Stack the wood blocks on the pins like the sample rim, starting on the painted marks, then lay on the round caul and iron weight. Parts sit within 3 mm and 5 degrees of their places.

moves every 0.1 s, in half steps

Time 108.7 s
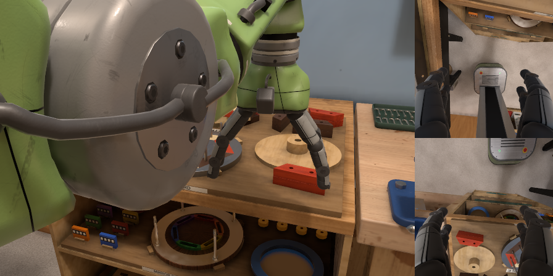C523 R518559358500600500403500523126t518426647i518574647m482574647r482426647e484511290 L421558371500600500597500477126t518574647i518426647m482426647r482574647e385513305

R498498498 L498498498
B502501499
B508502498
B517504497
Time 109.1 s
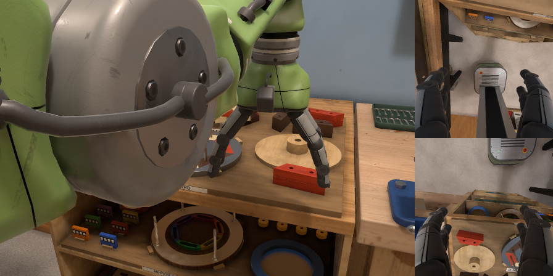C523 R518558359500600500403500524126t518426647i518574647m482574647r482426647e484510292 L421558372500600500597500476126t518574647i518426647m482426647r482574647e385513306

B525507495
B533509493
B540510491
B545512490
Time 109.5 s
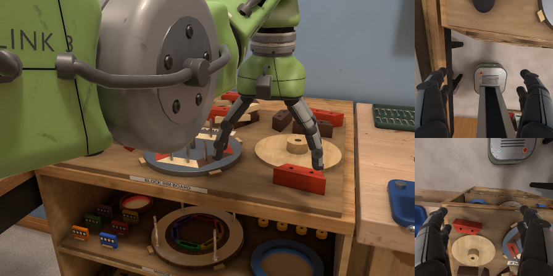C523 R520558371500600500403500525126t518426647i518574647m482574647r482426647e485510304 L423558386500600500597500474126t518574647i518426647m482426647r482574647e386513321

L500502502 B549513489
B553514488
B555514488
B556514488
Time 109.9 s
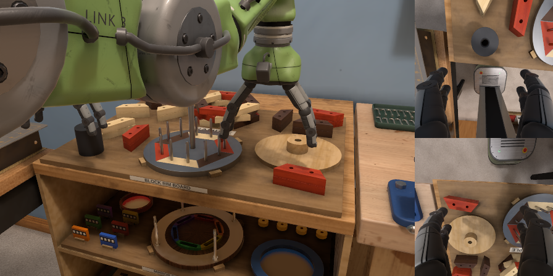C523 R524558394500600500404500529126t518426647i518574647m482574647r482426647e486510325 L428559413500600500596500471126t518574647i518426647m482426647r482574647e387513346

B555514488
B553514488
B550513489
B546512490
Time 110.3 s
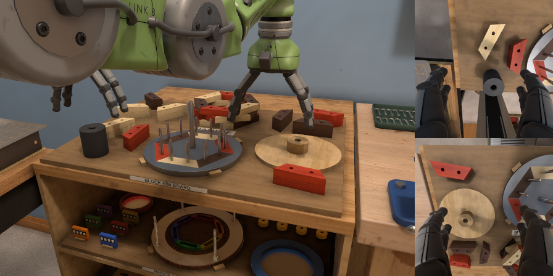C523 R528559414500600500405500533126t518426647i518574647m482574647r482426647e488510347 L433559436500600500595500467126t518574647i518426647m482426647r482574647e390513371

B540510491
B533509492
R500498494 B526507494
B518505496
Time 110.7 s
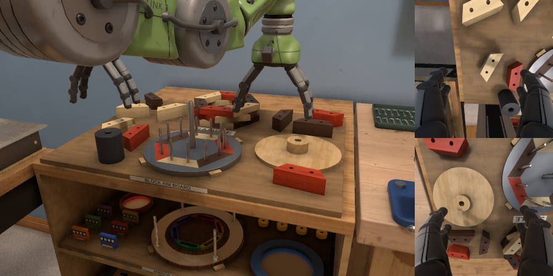C523 R531559426500600500406500535126t518426647i518574647m482574647r482426647e490510360 L437559450500600500594500465126t518574647i518426647m482426647r482574647e393513387

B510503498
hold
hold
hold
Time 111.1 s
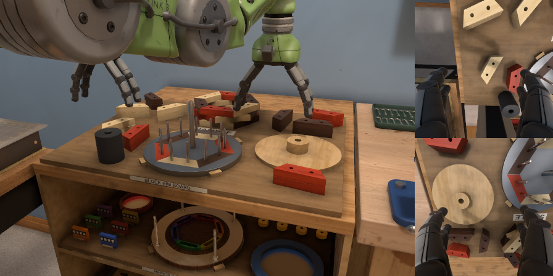C523 R532558426500600500406500535126t518426647i518574647m482574647r482426647e490510363 L437558450500600500594500465126t518574647i518426647m482426647r482574647e393513389

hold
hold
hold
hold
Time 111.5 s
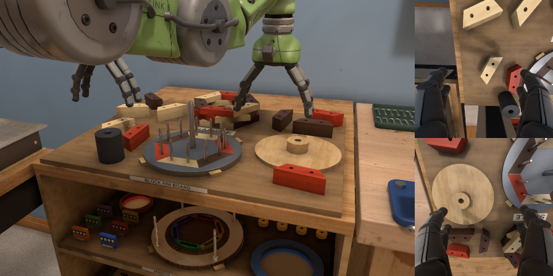C523 R532559427500600500406500535126t518426647i518574647m482574647r482426647e490510363 L437559451500600500594500465126t518574647i518426647m482426647r482574647e393513390

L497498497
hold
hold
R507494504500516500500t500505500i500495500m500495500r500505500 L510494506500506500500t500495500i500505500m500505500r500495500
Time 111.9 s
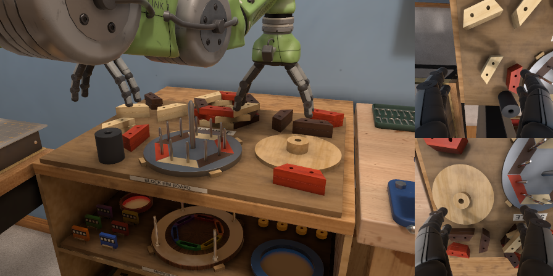C523 R532558427500600500407500536126t518426647i518574647m482574647r482426647e490510363 L437558451500600500594500465126t518574647i518426647m482426647r482574647e393513389

R518490512500532500500t500510500i500490500m500490500r500510500 L524490518500512500500t500489500i500511500m500511500r500489500
R529490517500550500500t500511500i500489500m500489500r500511500 L538490531500520500500t500488500i500512500m500512500r500488500
R539492521500564500500t500510500i500489500m500489500r500511500 L547492537500526500500t500490500i500511500m500511500r500489500
R544496523500574500500t500507500i500489500m500489500r500511500 L555494543502530499500t500493500i500511500m500511500r500489500
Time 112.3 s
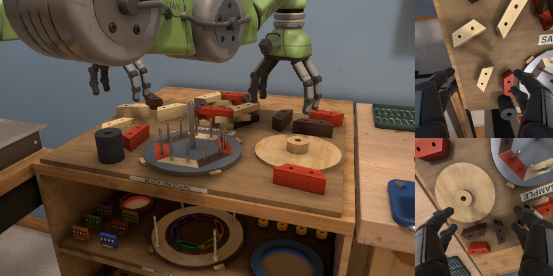C523 R539557431499600500429500571104t518440647i518560647m482560647r482440647e495510368 L446557458499600500587500450104t518560647i518440647m482440647r482560647e399510397

R544498525500578500500t500506500i500489500m500489500r500511500 L560498544501532498500t500495500i500511500m500511500r500489500
R544498525501580498500t500505500i500489500m500489500r500511500 L560500546501534498500t500495500i500511500m500511500r500489500
R546500525501582498500t500506500i500491500m500491500r500509500 L560502546501534498500t500494500i500504500m500504500r500496500
R546504525502582499500t500507500i500496500m500496500r500504500 L560506546501534498500t500493500i500504500m500504500r500496500
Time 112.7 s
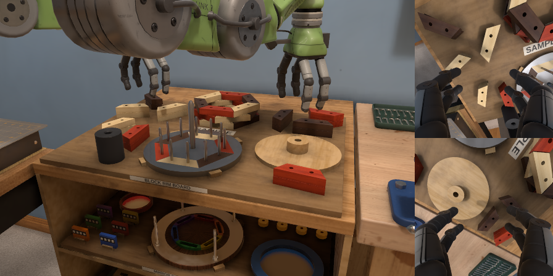C523 R549557437500600500482500598085t518447647i518548647m482548647r482452647e502511376 L460557468500600499571500430087t518553647i518450647m482450647r482549647e410506408

R544508525502580499500t500508500i500497500m500497500r500503500 L558512546502532499500t500492500i500503500m500503500r500497500
R539514522499572498500t500501500i500493500m500493500r500507500 L550518540502528499500t500495500i500514499m500514499r500486499
R532520520500562500500t500512500i500475497m500475497r500525497e525494522 L541524530501522498500t500502500i500501500m500501500r500499500
R522524513502544499500t500501500i500500499m500500499r500500499 L523524516501514498500t500499500i500499500m500499500r500501500
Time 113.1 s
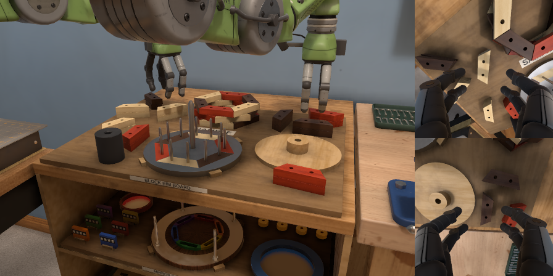C523 R557561442499600499528501596071t518453647i518540647m482540647r482460647e509511382 L470561476499600499558500418073t518548647i518459646m482459646r482541646e420502417

R509522504501526498500t500501500 L508520506501506498500
R500512500i500513501m500513501r500487501 L498510501i500498500m500498500r500502500
Rt500499499
R498498499502500499500
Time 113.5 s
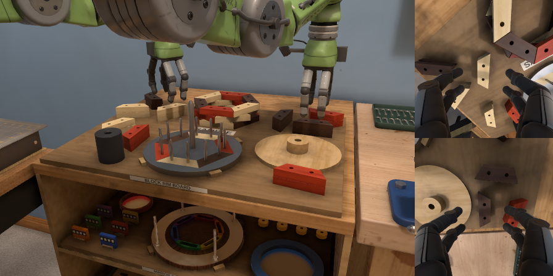C523 R559564443500600500539500592075t518454647i518545647m482545647r482455647e510512383 L471564477500600500555500417077t518547647i518454647m482454647r482546647e420502418

L498500499
hold
hold
hold
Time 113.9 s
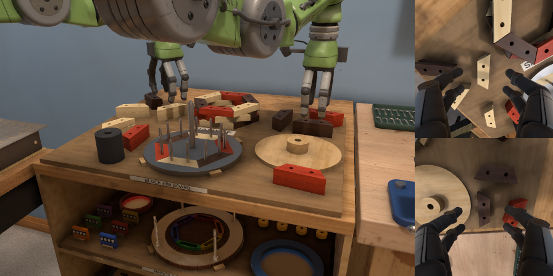C523 R559565443500600500540500592075t518454646i518546647m482546647r482455647e510512383 L471564477500600500555500417077t518547647i518454647m482454647r482546647e420503418

R495494497 L495498497
R493494496 L493496498
hold
hold
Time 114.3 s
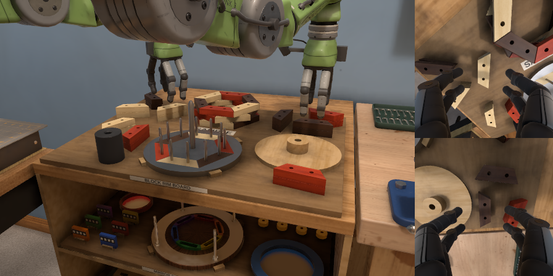C523 R559564442500600500539500592075t518454646i518546647m482546647r482455647e510512383 L471564477500600500555500417077t518547647i518454647m482454647r482546647e420503418

R498498499
hold
L498508499500502500500t500495500i500505500m500505500r500495500
L499526498t500490500i500510500m500510500r500490500
L500538500t500489500i500512500m500512500r500488500
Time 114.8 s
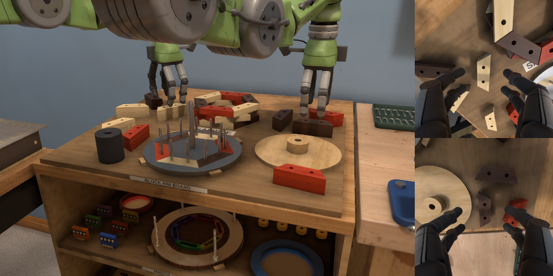C523 R559564442500600500539500592075t518454646i518546647m482546647r482455647e510512383 L471568477500600500555500416064t518540647i518460647m482460647r482540647e420504418

L500540500t500489500i500512500m500512500r500488500
L498530501t500488500i500512500m500512500r500488500
L498520499t500488500i500512500m500512500r500488500
L498510499t500487500i500513500m500513500r500487500
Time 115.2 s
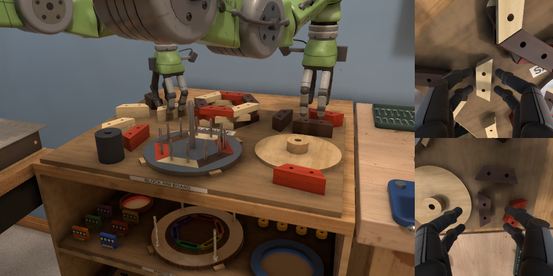C523 R559564443500600500539500592075t518454646i518546647m482546647r482455647e510512383 L471574478500600500555500416036t518525647i518474647m482474647r482526647e421506419

Lt500492498i500511497m500511497r500489497
Lt500498500i500502500m500502500r500498500
Lt500497499i500504499m500504499r500496499
Lt500487496i500517495m500517495r500483495
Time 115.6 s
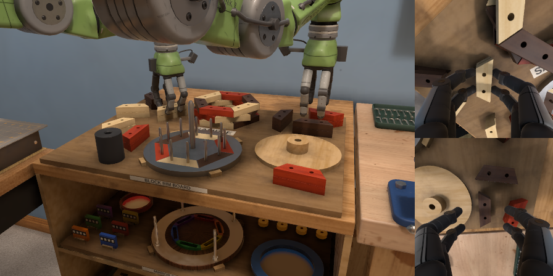C523 R559564442500600500539500592075t518454646i518546647m482546647r482455647e510512383 L472574478500600500555500416025t518521647i518479646m482479646r482521646e421506419

Lt500477490i500532485m500532485r500468485
L497488497500498500500t500473487i500537480m500537480r500463480
L500468492500490500500t500477489i500532484m500532484r500468484
L507452479500474500500t500480492i500528487m500528487r500472487
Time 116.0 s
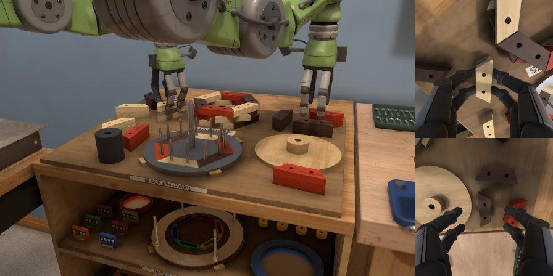C523 R559564443500600500539500592075t518454646i518546647m482546647r482455647e510512383 L472570477500600500560500420022t518518646i518481646m482481646r482519646e421506418

L515448465500452500500t500482493i500526489m500526489r500475489
L521456455500436500500t500483493i500525489m500524489r500476489
L526466449500424500500t500484493i500523490m500523490r500477490
L526476445500418500500t500485494i500522491m500522491r500478491
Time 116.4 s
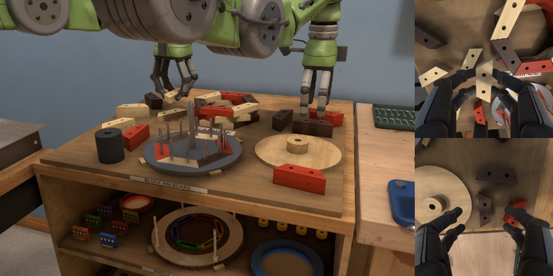C523 R559564442500600500539500592075t518454646i518546647m482546647r482455647e510512383 L477562467500600500591500458022t518519646i518481646m482481646r482519646e422506413

L526482445500418500500r500479491
L526486445500418500500
L526492445498418501500
L526494445498418501500
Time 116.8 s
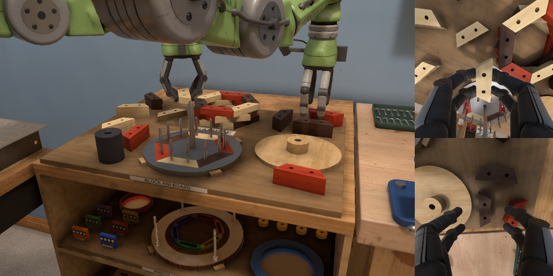C523 R559564442500600500539500592075t518454646i518546647m482546647r482455647e510512383 L484559455500600500598500518022t518519646i518481646m482481646r482519646e424509408

L526494445500418500500
L526496445500418500500
L526500445499418498500
L525502448499422498500
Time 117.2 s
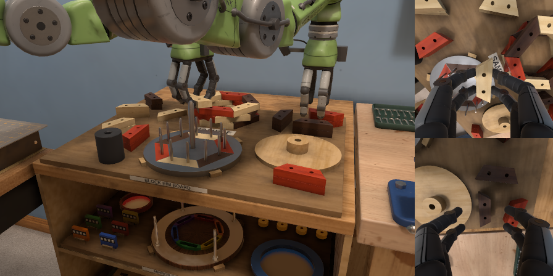C523 R559564442500600500539500592075t518454646i518546647m482546647r482455647e510512383 L489559445500600500575500566022t518519646i518481646m482481646r482519646e426512403

L522504452500430500500
L519504462500442500500
L512506474498460501500
L506504484498478499500
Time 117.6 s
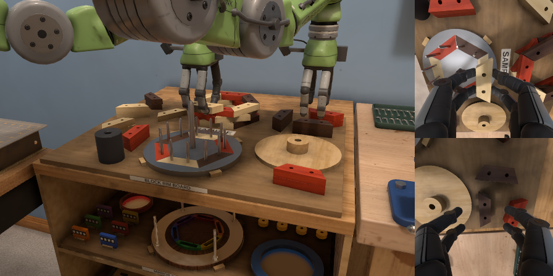C523 R559564442500600500539500592075t518454646i518546647m482546647r482455647e510512383 L494561436500600500538500592022t518519646i518481646m482481646r482519646e428515399

L500502492499490498500
hold
hold
hold
R498518501t500506501i500495500m500495500r500505500 L498506501
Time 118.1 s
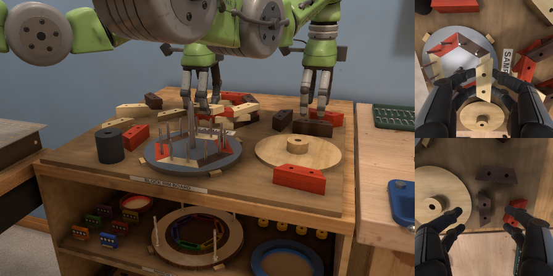C523 R559564442500600500539500592075t518454646i518546647m482546647r482455647e510512383 L494561436500600500536500593022t518519646i518481646m482481646r482519646e428516399

R499536502500498500500t500511501i500490500m500490500r500510500 L498516501
R500540500t500512500i500488500m500488500r500512500 L498520501
R498532501t500512500i500488500m500488500r500512500 L498518501
R498524499t500512500i500488500m500488500r500512500 L496524499
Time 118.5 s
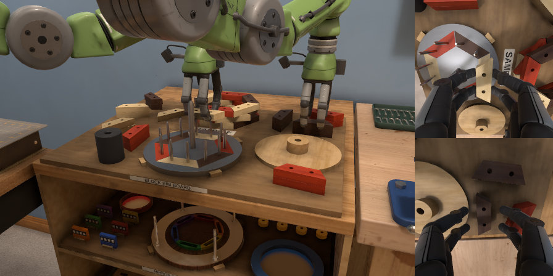C523 R559572443500600500539500592052t518467647i518534647m482534647r482466647e510515383 L495565436500600500536500593022t518519646i518481646m482481646r482519646e428517399

R498512499t500512500i500488500m500488500r500513500 L496530499
R497504497t500511500i500488500m500488500r500512500 L496538499
Rt500509497i500486496m500486496r500513496 L498540499
R498498499t500502500i500498500m500498500r500502500 L498532499
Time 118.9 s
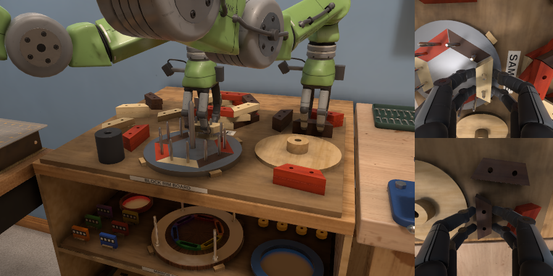C523 R559574443500600500539500592025t518480647i518521647m482521647r482479647e510516383 L494573436500600500536500593022t518519646i518481646m482481646r482519646e427520399

Rt500504499i500494499m500495499r500506499 L498516499
Rt500513496i500483494m500483494r500518494 L498506499
Rt500523490i500469485m500469485r500531485
Rt500524489i500466483m500466483r500533483
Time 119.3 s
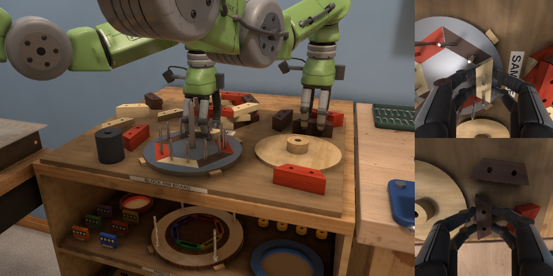C523 R559574443500600500539500592022t518481646i518520646m482520646r482481646e510515383 L494576436500600500536500593022t518519646i518481646m482481646r482519646e427521398

Rt500520491i500471487m500471487r500528487
Rt500518493i500474489m500474489r500525489
Rt500517493i500476490m500476490r500524490
Rt500516494i500477491m500478491r500522491 Lt500489496i500516494m500516494r500484494
Rt500515494i500478491r500521491 Lt500496499i500506499m500506499r500494499
Rm500479492r500521492 L498496499t500501500i500499500m500499500r500501500
Rt500514494i500479492m500480492r500520492 Lt500501500m500499500r500501500
R496496499 L496500499t500502500i500498500m500498500r500501500
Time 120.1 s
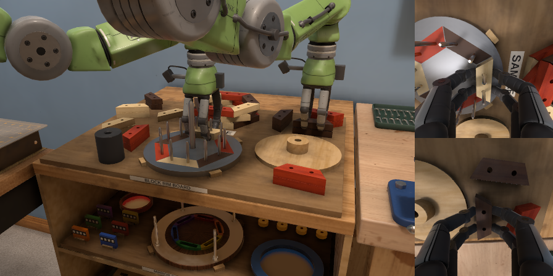C523 R559574443500600500539500592022t518481646i518520646m482519646r482481646e510515383 L495575436500600500536500593027t518521647i518479646m482479647r482521646e427521398

R496484499 Lt500502500i500498500m500498500r500502500
R493470498498498501500 L498496499t500505500i500494500m500494500r500505500
R489454499498496501500 L498478499t500511500i500487500m500487500r500513500
R482444501500494500500 L497456503t500515500i500483500m500484500r500516500
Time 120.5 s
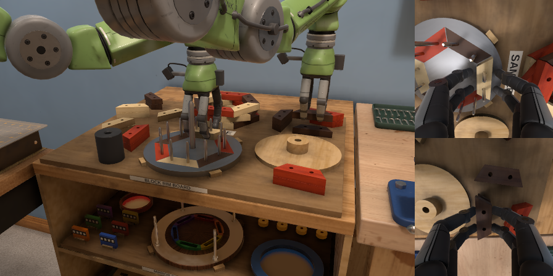C523 R558567443500600500537500593022t518481646i518520646m482519646r482481646e510514383 L495573436500600500536500593043t518529647i518471647m482471647r482529647e427521398

R471438500500490500500 L493438521500504500500t500518500i500482500m500482500r500518500
R460440498500486500500 L488434541501508502500t500514500i500486500m500486500r500514500
R449446497500482500500 L473444568500516500500
R443452495500478500500 L455462587500524500500
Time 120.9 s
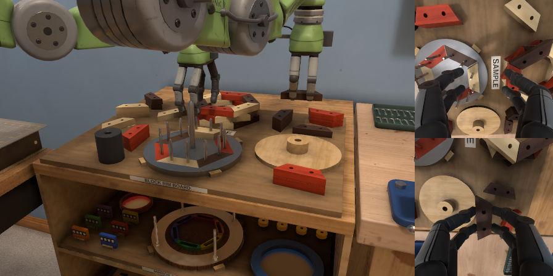C523 R549555443500600500526500597022t518481646i518520646m482519646r482481646e506511382 L491561447500600500544500590074t518545647i518455647m482455647r482544647e428514403

R437460490498476501500 L443476596500528500500r500502500
R434466487498474501500 L439484595500530500500
R435474482498472501500 L438490594502530499500
R434478477498470501500e464484473 L438494594502530501500e490490525
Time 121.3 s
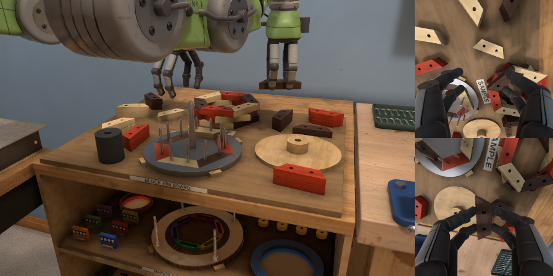C523 R536549440500600500506500600022t518481646i518520646m482519646r482481646e498509377 L478558469500600500563500577075t518546647i518454647m482455647r482546647e424510414

R432482471498468501500 L436498592501530502500
R433488468498468501500 L436500592500530500500
R435492466498468501500 L437508594502530499500
R436494464499468502500e482498480 L440512591502528499500e484458556
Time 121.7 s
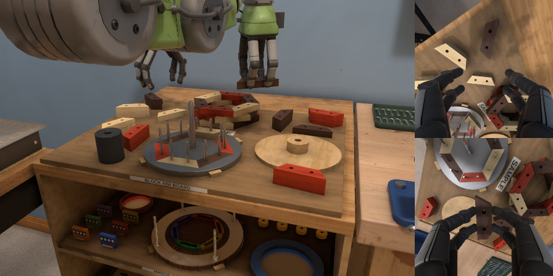C523 R523546434501600500485500599022t518481646i518520646m482519646r482481646e489507369 L466559487499600499577501563075t518546647i518454647m482454647r482546647e420505425

R439498459499468502500e467500455 L448518583502524499500e492470531
R442504454500468500500e467504449 L456522568502520499500e490470546
R445508449500468500500e470516450 L470526541502514499500e495478535
R448508446498468501500e472516452 L485522523502508499500e496486518
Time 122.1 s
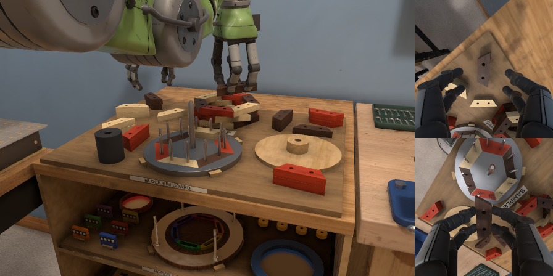C523 R510547424501600500460500591022t518481646i518520646m482519646r482481646e482510357 L457564502499600499587501550075t518546647i518454647m482454647r482546647e418498435

R451514443498470501500e474516449 L495516505e502496508
R456520444499472502500
R462528444499474502500
R469536446498476501500
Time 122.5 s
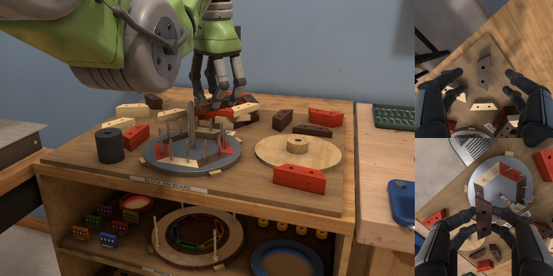C523 R501552412500600500442500581022t518481646i518520646m482519646r482481646e476514345 L456566503499600500587501550075t518546647i518454647m482454647r482546647e418497436

R479544462498484501500
R487546476498492501500
R495538489e497514488
R499526496
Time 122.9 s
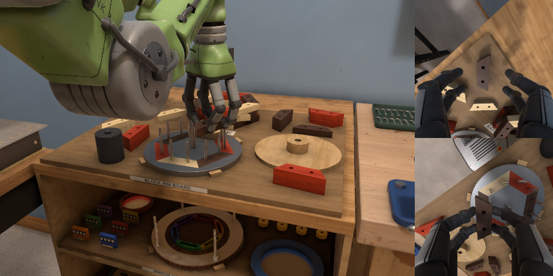C523 R499560408500600499437501578022t518481646i518520646m482519646r482481646e474519338 L456566503499600500587501550075t518546647i518454647m482454647r482546647e418497436

R499512498
hold
hold
hold
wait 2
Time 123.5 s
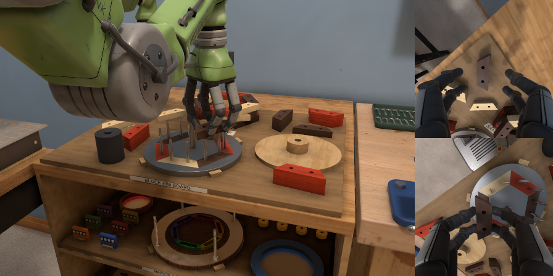C523 R499561408500600499437501578022t518481646i518520646m482519646r482481646e474519338 L456566503499600500587501550075t518546647i518454647m482454647r482546647e418497436

R499502498
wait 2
R499498498
hold
L499502496t500497500i500503500m500503500r500497500
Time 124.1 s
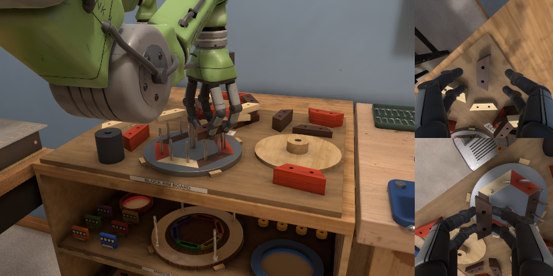C523 R499562408500600499437501578022t518481646i518520646m482519646r482481646e474519338 L457566503499600500587501550075t518546647i518454647m482454647r482546647e418497436

R499504498500498500500 L497514497t500492500i500508500m500508500r500492500
R499510498501496502500 L495528497501500498500t500488500i500512500m500512500r500488500
R499516498 L495532497t500488500i500512500m500512500r500488500
R498518499 L495530497t500488500i500512500m500512500r500488500
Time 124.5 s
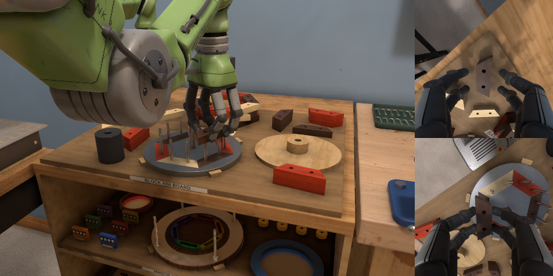C523 R499564408499600499436500577022t518481646i518520646m482519646r482481646e474520338 L456572503500600500587500550051t518533647i518466647m482466647r482534647e417500436

R498524499 L498518499t500488500i500512500m500512500r500488500
R499530498 L497510497t500488500i500512500m500512500r500488500
R499538498 L499504496t500496499i500505499m500505499r500495499
R499540498 Lt500486495i500521493m500521493r500479493
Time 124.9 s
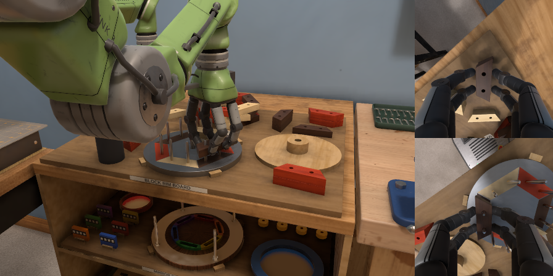C523 R499572408499600499436500577022t518481646i518520646m482519646r482481646e473524337 L456574503500600500587500550028t518521646i518477646m482478646r482522646e417500436

R498532499 Lt500497500i500504500m500504500r500496500
R498518499 Lt500491497i500512496m500513496r500487496
Lt500479491i500529487m500529487r500470486
R499500498 Lt500470484i500542475m500542475r500458475
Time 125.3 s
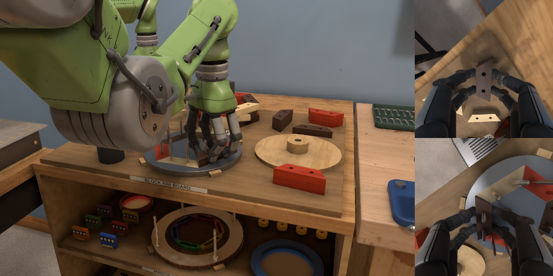C523 R499575408499600499436500577022t518481646i518520646m482519646r482481646e473527337 L456574503500600500587500550022t518518645i518480646m482481646r482519646e418500436

Lt500473486i500538478m500538478r500463478
Rt500515494i500478491m500479492r500521492 Lt500475488i500535481m500536481r500465481
Lt500477489i500533483m500534482r500467483
Lm500533483r500468484
Lt500478490i500532484m500532484r500469484
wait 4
R499498498t500508498i500489497m500489497r500511497 L500484494500498500500t500479490i500531484m500531484r500470485
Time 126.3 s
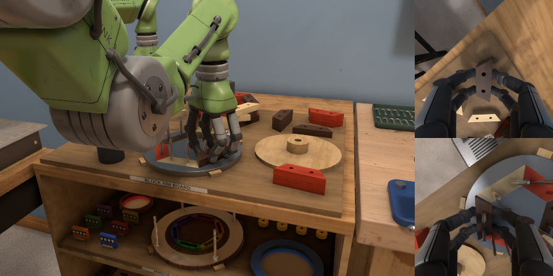C523 R499576408499600500436500577022t518481646i518520646m482519646r482481646e473527337 L456574503500600500587500550022t518518645i518481645m482481646r482518645e418500436

Rt500499500i500499500m500499500r500501500 L503468487500494500500
Ri500501500m500501500r500499500 L507460471500482500500
R498500499t500499500i500501500m500501500r500499500 L511458456500472500500
Rt500499500i500502500m500502500r500498500 L515462442500462500500
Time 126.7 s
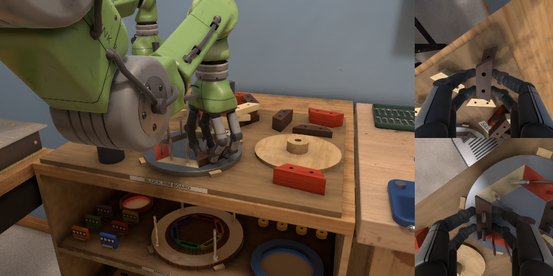C523 R499575408499600499436500577026t518479646i518522647m482522647r482479647e473527337 L458566496501600501578499563022t518518645i518481645m482481646r482519645e417503431

R499496498t500498500i500502500m500502500r500498500 L519470433498454501500
R499476498t500490500i500509500m500509500r500491500 L522478428498448501500t500478490i500532484m500532483r500469484
R502456501500502500500r500491500 L522482428498448501500
R518442512500508500500 L521488426498448501500
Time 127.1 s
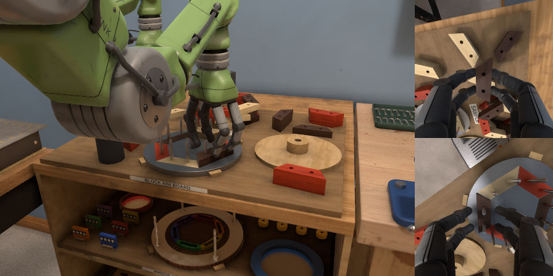C523 R500569408499600500437500578043t518470647i518529647m482529647r482471647e473525338 L463561481501600501549499587022t518518645i518481645m482481646r482518645e416509420

R540440526500516500500 L523490425498446501500
R569452539498530501500 L523492425498446501500
R593468545496544501500 L523494425498446501500
R606480531497560503500e552476571 L523498425498446501500
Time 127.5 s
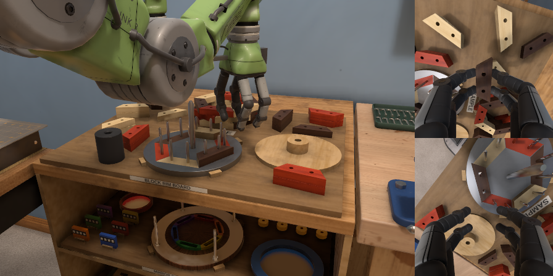C523 R516560417497600498459501591045t518469647i518531647m482531647r482469647e480519351 L468560465500600501511499599022t518518645i518481645m482481646r482518645e416515411

R607488506497570503500e550478546 L523498425498448501500
R592494466496576501500e535486513 L523498423498448501500
R570500429496578499500e514494484 L520498422498448501500e503522466
R543504401495572497500 L520498422498446501500
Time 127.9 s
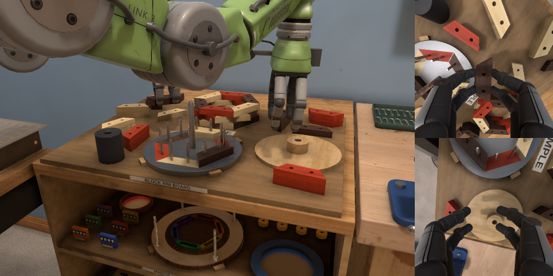C523 R535560408494600497515504599046t518469647i518531647m482531647r482469647e488515355 L473560449500600501472499596022t518518645i518481645m482481646r482518645e416519402

R521510388494562500500 L519500426498448501500
R507516397494548500500 L518502435500454500500e499504473
R499522413496534499500 L514506444500460500500e498500476
R499524442496522499500 L510508462498470501500t500479490i500531484m500531484r500470485e498502484
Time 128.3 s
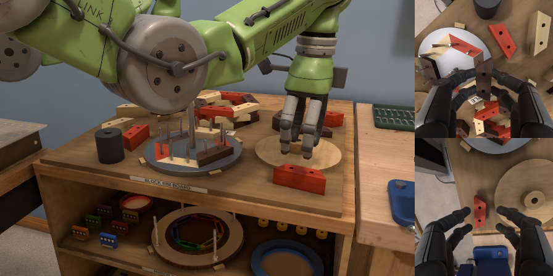C523 R537564387493600497546506589046t518469647i518531647m482531647r482469647e482518345 L477561435500600501442499581022t518518645i518481645m482481646r482518645e416521396

R502524468498512501500 L506508476498482499500
R503514487498504501500 L503502489499492498500
hold
Li500532483m500532483r500469484
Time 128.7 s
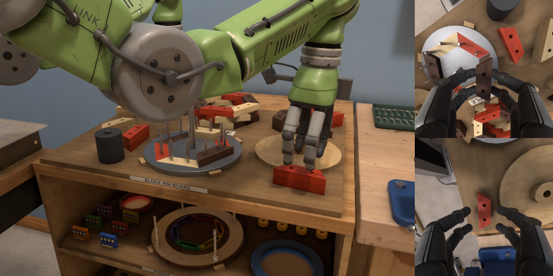C523 R538566385492600496549507587046t518469647i518531647m482531647r482469647e481520344 L478561433500600500437500578022t518518645i518481645m482481646r482519645e416522394

hold
hold
hold
hold
R496498501 L496500501
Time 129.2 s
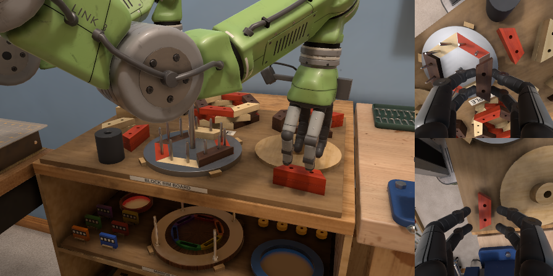C523 R538566384492600496549507587046t518469647i518531647m482531647r482469647e481520344 L478561433500600500437500578022t518518645i518481645m482481646r482519645e416522394

R496498499
hold
hold
hold
L499504498
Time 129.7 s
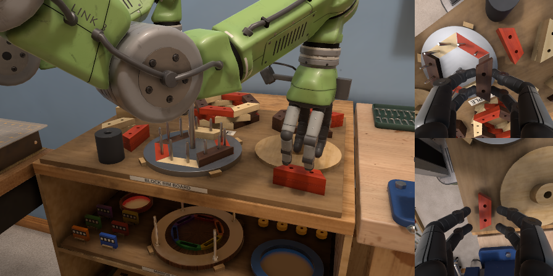C523 R537566384492600496549507587046t518469647i518531647m482531647r482469647e481520343 L478561433500600500437500578022t518518645i518481645m482481646r482519645e415522394

L499510498
L500514500
L498518501
L498524499
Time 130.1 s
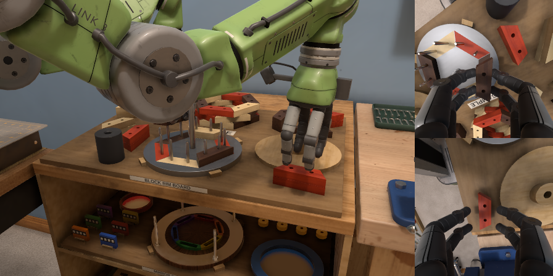C523 R537566385492600496549507587046t518469647i518531647m482531647r482469647e481520343 L478565434500600500437500578022t518518645i518481645m482481646r482519645e415524394

L498530499
L498538499
L497542497
L498532499500498500500
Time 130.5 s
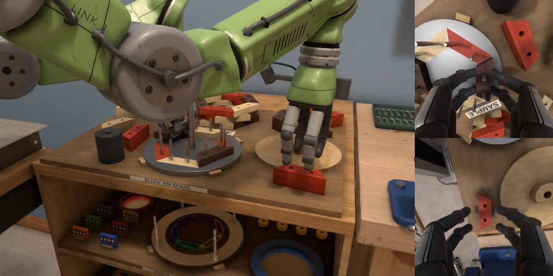C523 R537566385492600496549507587046t518469647i518531647m482531647r482469647e481520343 L478574433500600500437500578022t518518645i518481645m482481645r482519645e414528394

L498518499
Lt500478490i500533483m500533482r500468484
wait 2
Lt500488496i500518494m500518493r500483494
Lt500501500i500501500m500501500r500499500
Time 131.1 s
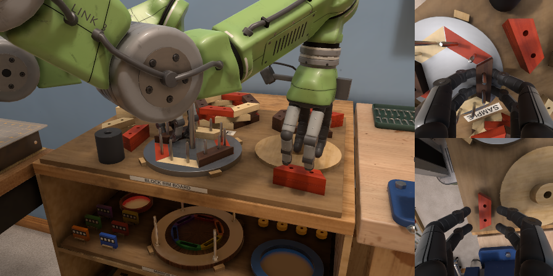C523 R537566385492600496549507587046t518469647i518531647m482531647r482469647e481520343 L478575433500600500437500577023t518519646i518481646m482481646r482519646e414528393

Li500499500m500499500r500501500
L498500499t500501500i500499500m500499500r500501500
Lt500501500i500498500m500499500r500501500
L498496499t500502500i500498500m500498500r500502500
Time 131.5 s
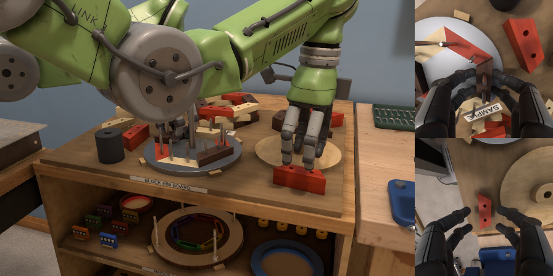C523 R537566385492600496549507587046t518469647i518531647m482531647r482469647e481520343 L478575433500600500437500577027t518521646i518478646m482479646r482522646e414528393

L498476499t500510500i500490500m500490500r500510500
L496454499t500515500i500486500m500485500r500515500
L486436504t500519500i500482500m500481500r500519500
L470430512t500516500i500483500m500483500r500517500
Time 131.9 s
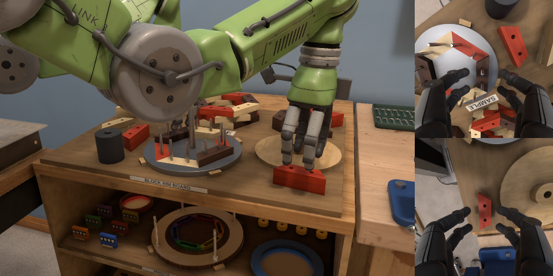C523 R537566385492600496549508587046t518469647i518531647m482531647r482469647e481520343 L477565434500600500437500577060t518539646i518463646m482463646r482537646e414525394

L437452528498496501500
L408480542498492501500
L393496548500492500500
L392504546501492502500
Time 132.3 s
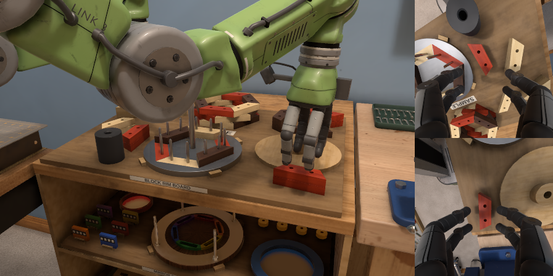C523 R537566385492600496549508587046t518469647i518531647m482531647r482469647e481520343 L460560442501600500434501575075t518546646i518455646m482455646r482545646e405523394

L401512541501492502500
L419520537501494502500
L446524523501496502500
L470524512
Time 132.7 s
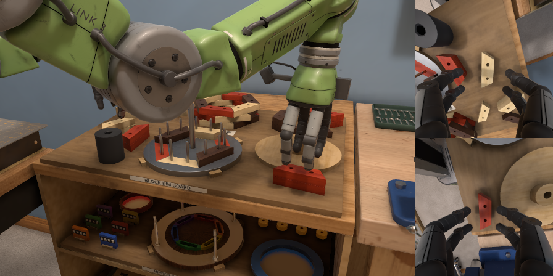C523 R537566385492600496549507587046t518469647i518531647m482531647r482469647e481520343 L443565450501600499430501572075t518546646i518454646m482455646r482546646e397526393

L485514504
hold
L499500498
L499500498
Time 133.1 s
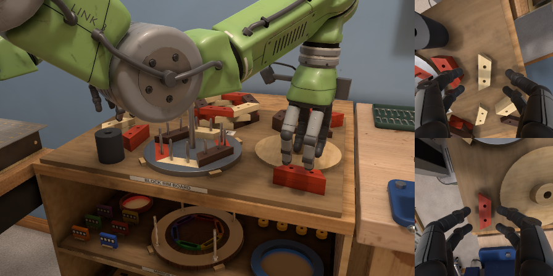C523 R537566385492600496549507587046t518469647i518531647m482531647r482469647e481520343 L442566450500600500430500572075t518546646i518454646m482455646r482546646e396527392

L498502499t500496500i500503500m500503500r500497500
L498514499t500491500i500509500m500509500r500491500
L495528497500498500500t500487500i500513500m500513500r500488500
L495532497t500488500i500512500m500512500r500488500
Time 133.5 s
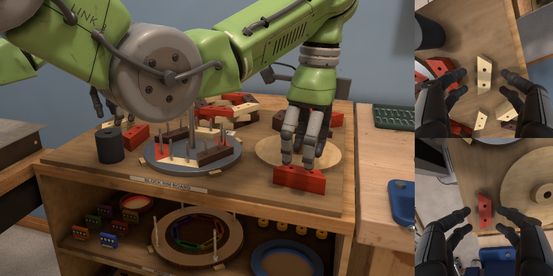C523 R537566385492600496549507587046t518469647i518531647m482531647r482469647e481520343 L441571450500600499430500571056t518535646i518464646m482464646r482537646e396529392

L498526499t500488500i500512500m500512500r500488500
L498518499t500489500i500512500m500512500r500488500
L498512499t500489500i500511500m500512500r500488500
Lt500498499i500504499m500504499r500496499
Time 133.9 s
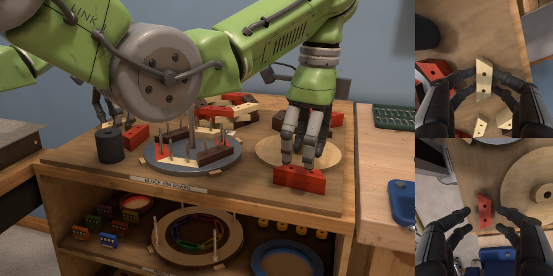C523 R537566385492600496549507587046t518469647i518531647m482531647r482469647e481520343 L441574450500600499429500571029t518522646i518477646m482477646r482523646e395531391

Lt500487496i500519494m500519494r500480494
Lt500497500i500503500m500503500r500497500
Lt500502501i500499501m500499501r500501501
Lt500490496i500517494m500517494r500483494
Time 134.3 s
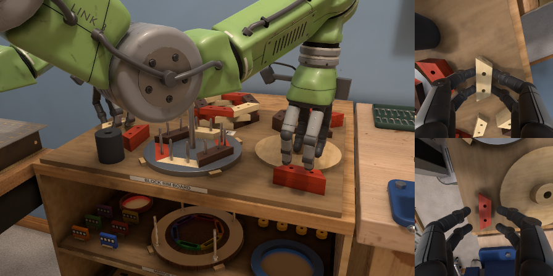C523 R537566385492600496549507587046t518469647i518531647m482531647r482469647e481520343 L441574450500600500429500571027t518521646i518479646m482479646r482521646e395531391

L497496497t500476489i500535482m500535482r500465482
L498480492502502499500t500469484i500543474m500543473r500457473
L500460485502506499500t500470484i500541475
L506448461500516500500i500540476m500540475r500459474
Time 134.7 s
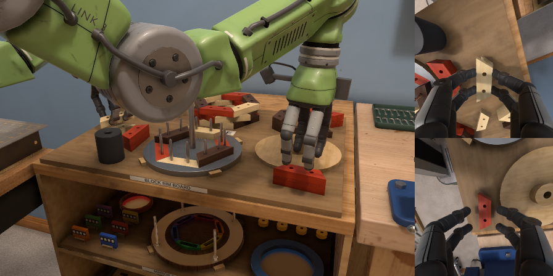C523 R537566385492600496549508587046t518469647i518531647m482531647r482469647e481520343 L441569448500600501432500573021t518519645i518482645m482482645r482519645e395530390

L512444437498528501500t500472485i500538477m500539477r500460476
L523450417498540501500t500473486i500538478r500461477
L535460408500550500500
L549472406500556500500
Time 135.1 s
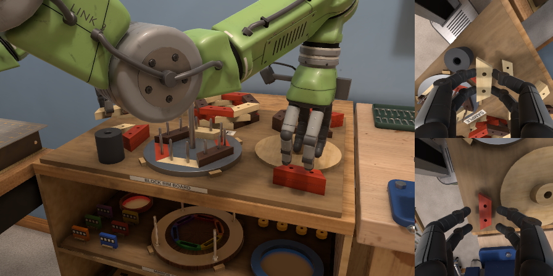C523 R537566384492600496549508587046t518469647i518531647m482531647r482469647e481520343 L446559432500600501454499589021t518519645i518482645m482482645r482519645e393524383

L560482409498558501500
L572488416498560501500
L581492426498560501500
L589496438498558499500
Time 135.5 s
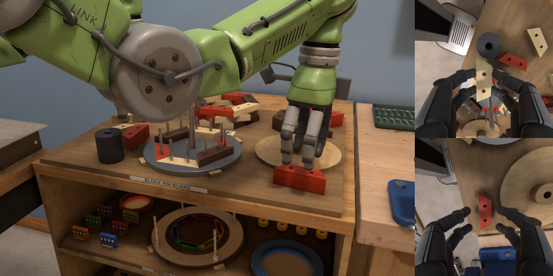C523 R537566385493600496549507587046t518469647i518531647m482531647r482469647e481520344 L464556413499600501502499600021t518519645i518482645m482482645r482519645e397520381

L593500448498556499500
L590506459499548498500
L578512475499538498500
L546520487499522498500
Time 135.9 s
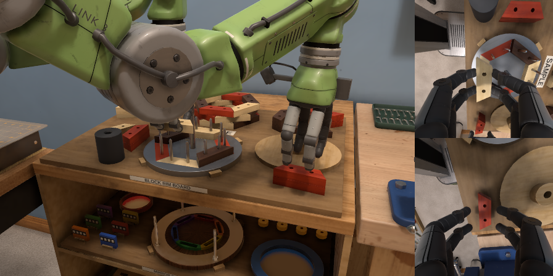C523 R538566385493600496549507587046t518469647i518531647m482531647r482469647e481520343 L482559405499600500534500594021t518519645i518482645m482482645r482519645e411518383

L515524496499508496500
L498516499
Le489462497
hold
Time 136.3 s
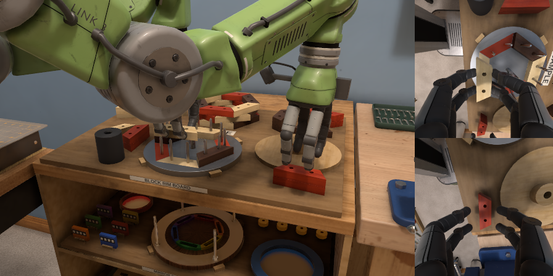C523 R537566385493600496549507587046t518469647i518531647m482531647r482469647e481520343 L483562405500600500535500594021t518519645i518482645m482482645r482519645e412521383

L500500500
L500500500
hold
hold
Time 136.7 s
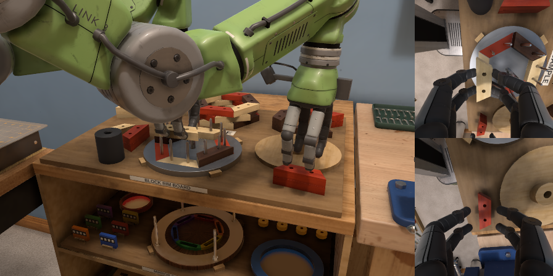C523 R538566385492600496549508587046t518469647i518531647m482531647r482469647e481520343 L483562405500600500535500594021t518519645i518482645m482482645r482519645e412521383

R496510499t500502499i500496499m500496499r500504499 L495504497502500501500
R496524501499500498500t500512498i500483496m500483496r500517496 L495510495502502501500
R498530501t500503499i500495499m500496499r500505499 L497514497
R498528501t500512497i500483495m500483495r500517495 L498518499
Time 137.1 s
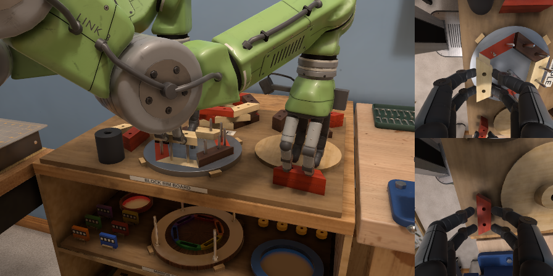C523 R537571385493600495549508587029t518476645i518521645m482521645r482479645e480523343 L483564405499600501536500593021t518519645i518482645m482482645r482519645e412522383

R499522498t500495501i500507502m500507502r500493502 L498524501
R498512499 L498530501
R497508497t500492502i500512503m500511503r500490503 L498538499
Rt500497501i500506501m500505501r500495501 L498542499
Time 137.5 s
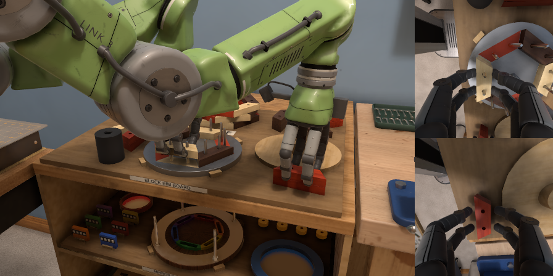C523 R538574385493600495549507587040t518472646i518528646m482528646r482472647e480525343 L483572405499600501536500593021t518519645i518482645m482482645r482519645e411525382

Ri500502500r500498500 L498532499
L498518499
Rt500501500i500499500r500501500
hold
hold
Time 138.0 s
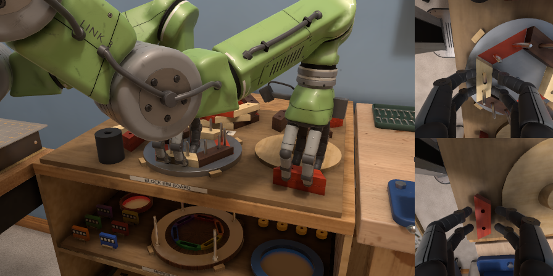C523 R537574385493600495549507587040t518472647i518528646m482528647r482472647e480525343 L483576405499600501536500593021t518519645i518482645m482482645r482519645e411527382

R496498499t500505500i500495500m500495500r500505500 Lt500486494i500521491m500521491r500478491
Lt500501500i500501500m500501500r500499500
R496498501t500505500i500495500m500495500r500505500 Li500499500m500499500r500501500
Rt500505500i500495500m500495500r500505500 Lt500501500i500499500m500499500r500501500
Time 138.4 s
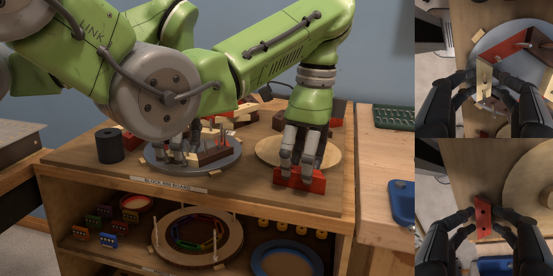C523 R537574385493600495549507587030t518477646i518523646m482524647r482477647e480525343 L483575405500600501536500593026t518521645i518480645m482480645r482521646e411527382

Rt500504500i500495500m500495500r500505500 Lt500501500i500499500m500499500r500501500
R498496499500498500500t500503499i500495499m500495499r500505499 L498498501t500502500i500498500m500498500r500502500
R495478505500492500500t500515494i500478491m500478491r500522491 L496482499t500510500i500490500m500490500r500510500
R492458515502482499500t500526488i500464481m500464481r500536481 L495460497500498500500t500516501i500483501m500483501r500516501
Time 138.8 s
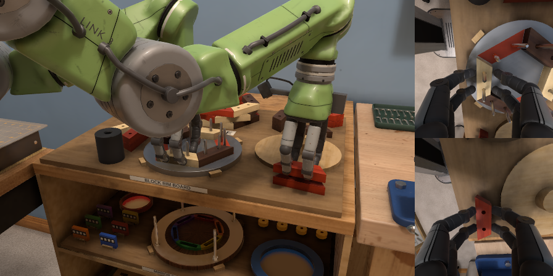C523 R537571386493600495545507589023t518481646i518520646m482520646r482481646e480524343 L483573405500600501536500593037t518527646i518474646m482474646r482526646e411527382

R486450531504460499500t500526487i500464480m500464480r500536480 L490444486500494500500t500519501i500480501m500480501r500519501
R479454543504438499500t500524488i500466482m500466482r500534482 L480440479500488500500t500515501i500483501m500483501r500517501
R471464554504424499500t500522490i500468484m500468484r500531484 L465448493500466500500t500509500
R466474557504420499500t500521491i500469485m500469485r500530486 L455460516500442500500
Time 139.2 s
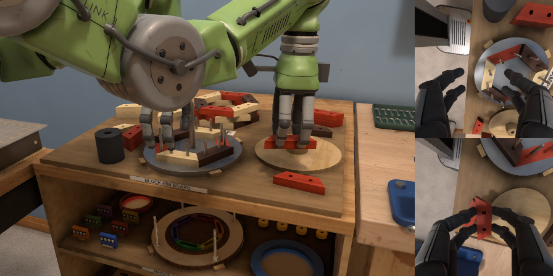C523 R533563395496600495507505600021t518482645i518519646m482519646r482482645e481518346 L479562403500600501524499597072t518544647i518456647m482456647r482544647e408523381

R463482556504418499500t500520491 L454474537500432500500
R462486552504418501500m500470485r500529486 L457486549500430500500
R460490550504416501500m500470486 L461492554498430501500i500499500
R457492547502416499500 L461494556498430501500
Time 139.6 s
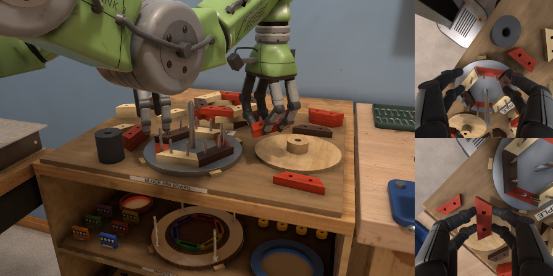C523 R524560408499600496440503580021t518482645i518519646m482519646r482482645e481515349 L469558414500600500466500594075t518546646i518455647m482455647r482546647e404523383

R454494546501418498500e495502514 L461498556501432502500
R449496543502418499500e495504512 L459500557502432501500
R447496541502416499500 L459502557500430500500
R446498538499418498500i500470485m500471486 L461504554500432500500
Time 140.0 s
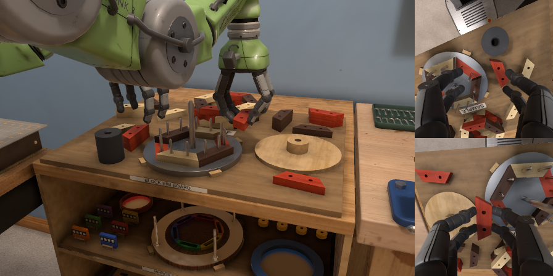C523 R514560417503600497405504530021t518482645i518519646m482519646r482482645e480514351 L461559427500600499423500564075t518546646i518454647m482455647r482546647e402524386

R449502533499426498500 L465510547500438500500
R455504527499438498500 L469512539502448499500
R465506518498454501500 L478514527502464501500
R475506509500470500500 L485516514501478502500
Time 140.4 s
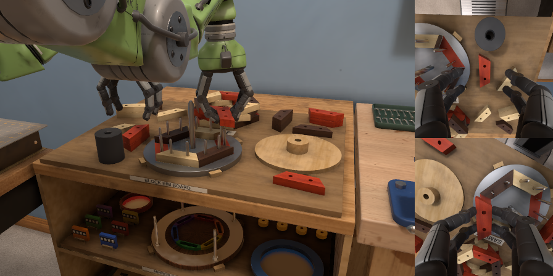C523 R506561423505600497401505491022t518482645i518519646m482519646r482482645e479513353 L455561434500600500407500536075t518546646i518454647m482455647r482546647e400527389

R488504503500486500500 L493510504500490500500
R498500499500496500500
hold
hold
hold
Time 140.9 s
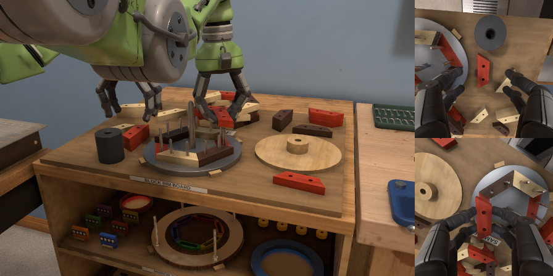C523 R505561423505600497401505484022t518482645i518519646m482519646r482482645e478513353 L455563435500600500405500532075t518546646i518454647m482455647r482546647e400528389

R498500499
R499504498 L499512498t500494501i500505500m500505500r500495500
R501508498500498500500 L500532500t500488501i500511500m500511500r500490500e496516495
R502514499e500502500 L500546500t500488500i500512500m500512500r500489500e495520495
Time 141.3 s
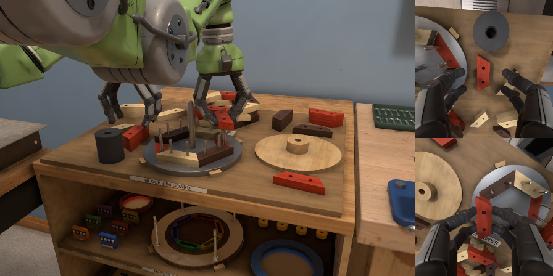C523 R505563423505600497401505484022t518482645i518519646m482519646r482482645e478514353 L455567435500600500405500532061t518538647i518460647m482461647r482540647e400530388

R499516498e500498500 L500544500t500488500i500512500m500512500r500488500e494518493
R498520499e499496498 L499534498t500487500i500512500m500512500r500488500e495514495
R498526499e499494498 L499520498t500488500i500512500m500513500r500487500e497508497
R499534498 L499510498t500494500i500512500m500512500r500487500
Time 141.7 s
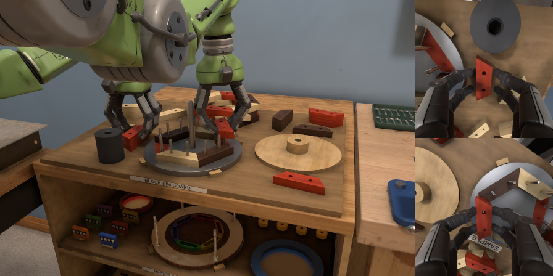C523 R505568423505600497401504484022t518482645i518519646m482519646r482482645e478513352 L455574435500600500405500532032t518523647i518474647m482475647r482526647e399533388

R499542498 Lt500495500i500506500m500506500r500494500
R498538499 Lt500499499m500502499r500497499
R498524499 L498500499t500491497i500509496m500510496r500490496
R499512498 Lt500485494i500520492m500521492r500479492
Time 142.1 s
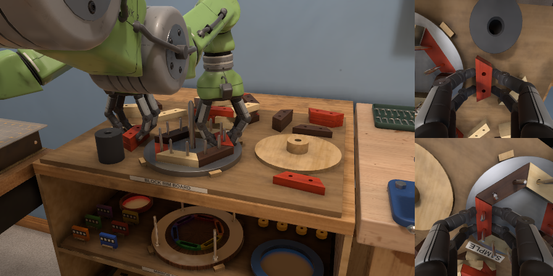C523 R505575423505600497401504484021t518482645i518520646m482519646r482482645e478516352 L455574435500600500405500532024t518520646i518480646m482480646r482520646e398533388

Lt500479492i500529487m500529487r500471487
Lt500478490i500531485m500531485r500469485
Lt500479491i500529486m500529486r500471486
Lt500481492i500527488m500527488r500473488
Lt500482493i500525489m500526489r500475489
Lt500483493m500525490
Li500524490m500524490r500477490
Lt500484493i500523490m500523490
L501498498
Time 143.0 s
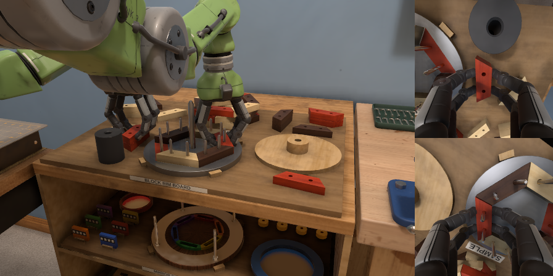C523 R505575423505600497401505484021t518482645i518520646m482519646r482482645e478516352 L455574435500600500405500532022t518518646i518480646m482481646r482519646e398533388

Lt500484494r500478491
Lr500477490
hold
hold
Rt500510496i500484494m500484494r500515495 L501476498502508499500
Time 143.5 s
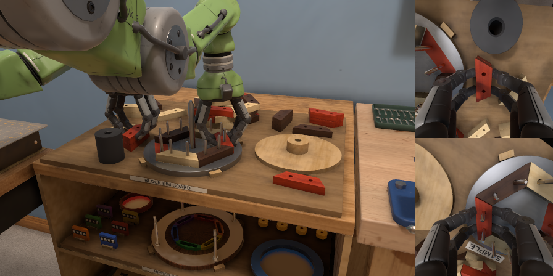C523 R505575423505600497401505484022t518482645i518520646m482519646r482482645e478516352 L455574435500600500406500533022t518519646i518480646m482481646r482519646e399533388

R499498498t500501500i500499500m500499500r500501500 L503452495502520499500i500522491m500523491r500478491
R499500498t500499500i500501500m500501500r500499500 L508444490500542500500
Rt500499500i500501500m500501500r500499500e501514502 L514448484498564501500
Rt500498500i500501500m500501500r500498500 L518458481500578500500
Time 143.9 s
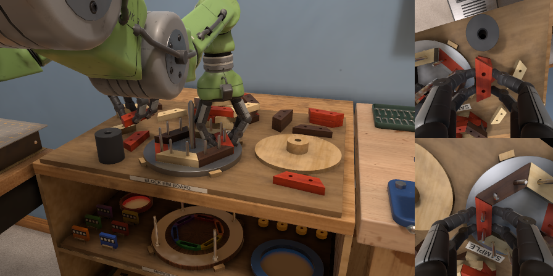C523 R505575423505600497401505484026t518480646i518522646m482521646r482479646e478517352 L457564433500600500419500559022t518519646i518480646m482481646r482519646e400526388

R498498499t500498500i500502500m500502500r500498500 L517470479500584500500
R498478499t500493500i500506500m500507500r500493500 L517480479501586502500
R500454500500498500500m500508500 L517484479500586500500
R513436503500492500500m500505500 L517488479500586500500t500485494m500522491r500479491
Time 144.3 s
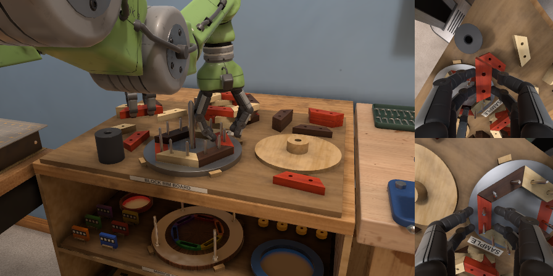C523 R505569423505600497402504482038t518473646i518527646m482528646r482473646e478516352 L462559428500600500479500598022t518519646i518480646m482481646r482519646e401520387

R532432510499482502500e517490531 L517490479500586500500
R565452526499464504500t500499501e533500553 L519494478500586500500
R598478540499446504500m500500501 L519498480500586500500
R614494546499438504500 L520498482500588500500
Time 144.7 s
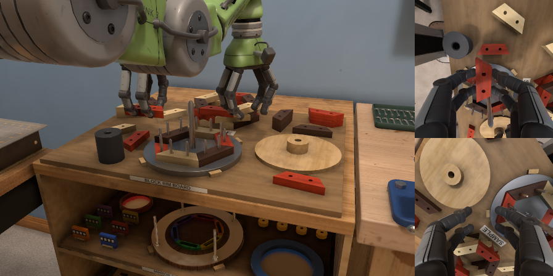C523 R522561430503600497412501453040t518472647i518528646m482529646r482472646e485513362 L466557424500600500542500591022t518519646i518480646m482481646r482519646e402516386

R614500546501436504500 L519500480500588500500
R613504542502436501500 L517502479499586498500
R611506540502438501500 L515504477499584498500
R599510537502444501500 L513506480500578500500
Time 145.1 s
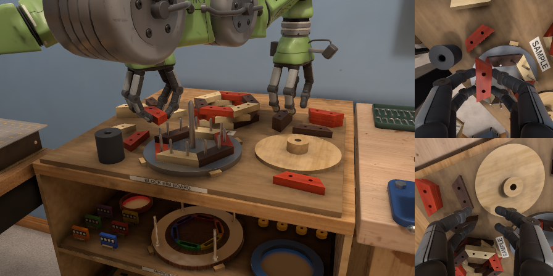C523 R546562439500600498442498419040t518472647i518528646m482529647r482472646e500507376 L470558420500600500588500547022t518519646i518480646m482481646r482519646e403513385

R582514534504452501500 L512510482500566500500
R556520522504466499500 L509514489500548500500
R530522512503482497500 L504516493500530500500
R511514503503492497500 L499508496499514498500
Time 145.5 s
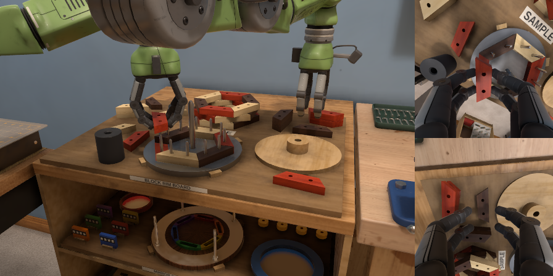C523 R558566444499600499460499408040t518472647i518528646m482529647r482472646e509503383 L473562418500600500599500517022t518519646i518480646m482481646r482519646e404512384

L497502497
R496498499
R496500499500500500500 L498498499502500499500
hold
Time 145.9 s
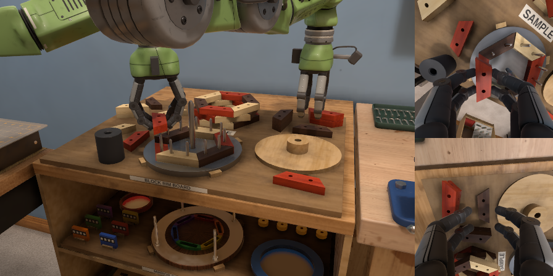C523 R557567444500600500461500408040t518472647i518528646m482529647r482472646e509503383 L473562418500600501599500516022t518519646i518480646m482481646r482519646e404513384

hold
R498516499t500503500i500498501m500497500r500502501 L498506499498502501500
R498534499t500505499i500495500m500494499r500505500 L495512497
R496544499t500513496i500483495m500482494r500517495 L496516499
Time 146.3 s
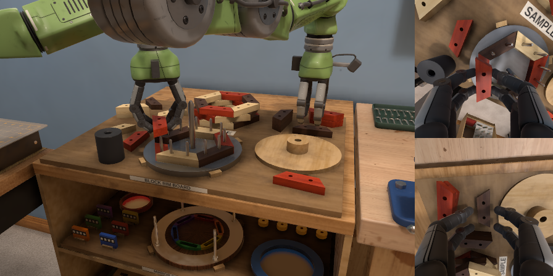C523 R557572444499600500461499408034t518475646i518525647m482525646r482475646e510505383 L472564418500600500599500515022t518519646i518480646m482481646r482519646e404513384

R496542499t500503499i500496499m500496499r500504499 L498518499
R498530499t500497501i500503501m500503501r500497501 L498524499
R498518501501500498500m500509503 L498530499
R497516497i500507502m500509503 L498540499
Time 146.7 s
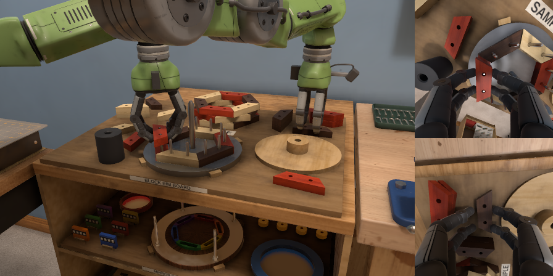C523 R557576444500600500461500408031t518476646i518523646m482519643r482477646e510507384 L472568418500600500599500515022t518519646i518480646m482481646r482519646e404516384

Ri500503500m500510504 L498544501
Ri500501500 L498534501
Rm500501500 L498518499
Rm500498500 L497506497
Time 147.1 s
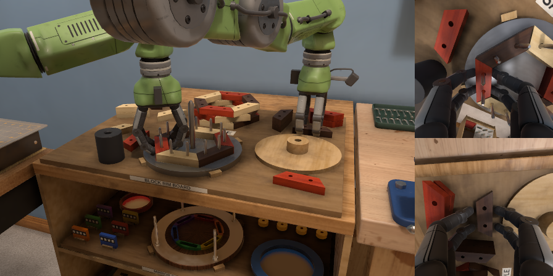C523 R557578444500600500461500408035t518475647i518526647m482528647r482475647e509508384 L473576418500600500599500515022t518519646i518480646m482481646r482519646e403519384

hold
R498498499 Lt500484494m500523491r500478491
hold
Rt500503500i500497500m500497500r500503500 Lt500488496i500517494m500518494r500483494
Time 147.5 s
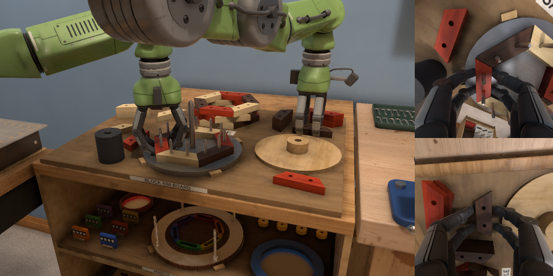C523 R557578444500600500461500408035t518475647i518526647m482526647r482475647e509508384 L473576418500600500599500515022t518518646i518480646m482481646r482519646e403519384

R499498498t500505500i500495500m500494500r500505500 L498500499t500496498i500506498m500506498r500494498
Rt500505500i500495500 Lt500501500i500499500m500499500r500501500
Rt500504500i500495500m500495500r500504500 Lt500501500i500499500m500499500r500501500
Rt500508497i500488496m500488496r500512496 Lt500502500i500499500m500499500r500502500
Rt500518492i500474489m500474488r500526488 Lt500502500i500498500m500498500r500502500
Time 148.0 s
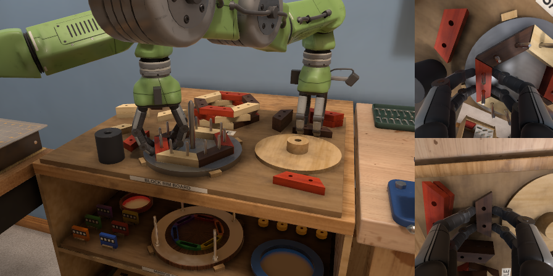C523 R558578444500600500461500408025t518480647i518521647m482520647r482480647e509508383 L473576418500600500599500515027t518521646i518478646m482479646r482521646e403519384

R498494499t500523489i500468484m500467483r500533483 L496498499t500506500i500494500m500494500r500506500
R498476499t500520491i500472486m500471486r500529486 L496486499t500513500i500487500m500486500r500513500
R493452498500502500500t500519492i500472487m500472487r500527488 L498470499t500517500i500483500m500482500r500519500
R484428496500506500500t500518492i500473488 L493454498t500518500i500482500m500482500r500519500
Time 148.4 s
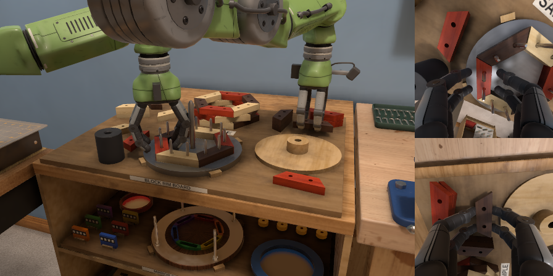C523 R558575444500600500461500408022t518482646i518519646m482519646r482481645e509507383 L472574418500600500599500515044t518530646i518470646m482471646r482529646e403518384

R471414493500512500500 L484446500500504500500t500513500i500486500m500486500r500514500
R454406490500524500500 L471448516500512500500
R434408487498534501500 L463456533500522500500
R417422485498542501500 L473468553500532500500e505488519
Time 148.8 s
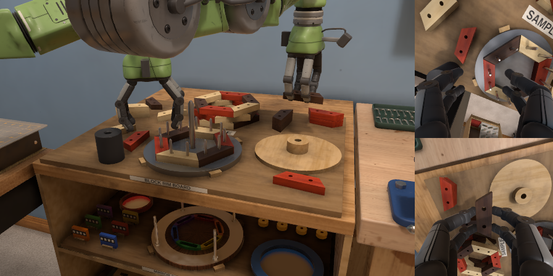C523 R550557442501600501449501414022t518482646i518519646m482519646r482481645e503502379 L469563420500600500600500509075t518545646i518455646m482455646r482545646e401513384

R406436482498548501500 L487476568501538502500
R397452480499554502500 L500484575501540502500
R393464479499558502500 L506488575500540500500
R388476479499558502500 L508494575502540499500
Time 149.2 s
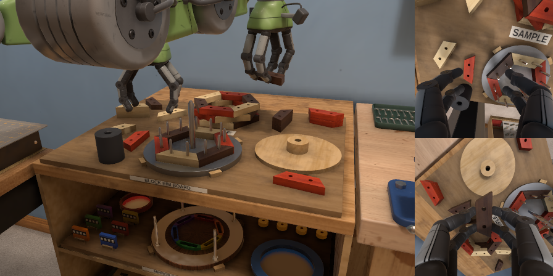C523 R527544438501600501418501443022t518482646i518519646m482519646r482481645e492502372 L467559437499600499597500477076t518546646i518454646m482454646r482546646e406509392

R386484477499560502500 L510496574502542499500
R384494476499560502500 L508498575502542499500
R384502478499560502500 L509500572501540498500
R384510478499560502500 L510502574501540498500
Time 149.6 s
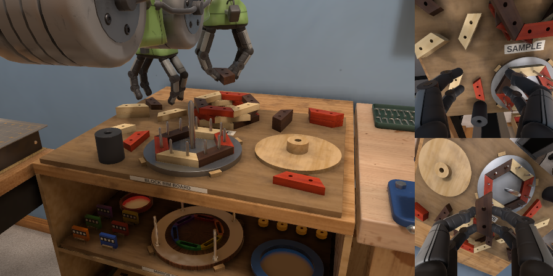C523 R503542434501600501401501483022t518482646i518519646m482519646r482481645e481506364 L469558454499600499586500448076t518546646i518454646m482454646r482546646e413505402

R386518477499560502500 L508506575501540498500
R392534478499558502500 L508510575502540499500
R401548479498552501500 L507514571502540499500
R425562483499540502500e485542481 L504520561501534498500e512490528
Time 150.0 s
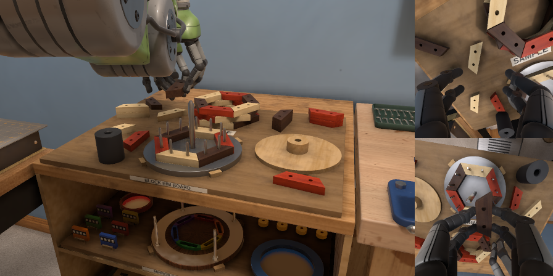C523 R480548429501600501403501525022t518482646i518519646m482519646r482481645e475514357 L471560470499600499566500425076t518546646i518454646m482454646r482546646e419500414

R451570488499526502500 L503526549501528498500
R475558492e497530490 L502526529502518499500
R491538496 L501520512
R499522496 L499512502501502498500
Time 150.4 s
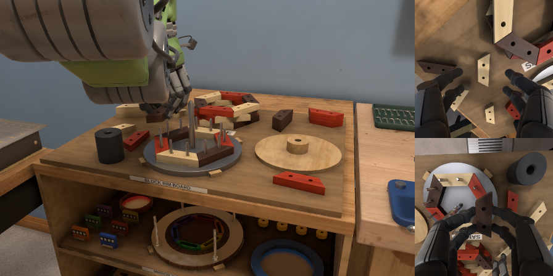C523 R474560428500600500407501536022t518482646i518519646m482519646r482481645e474521354 L471565477499600499555500417076t518546646i518454646m482454646r482546646e421499419

hold
hold
L499500496
R498498499500502500500
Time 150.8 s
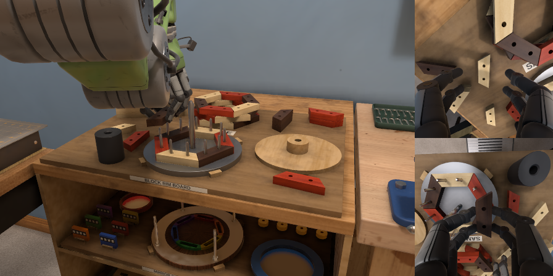C523 R474562428500600500407500536022t518482646i518519646m482519646r482481645e474521354 L471566478500600500555500416076t518546646i518454646m482454646r482546646e421500419

hold
R499502498500500500500 L499510498t500494500i500506500m500506500r500494500
R500510500500498500500 L498532499502498501500t500488500i500512500m500512500r500488500
R500516500 L497546497t500488500i500513500m500512500r500488500
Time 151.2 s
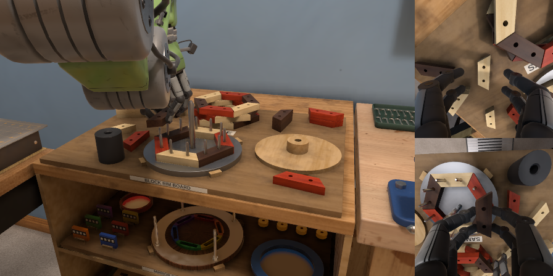C523 R474562428500600500407500536022t518482646i518519646m482519646r482481645e474522354 L472568478500600500555500417071t518543646i518456646m482456646r482543646e421501419

R499518498 L497546497500498500500t500488500i500512500m500512500r500488500
R499516498 L499534498t500488500i500512500m500512500r500488500
R498518499 L499520498t500489500i500512500m500512500r500488500
R498522499e499504496 L498510499t500490500i500511500m500512500r500488500
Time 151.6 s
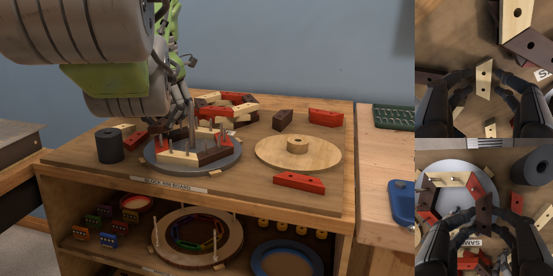C523 R474567428500600499407500536022t518482646i518519646m482519646r482481645e474525354 L471578478499600500556500417036t518525646i518473646m482473646r482527646e422504419

R499526498 Lt500496499i500506499m500506499r500494499
R499524498 Lt500485495i500521493m500521493r500479493
R499516498501500502500 Lt500498499i500503499m500503499r500497499
L499498498t500487495i500519493m500519493r500481493
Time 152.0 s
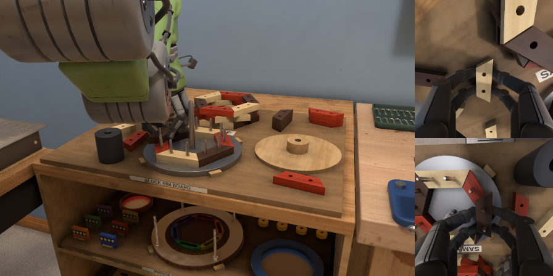C523 R474572428499600499407500536022t518482646i518519646m482519646r482481645e474526353 L471578478500600500556500417024t518520646i518480646m482480646r482520646e421504419

R498500499 Lt500476489i500534483m500534483r500466483
Lt500470484i500541476m500542475r500458475
Lt500471485i500540477m500540476r500460476
R499500498 Lt500473486i500538479m500538478r500462478
Lt500474488i500536480m500537480r500464480
Lt500475488i500535481m500536481r500465481
Rt500509497i500485495m500485495r500514495 Lt500476489i500535482m500535482
R499498498t500501500i500499500m500499500r500501500 Li500534482r500466482
Rt500499500i500501500m500501500r500499500
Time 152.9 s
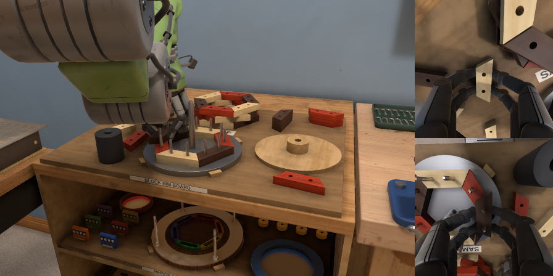C523 R474572428499600500407499536024t518480646i518521646m482520646r482480646e474526353 L471578478500600500556500417022t518518645i518481645m482481645r482518645e421504419

Rt500499500i500501500m500501500r500499500 Li500533483m500534483
R498500499t500498500i500501500m500502500r500499500 Lt500477490r500467483
Rt500498500i500502500m500502500r500498500
R499488498t500490500i500509500m500510500r500490500 Lm500533483
R499466498t500485500i500514500m500514500r500482500
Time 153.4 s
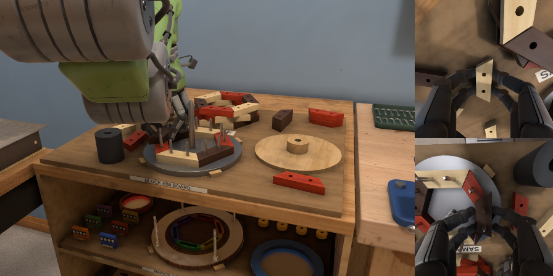C523 R474571428499600499407499536032t518476646i518524646m482524647r482477646e474526353 L471578478500600500556500417022t518518645i518481645m482481645r482518645e421504419

R493444506t500482500i500518500m500518500r500480500 Lt500478490i500532484m500532484r500468484
R486434516t500484500i500517500m500517500r500483500
R506442538499502498500t500487500
R545466560499506498500t500494500e512458565 Li500531485r500469485e501502502
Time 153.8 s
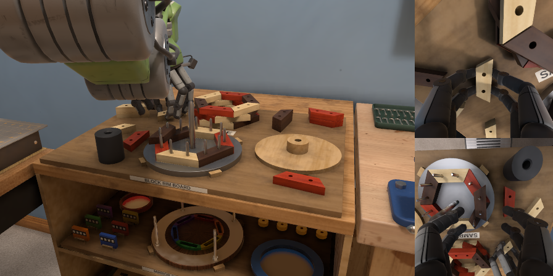C523 R474559433500600500407500537071t518456646i518543647m482544647r482456646e474519359 L471578477500600500556500417022t518518645i518481645m482481645r482519645e421504419

R583486569500508500500 L499490498500498500500
R604494561500508500500 L501474498500494500500
R613500548502506499500i500501500 L501462489500484500500
R614500539502506499500 L505450480500468500500
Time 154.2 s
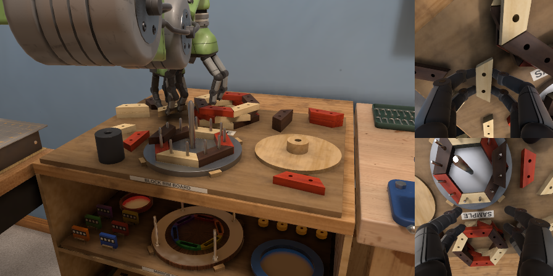C523 R494557446499600499409500542076t518454646i518545646m482546647r482454646e480513373 L472574477500600500561500421022t518518645i518481645m482481645r482519646e421504418

R617500532501508498500 L507450471500454500500
R618502530503508497500 L509458466500446500500
R619508528503508497500 L509470466500442500500
R619512526501508498500 L510478468500440500500
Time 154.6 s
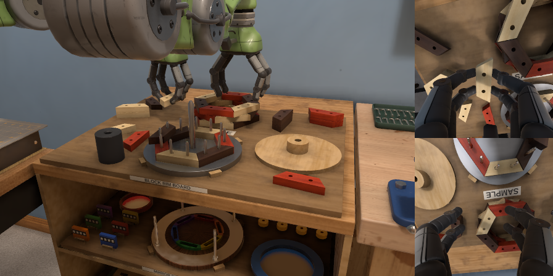C523 R520558453500600499412500547076t518454646i518546646m482546647r482454646e492510383 L474565471500600501586500449022t518518645i518481645m482481645r482519646e420504414

R611518519501506498500 L510484468498440501500
R599524514501506498500 L510486468498440501500
R572526507 L509486466500440500500
R542526503504502499500 L507488465500440500500
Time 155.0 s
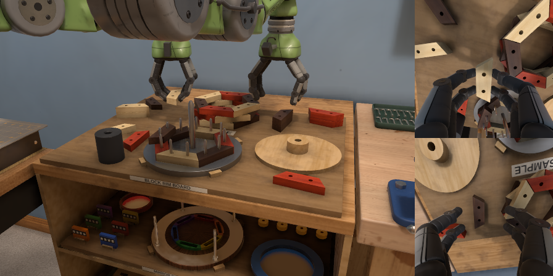C523 R541563457500600498413501550076t518454646i518546646m482546647r482454646e503507390 L477562464500600501600500493022t518518645i518481645m482481645r482519646e420506410

R516522498 L506490467500440500500
R503510497 L508492467498440501500
L508494467498440501500
R498498499 L510496468500442500500
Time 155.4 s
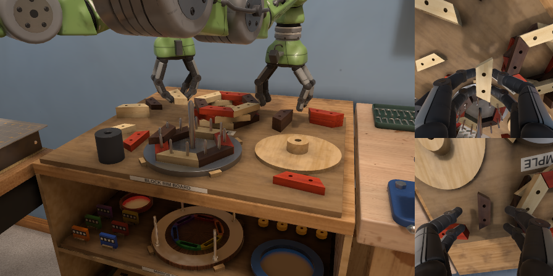C523 R544566457500600500414500550076t518454646i518546646m482546647r482454646e504508390 L479560457500600500593500537022t518518645i518481645m482481645r482519646e421508407

L508496469500442500500
L508496467500442500500
L509496466500440500500
Re501500504 L508498467499440498500e503506489
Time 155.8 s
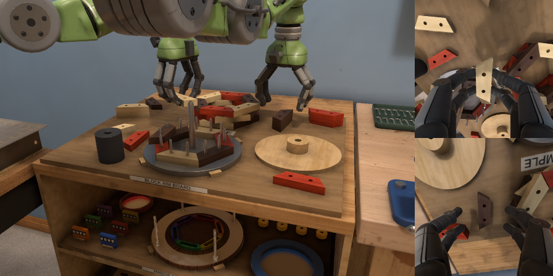C523 R544566457500600500414500551076t518454646i518546646m482546647r482454646e504508390 L481560450500600500568500574022t518518645i518481645m482481645r482519646e421511404

L508498469499440498500
L508498469500440500500
L508500469498440501500
L508502467498440501500
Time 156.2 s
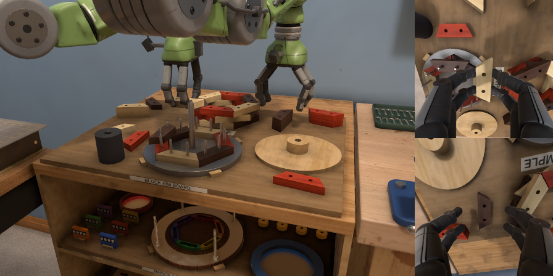C523 R544566457500600500414500551076t518454646i518546646m482546647r482454646e504508390 L484560444500600500529500596022t518518645i518481645m482481645r482519646e421514401

L508502469500444500500
L507504471500450500500
L504504478500460500500
L502504485500472500500
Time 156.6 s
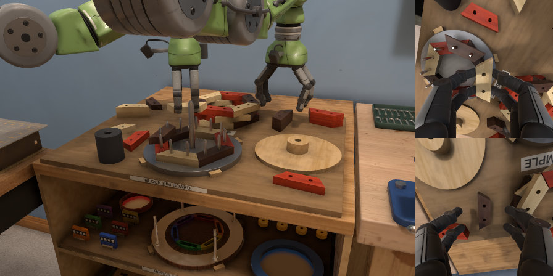C523 R544566457500600500414500551076t518454646i518546646m482546647r482454646e504508390 L486561438500600500492500600022t518518645i518481645m482481645r482519646e422516398

L502504491499484498500
L499502496
hold
hold
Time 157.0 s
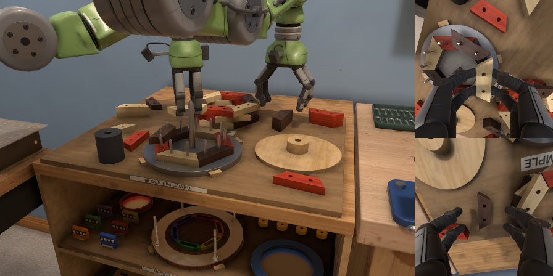C523 R544566457500600500414500551076t518454646i518546646m482546647r482454646e504508390 L486562437500600500484500599022t518518645i518481645m482481645r482519646e422517398

hold
hold
hold
L496498499
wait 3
R496514499499502498500t500506500i500494500m500495500r500506500 L497504497501498502500
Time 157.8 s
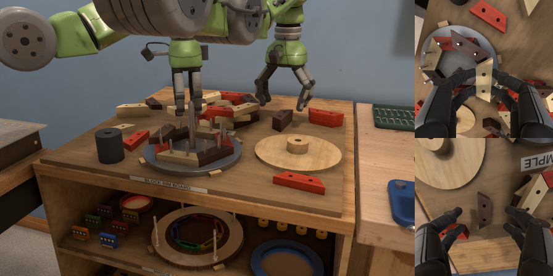C523 R544566457500600500414500551076t518454646i518546646m482546647r482454646e504508390 L486562437500600500484500599022t518518645i518481645m482481645r482519646e422517398

R496528499t500512500i500489500m500489500r500512500 L497510497
R498532499t500512500i500488500m500488500r500513500 L498514499
R498526499t500512500i500488500m500488500r500512500 L498514501
R498518499t500512500i500488500m500488500r500512500 L498518499
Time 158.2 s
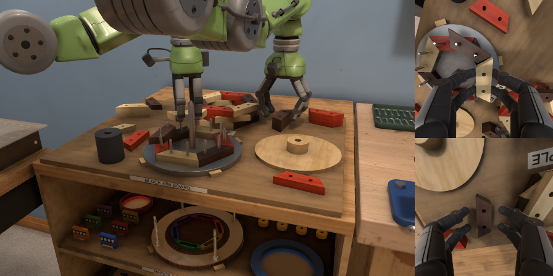C523 R543573457501600499414501551048t518468646i518533647m482533647r482468646e504511390 L486565437499600500484500599022t518518645i518481645m482481645r482519646e422519397

R498508499t500512500i500488500m500488500r500511500 L498518499
R496502499t500511500i500488500m500488500r500511500 L496522499
Rt500508498i500488497m500488497r500511497 L498524499
Rt500501500i500499500m500498500r500501500 L498520499
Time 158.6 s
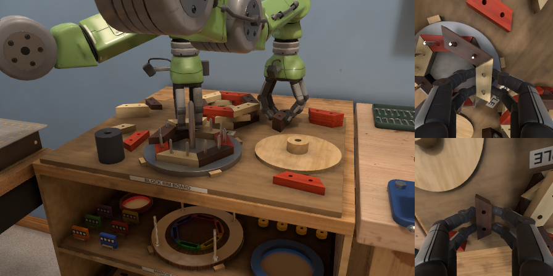C523 R543574457501600500414501551025t518480646i518521646m482520646r482480646e504511390 L486571437499600500484500599022t518518645i518481645m482481645r482519646e421521397

Rt500502499i500497499m500497499r500502499 L498510499
Rt500514495i500481493m500481493r500518494
Rt500525489i500465483m500465483r500534484
Rt500532483i500456473m500457473r500543474
Rt500530485i500459476m500459476r500540477
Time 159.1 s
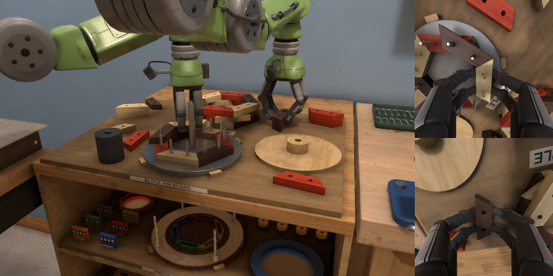C523 R543574457501600500414501551021t518482645i518519645m482519645r482481645e504511390 L486571437499600500484500599022t518518645i518481645m482481645r482519646e421522397

Rt500527487i500462479m500462479r500537480
Rt500525488i500464481m500465481r500534482
R498496499t500522490i500468484m500468484r500531485 Lt500484494i500524490m500524490r500476490
R496484495t500521490i500469485m500469485r500530486 Lt500494498i500509497m500509497r500491497
R494470491t500521491i500470486m500470486r500529487 Lt500501500i500499500m500499500r500501500
R483462484t500520491 Lt500501500i500499500m500499500r500501500
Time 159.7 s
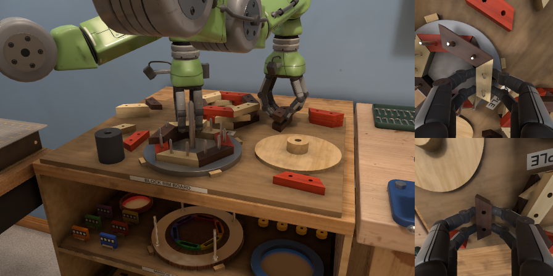C523 R543571457501600500414501551021t518482646i518519646m482519646r482481645e503511390 L486571437499600500484500599024t518520646i518480646m482480646r482520646e421521397

R472458474500498500500m500471486 Lt500502500i500499500m500499500r500501500
R463460462500494500500 Lt500502500i500498500m500498500r500502500
R456466454501494502500i500471486r500528487 L498496499t500506500i500495500m500494500r500506500
R453476449499494502500 L498476499t500512500i500488500m500488500r500513500
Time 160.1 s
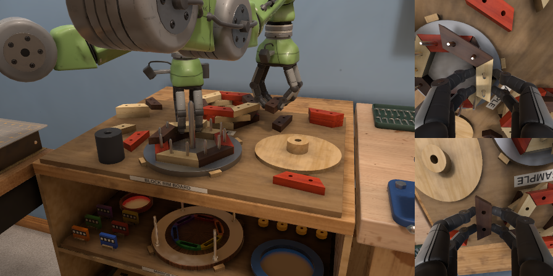C523 R536563449501600501413500549021t518482646i518519646m482519646r482481645e498513382 L486571437499600500484500599030t518523646i518477646m482477646r482523646e421521397

R450482447498494501500 L494456502t500516500i500484500m500484500r500517500
R450486447498494501500 L477450521500502500500t500518500i500481500m500481500r500519500
R450490447498494501500 L454456546500504500500t500513500i500485500r500514500
R448494448498494501500 L435474567500506500500
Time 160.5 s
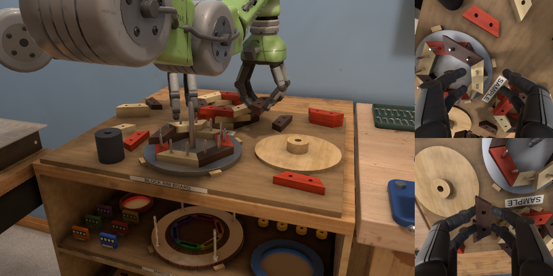C523 R526560438500600501411500545021t519482646i518519646m482519646r482481645e491516371 L481562442500600500485500599069t518543646i518458646m482458646r482542646e419518399

R448496448498494501500 L421488582500508500500m500496500
R448496448498494501500 L415498590500508500500
R448498448498492501500 L417500591500508500500
R450502445498492501500 L417504589502508499500
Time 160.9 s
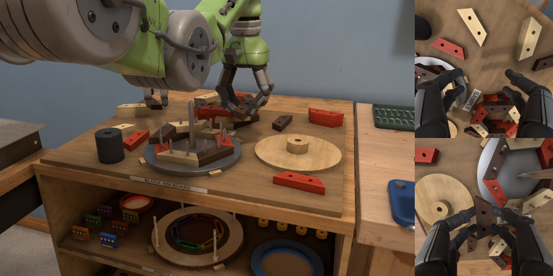C523 R517559429501600501409500541021t519482646i518519646m482519646r482481645e484518359 L466561458500600500490500600075t519545646i518454646m482454646r482545646e413516406

R452502447499494502500 L418506587502508499500
R456504452499496502500 L425510576502508499500
R462506459500496500500 L437516565502506501500
R471508469500496500500 L458520545
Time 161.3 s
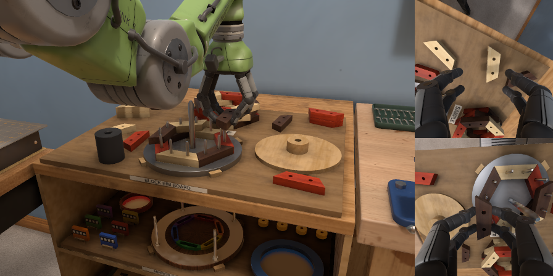C523 R507560418500600501407500537021t519482646i518519646m482519646r482481645e478520348 L450563476501600500496500600075t518545646i518454646m482454646r482545646e407515414

R482508480 L478520525500502500500
R493504489 L490512509
hold
R499500498
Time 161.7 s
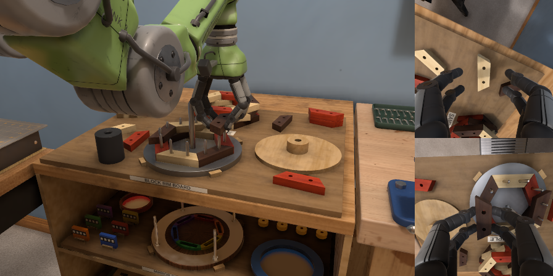C523 R504561415500600501407500536021t519482646i518519646m482519646r482481645e477520345 L445566482501600499498501600075t518545646i518454646m482454646r482545646e406516416

hold
hold
hold
L499500498
hold
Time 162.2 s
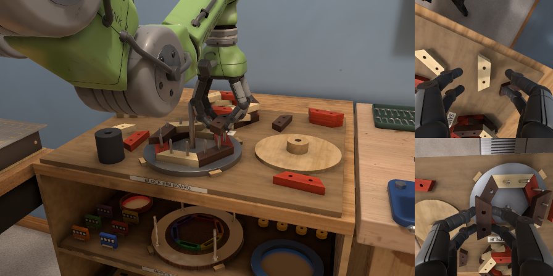C523 R504562415500600501407500536021t519482646i518519646m482519646r482481645e477520345 L445566482500600500498500600075t518545646i518454646m482454646r482545646e407516416

hold
hold
R499506498498498501500 L499512498502500501500t500494500i500506500m500506500r500494500
R499512498498496501500 L499528498t500488500i500512500m500512500r500488500
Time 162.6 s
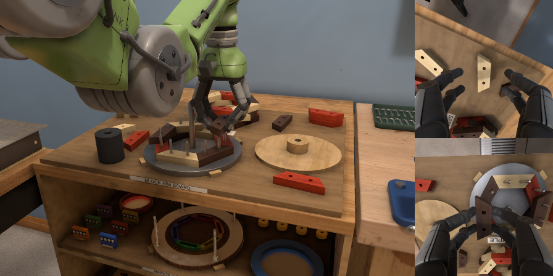C523 R504563415500600500406500535021t519482646i518519646m482519646r482481645e477521346 L446568481500600500498500600070t518542646i518456646m482457646r482543646e407517416

R499516498 L499532498t500488500i500513500m500512500r500488500
R499516498500498500500 L500526500t500488500i500512500m500512500r500488500
R499518498 L499518498t500489500i500512500m500512500r500488500
R499520498i500471487m500472487 L498510499t500489500i500512500m500512500r500488500
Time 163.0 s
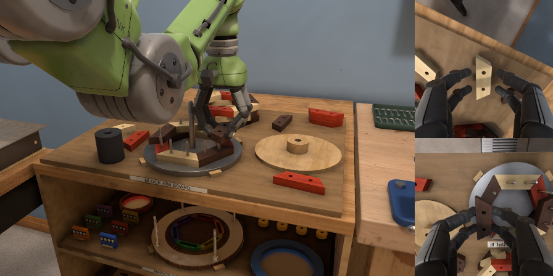C523 R504567415499600499406500534021t519482646i518519646m482519646r482481645e477522346 L446574482500600501498499600040t518527646i518471646m482471646r482528646e407519415

R498524499 Lt500490500i500511500m500512500r500488500
R497526497 L499500498t500496499i500506499m500506499r500494499
R499518498 Lt500485495i500521493m500521492r500479492
R499510498 Lt500497499i500505499m500505499r500495499
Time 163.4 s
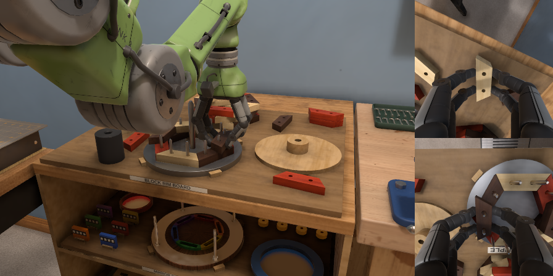C523 R504571415499600499406500534021t519482646i518519646m482519646r482481645e476525345 L446574482500600501498499600023t518519645i518480645m482480645r482519645e406519415

Lt500485495i500521492m500521492r500478492
Lt500474488i500536481m500536481r500463481
Lt500469483i500542474m500543473r500457473
Lt500472485i500540476m500541476r500460476
Lt500475488i500537480m500537480r500464480
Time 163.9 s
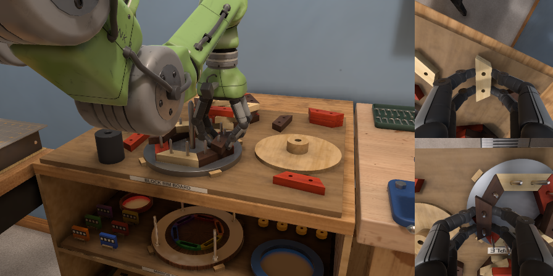C523 R504572415500600499406500534021t519482646i518519646m482519646r482481645e476525345 L446574482500600501498499600021t519518645i518481645m482481645r482518645e406519415

Lt500477489i500535482m500535482r500466482
Lt500478490i500534483r500467483
Li500533483m500533483r500468483
R499500498 Lt500479490i500532484m500533484r500469484
R499502498 Lm500532484
Lt500479491r500470485
hold
Li500531485
hold
Rt500510497i500485495m500485495r500515495 L499488498t500480491i500530486m500531486r500471486
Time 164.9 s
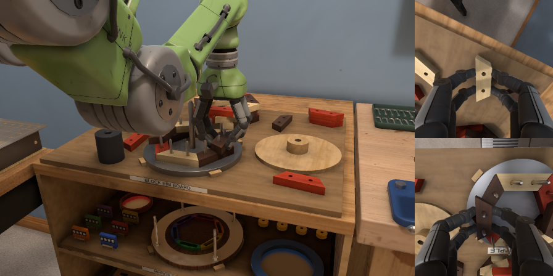C523 R504572415500600499406500534022t519482646i518519646m482519646r482481645e476525345 L446574482500600501498499600022t519518645i518481646m482481646r482518645e406519415

R499500498t500499500i500499500m500499500r500501500 L501468498
Ri500501500m500501500r500499500 L508446492500498500500
Rt500499500i500501500m500501500r500499500 L517430487
R501502496t500499500i500501500m500501500r500499500 L531420477
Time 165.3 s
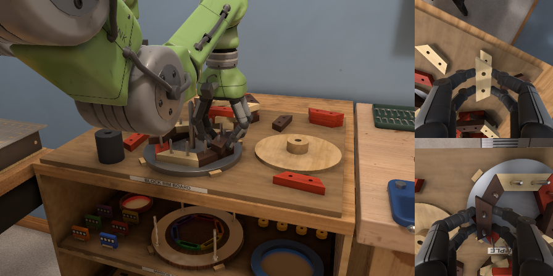C523 R504572415500600499406500534026t519479646i518522646m482521646r482479646e476525345 L449562480500600501497499600022t519518645i518480646m482481646r482518645e408515415

Rt500498500i500502500m500502500r500498500 L546420465498498501500
R499490498t500493500i500507500m500507500r500493500 L559428451498496501500
R499468498i500508500m500507500 L567440440500496500500t500481492i500529486m500530486r500472487
R516452506500508500500i500506500 L568452432500496500500
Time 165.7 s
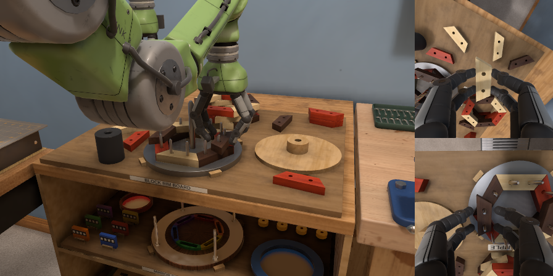C523 R505568415499600499406500535039t519473646i518528646m482527646r482473646e476524345 L462547469500600501494499600022t519518645i518481646m482481646r482518646e413508413

R545450519500522500500i500502500m500502500 L564464424498496501500
R572458530498540501500t500499500 L561474421498496501500
R593468530498556501500 L560482417500496500500
R599478521498568501500 L557488414500496500500
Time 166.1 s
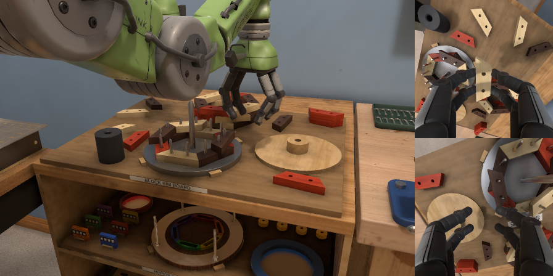C523 R522560421498600498423500564041t519472646i518529646m482528646r482472646e484519356 L476542452499600501491499600022t519518645i518481646m482481646r482518646e419505406

R595486505498574501500 L552492409498496499500i500529487
R581490486496578501500 L546498402498496499500
R563492466496578499500 L539504400500494500500
R546496448496578499500 L533510400
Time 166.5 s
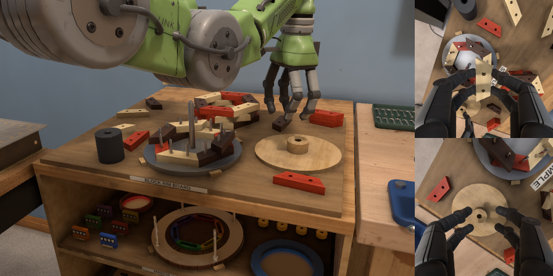C523 R539558417495600497471502596041t519472646i518529646m482528646r482472646e493518362 L486543431499600501487499599022t519518645i518481646m482481646r482518646e422507397

R531502431496578499500 L528516399498496499500
R514508415496576499500 L523528402498496499500
R498512401493574498500 L516538407498496499500
R485516400494564500500 L509550421
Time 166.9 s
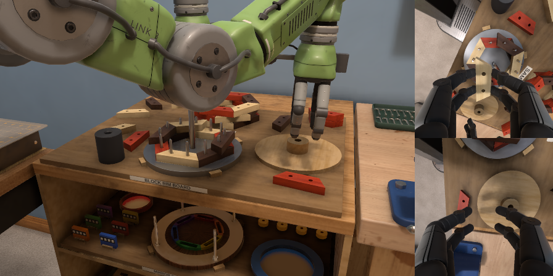C523 R541560398494600497527505596041t519472646i518529646m482528646r482472646e490521353 L491550410500600500485500599022t519518645i518481646m482481646r482518646e423513388

R478522411494550500500 L502562446500498500500
R477526432494534500500 L500560469
R485526459496518501500 L499544488
R491520482498508501500 L498526499
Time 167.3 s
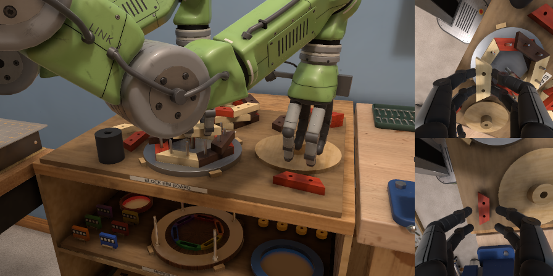C523 R538566385493600496548507587041t519472646i518529646m482528646r482472646e482525345 L492561404499600501484499599022t519518645i518481646m482481646r482518646e422523384

hold
L498500501
L498498499499500498500
R497498497 Li500528487m500529487r500473488
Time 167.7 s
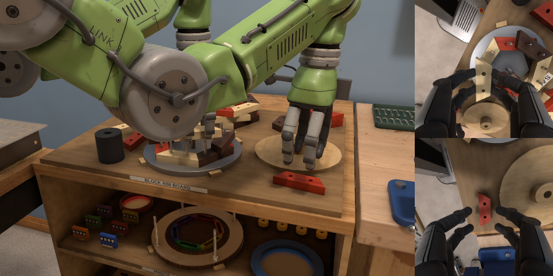C523 R538566385493600495549508587041t519472646i518529646m482528646r482472646e482525344 L492562404500600500484500599022t519518645i518481646m482481646r482518646e421524384

hold
R498508499 L496502499
R496526499t500508498i500488497m500487497r500512497e497512497 L496506499501500502500
R496540499500498500500t500501500i500498500m500498500r500501500e495518495 L496510499e502498499
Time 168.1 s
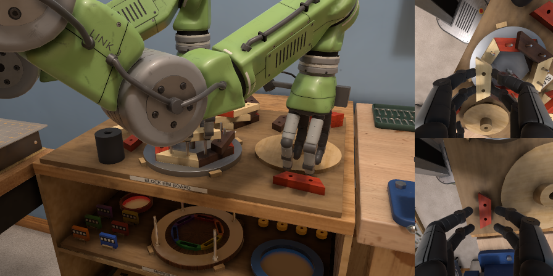C523 R537570384493600495548508587032t519475645i518524645m482523645r482477645e481527344 L491563405499600500484500599022t519518645i518480646m482481646r482518646e421524384

R496544499t500505499i500492498m500491498r500508499e495518495 L496514499e496498499
R496536499t500516495i500478492m500478492r500522493 L496516499
R496524499t500499501i500502501m500503501r500498501 L498518499
R498514499m500509503 L498522499
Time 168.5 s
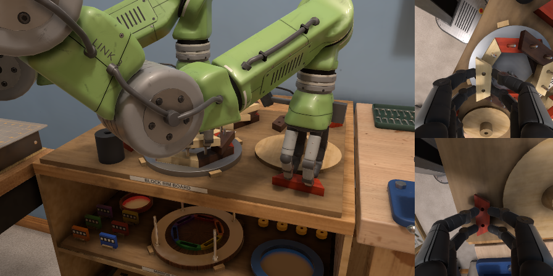C523 R537576385494600495548507587018t519482644i518516644m482516644r482482644e481530344 L491567404499600500484500599022t519518645i518480646m482481646r482518646e420525384

Ri500514505m500514505r500491504 L498526499
Ri500507502r500490505 L499524498
Ri500502500m500502500r500488505 L498518499
Rm500499499r500487505
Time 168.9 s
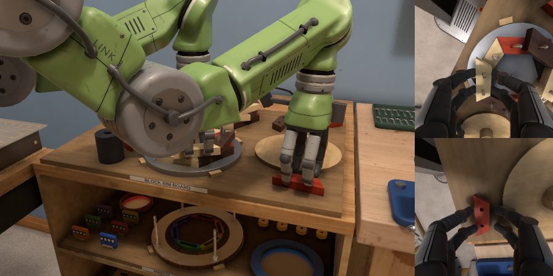C523 R538576385494600494548508587035t519475646i518526647m482527647r482479643e481530344 L491571404500600500484500599022t518518645i518480646m482481646r482518646e420527384

Ri500499500r500487506 L498502501
Rr500490505
Rt500504499i500495499m500494499r500506499 L498500499
Rt500508498i500489497m500489497r500516495
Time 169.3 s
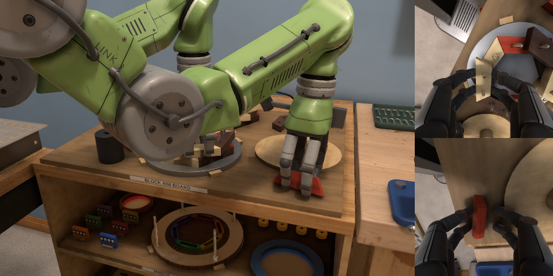C523 R537578385493600495548508587032t519475646i518524646m482523646r482470648e480531343 L491571404499600500484500599022t519518645i518480646m482481646r482518646e420527384

Rt500500501i500501500m500501500r500507498
Rt500498501i500504501
Rt500496501m500507502
hold
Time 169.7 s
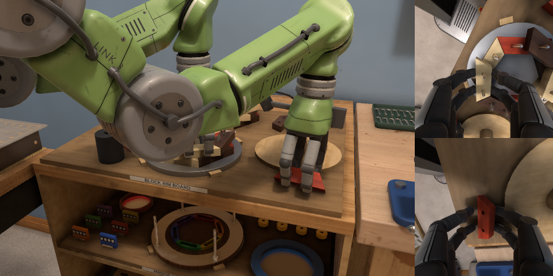C523 R537578384493600495548508587034t519475647i518525647m482525646r482475647e480531343 L491571404499600500484500599022t519518646i518481646m482481646r482518646e419527384

hold
hold
hold
hold
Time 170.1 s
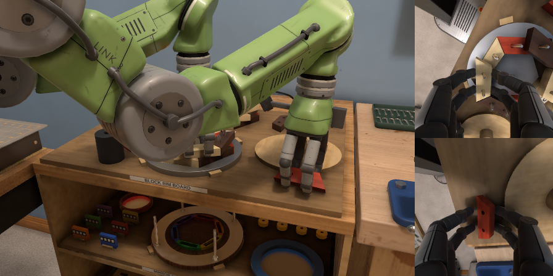C523 R537578384493600495548508587034t519475647i518525647m482525646r482475647e480531343 L491571404499600500484500599022t519518646i518480646m482481646r482518646e419527384

hold
hold
Rm500501500
hold
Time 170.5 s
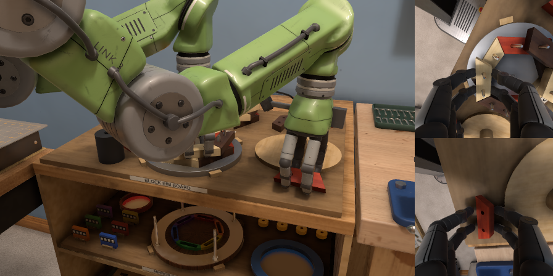C523 R537578384493600495548508587034t519475647i518525647m482525646r482475647e480531343 L491571404499600500484500599022t519518646i518480646m482481646r482518646e420527384

hold
Rm500502501
hold
hold
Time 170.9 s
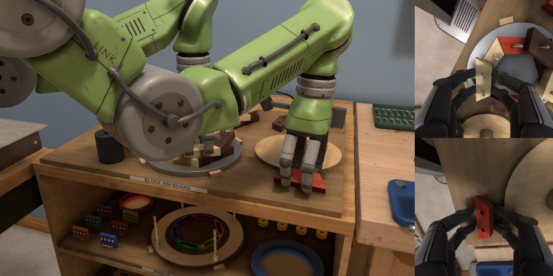C523 R537578384493600495548508587034t519475647i518525647m482525647r482475647e480531343 L491571404499600500484500599022t519518646i518480646m482481646r482518646e420527384

hold
hold
hold
R496500501t500504500i500496500m500496500r500505500 L498498499t500489495i500518493m500518493r500483493
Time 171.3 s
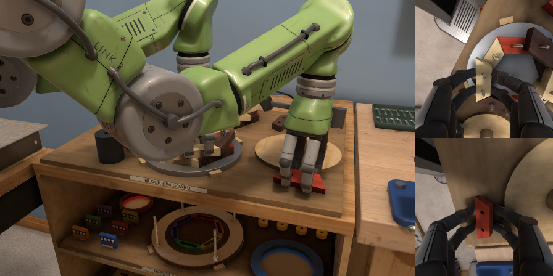C523 R537578384493600495548508587034t519475647i518525647m482525647r482475647e480531343 L491571404499600500484500599022t519518646i518480646m482481646r482518646e420527384

Rt500505500i500495500m500495500 Lt500498499i500503499m500503499r500497499
R496500499t500505500i500495500m500495500r500505500 Lt500501500i500499500m500499500r500501500
Rt500505498i500492497m500491497r500508497 Lt500501500i500498500m500499500r500501500
Rt500518493i500473489m500473489r500526489 Lt500501500i500498500m500498500r500501500
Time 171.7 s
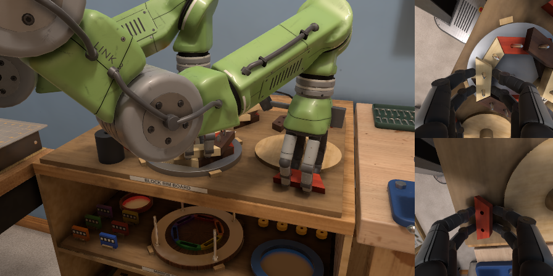C523 R537578385493600495548508587026t519479646i518521646m482521646r482480646e480531343 L491571404499600500484500599027t519521646i518478646m482478646r482521646e420527384

R496496499t500529485i500459477m500458477r500540477 L498498499t500502500i500498500m500498500r500502500
R497476505502494499500t500528485i500461477m500462477r500538477 L498488499t500507500i500494500m500494500r500507500
R494456510502484499500t500514494i500481491m500480490r500519490e504470505 L498474499r500507500e502498501
R488446524504464499500t500507498i500490498m500488496r500512496 L498458499
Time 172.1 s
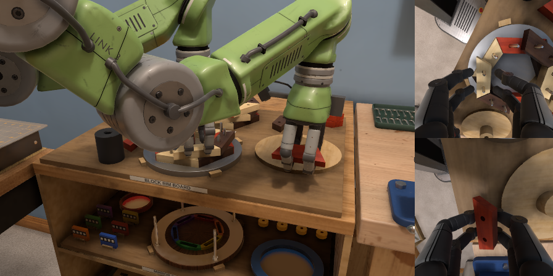C523 R536572386493600496540507591000t518493642i518502639m482504640r482496640e480528344 L491567404500600500484500599038t519527646i518473646m482473646r482527646e420527384

R482446540504442501500t500502500i500498501m500496500r500504500 L496452495500498500500
R476456548504430501500t500499501i500502502m500500501r500500501 L485464481500490500500t500501501i500499501
R473464553506422498500t500497501i500505502m500503501r500497501 L470478473500478500500
R471474552506420498500t500496502i500507503m500504502r500495502 L453488488500468500500m500499500
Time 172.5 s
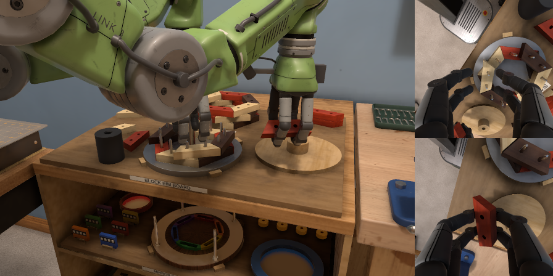C523 R532564396496600496495504600000t518490644i518505642m482507643r482493643e481521346 L488561401500600500476500597041t519528647i518471647m482472646r482528646e418525383

R468478550506420498500t500496502i500508503m500505502r500494502 L443494511500464500500
R466484551506420498500t500496502i500507503m500506502r500494502 L444496530498462501500
R466488549504420499500t500497501i500505502m500505502r500495502 L446498538498462501500
R465490547504420499500t500497500i500504501m500504501r500496501 L449500543501462502500
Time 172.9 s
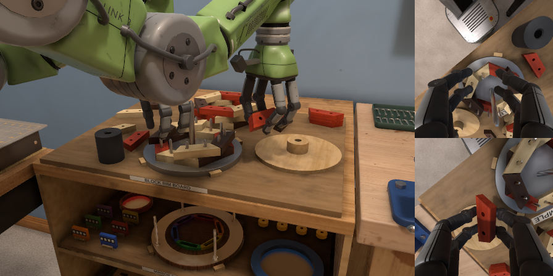C523 R525560408499600497433501574012t519485646i518514645m482514645r482486645e482518349 L475560408500600499447501585041t519528647i518471647m482472646r482528646e409526383

R463492545503420497500i500503501m500503501r500497501 L452500544501464502500
R460492544503420497500t500498500 L454500544500464500500
R458494543501420498500i500502500m500502500 L454500546500464500500
R457496541501420498500r500499500 L457500549502464501500
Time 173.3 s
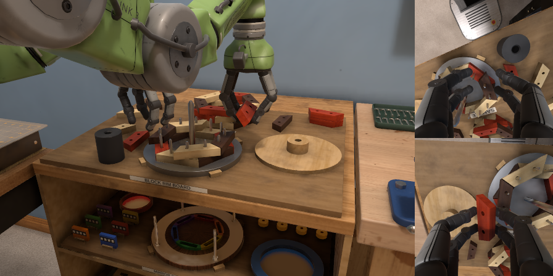C523 R517559418502600499403502522017t519483646i518516646m482516646r482484646e481515352 L466560418500600499426501567041t519528647i518471647m482472646r482528646e403526384

R457498539501422498500i500501500 L460500550502464501500
R455498539499420498500r500499500e494502516 L462502552500464500500
R454500537499422496500 L464504551500464500500
R455502533499428496500 L469506548500468500500
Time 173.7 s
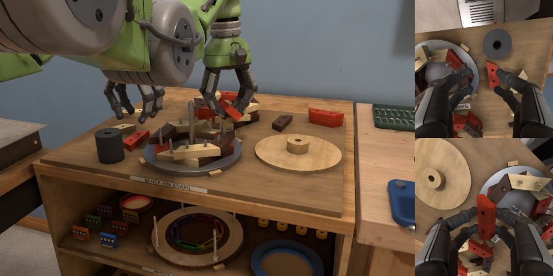C523 R507560427505600500407505464018t519483646i518517646m482517646r482483646e480515356 L458561429500600499410501544041t519528647i518471647m482472646r482528646e400526387

R459502526499438498500i500499500m500499500r500501500 L474504542502474499500
R469504517499456498500t500501500 L483506528502480501500
R480506510499472498500 L490508515501488502500
R488504503500486500500 L496504507
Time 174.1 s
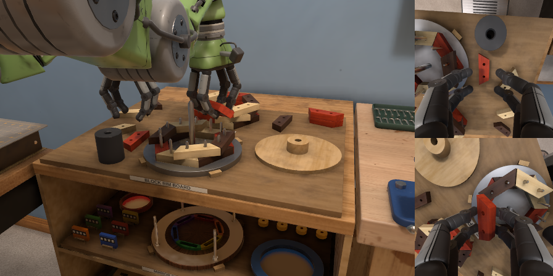C523 R501561431506600500422505438017t519483646i518517646m482516646r482484646e479514357 L455563435500600499406500533041t519528647i518471647m482472646r482528646e400528389

Le487462491
Rt500499500m500501500r500499500 L499500498502500499500
R499498498502500499500i500501500
R499498498 L498498499
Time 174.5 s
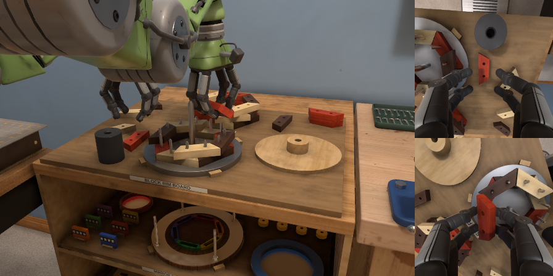C523 R501561431506600501422506437018t519482646i518517646m482517646r482483646e479514357 L455563435500600500406500533041t519528647i518471647m482472646r482528646e400528389

hold
R502498499
R518494504500498500500t500501500i500498500m500498500r500502500
R538490510499496502500t500502500i500497499m500497499r500503499
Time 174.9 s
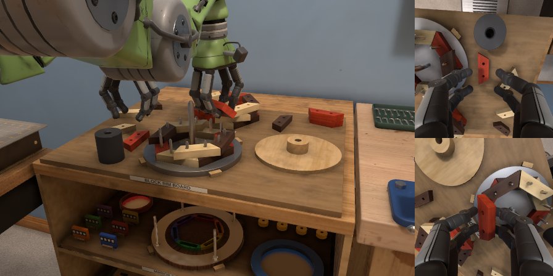C523 R504560432506600501423505436018t519483646i518517646m482517646r482483646e479514358 L455563435500600500406500533041t519528647i518471647m482472646r482528646e400528389

R562490514499488502500i500496499
R582496519499482504500i500498500m500499500r500501500
R584514535500478506500i500499500
R574532550500476506500t500503500i500498500m500498500r500503500
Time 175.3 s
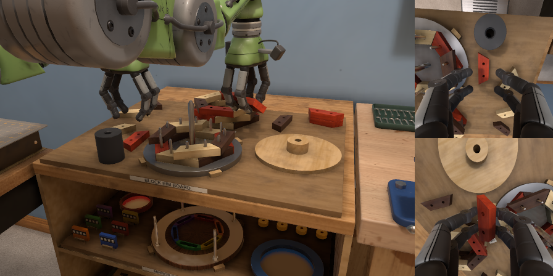C523 R521562438501600500432501426015t519484646i518515646m482515646r482485646e486511367 L455563435500600500406500533041t519528647i518471647m482472646r482528646e400528389

R549550551499480502500t500499500i500501500m500501500r500499500
R526558541500486500500i500502500m500502500r500498500
R508552523
R500536506
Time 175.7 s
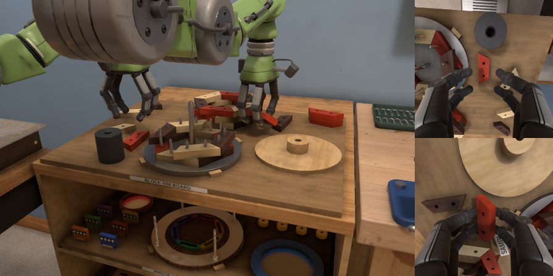C523 R527573446500600499439499421017t519483646i518517646m482517646r482483646e492513377 L455563436500600500406500533041t519528647i518471647m482472646r482528646e400528389

R496530499t500499500
R496526499502500499500
R498518499
R500510500r500499500
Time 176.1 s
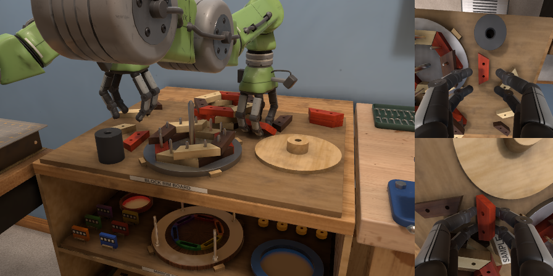C523 R526578446500600500439500421019t519482646i518517646m482517646r482483646e492516376 L455563435500600500406500533041t519528647i518471647m482472646r482528646e400528389

hold
R498500499t500501500m500499500r500501500
Rt500503499i500496499m500496499r500504499
Ri500495499r500505499
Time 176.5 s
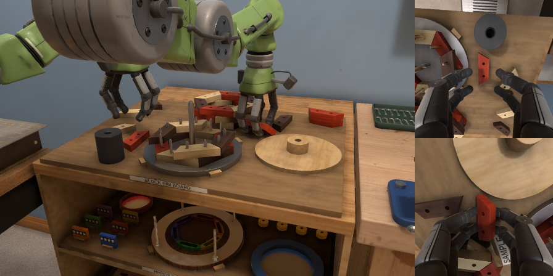C523 R526579446500600500439500421017t519484646i518516646m482515645r482484646e492516376 L455563435500600500406500533041t519528647i518471647m482472646r482528646e400528389

Ri500496499r500504499
R497498497t500497500i500501500m500503500r500498500
R496498493t500489501i500511501m500512501r500488501
R495498489t500485501i500516501m500517501r500483501
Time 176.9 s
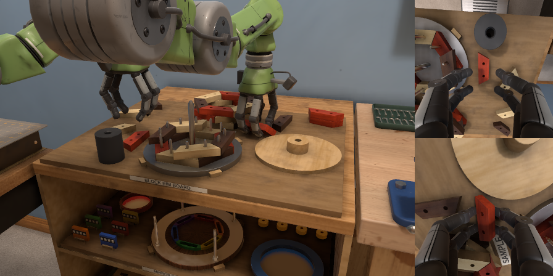C523 R526579445500600500439500421025t518478646i518519646m482520646r482481646e492516376 L455563435500600500406500533041t519528647i518471647m482472646r482528646e400528389

R492498488t500488501i500516501m500514501r500485501
R490498486i500513501r500488501
R491498488i500510500
R495498491i500507500r500497500
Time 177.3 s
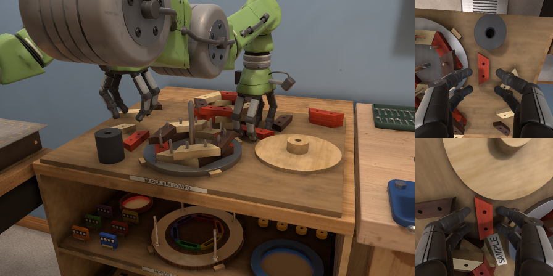C523 R524578443500600500439500421049t519469646i518534647m482531646r482467647e491517373 L455563435500600500406500533041t519528647i518471647m482472646r482528646e400528389

Ri500501500
Ri500497500r500502500
Ri500496500
Rt500503500i500498500m500498500r500503500
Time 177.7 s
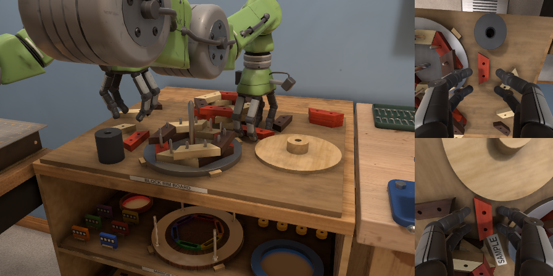C523 R525578442500600500439500421048t518469646i518533647m482531646r482467647e491517373 L455563435500600500406500533041t519528647i518471647m482472646r482528646e400528389

R496500499t500508500i500494500m500492500r500508500
Rt500512500i500489500m500488500r500512500
Rt500505500i500488500r500512500
R498500499t500505500i500493500m500495500r500505500
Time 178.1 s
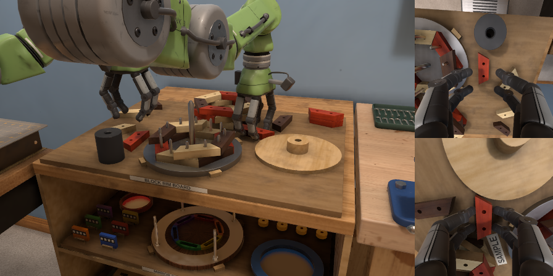C523 R524578443500600500439500421028t519479647i518523647m482521646r482477647e491517373 L455563435500600500406500533041t519528647i518471647m482472646r482528646e400528389

Ri500495500m500497500r500506500
Rt500507498i500491497m500491497r500510497
Rt500518492i500474488m500474488r500528488
R498496499t500527486i500463479m500463479r500538479
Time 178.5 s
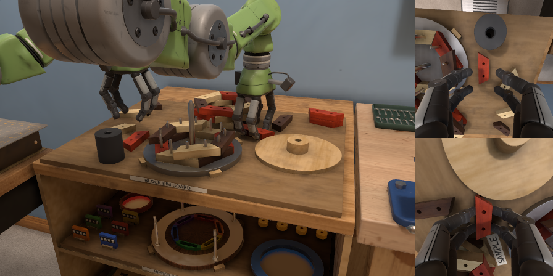C523 R524579443500600500439500421022t519481646i518520646m482518645r482480646e491517373 L455563435500600500406500533041t519528647i518471647m482472646r482528646e400528389

R496478499t500523489i500468484m500468483r500533483
R493458498t500521490i500470486m500470485r500531485
R483440490500504500500t500520491m500470486r500530486
R468428482500510500500
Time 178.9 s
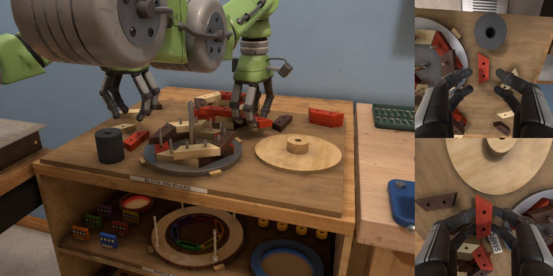C523 R522569441500600500437500422022t519482646i518520645m482518645r482480646e490515372 L455563435500600500406500533041t519528647i518471647m482472646r482528646e400528389

R445434472500516500500
R425450462500520500500
R423472461498522501500
R430492465499520502500
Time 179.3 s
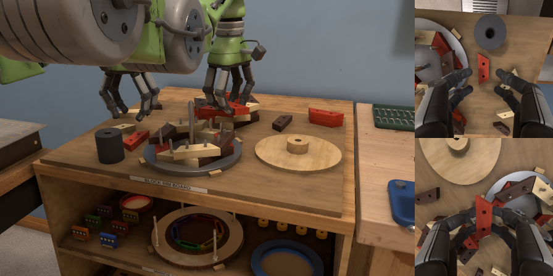C523 R507560434500600501427501432022t519482646i518520645m482518645r482480646e483513364 L455563435500600500406500533041t519528647i518471647m482472646r482528646e400528389

R448506475499516502500
R467510484498510501500i500471487m500471486r500529486e488504480
R485508492e495500491
Re499500498
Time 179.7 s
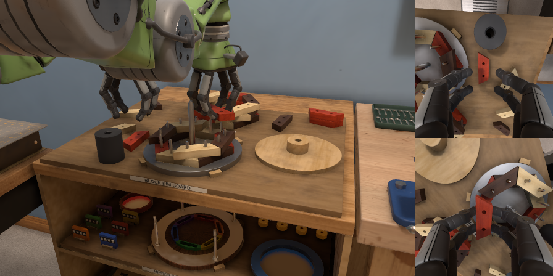C523 R501562431500600500423500437022t519482646i518520645m482518645r482480646e480514359 L455563435500600500406500533041t519528647i518471647m482472646r482528646e400528389

hold
hold
R498504499500496500500 L499508496500498500500t500499499i500502499
R496510499500492500500 L499518496500496500500t500492498i500512497m500511498r500489498
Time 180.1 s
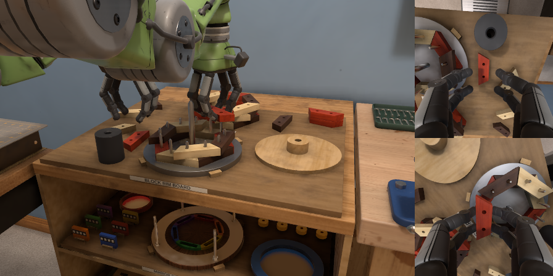C523 R501562431500600500423500436022t519482646i518520645m482518645r482480646e480515359 L455563435500600500405500532041t519528647i518472647m482472646r482528646e400529389

R498514499 L499532496t500498500i500503500m500501500r500499500e495514497
R499516498502498499500 L499542498t500495499i500508498m500508498r500492498e492514492
R499518498e499508498 L499550496t500502501i500496501m500498501r500503501e492518494
R497520497 L499548498r500502501
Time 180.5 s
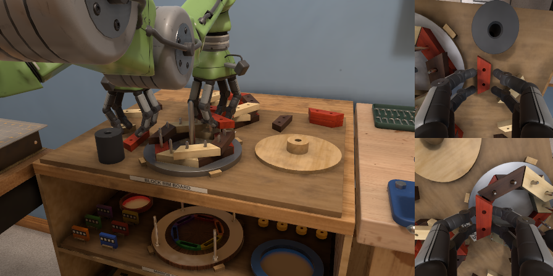C523 R501566431500600500425500434022t519482646i518520645m482518645r482480646e480517358 L455572435500600500405500531029t519523646i518479645m482478645r482522645e399532388

R498522499 L499536498
R498524499 L499522498m500498501
R499520498 L498510499
R499512498 L498502499
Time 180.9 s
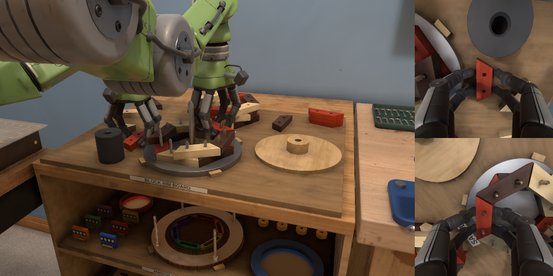C523 R501572431500600500425500434022t519482646i518520645m482518645r482480646e479519358 L455578435500600500405500531035t519525646i518475646m482475647r482525646e398535387

hold
hold
R498498499t500515494i500478491m500477491r500523491 Lt500497500i500502500m500503500r500498500
Rt500505499i500492498m500492498r500508498 L500500500t500495500i500504500m500505500r500495500
Rt500499500i500501500m500501500r500499500 Lm500505500
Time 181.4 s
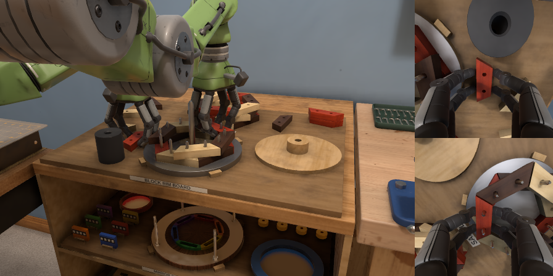C523 R501572431500600500425500434023t519481646i518520646m482519646r482479646e479519358 L455578435500600500405500531029t519522646i518477646m482478647r482523646e398535387

R499500498t500499500i500501500r500499500 L498498501t500496500i500504500m500505500r500495500
Rt500498500i500501500m500501500r500499500 Lt500499500i500500501m500501500r500499500
R499496498t500498500i500502500m500502500r500498500 L499494498t500488496i500517494m500518493r500483494
R499480498t500494500i500506500m500506500r500495500 L501476498500502500500t500477489i500532484m500533483r500468484
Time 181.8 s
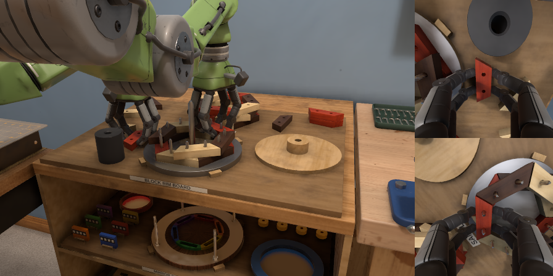C523 R501571431500600500425500434028t519478646i518523646m482521646r482477646e479519358 L455577435500600500405500531023t519519646i518480646m482481646r482520646e398535387

R502460499t500488500i500512500m500513500r500488500 L503452495500510500500t500475488i500535481m500536480r500465481
R517448510500498500500t500484500i500516500m500517500r500484500 L508430485500530500500t500479490i500530485m500531484r500469484
R539446521500496500500t500482500i500519500m500519500r500481500 L516420477500552500500t500480491i500528487m500529486r500471486
R566458530500494500500t500486500m500515500 L523428471500570500500t500481492m500529487r500472487
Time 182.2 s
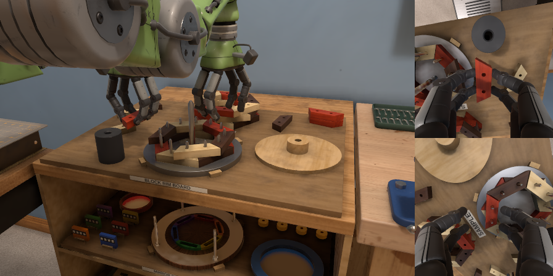C523 R507561434500600500426500432065t519460646i518540646m482539646r482460647e482514362 L458562432500600500418500557022t519518646i518480645m482481646r482519646e400527388

R587476536500492500500 L526448466498580501500i500527488m500528487
R598488540501492498500i500503500 L527464464498586501500
R602492539503492497500 L529474463500588500500
R601496535503490497500 L529482463500588500500
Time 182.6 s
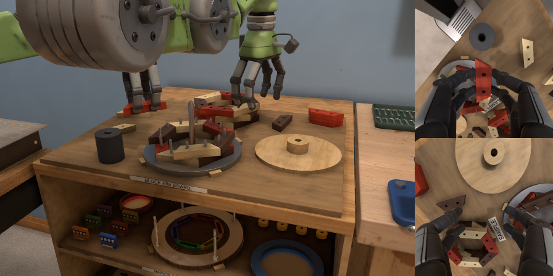C523 R529558443500600501431500428075t519454646i518546646m482546646r482455646e491509374 L464555424500600500468500595022t519518646i518480645m482481646r482519646e402518386

R599498535503490497500e530494527 L527488464500586500500e504456491
R599500535503490497500 L527494464499586498500t500482492i500526488m500527488r500473488
R599502537501490498500e565460555 L527498464499586498500e503488497
R599508537501490498500 L525502464500586500500
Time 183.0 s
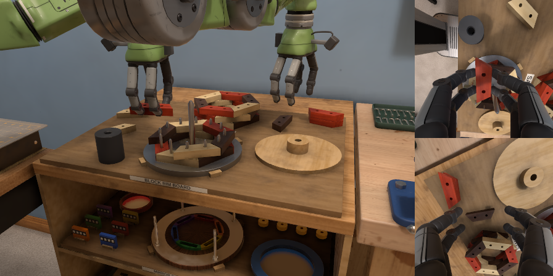C523 R550559451500600501436501423075t519454646i518546646m482546646r482455646e505503385 L471554417500600500533500595022t519518646i518480645m482481646r482519646e403512384

R595512538503490497500 L526504466500584500500
R586518533503492497500 L525512468499578498500
R571522526503494497500 L519520472499566498500
R544524517503496497500e534492526 L509528481500538500500e504502499
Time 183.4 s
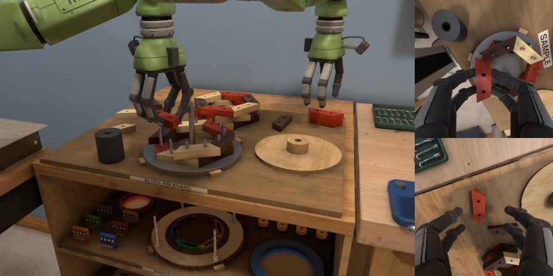C523 R568564458500600502441502419075t519454646i518546646m482546646r482455646e518493395 L476558411500600500576500565022t519518646i518480645m482481646r482519646e406511383

R521522509 L500532492500514500500
R505514503 L495520497499502498500
hold
hold
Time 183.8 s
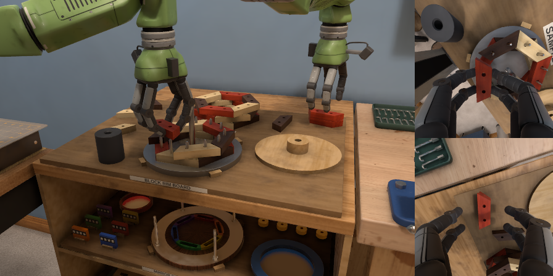C523 R570566458501600502441503419075t519454646i518546646m482546646r482455646e521494397 L476562410500600500578500563022t519518646i518480645m482481646r482519646e405512382

hold
hold
hold
hold
R496496499
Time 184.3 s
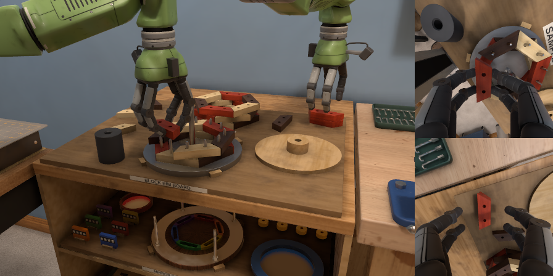C523 R570566459501600503441503419075t519454646i518546646m482546646r482455646e521494397 L476562410500600500578500563022t519518646i518480645m482481646r482519646e405512382

hold
hold
L498500499
hold
R497506497t500506500i500494500m500494500r500506500 L498502499
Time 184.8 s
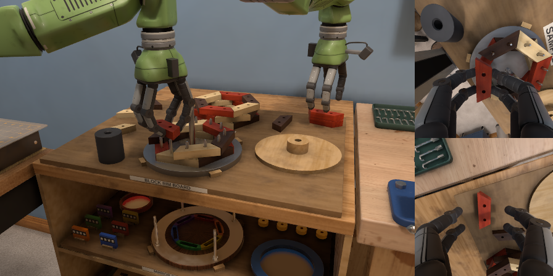C523 R570566459502600503441503419075t519454646i518546646m482546646r482455646e521494397 L476562410500600500578500563022t519518646i518480645m482481646r482519646e405512382

R497520497t500512500i500488500m500488500r500512500 L496508499502504499500
R497528497501500498500t500512500i500488500m500487500r500512500e503500503 L496514499e500518500
R495528497t500512500i500488500m500488500r500512500 L496518499
R495522497t500511500i500488500m500488500r500512500 L496518499
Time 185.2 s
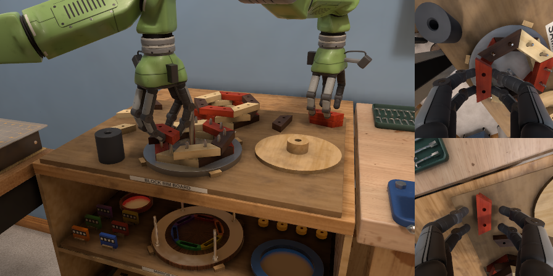C523 R570572459502600503441504419051t519467646i518534646m482533646r482466646e521495397 L476565410500600500579500562022t519518646i518480645m482481646r482519646e405515382

R497514497t500511500i500488500m500489500r500512500 L498518499
R498504499t500511500i500488500m500489500r500512500 L498522499
Rt500508498i500489497m500489497r500511497e501506504 L498526499e501504502
Rt500501500i500499500m500499500r500501500 L498524499
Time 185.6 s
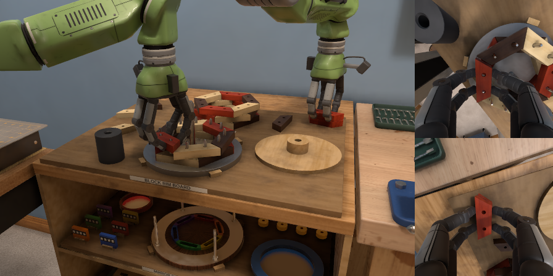C523 R570574459502600503441504419025t519480646i518521646m482521646r482480646e521496397 L476570410500600500579500562022t519518646i518480645m482481646r482519646e404517382

Rt500503499i500495499m500496499r500505499 L498514499
Rt500515495i500479493m500480493r500521492 L498506499
Rt500527488i500463481m500463482r500537481
Rt500532483i500457473m500457474r500543473
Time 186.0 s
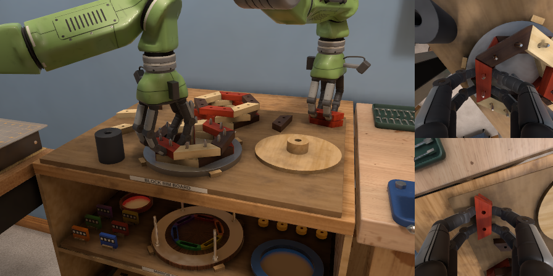C523 R570574459502600503441504419022t519481646i518519646m482520646r482481646e521496397 L476572410500600500579500562022t519518646i518480645m482481646r482519646e404518382

Rt500529485i500461477m500461478r500539477
Rt500525488i500464481m500465482r500535481
Rt500523489i500467483m500468484r500532483
R497498497t500521490i500469484m500470485r500530485
Rt500520491i500470485m500471486r500529486
Ri500471486m500472487
R495496497r500528486
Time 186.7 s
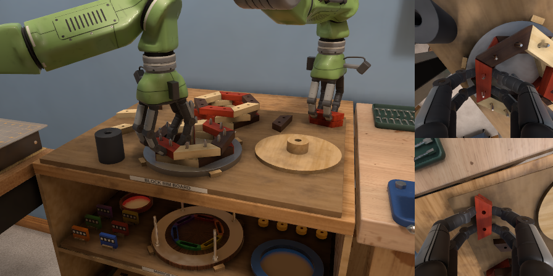C523 R570574458502600503441504419021t519482646i518519646m482519645r482482646e521496397 L476572410500600501579500562022t519518646i518480645m482481646r482519646e404518382

Rr500528487
Rt500519491
R497498497t500519492i500471487
hold
R497496497 Lt500486494i500521492m500521492r500479491
R493484496 Lt500495498i500507498m500507498r500492498
R486470495 L498498499t500501500i500499500m500499500r500501500
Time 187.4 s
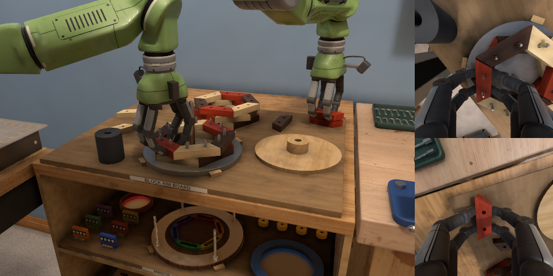C523 R570573458502600503441504419022t519481646i518519646m482519645r482482646e520497396 L476572410500600500579500562023t519519646i518480646m482481646r482519646e404518382

R473460491500498500500i500472487m500473488r500527488 L496500499t500501500i500499500m500499500r500501500
R457458487500496500500 Lt500502500i500499500m500499500r500502500
R443464480498494501500 Lt500502500i500498500m500498500r500502500
R434470479498492501500 L498496499t500506500i500494500m500494500r500505500
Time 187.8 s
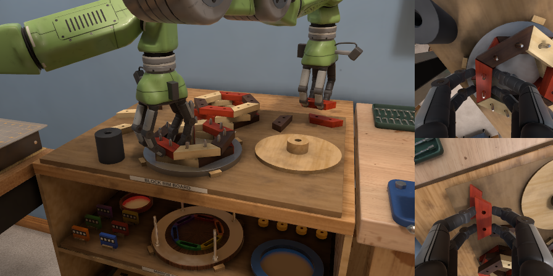C523 R562565456503600503443504418022t519481646i518519646m482519645r482482646e514501392 L476572410500600500579500562028t519521646i518478646m482478646r482522646e404518382

R428478478498492501500 L499476498t500512500i500488500m500488500r500511500
R426482479498494501500 L496452499t500516500i500484500m500484500r500516500
R426486479498494501500 L473440499502496501500t500518500i500481500m500482500r500519500
R427490476499492502500 L448438506501488502500t500514500m500485500r500515500e469486494
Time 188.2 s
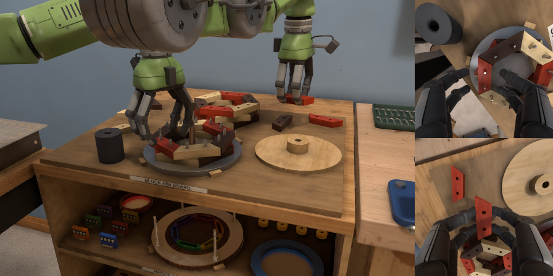C523 R547561451503600503448504415022t519481646i518519646m482519645r482482646e503506385 L474564410500600501578499563059t519538646i518463646m482463646r482537646e403514382

R425492477499492502500e461524471 L431450537500476500500e467496501
R425492477500492500500 L427466574500464500500i500497500e476500513
R426494479500492500500 L434480601501458502500e492500525
R426496481498494501500 L446486612501458502500e508496535
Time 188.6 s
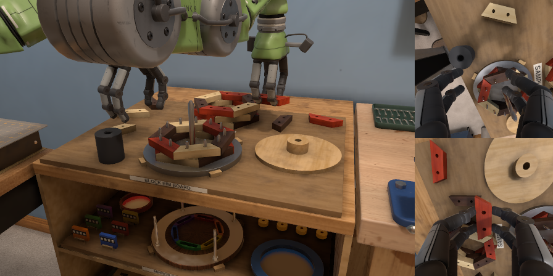C523 R531560447503600504453505412022t519481646i518519646m482519645r482482646e494511377 L460555424500600501561499579075t519546646i518455646m482454646r482545646e397514383

R428500478499494502500 L453494616501458502500e514492544
R427500476499492502500 L460500619500458500500
R427498476498492501500 L466504619500460500500
R425498477498492501500 L469506621502460501500
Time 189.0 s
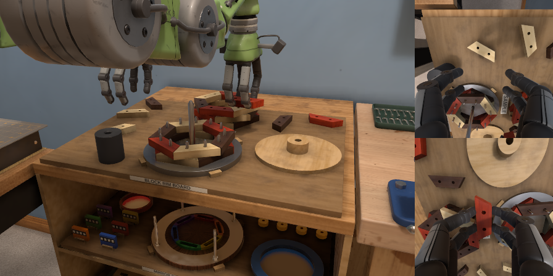C523 R515560442502600503458504409022t519481646i518519646m482519645r482482646e486513370 L451555449500600499534501594076t519546646i518455646m482454646r482546646e401513395

R428500478498492501500 L471512620502460501500
R430502478499494502500 L474518617502460499500
R435504481501494502500 L481528605504464499500
R445506482500494500500 L486536585504472499500
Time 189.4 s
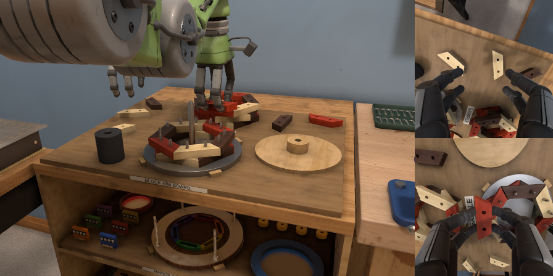C523 R502560438502600503462504408022t519481646i518519646m482519645r482482646e480515363 L447558472500600499509501600076t519546646i518455646m482454646r482546646e406512411

R461506486 L491536552504482499500
R475506490499498502500 L496530524502490499500
R488502493 L498518509
hold
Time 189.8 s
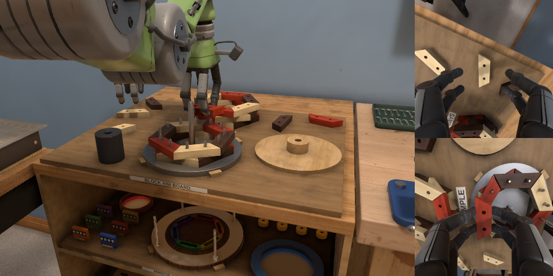C523 R494561436501600503464503407022t519481646i518519646m482519645r482482646e478516360 L445566482500600499498501600076t519546646i518455646m482454646r482546646e407514416

hold
R499500498
hold
hold
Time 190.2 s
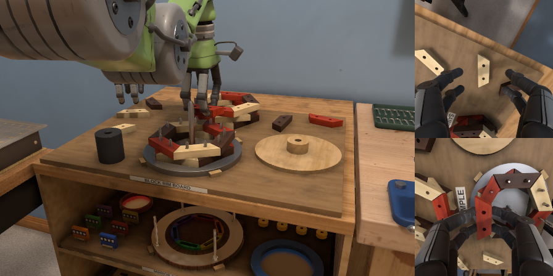C523 R494561436501600503464503407022t519481646i518519646m482519645r482482646e478516360 L445566482500600499498501600076t519546646i518455646m482454646r482546646e407514416

R500498500
R500500500
hold
hold
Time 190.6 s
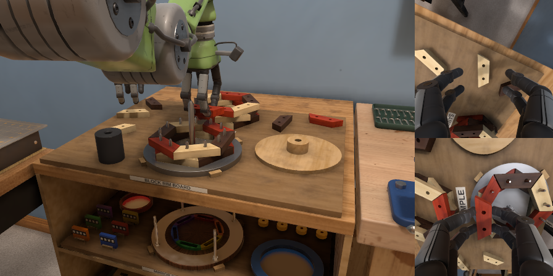C523 R494562436501600503464503407022t519481646i518519646m482519645r482482646e478516360 L445566482500600500498500600076t519546646i518455646m482454646r482546646e407514416

hold
R499504498502500499500 L499524496502498499500t500494500i500506500m500506500r500494500
R499510498 L499546496t500488500i500512500m500512500r500488500
R499514498 L499550496t500487500i500513500m500512500r500487500
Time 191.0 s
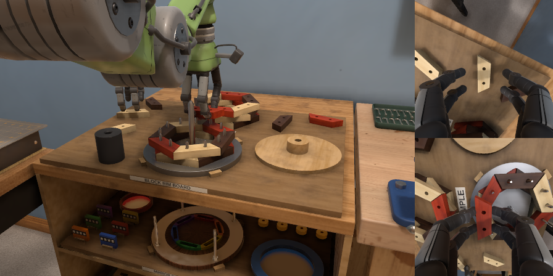C523 R495563436501600503464504407022t519481646i518519646m482519645r482482646e478517360 L445573482500600500497500600061t519538646i518462646m482461646r482538646e406517415

R500516500 L499540498t500488500i500512500m500512500r500488500
R500516500 L499528498t500489500i500512500m500512500r500488500
R499514498 L499516498t500489500i500511500m500512500r500488500
R499508498 Lt500489500i500511500m500512500r500489500
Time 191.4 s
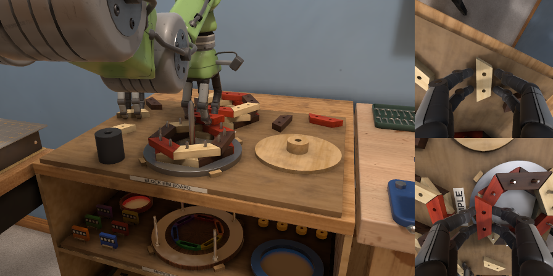C523 R495567436501600503464503407022t519481646i518519646m482519645r482482646e478518360 L445578482500600500497500600033t519524646i518475646m482475646r482525646e406519415

R499506498 Lt500496499i500506499m500506499r500494499
Lt500486495i500521492m500521492r500479492
Lt500475489i500536482m500535482r500465482
Lt500469484i500542475m500542475r500457475
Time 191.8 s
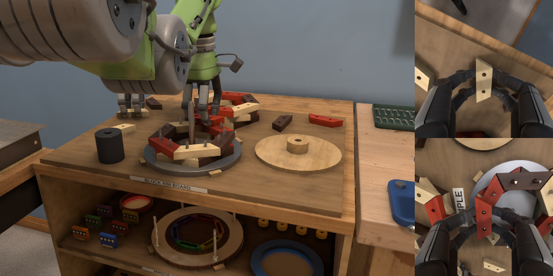C523 R495567436501600503464504407022t519481646i518519646m482519645r482482646e478519360 L445578482500600500497500600022t519519645i518481645m482481645r482519645e406519415

Lt500469483i500542475m500542475r500458474
Lt500470484i500541476m500541476r500459475
Lt500471484i500540476m500540476r500460476
Lt500472485i500540477m500540477r500461477
Lt500472486m500539478
Rt500514494i500479491m500480492r500520492 L499496498
Rt500505499i500492498m500493498r500507498 L499482496500502500500t500473486i500539478r500462478
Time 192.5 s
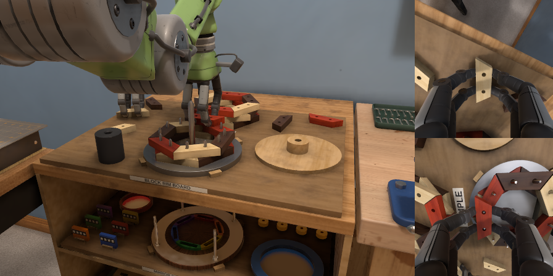C523 R495567436501600503464504407022t519481646i518519646m482519646r482481646e478519360 L446578482500600500497500600021t519518645i518481645m482481645r482518645e406519415

R498498499t500499500i500501500m500501500r500499500 L501464489500508500500
Rt500499500i500501500m500501500r500499500 L506450476500526500500
R499500498t500498500i500501500m500501500r500499500 L510446460500544500500
Rt500498500i500502500m500501500r500498500 L514454453501558502500
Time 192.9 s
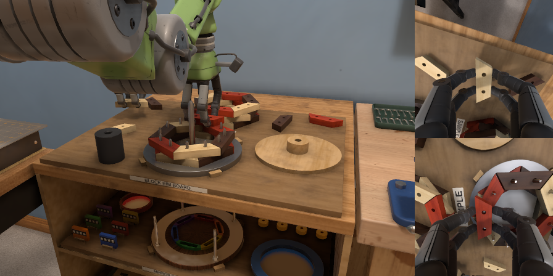C523 R495567436501600503464503407026t519479646i518522646m482522646r482479646e478519360 L447570478500600501511499599021t519518645i518481645m482481645r482518645e406517412

R499496498t500494500i500505500m500505500r500494500 L517466448499564502500
R499478498t500489500i500512500m500512500r500487500 L521474447498566501500
R504460501t500484500i500516500m500517500r500483500 L521480449498566501500
R529460517499502498500t500482500i500518500m500519500r500481500 L522486452500566500500
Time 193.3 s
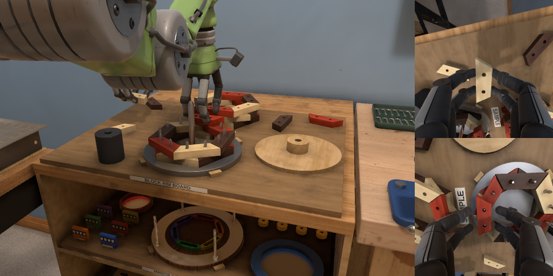C523 R495563436501600504464504407047t519468646i518531646m482532646r482469646e479517360 L451563466500600501560500580021t519518645i518481645m482481645r482518645e406514405

R559466534499506498500t500486500i500514500m500514500r500486500 L524488452500566500500
R583476538502508499500i500509500r500491500e517488533 L529492453498566501500e502482479
R598484531502510499500 L529494455498566501500
R605492527500510500500 L529494455498566501500
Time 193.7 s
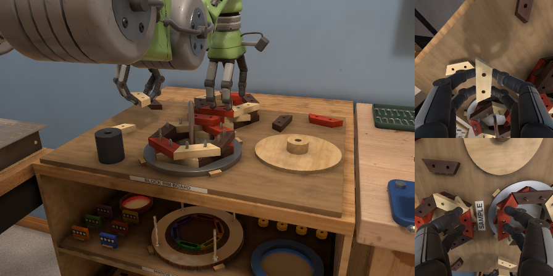C523 R512558444502600504459504409074t519455646i518545646m482545646r482455647e485512370 L457561456500600500591500541021t519518645i518481645m482481645r482518645e406511400

R606494525502510499500 L529494453500566500500
R606496523501512498500 L531494454500566500500
R606498523501512498500 L532496456500566500500
R604500525501510498500 L534498458498566501500
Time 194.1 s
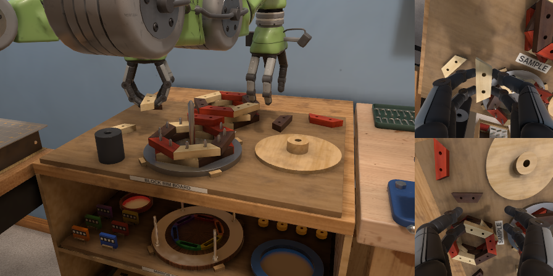C523 R535557450502600503452504413075t519454646i518545646m482545646r482454647e497508381 L464560447500600501600500492021t519518645i518481645m482481645r482518645e407509396

R604504525503510497500 L535500459498566501500
R604508525503512497500 L538500463499564498500
R602514524503512497500 L538502463499564498500
R589520521501510498500 L534502466500558500500
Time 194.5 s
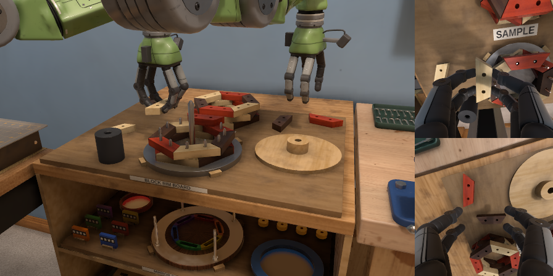C523 R558560455502600504445504417075t519454646i518546646m482545646r482454647e511501390 L473560439500600501584500446021t519518645i518481645m482481645r482518645e410508394

R574524519501508498500 L529502471500550500500
R545524513503506497500 L521504480500536500500
R521524507 L513506486499524498500
R504516501 L504504493498512499500
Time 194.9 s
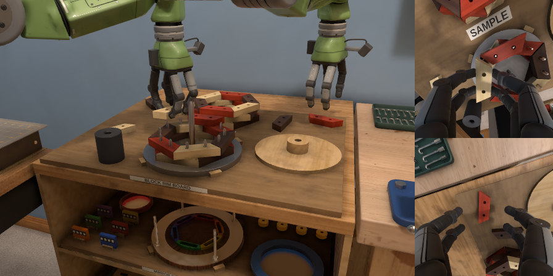C523 R570565459503600504441505419075t519454646i518546646m482545646r482454647e519496396 L479562434500600501565501424021t519518645i518481645m482481645r482518645e413507393

hold
hold
R496498499 L498498499
R498502499t500503500i500497500m500497500r500503500 L498498499
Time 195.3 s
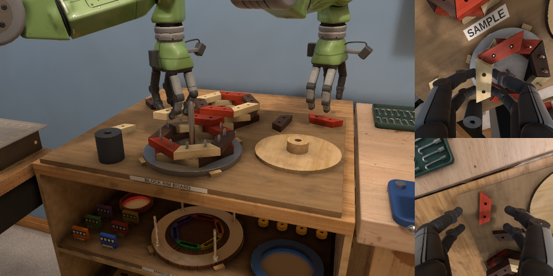C523 R570566459504600504441506419075t519454646i518546646m482545646r482454647e519496395 L479562434500600500564500423021t519518645i518481645m482481645r482518645e413507393

R498520499501506502500t500509500i500491500m500491500r500509500 L495500497501502498500
R495542497501512502500t500512500i500488500m500487500r500512500 L493502496
R495546497500510500500t500512500i500488500m500488500r500512500 L493504498
R495540497500506500500t500512500i500488500m500488500r500512500 L496506499
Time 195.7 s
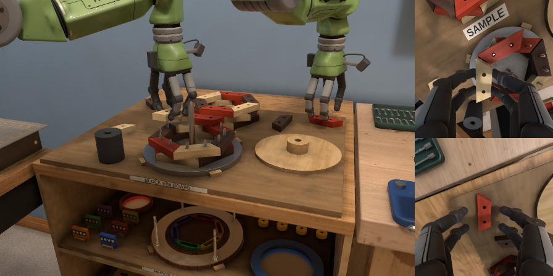C523 R570574459503600504437505423053t519466646i518535647m482534646r482465647e520497396 L478563433501600500563500422021t519518645i518481645m482481645r482518645e412507392

R498526499t500512500i500488500m500488500r500512500 L496510499
R495516497t500512500i500488500m500488500r500512500 L498512499
R497506497t500503499i500495499m500495499r500505499 L499514498
Rt500514495i500479493m500480493r500521493 L499516498m500538479
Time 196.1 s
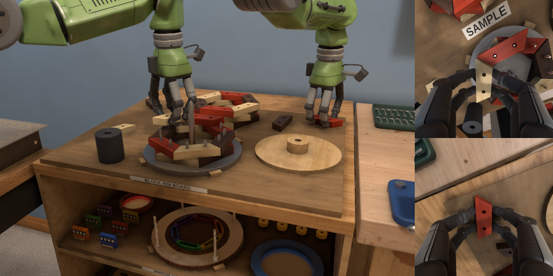C523 R570578459503600504436505424028t519479646i518523646m482522646r482477646e521497397 L478565434501600500563500422021t519518645i518481645m482481645r482518645e412509392

Rt500502500i500496500m500497500r500503500 L498512499
Rt500508498i500488497m500488497r500512497 L498508499
Rt500520492i500471487m500471487r500529487
R495496497t500531483i500457473m500457473r500543473
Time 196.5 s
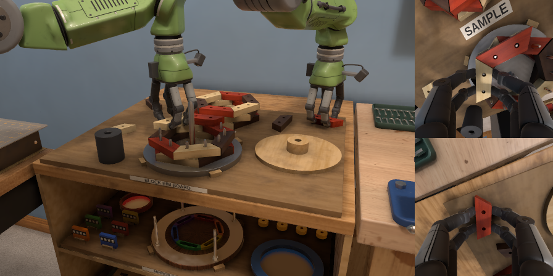C523 R570578459503600504436505424022t519481646i518519646m482519646r482480646e521497397 L478568433501600500563500422021t519518645i518481645m482481645r482518645e412510392

Rt500529485i500460476m500460476r500540476
Rt500526487i500463479m500463479r500537479
Rt500525488i500464480m500465481r500536481
Rt500524488i500465481r500535481
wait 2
R495496497t500524489m500466482r500534482 L496500499
R493494496
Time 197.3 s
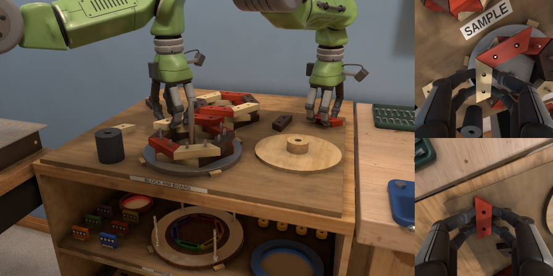C523 R570578459503600504436505424021t519482645i518519646m482519645r482481645e521497397 L478568433501600500563500422021t519518645i518481645m482481645r482518645e412510392

hold
hold
Ri500466482
hold
Lt500485494i500521492m500521492r500479492
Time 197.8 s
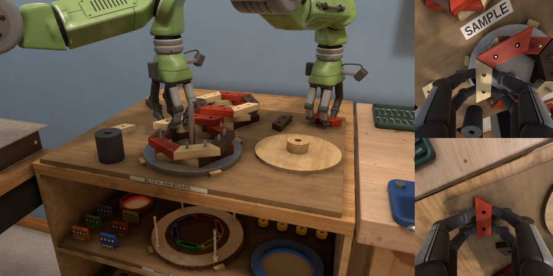C523 R570578459503600504436505424021t519482645i518519646m482519645r482481645e520498397 L478568434501600500563500422021t519518645i518481645m482481645r482518645e412510392

L496496499t500501500i500501500m500501500r500499500
Li500499500m500499500r500501500
Rt500523489 L498500499t500501500i500499500m500499500r500501500
Lt500501500i500499500m500499500r500501500
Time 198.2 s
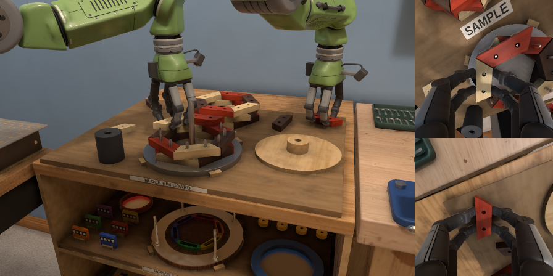C523 R570578459503600504436505424021t519481645i518519646m482519645r482481645e520498397 L478568434501600500563500422026t519521645i518479646m482479646r482521646e412510392

Lt500502500i500498500m500498500r500502500
L498488499t500510500i500491500m500491500r500510500
L496466499t500516501i500484501m500484501r500516501
L491454519500488500500t500519501i500481501m500481501r500520501
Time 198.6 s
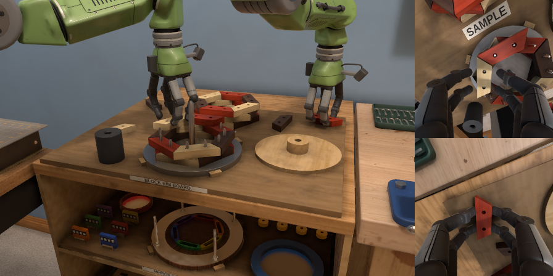C523 R570578459503600504436505424021t519481645i518519646m482519645r482481645e520498397 L478565434501600500563500422042t519530646i518471646m482471646r482529646e412508392

L480460555500468500500t500516501i500483501m500483501r500517501
L470470587500450500500i500489500m500489500r500511500
L464482603500440500500
L462490610500434500500
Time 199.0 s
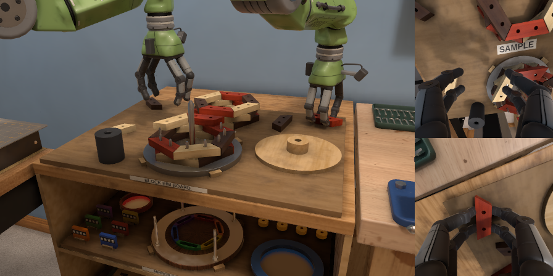C523 R570578459503600504436505424021t519481645i518519646m482519645r482481645e520498397 L472558453501600500588499453075t519545647i518455647m482455647r482545647e414505400

L462494612500434500500
L462498610502434499500
L462500610502434499500
L461504608502436499500
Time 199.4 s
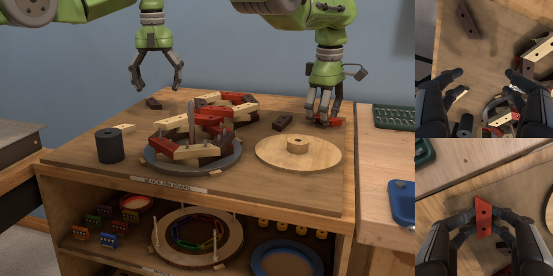C523 R570578459503600504436505424021t519481645i518519646m482519645r482481645e520498397 L465558475500600499600500495075t519545647i518454647m482454647r482546647e416503415

L462508610502436501500
L464516603502438499500
L469522591502446499500
L475526567502460499500
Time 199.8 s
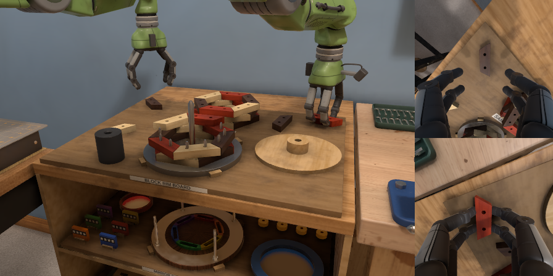C523 R570578459503600504436505424021t519481645i518519646m482519645r482481645e520498397 L457562499500600499590501543075t519545647i518454647m482454647r482546647e417498431

L485526537504476499500
L494522514504490499500
L496510501502496499500
R496496495
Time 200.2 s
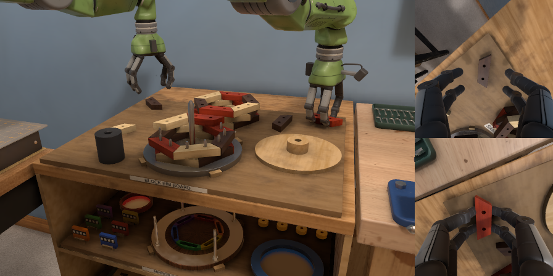C523 R570578459503600504436505424021t519481645i518519646m482519645r482481645e520498397 L456566503500600500587500550075t519545647i518454647m482454647r482546647e417497436

hold
hold
R490478494500506500500
R480458489500514500500
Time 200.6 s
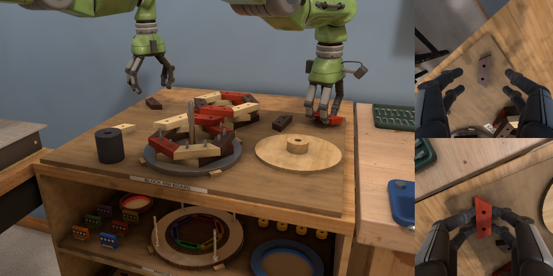C523 R569575458503600504433505426021t519481645i518519646m482519645r482481645e520499396 L456566503500600500587500550075t519545647i518454647m482454647r482546647e417497436

R457448479501530502500
R433448468499548502500
R415456461499564502500
R405466457499574504500
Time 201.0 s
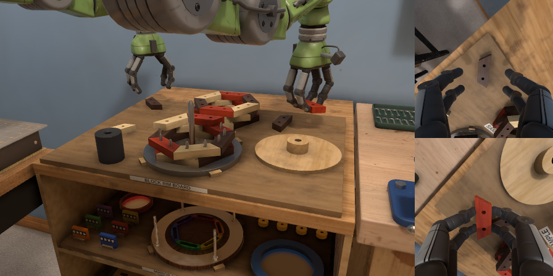C523 R555565452503600504410504456021t519481645i518519646m482519645r482481645e510508388 L456566503500600500587500550075t519545647i518454647m482454647r482546647e417497436

R401476457497578505500
R399482457495576505500
R399486455497576505500
R398488451497578505500
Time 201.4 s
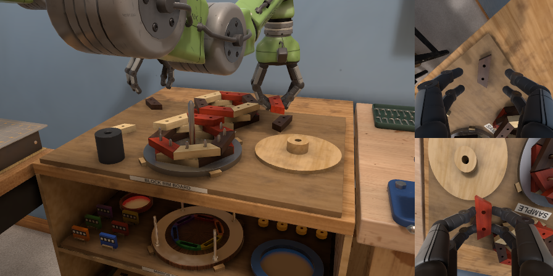C523 R534561442502600502401502512021t519481645i518519646m482518645r482481645e496517377 L456566503500600500587500550075t519545647i518454647m482454647r482546647e417497436

R401490448497576503500
R402490444497576503500
R408492436497576503500
R416492430497576503500
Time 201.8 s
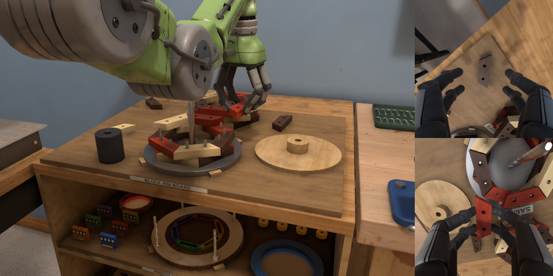C523 R513559430501600500423501563021t519481645i518519646m482518645r482481645e485522364 L456566503500600500587500550075t519545647i518454647m482454647r482546647e417497436

R428492418497576503500
R440490409494576502500
R450490402494574502500
R455492402496574501500
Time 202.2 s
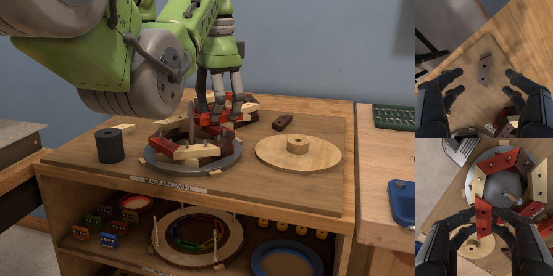C523 R501557410500600498468502595021t519481645i518519646m482518645r482481645e477521346 L456566503500600500587500550075t519545647i518454647m482454647r482546647e417496436

R448500423496576501500
R441508450496576499500e483490445 Le501500502
R436518484496568499500e495500472
R434522510496558501500e503508497
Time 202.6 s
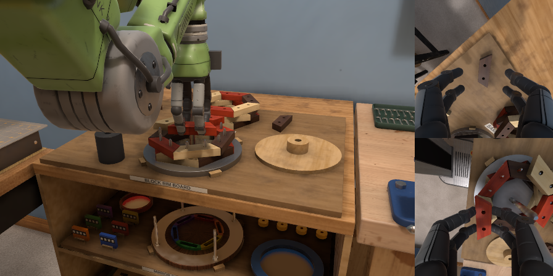C523 R488559402500600496520504598021t519481645i518519646m482518645r482481645e472520333 L456566503500600500587500550075t519545647i518454647m482454647r482546647e417497436

R448520516498540501500e505508511 Le501496502
R467512515500524500500e503504512
R483506507500512500500
hold
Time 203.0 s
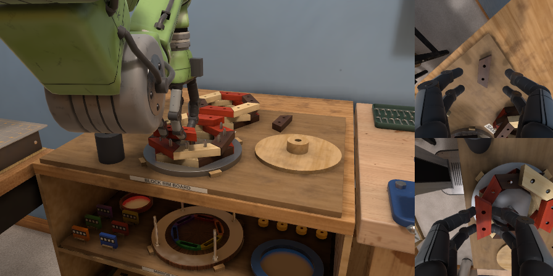C523 R482562405499600495536505593021t519481645i518519646m482518645r482481645e473521335 L456566503500600500587500550075t519545647i518454647m482454647r482546647e417497436

R497498497
Ri500466481r500533483
L499502498500502500500t500497500i500503500m500503500r500497500
R502504499501498502500 L499522498500508500500t500492500i500508500m500508500r500492500
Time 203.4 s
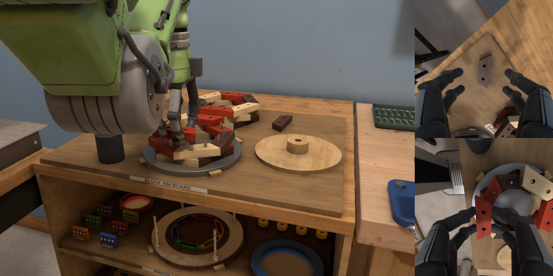C523 R482562405499600495536505593021t519481645i518519645m482518645r482481645e473522335 L456566503500600500587500549075t519545647i518455647m482455647r482545647e417497436

R502510501501496504500 L499542496500512500500t500488500i500512500m500512500r500488500
R502514501 L499548496500510500500t500488500i500512500m500512500r500488500
R499516498e500502500 L499540498502506499500t500488500i500512500m500512500r500488500
R499514496 L499528498t500488500i500512500m500512500r500488500
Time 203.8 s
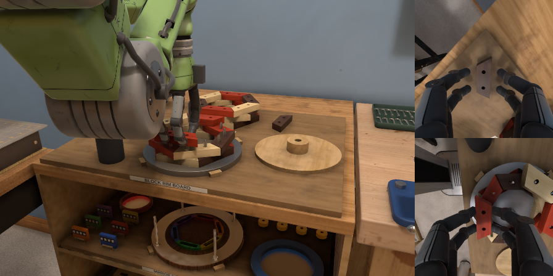C523 R483565405497600495534505594021t519481645i518519645m482518645r482481645e473523334 L456577503500600500590500543044t519529647i518469647m482469647r482531647e418498437

R497514497 L497516497t500488500i500512500m500512500r500488500
R498510499 Lt500494500i500510500m500507500r500493500
R499508498 Lt500495500i500505500m500505500r500495500
Lt500496499i500504499m500505499r500495499
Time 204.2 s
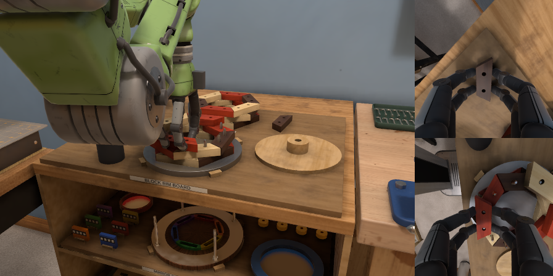C523 R483567405497600496534505594021t519481645i518519645m482518645r482481645e473524334 L456578503500600500590500543026t519521647i518479647m482478647r482522647e418499437

Lt500487495i500515494m500516494r500484494
Lt500481491i500526488m500526488r500474488
Lt500482492m500525489r500476489
Lt500484494i500524490m500523491r500478491
Lt500483493i500526489m500525490r500476490
Lt500482493m500525489
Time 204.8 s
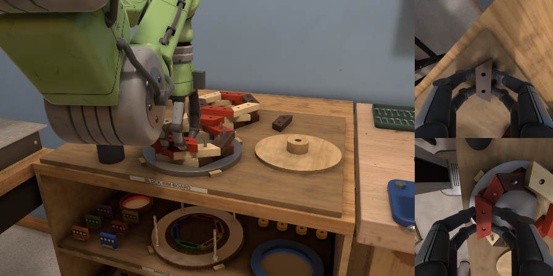C523 R483567405498600496534505594021t519481645i518519645m482518645r482481645e473524334 L456578503500600500590500543022t519518646i518480646m482481646r482519645e418499437

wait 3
R499500498 Lt500483493i500524490m500523490r500478491
R502502499 L501498496
Lt500484493m500522491
hold
hold
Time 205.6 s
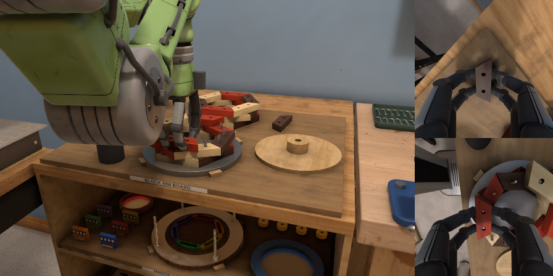C523 R483568405498600496534505594021t519481645i518519645m482518645r482481645e473524334 L456578502500600500590500543022t519518646i518480646m482481646r482519645e418499437

R499500498t500519492i500471486m500472486r500528487 L500478494500496500500
Rt500508497i500488496m500488496r500511496 L500456485500488500500
Rt500499500i500500501m500500501r500500501 L503442466500470500500
R499502498t500499500i500501500m500501500r500499500 L508440446500450500500
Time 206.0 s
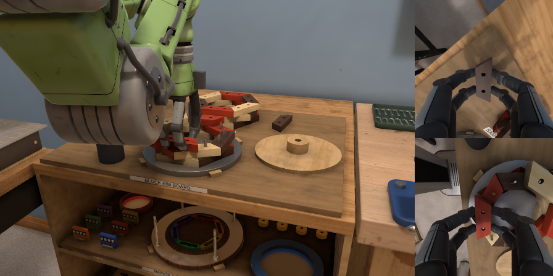C523 R483567406498600496534505594024t519479646i518520646m482519646r482479646e473524334 L457569498500600501582499557022t519518646i518480646m482481646r482519645e417501433

Rt500499500i500502500m500502500r500499500 L512446430500436500500
R499498496t500499499i500502499m500502499r500499499 L514458422498426501500
R502478493t500495500i500505500m500505500r500496500 L515470417498422501500
R509456489500502500500t500491500i500509500m500509500r500492500 L515478419498422501500
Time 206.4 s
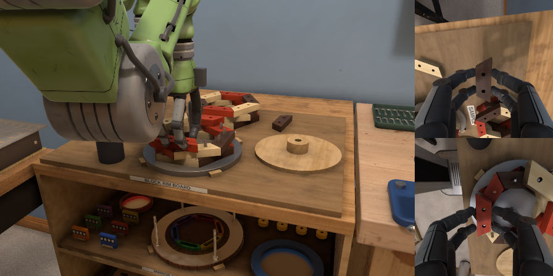C523 R484565405497600496534505594031t519476645i518524646m482523645r482476646e473523334 L460561482500600501541498591022t519518646i518480646m482481646r482519645e415508420

R529446478499504498500t500492501i500508501m500509501r500492501 L515484419496424501500
R551448474501504498500m500506501 L513488420496424501500
R564468516504500499500 L513490420498422501500
R570490566502490499500 L515492419498422501500
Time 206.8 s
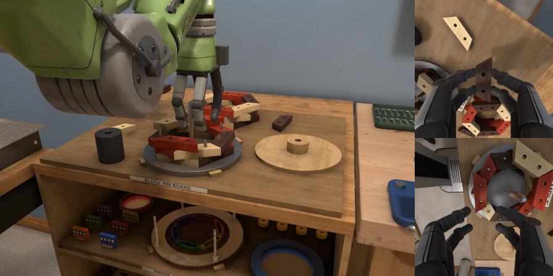C523 R493556403498600497536503593044t519470646i518530647m482530646r482470647e473517335 L463558467500600501492499600022t519518646i518480646m482481646r482519645e413514410

R570502597501474498500i500501500m500501500 L516496421498422501500
R570508603503458497500 L516500423498422501500e491516459
R569514599504444499500 L516500421498422501500
R568516596504434499500e544484594 L513498418498422501500
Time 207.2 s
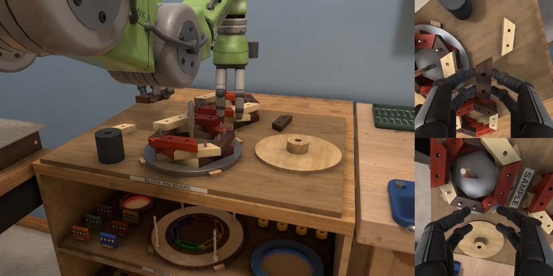C523 R511559427499600497501503600045t519470646i518531647m482531646r482470647e481516357 L467557448500600501433500574022t519518646i518480646m482481646r482519645e412518400

R571516593504426499500 L512500416498422499500
R576514589506420500500 L513502418498424499500
R583516585506418500500 L513506420498424501500
R584516581504418499500 L514506422498424501500
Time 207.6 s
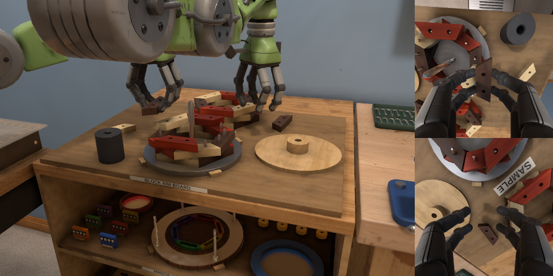C523 R526562443499600498452501588045t519470646i518531647m482531646r482469647e493510376 L470557433501600501406501533022t519518646i518480646m482481646r482519645e410523392

R581516569504424499500 L513510428498430501500
R573514555506434498500 L510512437498442501500
R551512536506454498500 L506514455498458501500
R531510523503470497500 L502514470498474501500
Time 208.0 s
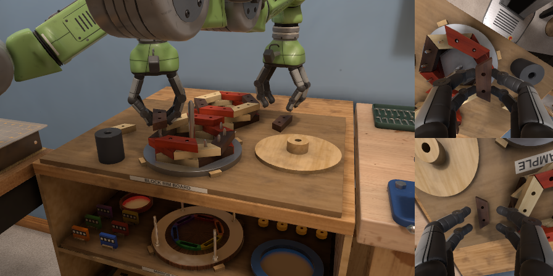C523 R542566456499600499418500557045t519470646i518531647m482531646r482469647e503504389 L472560420500600500401500490022t519518646i518480646m482481646r482519645e408526387

R513506511 L498508484498488499500
hold
hold
L498498501500500500500
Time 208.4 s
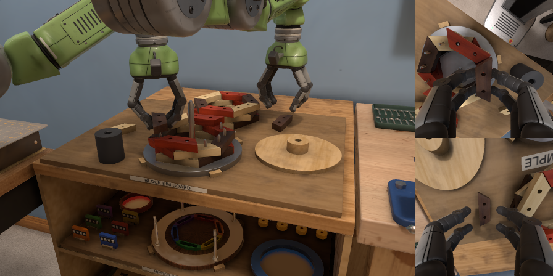C523 R544567457500600499414500552045t519470646i518531647m482531646r482469647e504503391 L472561418500600499401500484022t519518646i518480646m482481646r482519645e408527386

hold
hold
hold
R496496499500498500500 L498498501
hold
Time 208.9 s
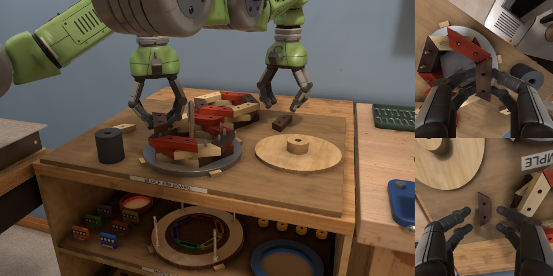C523 R544567457500600499414500551045t519470646i518531647m482531646r482469647e504503391 L473561418500600499401500484022t519518646i518480646m482481646r482519645e408527386

hold
hold
R498516499i500498500m500499500r500502500 L495502497502502499500
R498536499502500499500t500508498i500487497m500487497r500513497 L493504496502504499500
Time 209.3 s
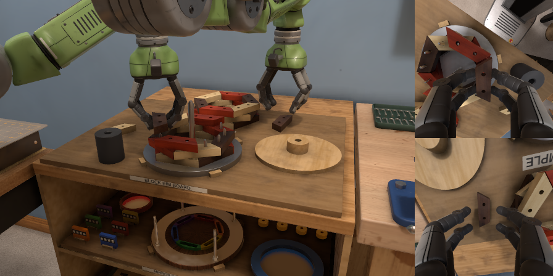C523 R543569457500600499414500551044t519470646i518530647m482531646r482470647e504503391 L472562418501600500401501485022t519518646i518480646m482481646r482519645e408527386

R495544497t500501500i500498500m500498500r500502500 L493506498500504500500e497498497
R497540497t500507499i500489498m500489498r500511498 L496508499e498498499
R498530499t500498501i500504501m500504501r500495501 L498512499e498500501
R498520499m500503501r500496501 L498514499e500502500
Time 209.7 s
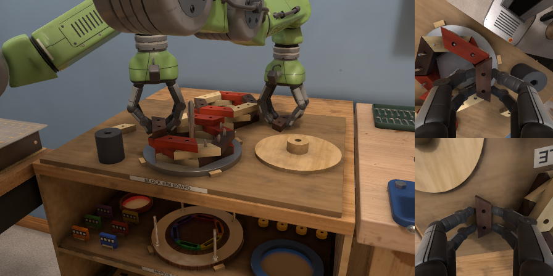C523 R543578457500600500414500551033t519474646i518523646m482524645r482477646e504507391 L472564418500600500401500486022t519518646i518480646m482481646r482519645e407527386

L500514500e498502501
L499516498
L498512499
L498508499
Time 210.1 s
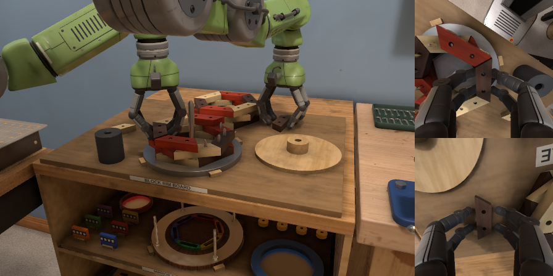C523 R543578457500600500414500551039t519472646i518527646m482527646r482472647e504508391 L472567418500600500401500486022t519518646i518480646m482481646r482519645e406528385

Lt499483493i500525489m500523490r500479492
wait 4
L496500499
hold
hold
hold
R497498497t500505500i500496500m500495500r500505500 Lt500492497i500513496m500512496r500489497
Rt500509500 L498498499t500499500i500501500m500501500r500499500
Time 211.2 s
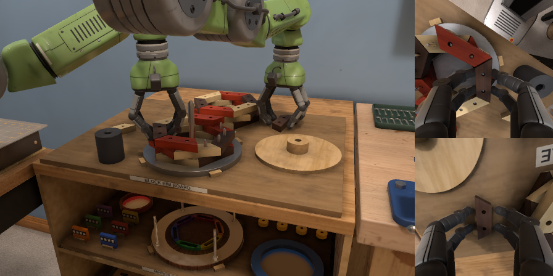C523 R543578457500600500414500551038t519473646i518527646m482527646r482473647e504508390 L472568418500600500401500486022t518518646i518480646m482481646r482519646e406529385

R495498497t500504500i500496500r500505500 Lt500501500i500499500m500499500r500501500
Rt500504500i500496500m500495500r500505500 L496500499t500501500i500499500m500499500r500501500
Rt500502500i500496500m500496500r500505500 Lt500502500i500498500m500498500r500502500
R498494499i500496500 L498498499t500503500i500498500m500498500r500502500
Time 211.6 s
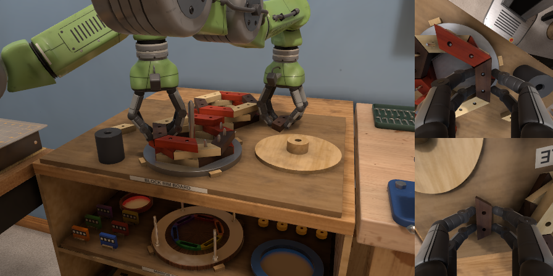C523 R543578457500600500414500551027t519479646i518522646m482521647r482479647e504508390 L472568418500600500401500486027t518520646i518477646m482478646r482521646e406529385

R497478497500498500500t500505498i500492498m500491497r500509497 L498482499t500509500i500491500m500491500r500509500
R492458492500496500500t500517493i500475489m500474488r500526488 L494468502500502500500t500514500i500486500m500486500r500514500
R480438481500490500500t500527487i500462479m500461478r500538478 L479466516500516500500t500518500i500482500m500482500r500519500
R464428468500484500500t500525488i500465481m500464480r500536480 L462472535500532500500t500517500i500483500m500483500r500518500
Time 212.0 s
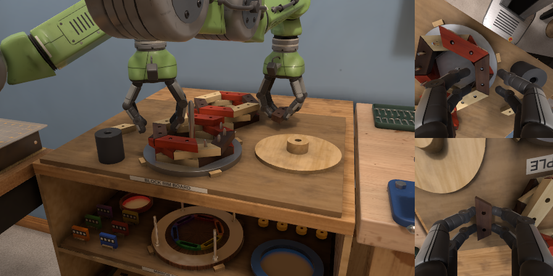C523 R542570455500600500412500547022t519481646i518519645m482519645r482481646e502507388 L470563420500600500400500491053t518534647i518465647m482466646r482534646e405525386

R446434453500474500500t500523489i500467483m500466482r500534482 L445482550500542500500t500512500i500489500
R428448441500466500500i500468484m500467484r500533483 L437490559500550500500
R419464433498460501500t500522490i500469484m500468484 L434496564502554501500
R418476427498458501500i500469485 L434500564502554501500
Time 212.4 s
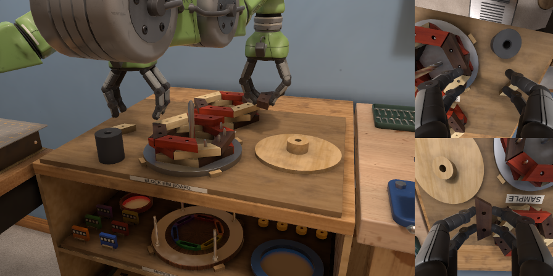C523 R528559443500600502403500526021t519482645i518519645m482519645r482481646e492507375 L458560432500600500404500527076t518546647i518454647m482455646r482545646e400522387

R418490427498458501500t500521490r500532484 L436506563501554502500
R420498427496458501500e453524428 L438508561500552500500
R426508433496462501500 L444514555502546499500
R435514443498468501500 L454518546502540501500
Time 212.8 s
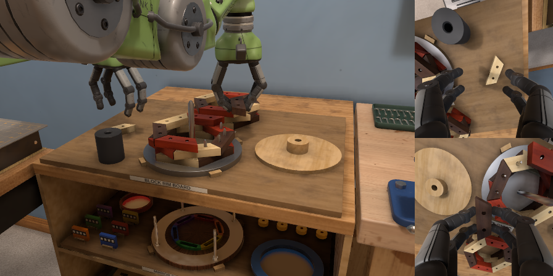C523 R511558428500600501400501496021t519482645i518519645m482519645r482481646e482511358 L445562445501600499420501561076t518546647i518454647m482454646r482546646e396520390

R456518460498476501500e479534462 L471520529502526501500e489468499
R475520476498486501500 L483520515502514501500
R489514491
R496508495499498502500 L500504500
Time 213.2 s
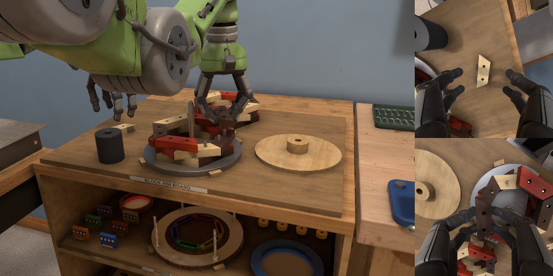C523 R505561423501600501401501485021t519482645i518519645m482519645r482481646e479517352 L441566450500600500429500571076t518546647i518454647m482454646r482546646e394517390

R499500498
hold
hold
hold
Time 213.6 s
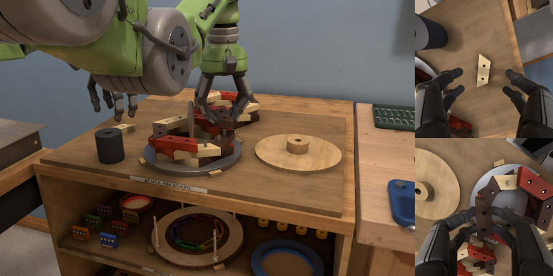C523 R505562423500600501401500484021t519482645i518519645m482519645r482481646e479517352 L441566450500600500429499571076t518546647i518454647m482454646r482546646e394517390

hold
hold
L499498498
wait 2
R499500498498498499500 L499522498499508498500t500497500i500503500m500503500r500497500
R502502499 L499546498499514498500t500491500i500508500m500509500r500491500
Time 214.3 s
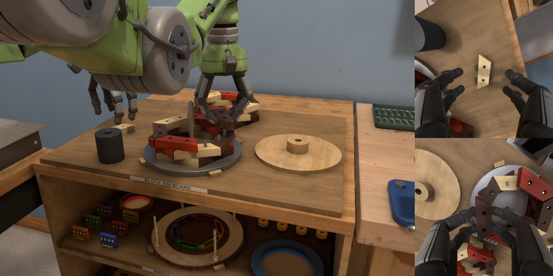C523 R505562423500600499401500483021t519482645i518519645m482519645r482481646e479516352 L441569450500600500432500573073t518545647i518455647m482455646r482545646e394518390

R502504499 L499550498500510500500t500488500i500512500m500512500r500487500
R499506498 L499542498500506500500t500488500i500512500m500512500r500488500
R498508499 L499528498t500488500i500512500m500512500r500488500
R498512499 L499516498t500488500i500512500m500512500r500488500
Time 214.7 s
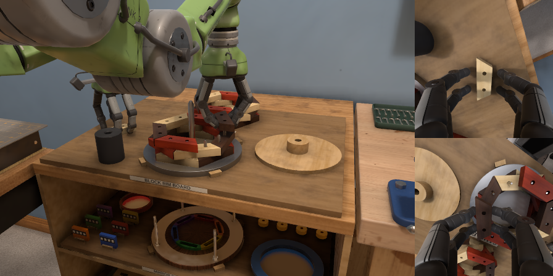C523 R505564423500600499401500483021t519482645i518519645m482519645r482481646e479517352 L441578450500600500435500576044t518529647i518469647m482470646r482530646e394522389

R498514499 Lt500488500i500512500m500512500r500488500
R498516501 Lt500497499i500505499m500504499r500496499
R500514500 Lt500486495i500520493m500520493r500480493
R499510498 Lt500497500i500504500m500503500r500497500
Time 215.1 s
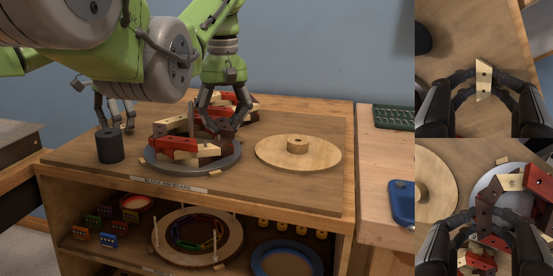C523 R505567423500600499401500483021t519482645i518519645m482519645r482481646e479519352 L441578450500600500435500576024t518520645i518480645m482480645r482520645e394522389

Lt500493498i500510497m500510497r500490497
Lt500481492i500527488m500527488r500473488
Lt500470484i500542474m500542475r500459475
Li500541475m500540476r500460476
Lt500472485i500540476m500539477r500461477
Lt500473486i500539478m500538478r500462478
hold
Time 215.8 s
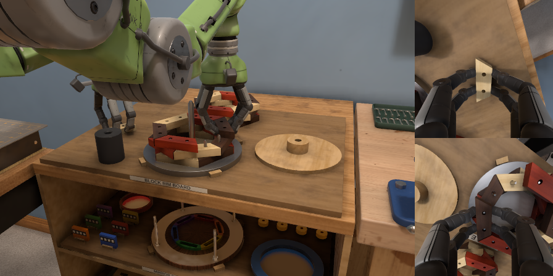C523 R505568423500600499401500483021t519482645i518519645m482519645r482481646e479519352 L441578450500600500435500576021t518518645i518481645m482481645r482518645e394522389

hold
hold
R499500498
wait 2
Rt500511496i500483494m500483494r500517494 L499478498
R499498498t500501500i500499500m500499500r500501500 L501454496
Rt500499500i500501500m500501500r500499500 L508428492
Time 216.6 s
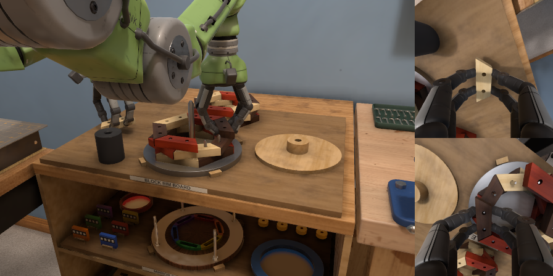C523 R505567423500600499401500483024t519480646i518521646m482520646r482480646e479519352 L441572449500600500435500576021t518518645i518481645m482481645r482518645e394520389

R499500496t500499500i500501500m500501500r500499500 L519412485
Rt500498500i500501500m500501500r500499500 L532406475
R499498498t500498500i500502500m500502500r500498500 L546408465
R499484498t500490500i500509500m500510500r500490500 L562418454
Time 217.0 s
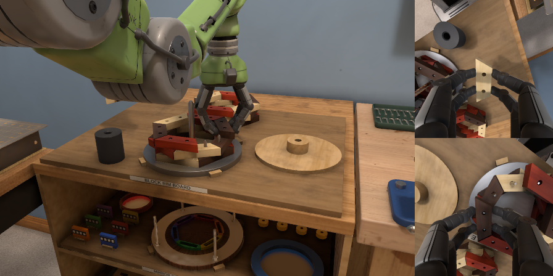C523 R505567423500600499401500483029t519478646i518523646m482522646r482478646e479519352 L450552444500600501435500576021t518518645i518481645m482481645r482518645e397512390

R504468499t500485500i500515500m500515500r500484500 L574434445498502501500e539470508
R526466497t500481500i500519500m500519500r500481500e504490505 L583452438e545478504
R550474495t500482500i500519500m500519500r500481500 L588466436
R572482491 L590478434
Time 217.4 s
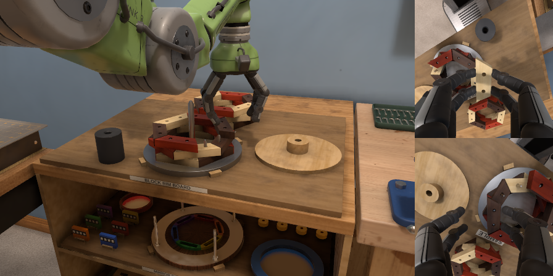C523 R513561422500600499401500483071t519456646i518543646m482543646r482457647e481517354 L468543430500600500436500576021t518518645i518481645m482481645r482518645e406506390

R583488486e525482514 L591488432499502498500
R585496479i500503500m500503500e526484512 L591502432
R583500477 L589516432
R585502477 L584532436
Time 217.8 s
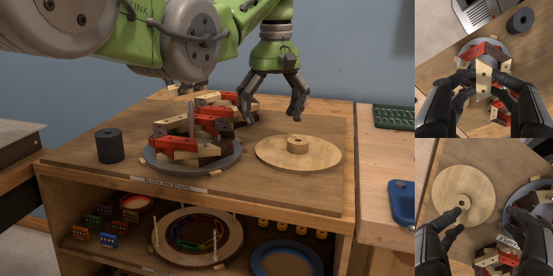C523 R532561418500600499401500483079t519453646i518548646m482548646r482453646e486514357 L488544416499600500436500577021t518518645i518481645m482481645r482518645e419506389

R582504480 L575546442
R572510482 L555564458499502498500
R560516486 L532570475
R537518490 L511560489
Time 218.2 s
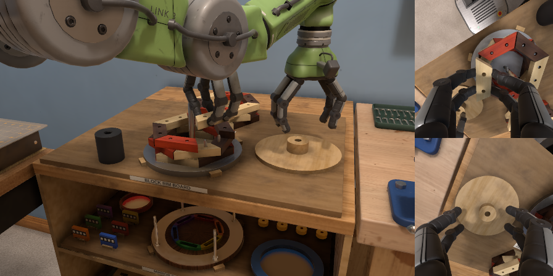C523 R547564415499600499401499483079t519453646i518548646m482548646r482452646e494513360 L499558408499600500437499578021t518518645i518481645m482481645r482518645e428514387

R515516494502500499500 L498540499
R503510497 L494520500
L496506499
hold
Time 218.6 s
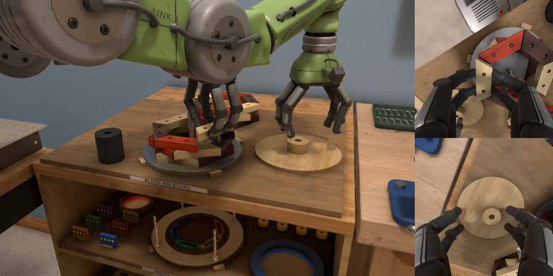C523 R548566414499600500401499483079t519453646i518548646m482548646r482452646e495515360 L499562408500600500437500578021t518518645i518481645m482481645r482518645e427517387

hold
hold
hold
L496498501
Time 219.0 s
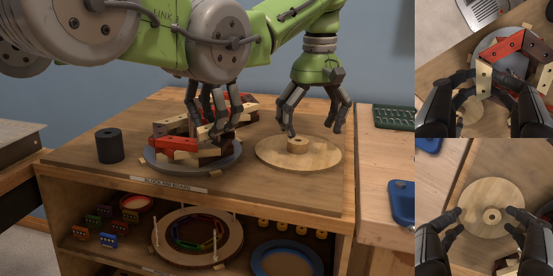C523 R549566414499600500401499483079t519453646i518548646m482548646r482452646e495515360 L499562408500600500437500578021t518518645i518481645m482481645r482518645e427517387

R496496499 L494498502
hold
hold
hold
L499500496
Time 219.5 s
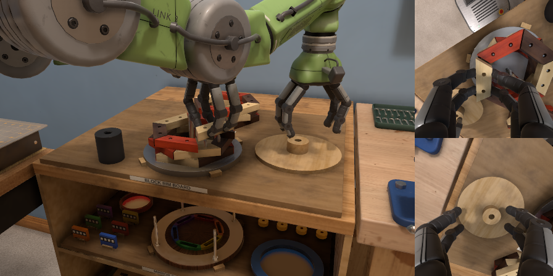C523 R548566415500600500401500483079t519453646i518548646m482548646r482452646e495514360 L499562408500600500437500578021t518518645i518481645m482481645r482518645e427517387

L501502496
L499502496
L498504499
L496508499
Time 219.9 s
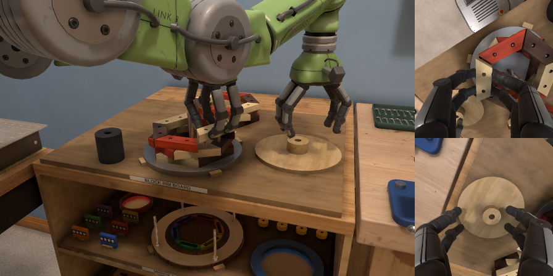C523 R548566415500600500401500483079t519453646i518548646m482548646r482452646e495514360 L499563408500600500437500578021t518518645i518481645m482481645r482518645e427518387

L496512499
L496516499
L498516499
L498514499
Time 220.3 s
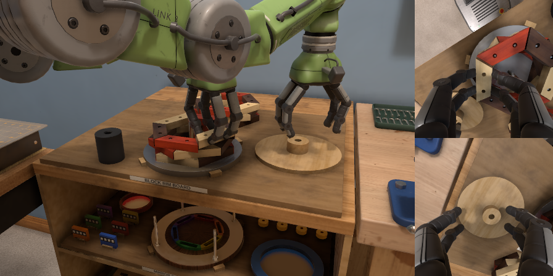C523 R548566415500600500401500483079t519453646i518548646m482548646r482452646e495514360 L499566408500600500437500578021t518518645i518481645m482481645r482518645e427519386

L498510499
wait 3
L498498499t500486495i500521492m500521492r500479492
Lt500499500i500501500m500501500r500499500
Lt500501500i500499500m500499500r500501500
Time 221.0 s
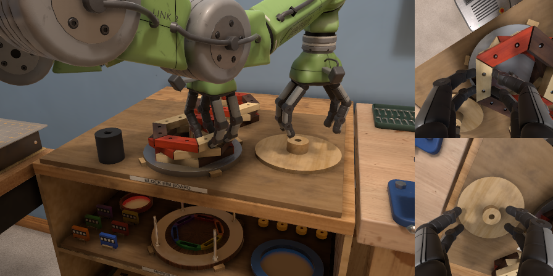C523 R548566415500600500401500483079t519453646i518548646m482548646r482452646e495514360 L499567408500600500437500578024t518520646i518480646m482480646r482520645e427520386

Lt500501500i500499500m500499500r500501500
Lt500501500i500499500m500499500r500501500
L498496499t500502500i500498500m500498500r500502500
L498476499t500510500i500490500m500490500r500510500
R496498499 L497452497t500517500i500484500m500484500r500516500
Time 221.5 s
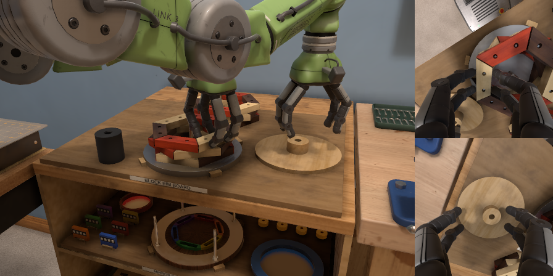C523 R549566415500600500401500483079t519453646i518548646m482548646r482452646e495515360 L499565408500600500437500578032t518524646i518476646m482476646r482524646e427519386

R494498500 L502430485t500519501i500481501m500481501r500519501
R494498500 L498420469t500519501i500481501m500480501r500520501
R494498500 L465432454t500517501i500481501m500481501r500519501
R494498500 L424452448t500512500i500487500m500487500
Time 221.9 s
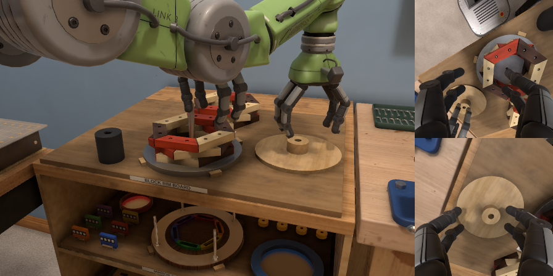C523 R548566415499600500401499483079t519453646i518548646m482548646r482452646e495515360 L497550402500600500437500578078t518548647i518454647m482453647r482547647e425513384

R492496500499500498500 L393472465
R492496500 L378486492500500500500
R492498502 L374498518
R494500502 L377506536
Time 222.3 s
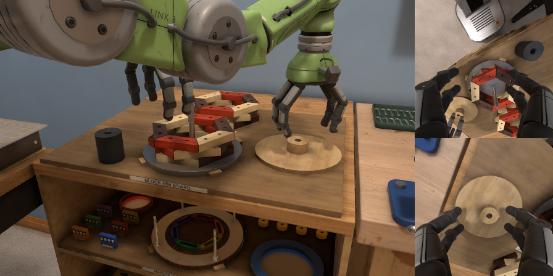C523 R547566415500600500401500483079t519453646i518548646m482548646r482452646e494515360 L473546399502600500437501578091t518554647i518447647m482447647r482553647e403513379

R496500501 L386518552e411500485
R496498499 L396528559
R496498499 L412538559501500504500
R494500500 L434546553
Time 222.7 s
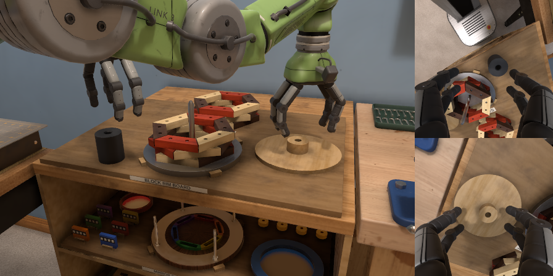C523 R546566415500600500401500483079t519453646i518548646m482548646r482452646e494515360 L451551411502600500437501578092t518554647i518447647m482447647r482554647e387515376

R494500500 L460546536
R494498500 L482536517
R496498499 L493520506
R496498499
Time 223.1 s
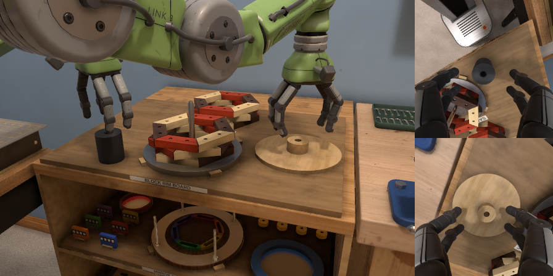C523 R545566416500600500401500483079t519453646i518548646m482548646r482452646e493515360 L446559417500600500437500578092t518554647i518447647m482447647r482554647e385520375

R494498500
R494498500
R494498502 L498500499
R494498502
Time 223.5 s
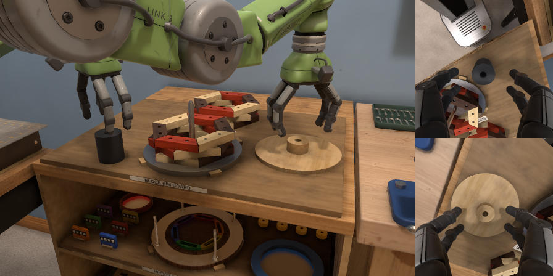C523 R544566416500600500401500483079t519453646i518548646m482548646r482452646e493515360 L446559417500600500437500578092t518554647i518447647m482447647r482554647e385520375

R494498500
R496498499
R496498499
hold
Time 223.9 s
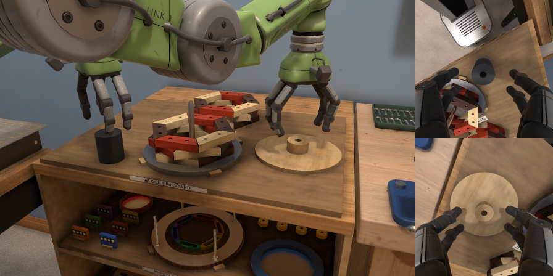C523 R544566416500600500401500483079t519453646i518548646m482548646r482452646e493515360 L446559417500600500437500578092t518554647i518447647m482447647r482554647e385520375

hold
hold
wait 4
R498518501t499507500i500494500m500494500r500506500 L499500496
R498536501502500499500t499512500i500488500m500488500r500512500
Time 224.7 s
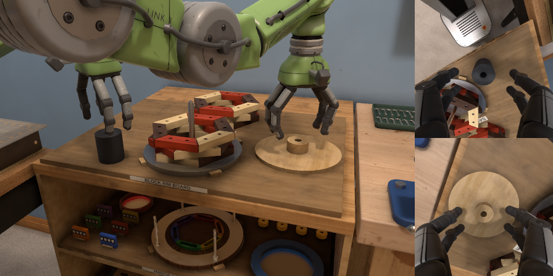C523 R543569416500600500401500483073t518456646i518545646m482545646r482455646e493516360 L446559416500600500437500578092t518554647i518447647m482447647r482554647e385520375

R499540498t500513500i500487500m500488500r500512500
R499534498t500512500i500488500m500488500r500512500
R499522498t500511500i500488500m500488500r500512500
R498512499t500511500i500488500m500488500r500512500
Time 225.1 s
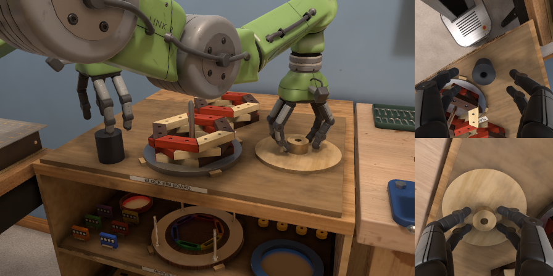C523 R544575416500600500401500483043t518471646i518530646m482531646r482470647e492519359 L446559416500600500437500578092t518554647i518447647m482447647r482554647e385520375

Rt500510500i500488500m500488500r500512500
R498500499t500504500i500494499m500494499r500506499
Rt500515496i500479493m500479493r500522493
Rt500502500i500498500m500497500r500502500
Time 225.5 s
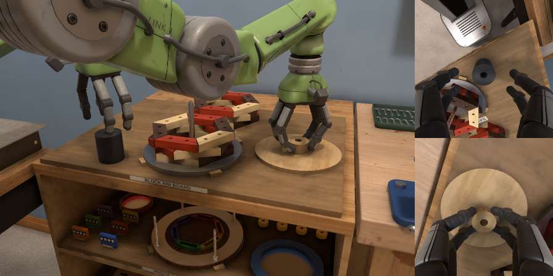C523 R544576416500600500401500483023t519481646i518520645m482520645r482481645e492520359 L446559416500600500437500578092t518554647i518447647m482447647r482554647e385520375

Rt500509497i500486496m500486496r500514496
Rt500518492i500473488m500473488r500527488
Rt500521490i500469485m500469485r500531485
Rt500517493i500475489m500475489r500526488
Rt499514495i500479491m500480492r500522491
Rt499512496i500481493m500482493r500520492
Rt499510496i500484494m500485494r500517493 L498498499
R498488499t499509497i500486495m500486495r500515494 L498488499e498484499
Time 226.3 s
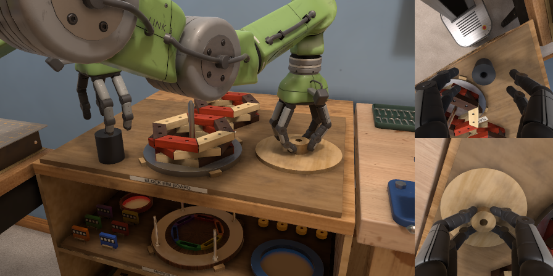C523 R544576416500600500401500483021t519482645i518519645m482518645r482481646e492520359 L446559416500600500437500578092t518554647i518447647m482447647r482554647e385520375

R498472499t499508497i500487495m500488496r500514495e501474502 L498474499e500470500
R498462501t499507498i500488496m500489496r500513496e501466502 L498464499e500462500
R498464499i500489496r500512496e502468501 L498468499e501466502
R498474499m501490496e501478502 L498478499e500478500
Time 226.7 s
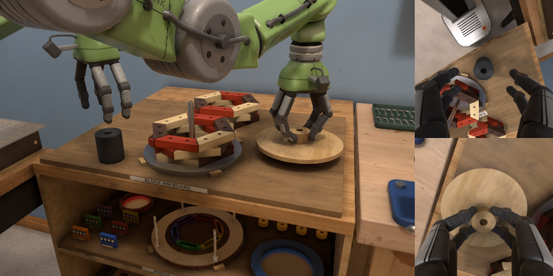C523 R544570417500600500401500483022t519481646i518519646m482519646r482480646e492513359 L446554416500600500437500578092t518554647i518447647m482447647r482554647e384513375

Rt499506498i501490497m501491497r501511496e500492500
Ri501491497m501492497
Rt499505498r501510497
Ri501491497m501492498r501510497
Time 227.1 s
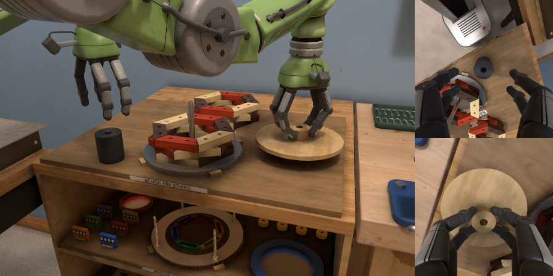C523 R544568417500600500401500483022t519481646i518519646m482519645r482480646e492512359 L446552416500600500437500578092t518554647i518447647m482447647r482554647e384512375

Ri501491497r501510497
R498484499t499506498i501490497m501490497r501511496
R496464499t499507498m501489497r501512496
R483442505
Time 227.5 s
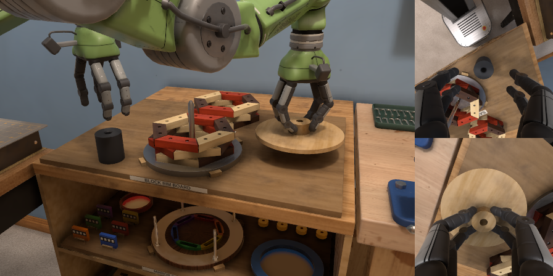C523 R543563417500600501401500483022t519481646i518519646m482519646r482480646e492511359 L446552416500600500437500578092t518554647i518447647m482447647r482554647e384512375

R466422511
R443418520t499506498i501490497m501491497r501510497
R418428525t499505498i501492497m501492497r501509497
R399444524t499504498i501493497m501493497r501508497
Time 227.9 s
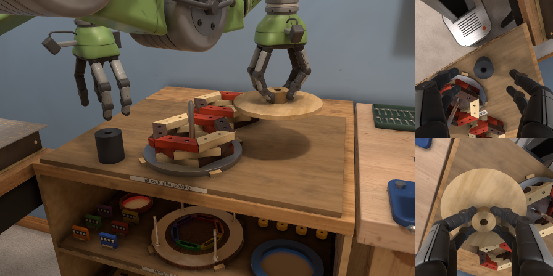C523 R529548421501600501401501483022t519481646i518519646m482519646r482480646e488505359 L446552416500600500437500578092t518554647i518447647m482447647r482554647e384512375

R387458518t499503499i501493498m501494498r501507498
R380474510t499504498i501492497m501492497r501509497
R378484502t499508497i501487496m501487496r501514495e466508480
R384492494t499510497i501485495m501485495r501516494e471516477
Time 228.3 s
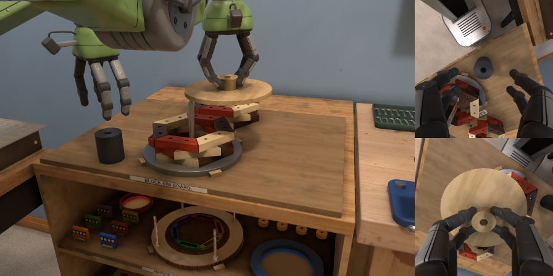C523 R504543423501600501401501483022t519481645i518519646m482519646r482480646e480504355 L446552416500600500437500578092t518554647i518447647m482447647r482554647e384512375

R397500489t499511496i501483494m501483494r501518493e477514475
R419504485499500502500i501484494m501484494r501518493e484510478 Le500498500
R446508486t499510497i501485495m501485495r501516494
R470508489t499509497i501486495m501487495r501515494
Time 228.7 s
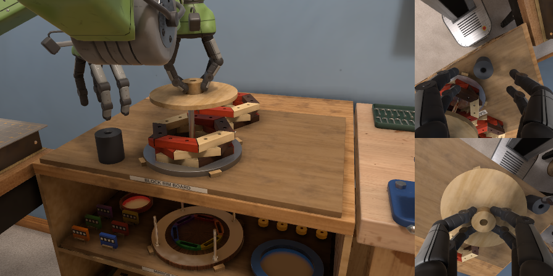C523 R489544421501600500401501483021t519481646i518519646m482519646r482481646e476507350 L446552416500600500437500578092t518554647i518447647m482447647r482554647e385512375

Rt499508497i501487495m501487495r501514495
R495500497t499507497i501488496m501489496r501513495
Ri501489496m501490496r501512496
Rt499506498i501490497m501490497r501512496
R499500498t499508497i501488495m501488495r501513495 L499506498t500492500i500505500m500505500r500495500
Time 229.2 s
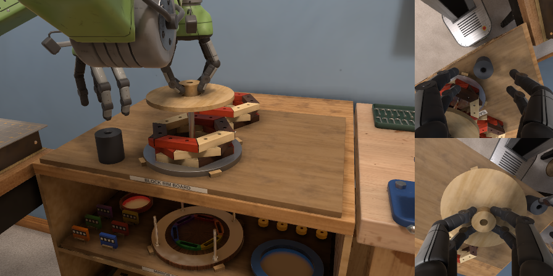C523 R488545420500600500401500483022t519481646i518519646m482519646r482481646e476508349 L446552417500600500437500578092t518554647i518447647m482447647r482554647e385512375

R498502501t499509497i501486495m501486495r501515494 L499518496t500487500i500511500m500511500r500490500
R498508501i501486495m501486495r501515495 L499536496t500487500i500511500m500512500r500489500
R499512498i501485495m501486495r501516494 L499554498t500493500i500510500m500510500r500489500
R499516498i501485495m501486495r501516494 L499568498t500497500i500505500m500505500r500496500
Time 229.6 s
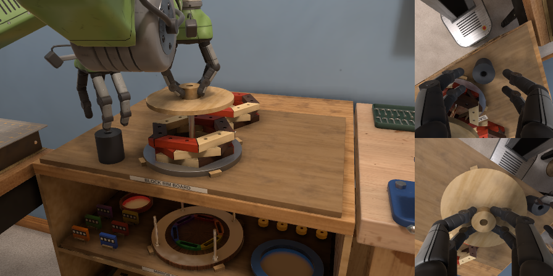C523 R488546421500600500401500483022t519481646i518519646m482519645r482481646e476509349 L446558416500600500437500578069t518541647i518456647m482457647r482544647e384517375

R499520498i501486495m501486495r501515494 L499572498t500507500i500501500m500501500
R498526499i501486495m501486495r501515494e498512494 L499562498t500495499i500515498m500515498r500485498e495518497
R498536499i501486495m501486495r501515495e499502496 L498542499t500498500i500502500m500502500r500498500e495510495
R499542496i501486495m501487495r501515495 L497524497t500488499i500514498m500514498r500486498
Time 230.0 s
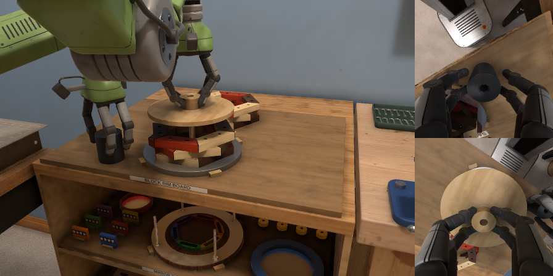C523 R488553421500600500401500483022t519481646i518519646m482519645r482481646e476512348 L446573416500600500437500578056t518539647i518467646m482467646r482533646e383522374

R499540496i501486495m501487495r501515495 Lt501500500i500494501m500494501r500506501
R498530499i501487495m501487496r501515495 Lt500501500r500505500
R498518499i501487495m501487496r501515495 Lt500504500i500492501
R499508498i501487495m501487496r501514495
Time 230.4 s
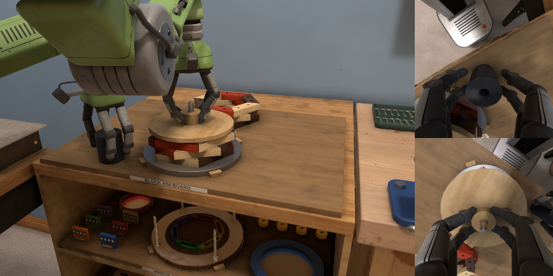C523 R488560421500600500401500483022t519481646i518519646m482519646r482481646e475515347 L446574416500600500437500578060t518538647i518462647m482462647r482538647e382522374

Rt499508497i501487495m501487495r501514495
Ri501487495m501487495r501514495
Ri501487495m501487495r501514495
Ri501487495m501487496r501514495
Ri501487495m501487496r501514495
Ri501487495m501487495r501515494
Ri501487495m501487495r501514494
R499500498i501487495m501487495r501514495
Ri501486495m501487495r501514495
Rt499509497i501485494m501486495r501516494
Ri501485494m501485495r501516494
Rt500507498i501489496m501489497r501512496 Lt500497500i500503500m500503500r500497500
Rt500502499i500496499m500496499r500504499 L500500500t500492500i500508500m500508500r500492500
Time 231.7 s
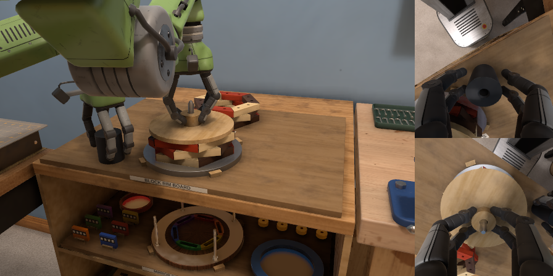C523 R488561421500600500401500483022t519481646i518519645m482519645r482481645e475516347 L446574416500600500437500578061t518539646i518462647m482462647r482539646e382522374

R499498498t500499500i500501500m500501500r500499500 Lt500488500i500512500m500512500r500488500
Rt500498500i500501500m500501500r500499500 Lt500498500i500502500m500502500r500498500
R499500498t500498500i500502500m500502500r500498500 Lt500490498i500515496m500515496r500485497
Rt500498500i500502500m500502500r500498500 Lt500478493i500532488m500532488r500468489
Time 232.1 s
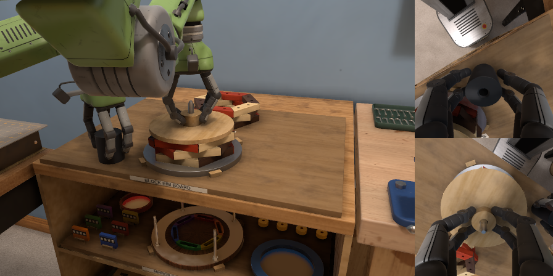C523 R489560421500600500401500483026t519479646i518521646m482521646r482478646e475516347 L446574416500600500437500578044t518530646i518470647m482471646r482530646e382522374

R499500496t499494500i500506500m500506500r500494500 Lt500466485i500547476m500546476r500454477
Rt499488500i500514500m500513500r500487500 L500498500t500468486i500545476m500544477r500456477
R499496498t500484500i500518500m500518500r500483500 Lt499475490i500537483m500536483r500464483
R499480498t500482501i500519501m500519501r500481501e502500506 Lt499478492i500534486m500532486r500468486e500498500
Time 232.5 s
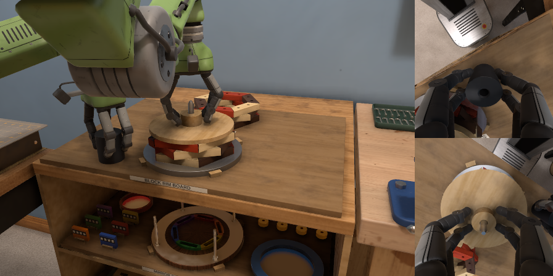C523 R489560421500600500401500483049t518467646i518533646m482532646r482468646e475516347 L446574416500600500437500578034t520525645i518474645m482476645r482524645e383522374

R500462500t500482501i500518501m500519501r500481501e502488508 L499494498t499485495i500525491m500523492r500477492
R507446504t500481500i500518500m500518500r500481500e504468514 L499476498t499487496i500521493m500519494r500480494e500494500
R521438509t500482500i500519500m500518500r500481500 L503454497i500522493m500520493r500480493
R548446516t500487500m500514500 L510428499t499485495i500524492m500522492r500477492
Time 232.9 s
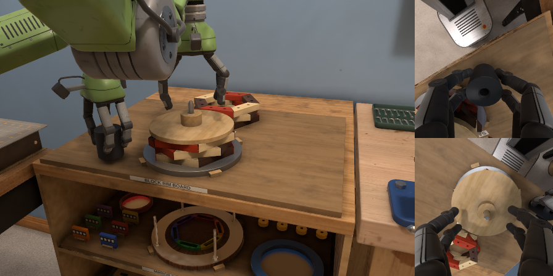C523 R491550422500600500401500483094t518444647i518555647m482555647r482445647e476510350 L446570417500600500437500578036t520526646i518474646m482476646r482525646e383521374

R572462520 L518404499t498484495i500526491m500523492r500476491
R589476515 L538396502m500524491r500475490
R594486503 L557402505i501525491m501522492r501476491
R594494487 L576418506t499485495i501523492m501521493r501477492
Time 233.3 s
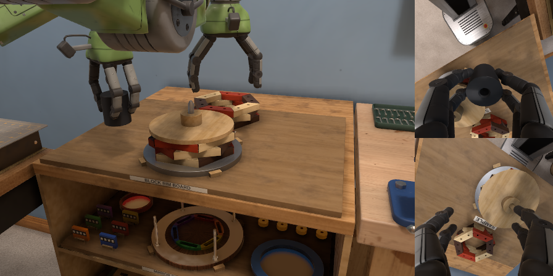C523 R506544425500600500401500483109t518437647i518562647m482563647r482437647e481505357 L452554417500600500437500578036t519526646i518474646m482476646r482525646e391512379

R590498473 L589434507i501522492m501520493r501479492
R583502456 L597456507t499486495m501519493
R576506444 L602470508t499486496i501521493m501519494r501480493
R559508442 L593484506i501521493m501519494r501480493
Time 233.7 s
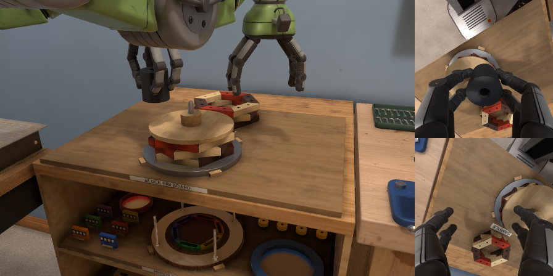C523 R528545417499600500401499483109t518437647i518562647m482563647r482437647e486504356 L475543419499600500437499578036t519526646i518474646m482476646r482525646e409505387

R543512447 L580492505i501521493m501519494r501480493
R524516460 L555500506
R512514474 L532502504t499488496i501520494m501518494r501481494
R501508487 L513500501i501519494m501517494r501482494
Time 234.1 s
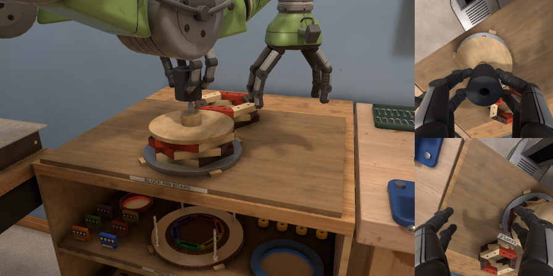C523 R535548409500600500401500483109t518437647i518562647m482563647r482437647e486506352 L488543421499600500437499578036t519526646i518474646m482475646r482525646e421504391

R496500495500500500500 Lt499489496i501518494m501516495r501483494
R496498499 Li501518494m501516495r501484494
Li501517494m501515495r501484494
Lt499488497i501519494m501517495r501482494
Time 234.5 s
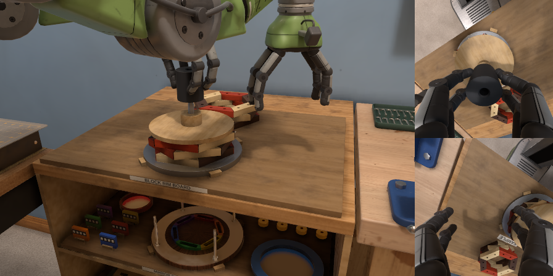C523 R535549408500600500401500483109t518437647i518562647m482563647r482437647e486506352 L489544421500600500437500578036t519526646i518474646m482475646r482525646e421504391

L498494499t499486496i501521493m501519494r501480493
L496496499t499486495i501522492m501520493r501479492
L496502499i501521492m501519493r501480493
L496510499t499487496i501520493m501518494r501481494
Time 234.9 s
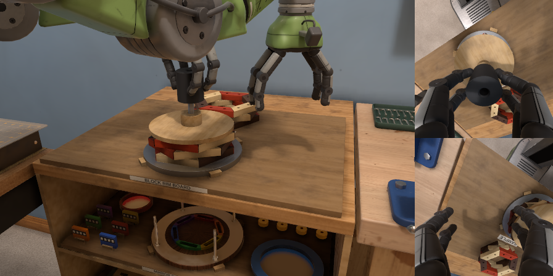C523 R535549408500600500401500483109t518437647i518562647m482563647r482437647e486506352 L489545421500600500437500578036t519526646i518474646m482475646r482525646e421505391

L496516499t499488496i501519494m501517494r501482494
L498520499i501520494m501518494r501481494
L498518499i502520494m502518494r502481494
L497510497i502520493m502518494r502481494
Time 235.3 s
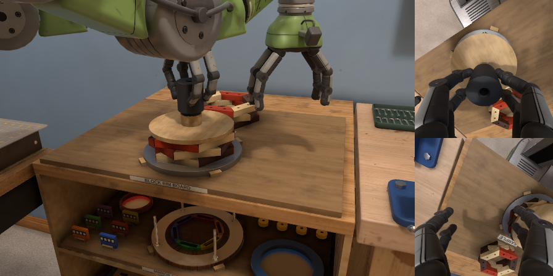C523 R535549408500600500401500483109t518437647i518562647m482563647r482437647e486506352 L489549421500600500437500578036t519526646i518474646m482475646r482525646e421508390

L498500499i502520493m502518494r502481494
Li502520493m502518494r502481494
Li502520493m502518494r502481494
Li502520493m502518494r502481494
Li502520493m502518494r502481494
Li502520493m502518494r502481494
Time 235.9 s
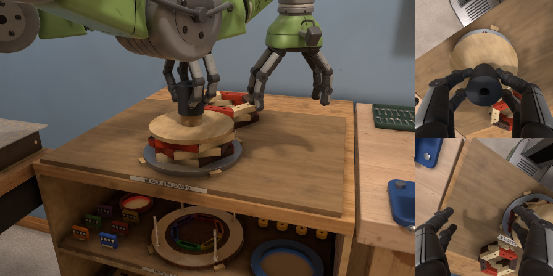C523 R535549408500600500401500483109t518437647i518562647m482563647r482437647e486506352 L489551421500600500437500578036t519526646i518474646m482475646r482525646e420509390

L497498497t499494498i501510497m501509497r501490497
Lt500499500i500501500m500501500r500499500
Lt500501500i500499500m500499500r500501500
Lt500501500i500498500m500498500r500501500
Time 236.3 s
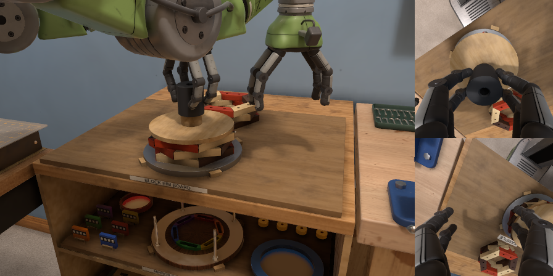C523 R535549408500600500401500483109t518437647i518562647m482563647r482437647e486506352 L489551421500600500437500578040t520528646i518472647m482474646r482528646e420509390

L496498499t500502500i500498500m500498500r500501500
Lt500502500i500498500m500498500r500502500
Lt499509500i500491500m500490500r500509500
Lt499514500i500486500m500482500r500517500
L495500497t499517500i500483500m500480500r500519500
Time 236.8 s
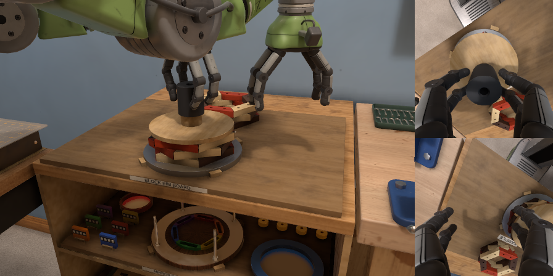C523 R535549408500600500401500483109t518437647i518562647m482563647r482437647e486506352 L489551421500600500437500578056t519536646i518464647m482465647r482535647e420509390

L490496492t500518500i500482500m500481500r500519500
L481492484t500518500i500482500m500483500r500517500
L471490477t500516500i500483500m500485500r500516500
L458488468
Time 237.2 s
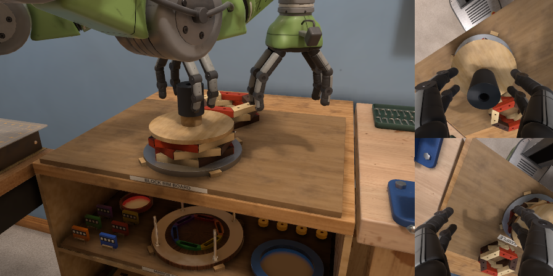C523 R535549408500600500401500483109t518437647i518562647m482563647r482437647e486506352 L486550418500600500437500578100t519559647i518443647m482442647r482558647e417509388

L447488458
L446488471t500501500
L454486504
L450488538
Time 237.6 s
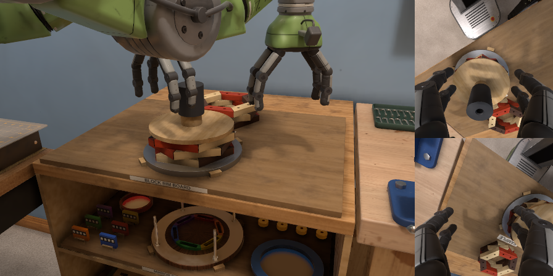C523 R535549408500600500401500483109t518437647i518562647m482563647r482437647e486506352 L475547414501600501437500578110t519563647i518437647m482438647r482563647e408510384

L438492561
L422496573
L414498579
L415500577
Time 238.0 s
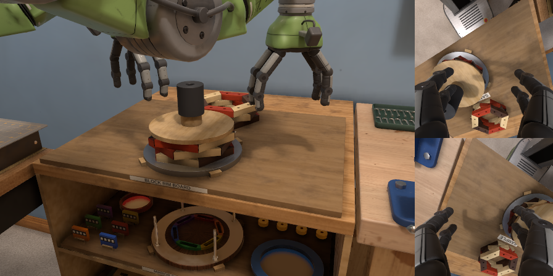C523 R535549408500600500401500483109t518437647i518562647m482563647r482437647e486506352 L460546429501600500437501578110t519563647i518437647m482438647r482563647e400508386

L422504571
L439508556
L460512536
L479512520
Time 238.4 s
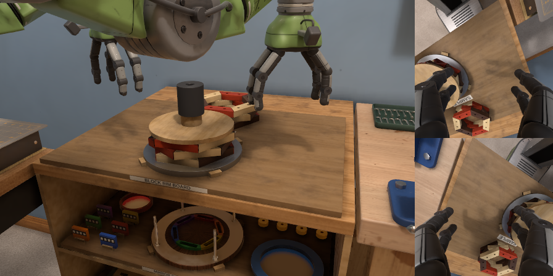C523 R535549408500600500401500483109t518437647i518562647m482563647r482437647e486506352 L447548441501600500437501578110t519563647i518437647m482438647r482563647e396509388

hold
hold
hold
hold
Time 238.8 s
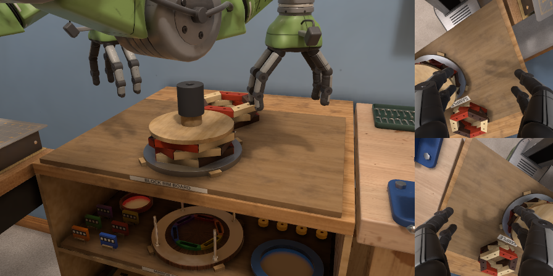C523 R535549408500600500401500483109t518437647i518562647m482563647r482437647e486506352 L446548442500600500437500578110t519563647i518437647m482438647r482563647e396509388

hold
hold
hold
hold
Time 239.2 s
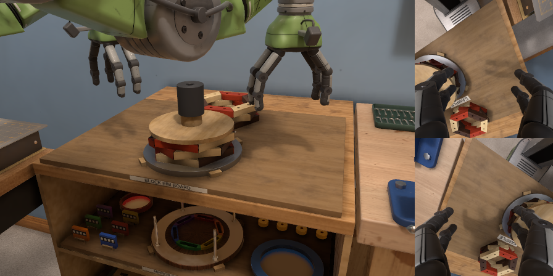C523 R535549408500600500401500483109t518437647i518562647m482563647r482437647e486506352 L446548442500600500437500578110t519563647i518437647m482438647r482563647e396509388

hold
hold
hold
hold
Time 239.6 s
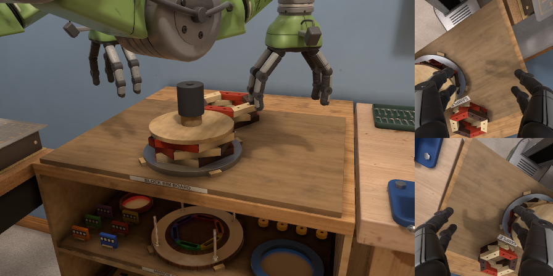C523 R535549408500600500401500483109t518437647i518562647m482563647r482437647e486506352 L446548442500600500437500578110t519563647i518437647m482438647r482563647e396509388

done
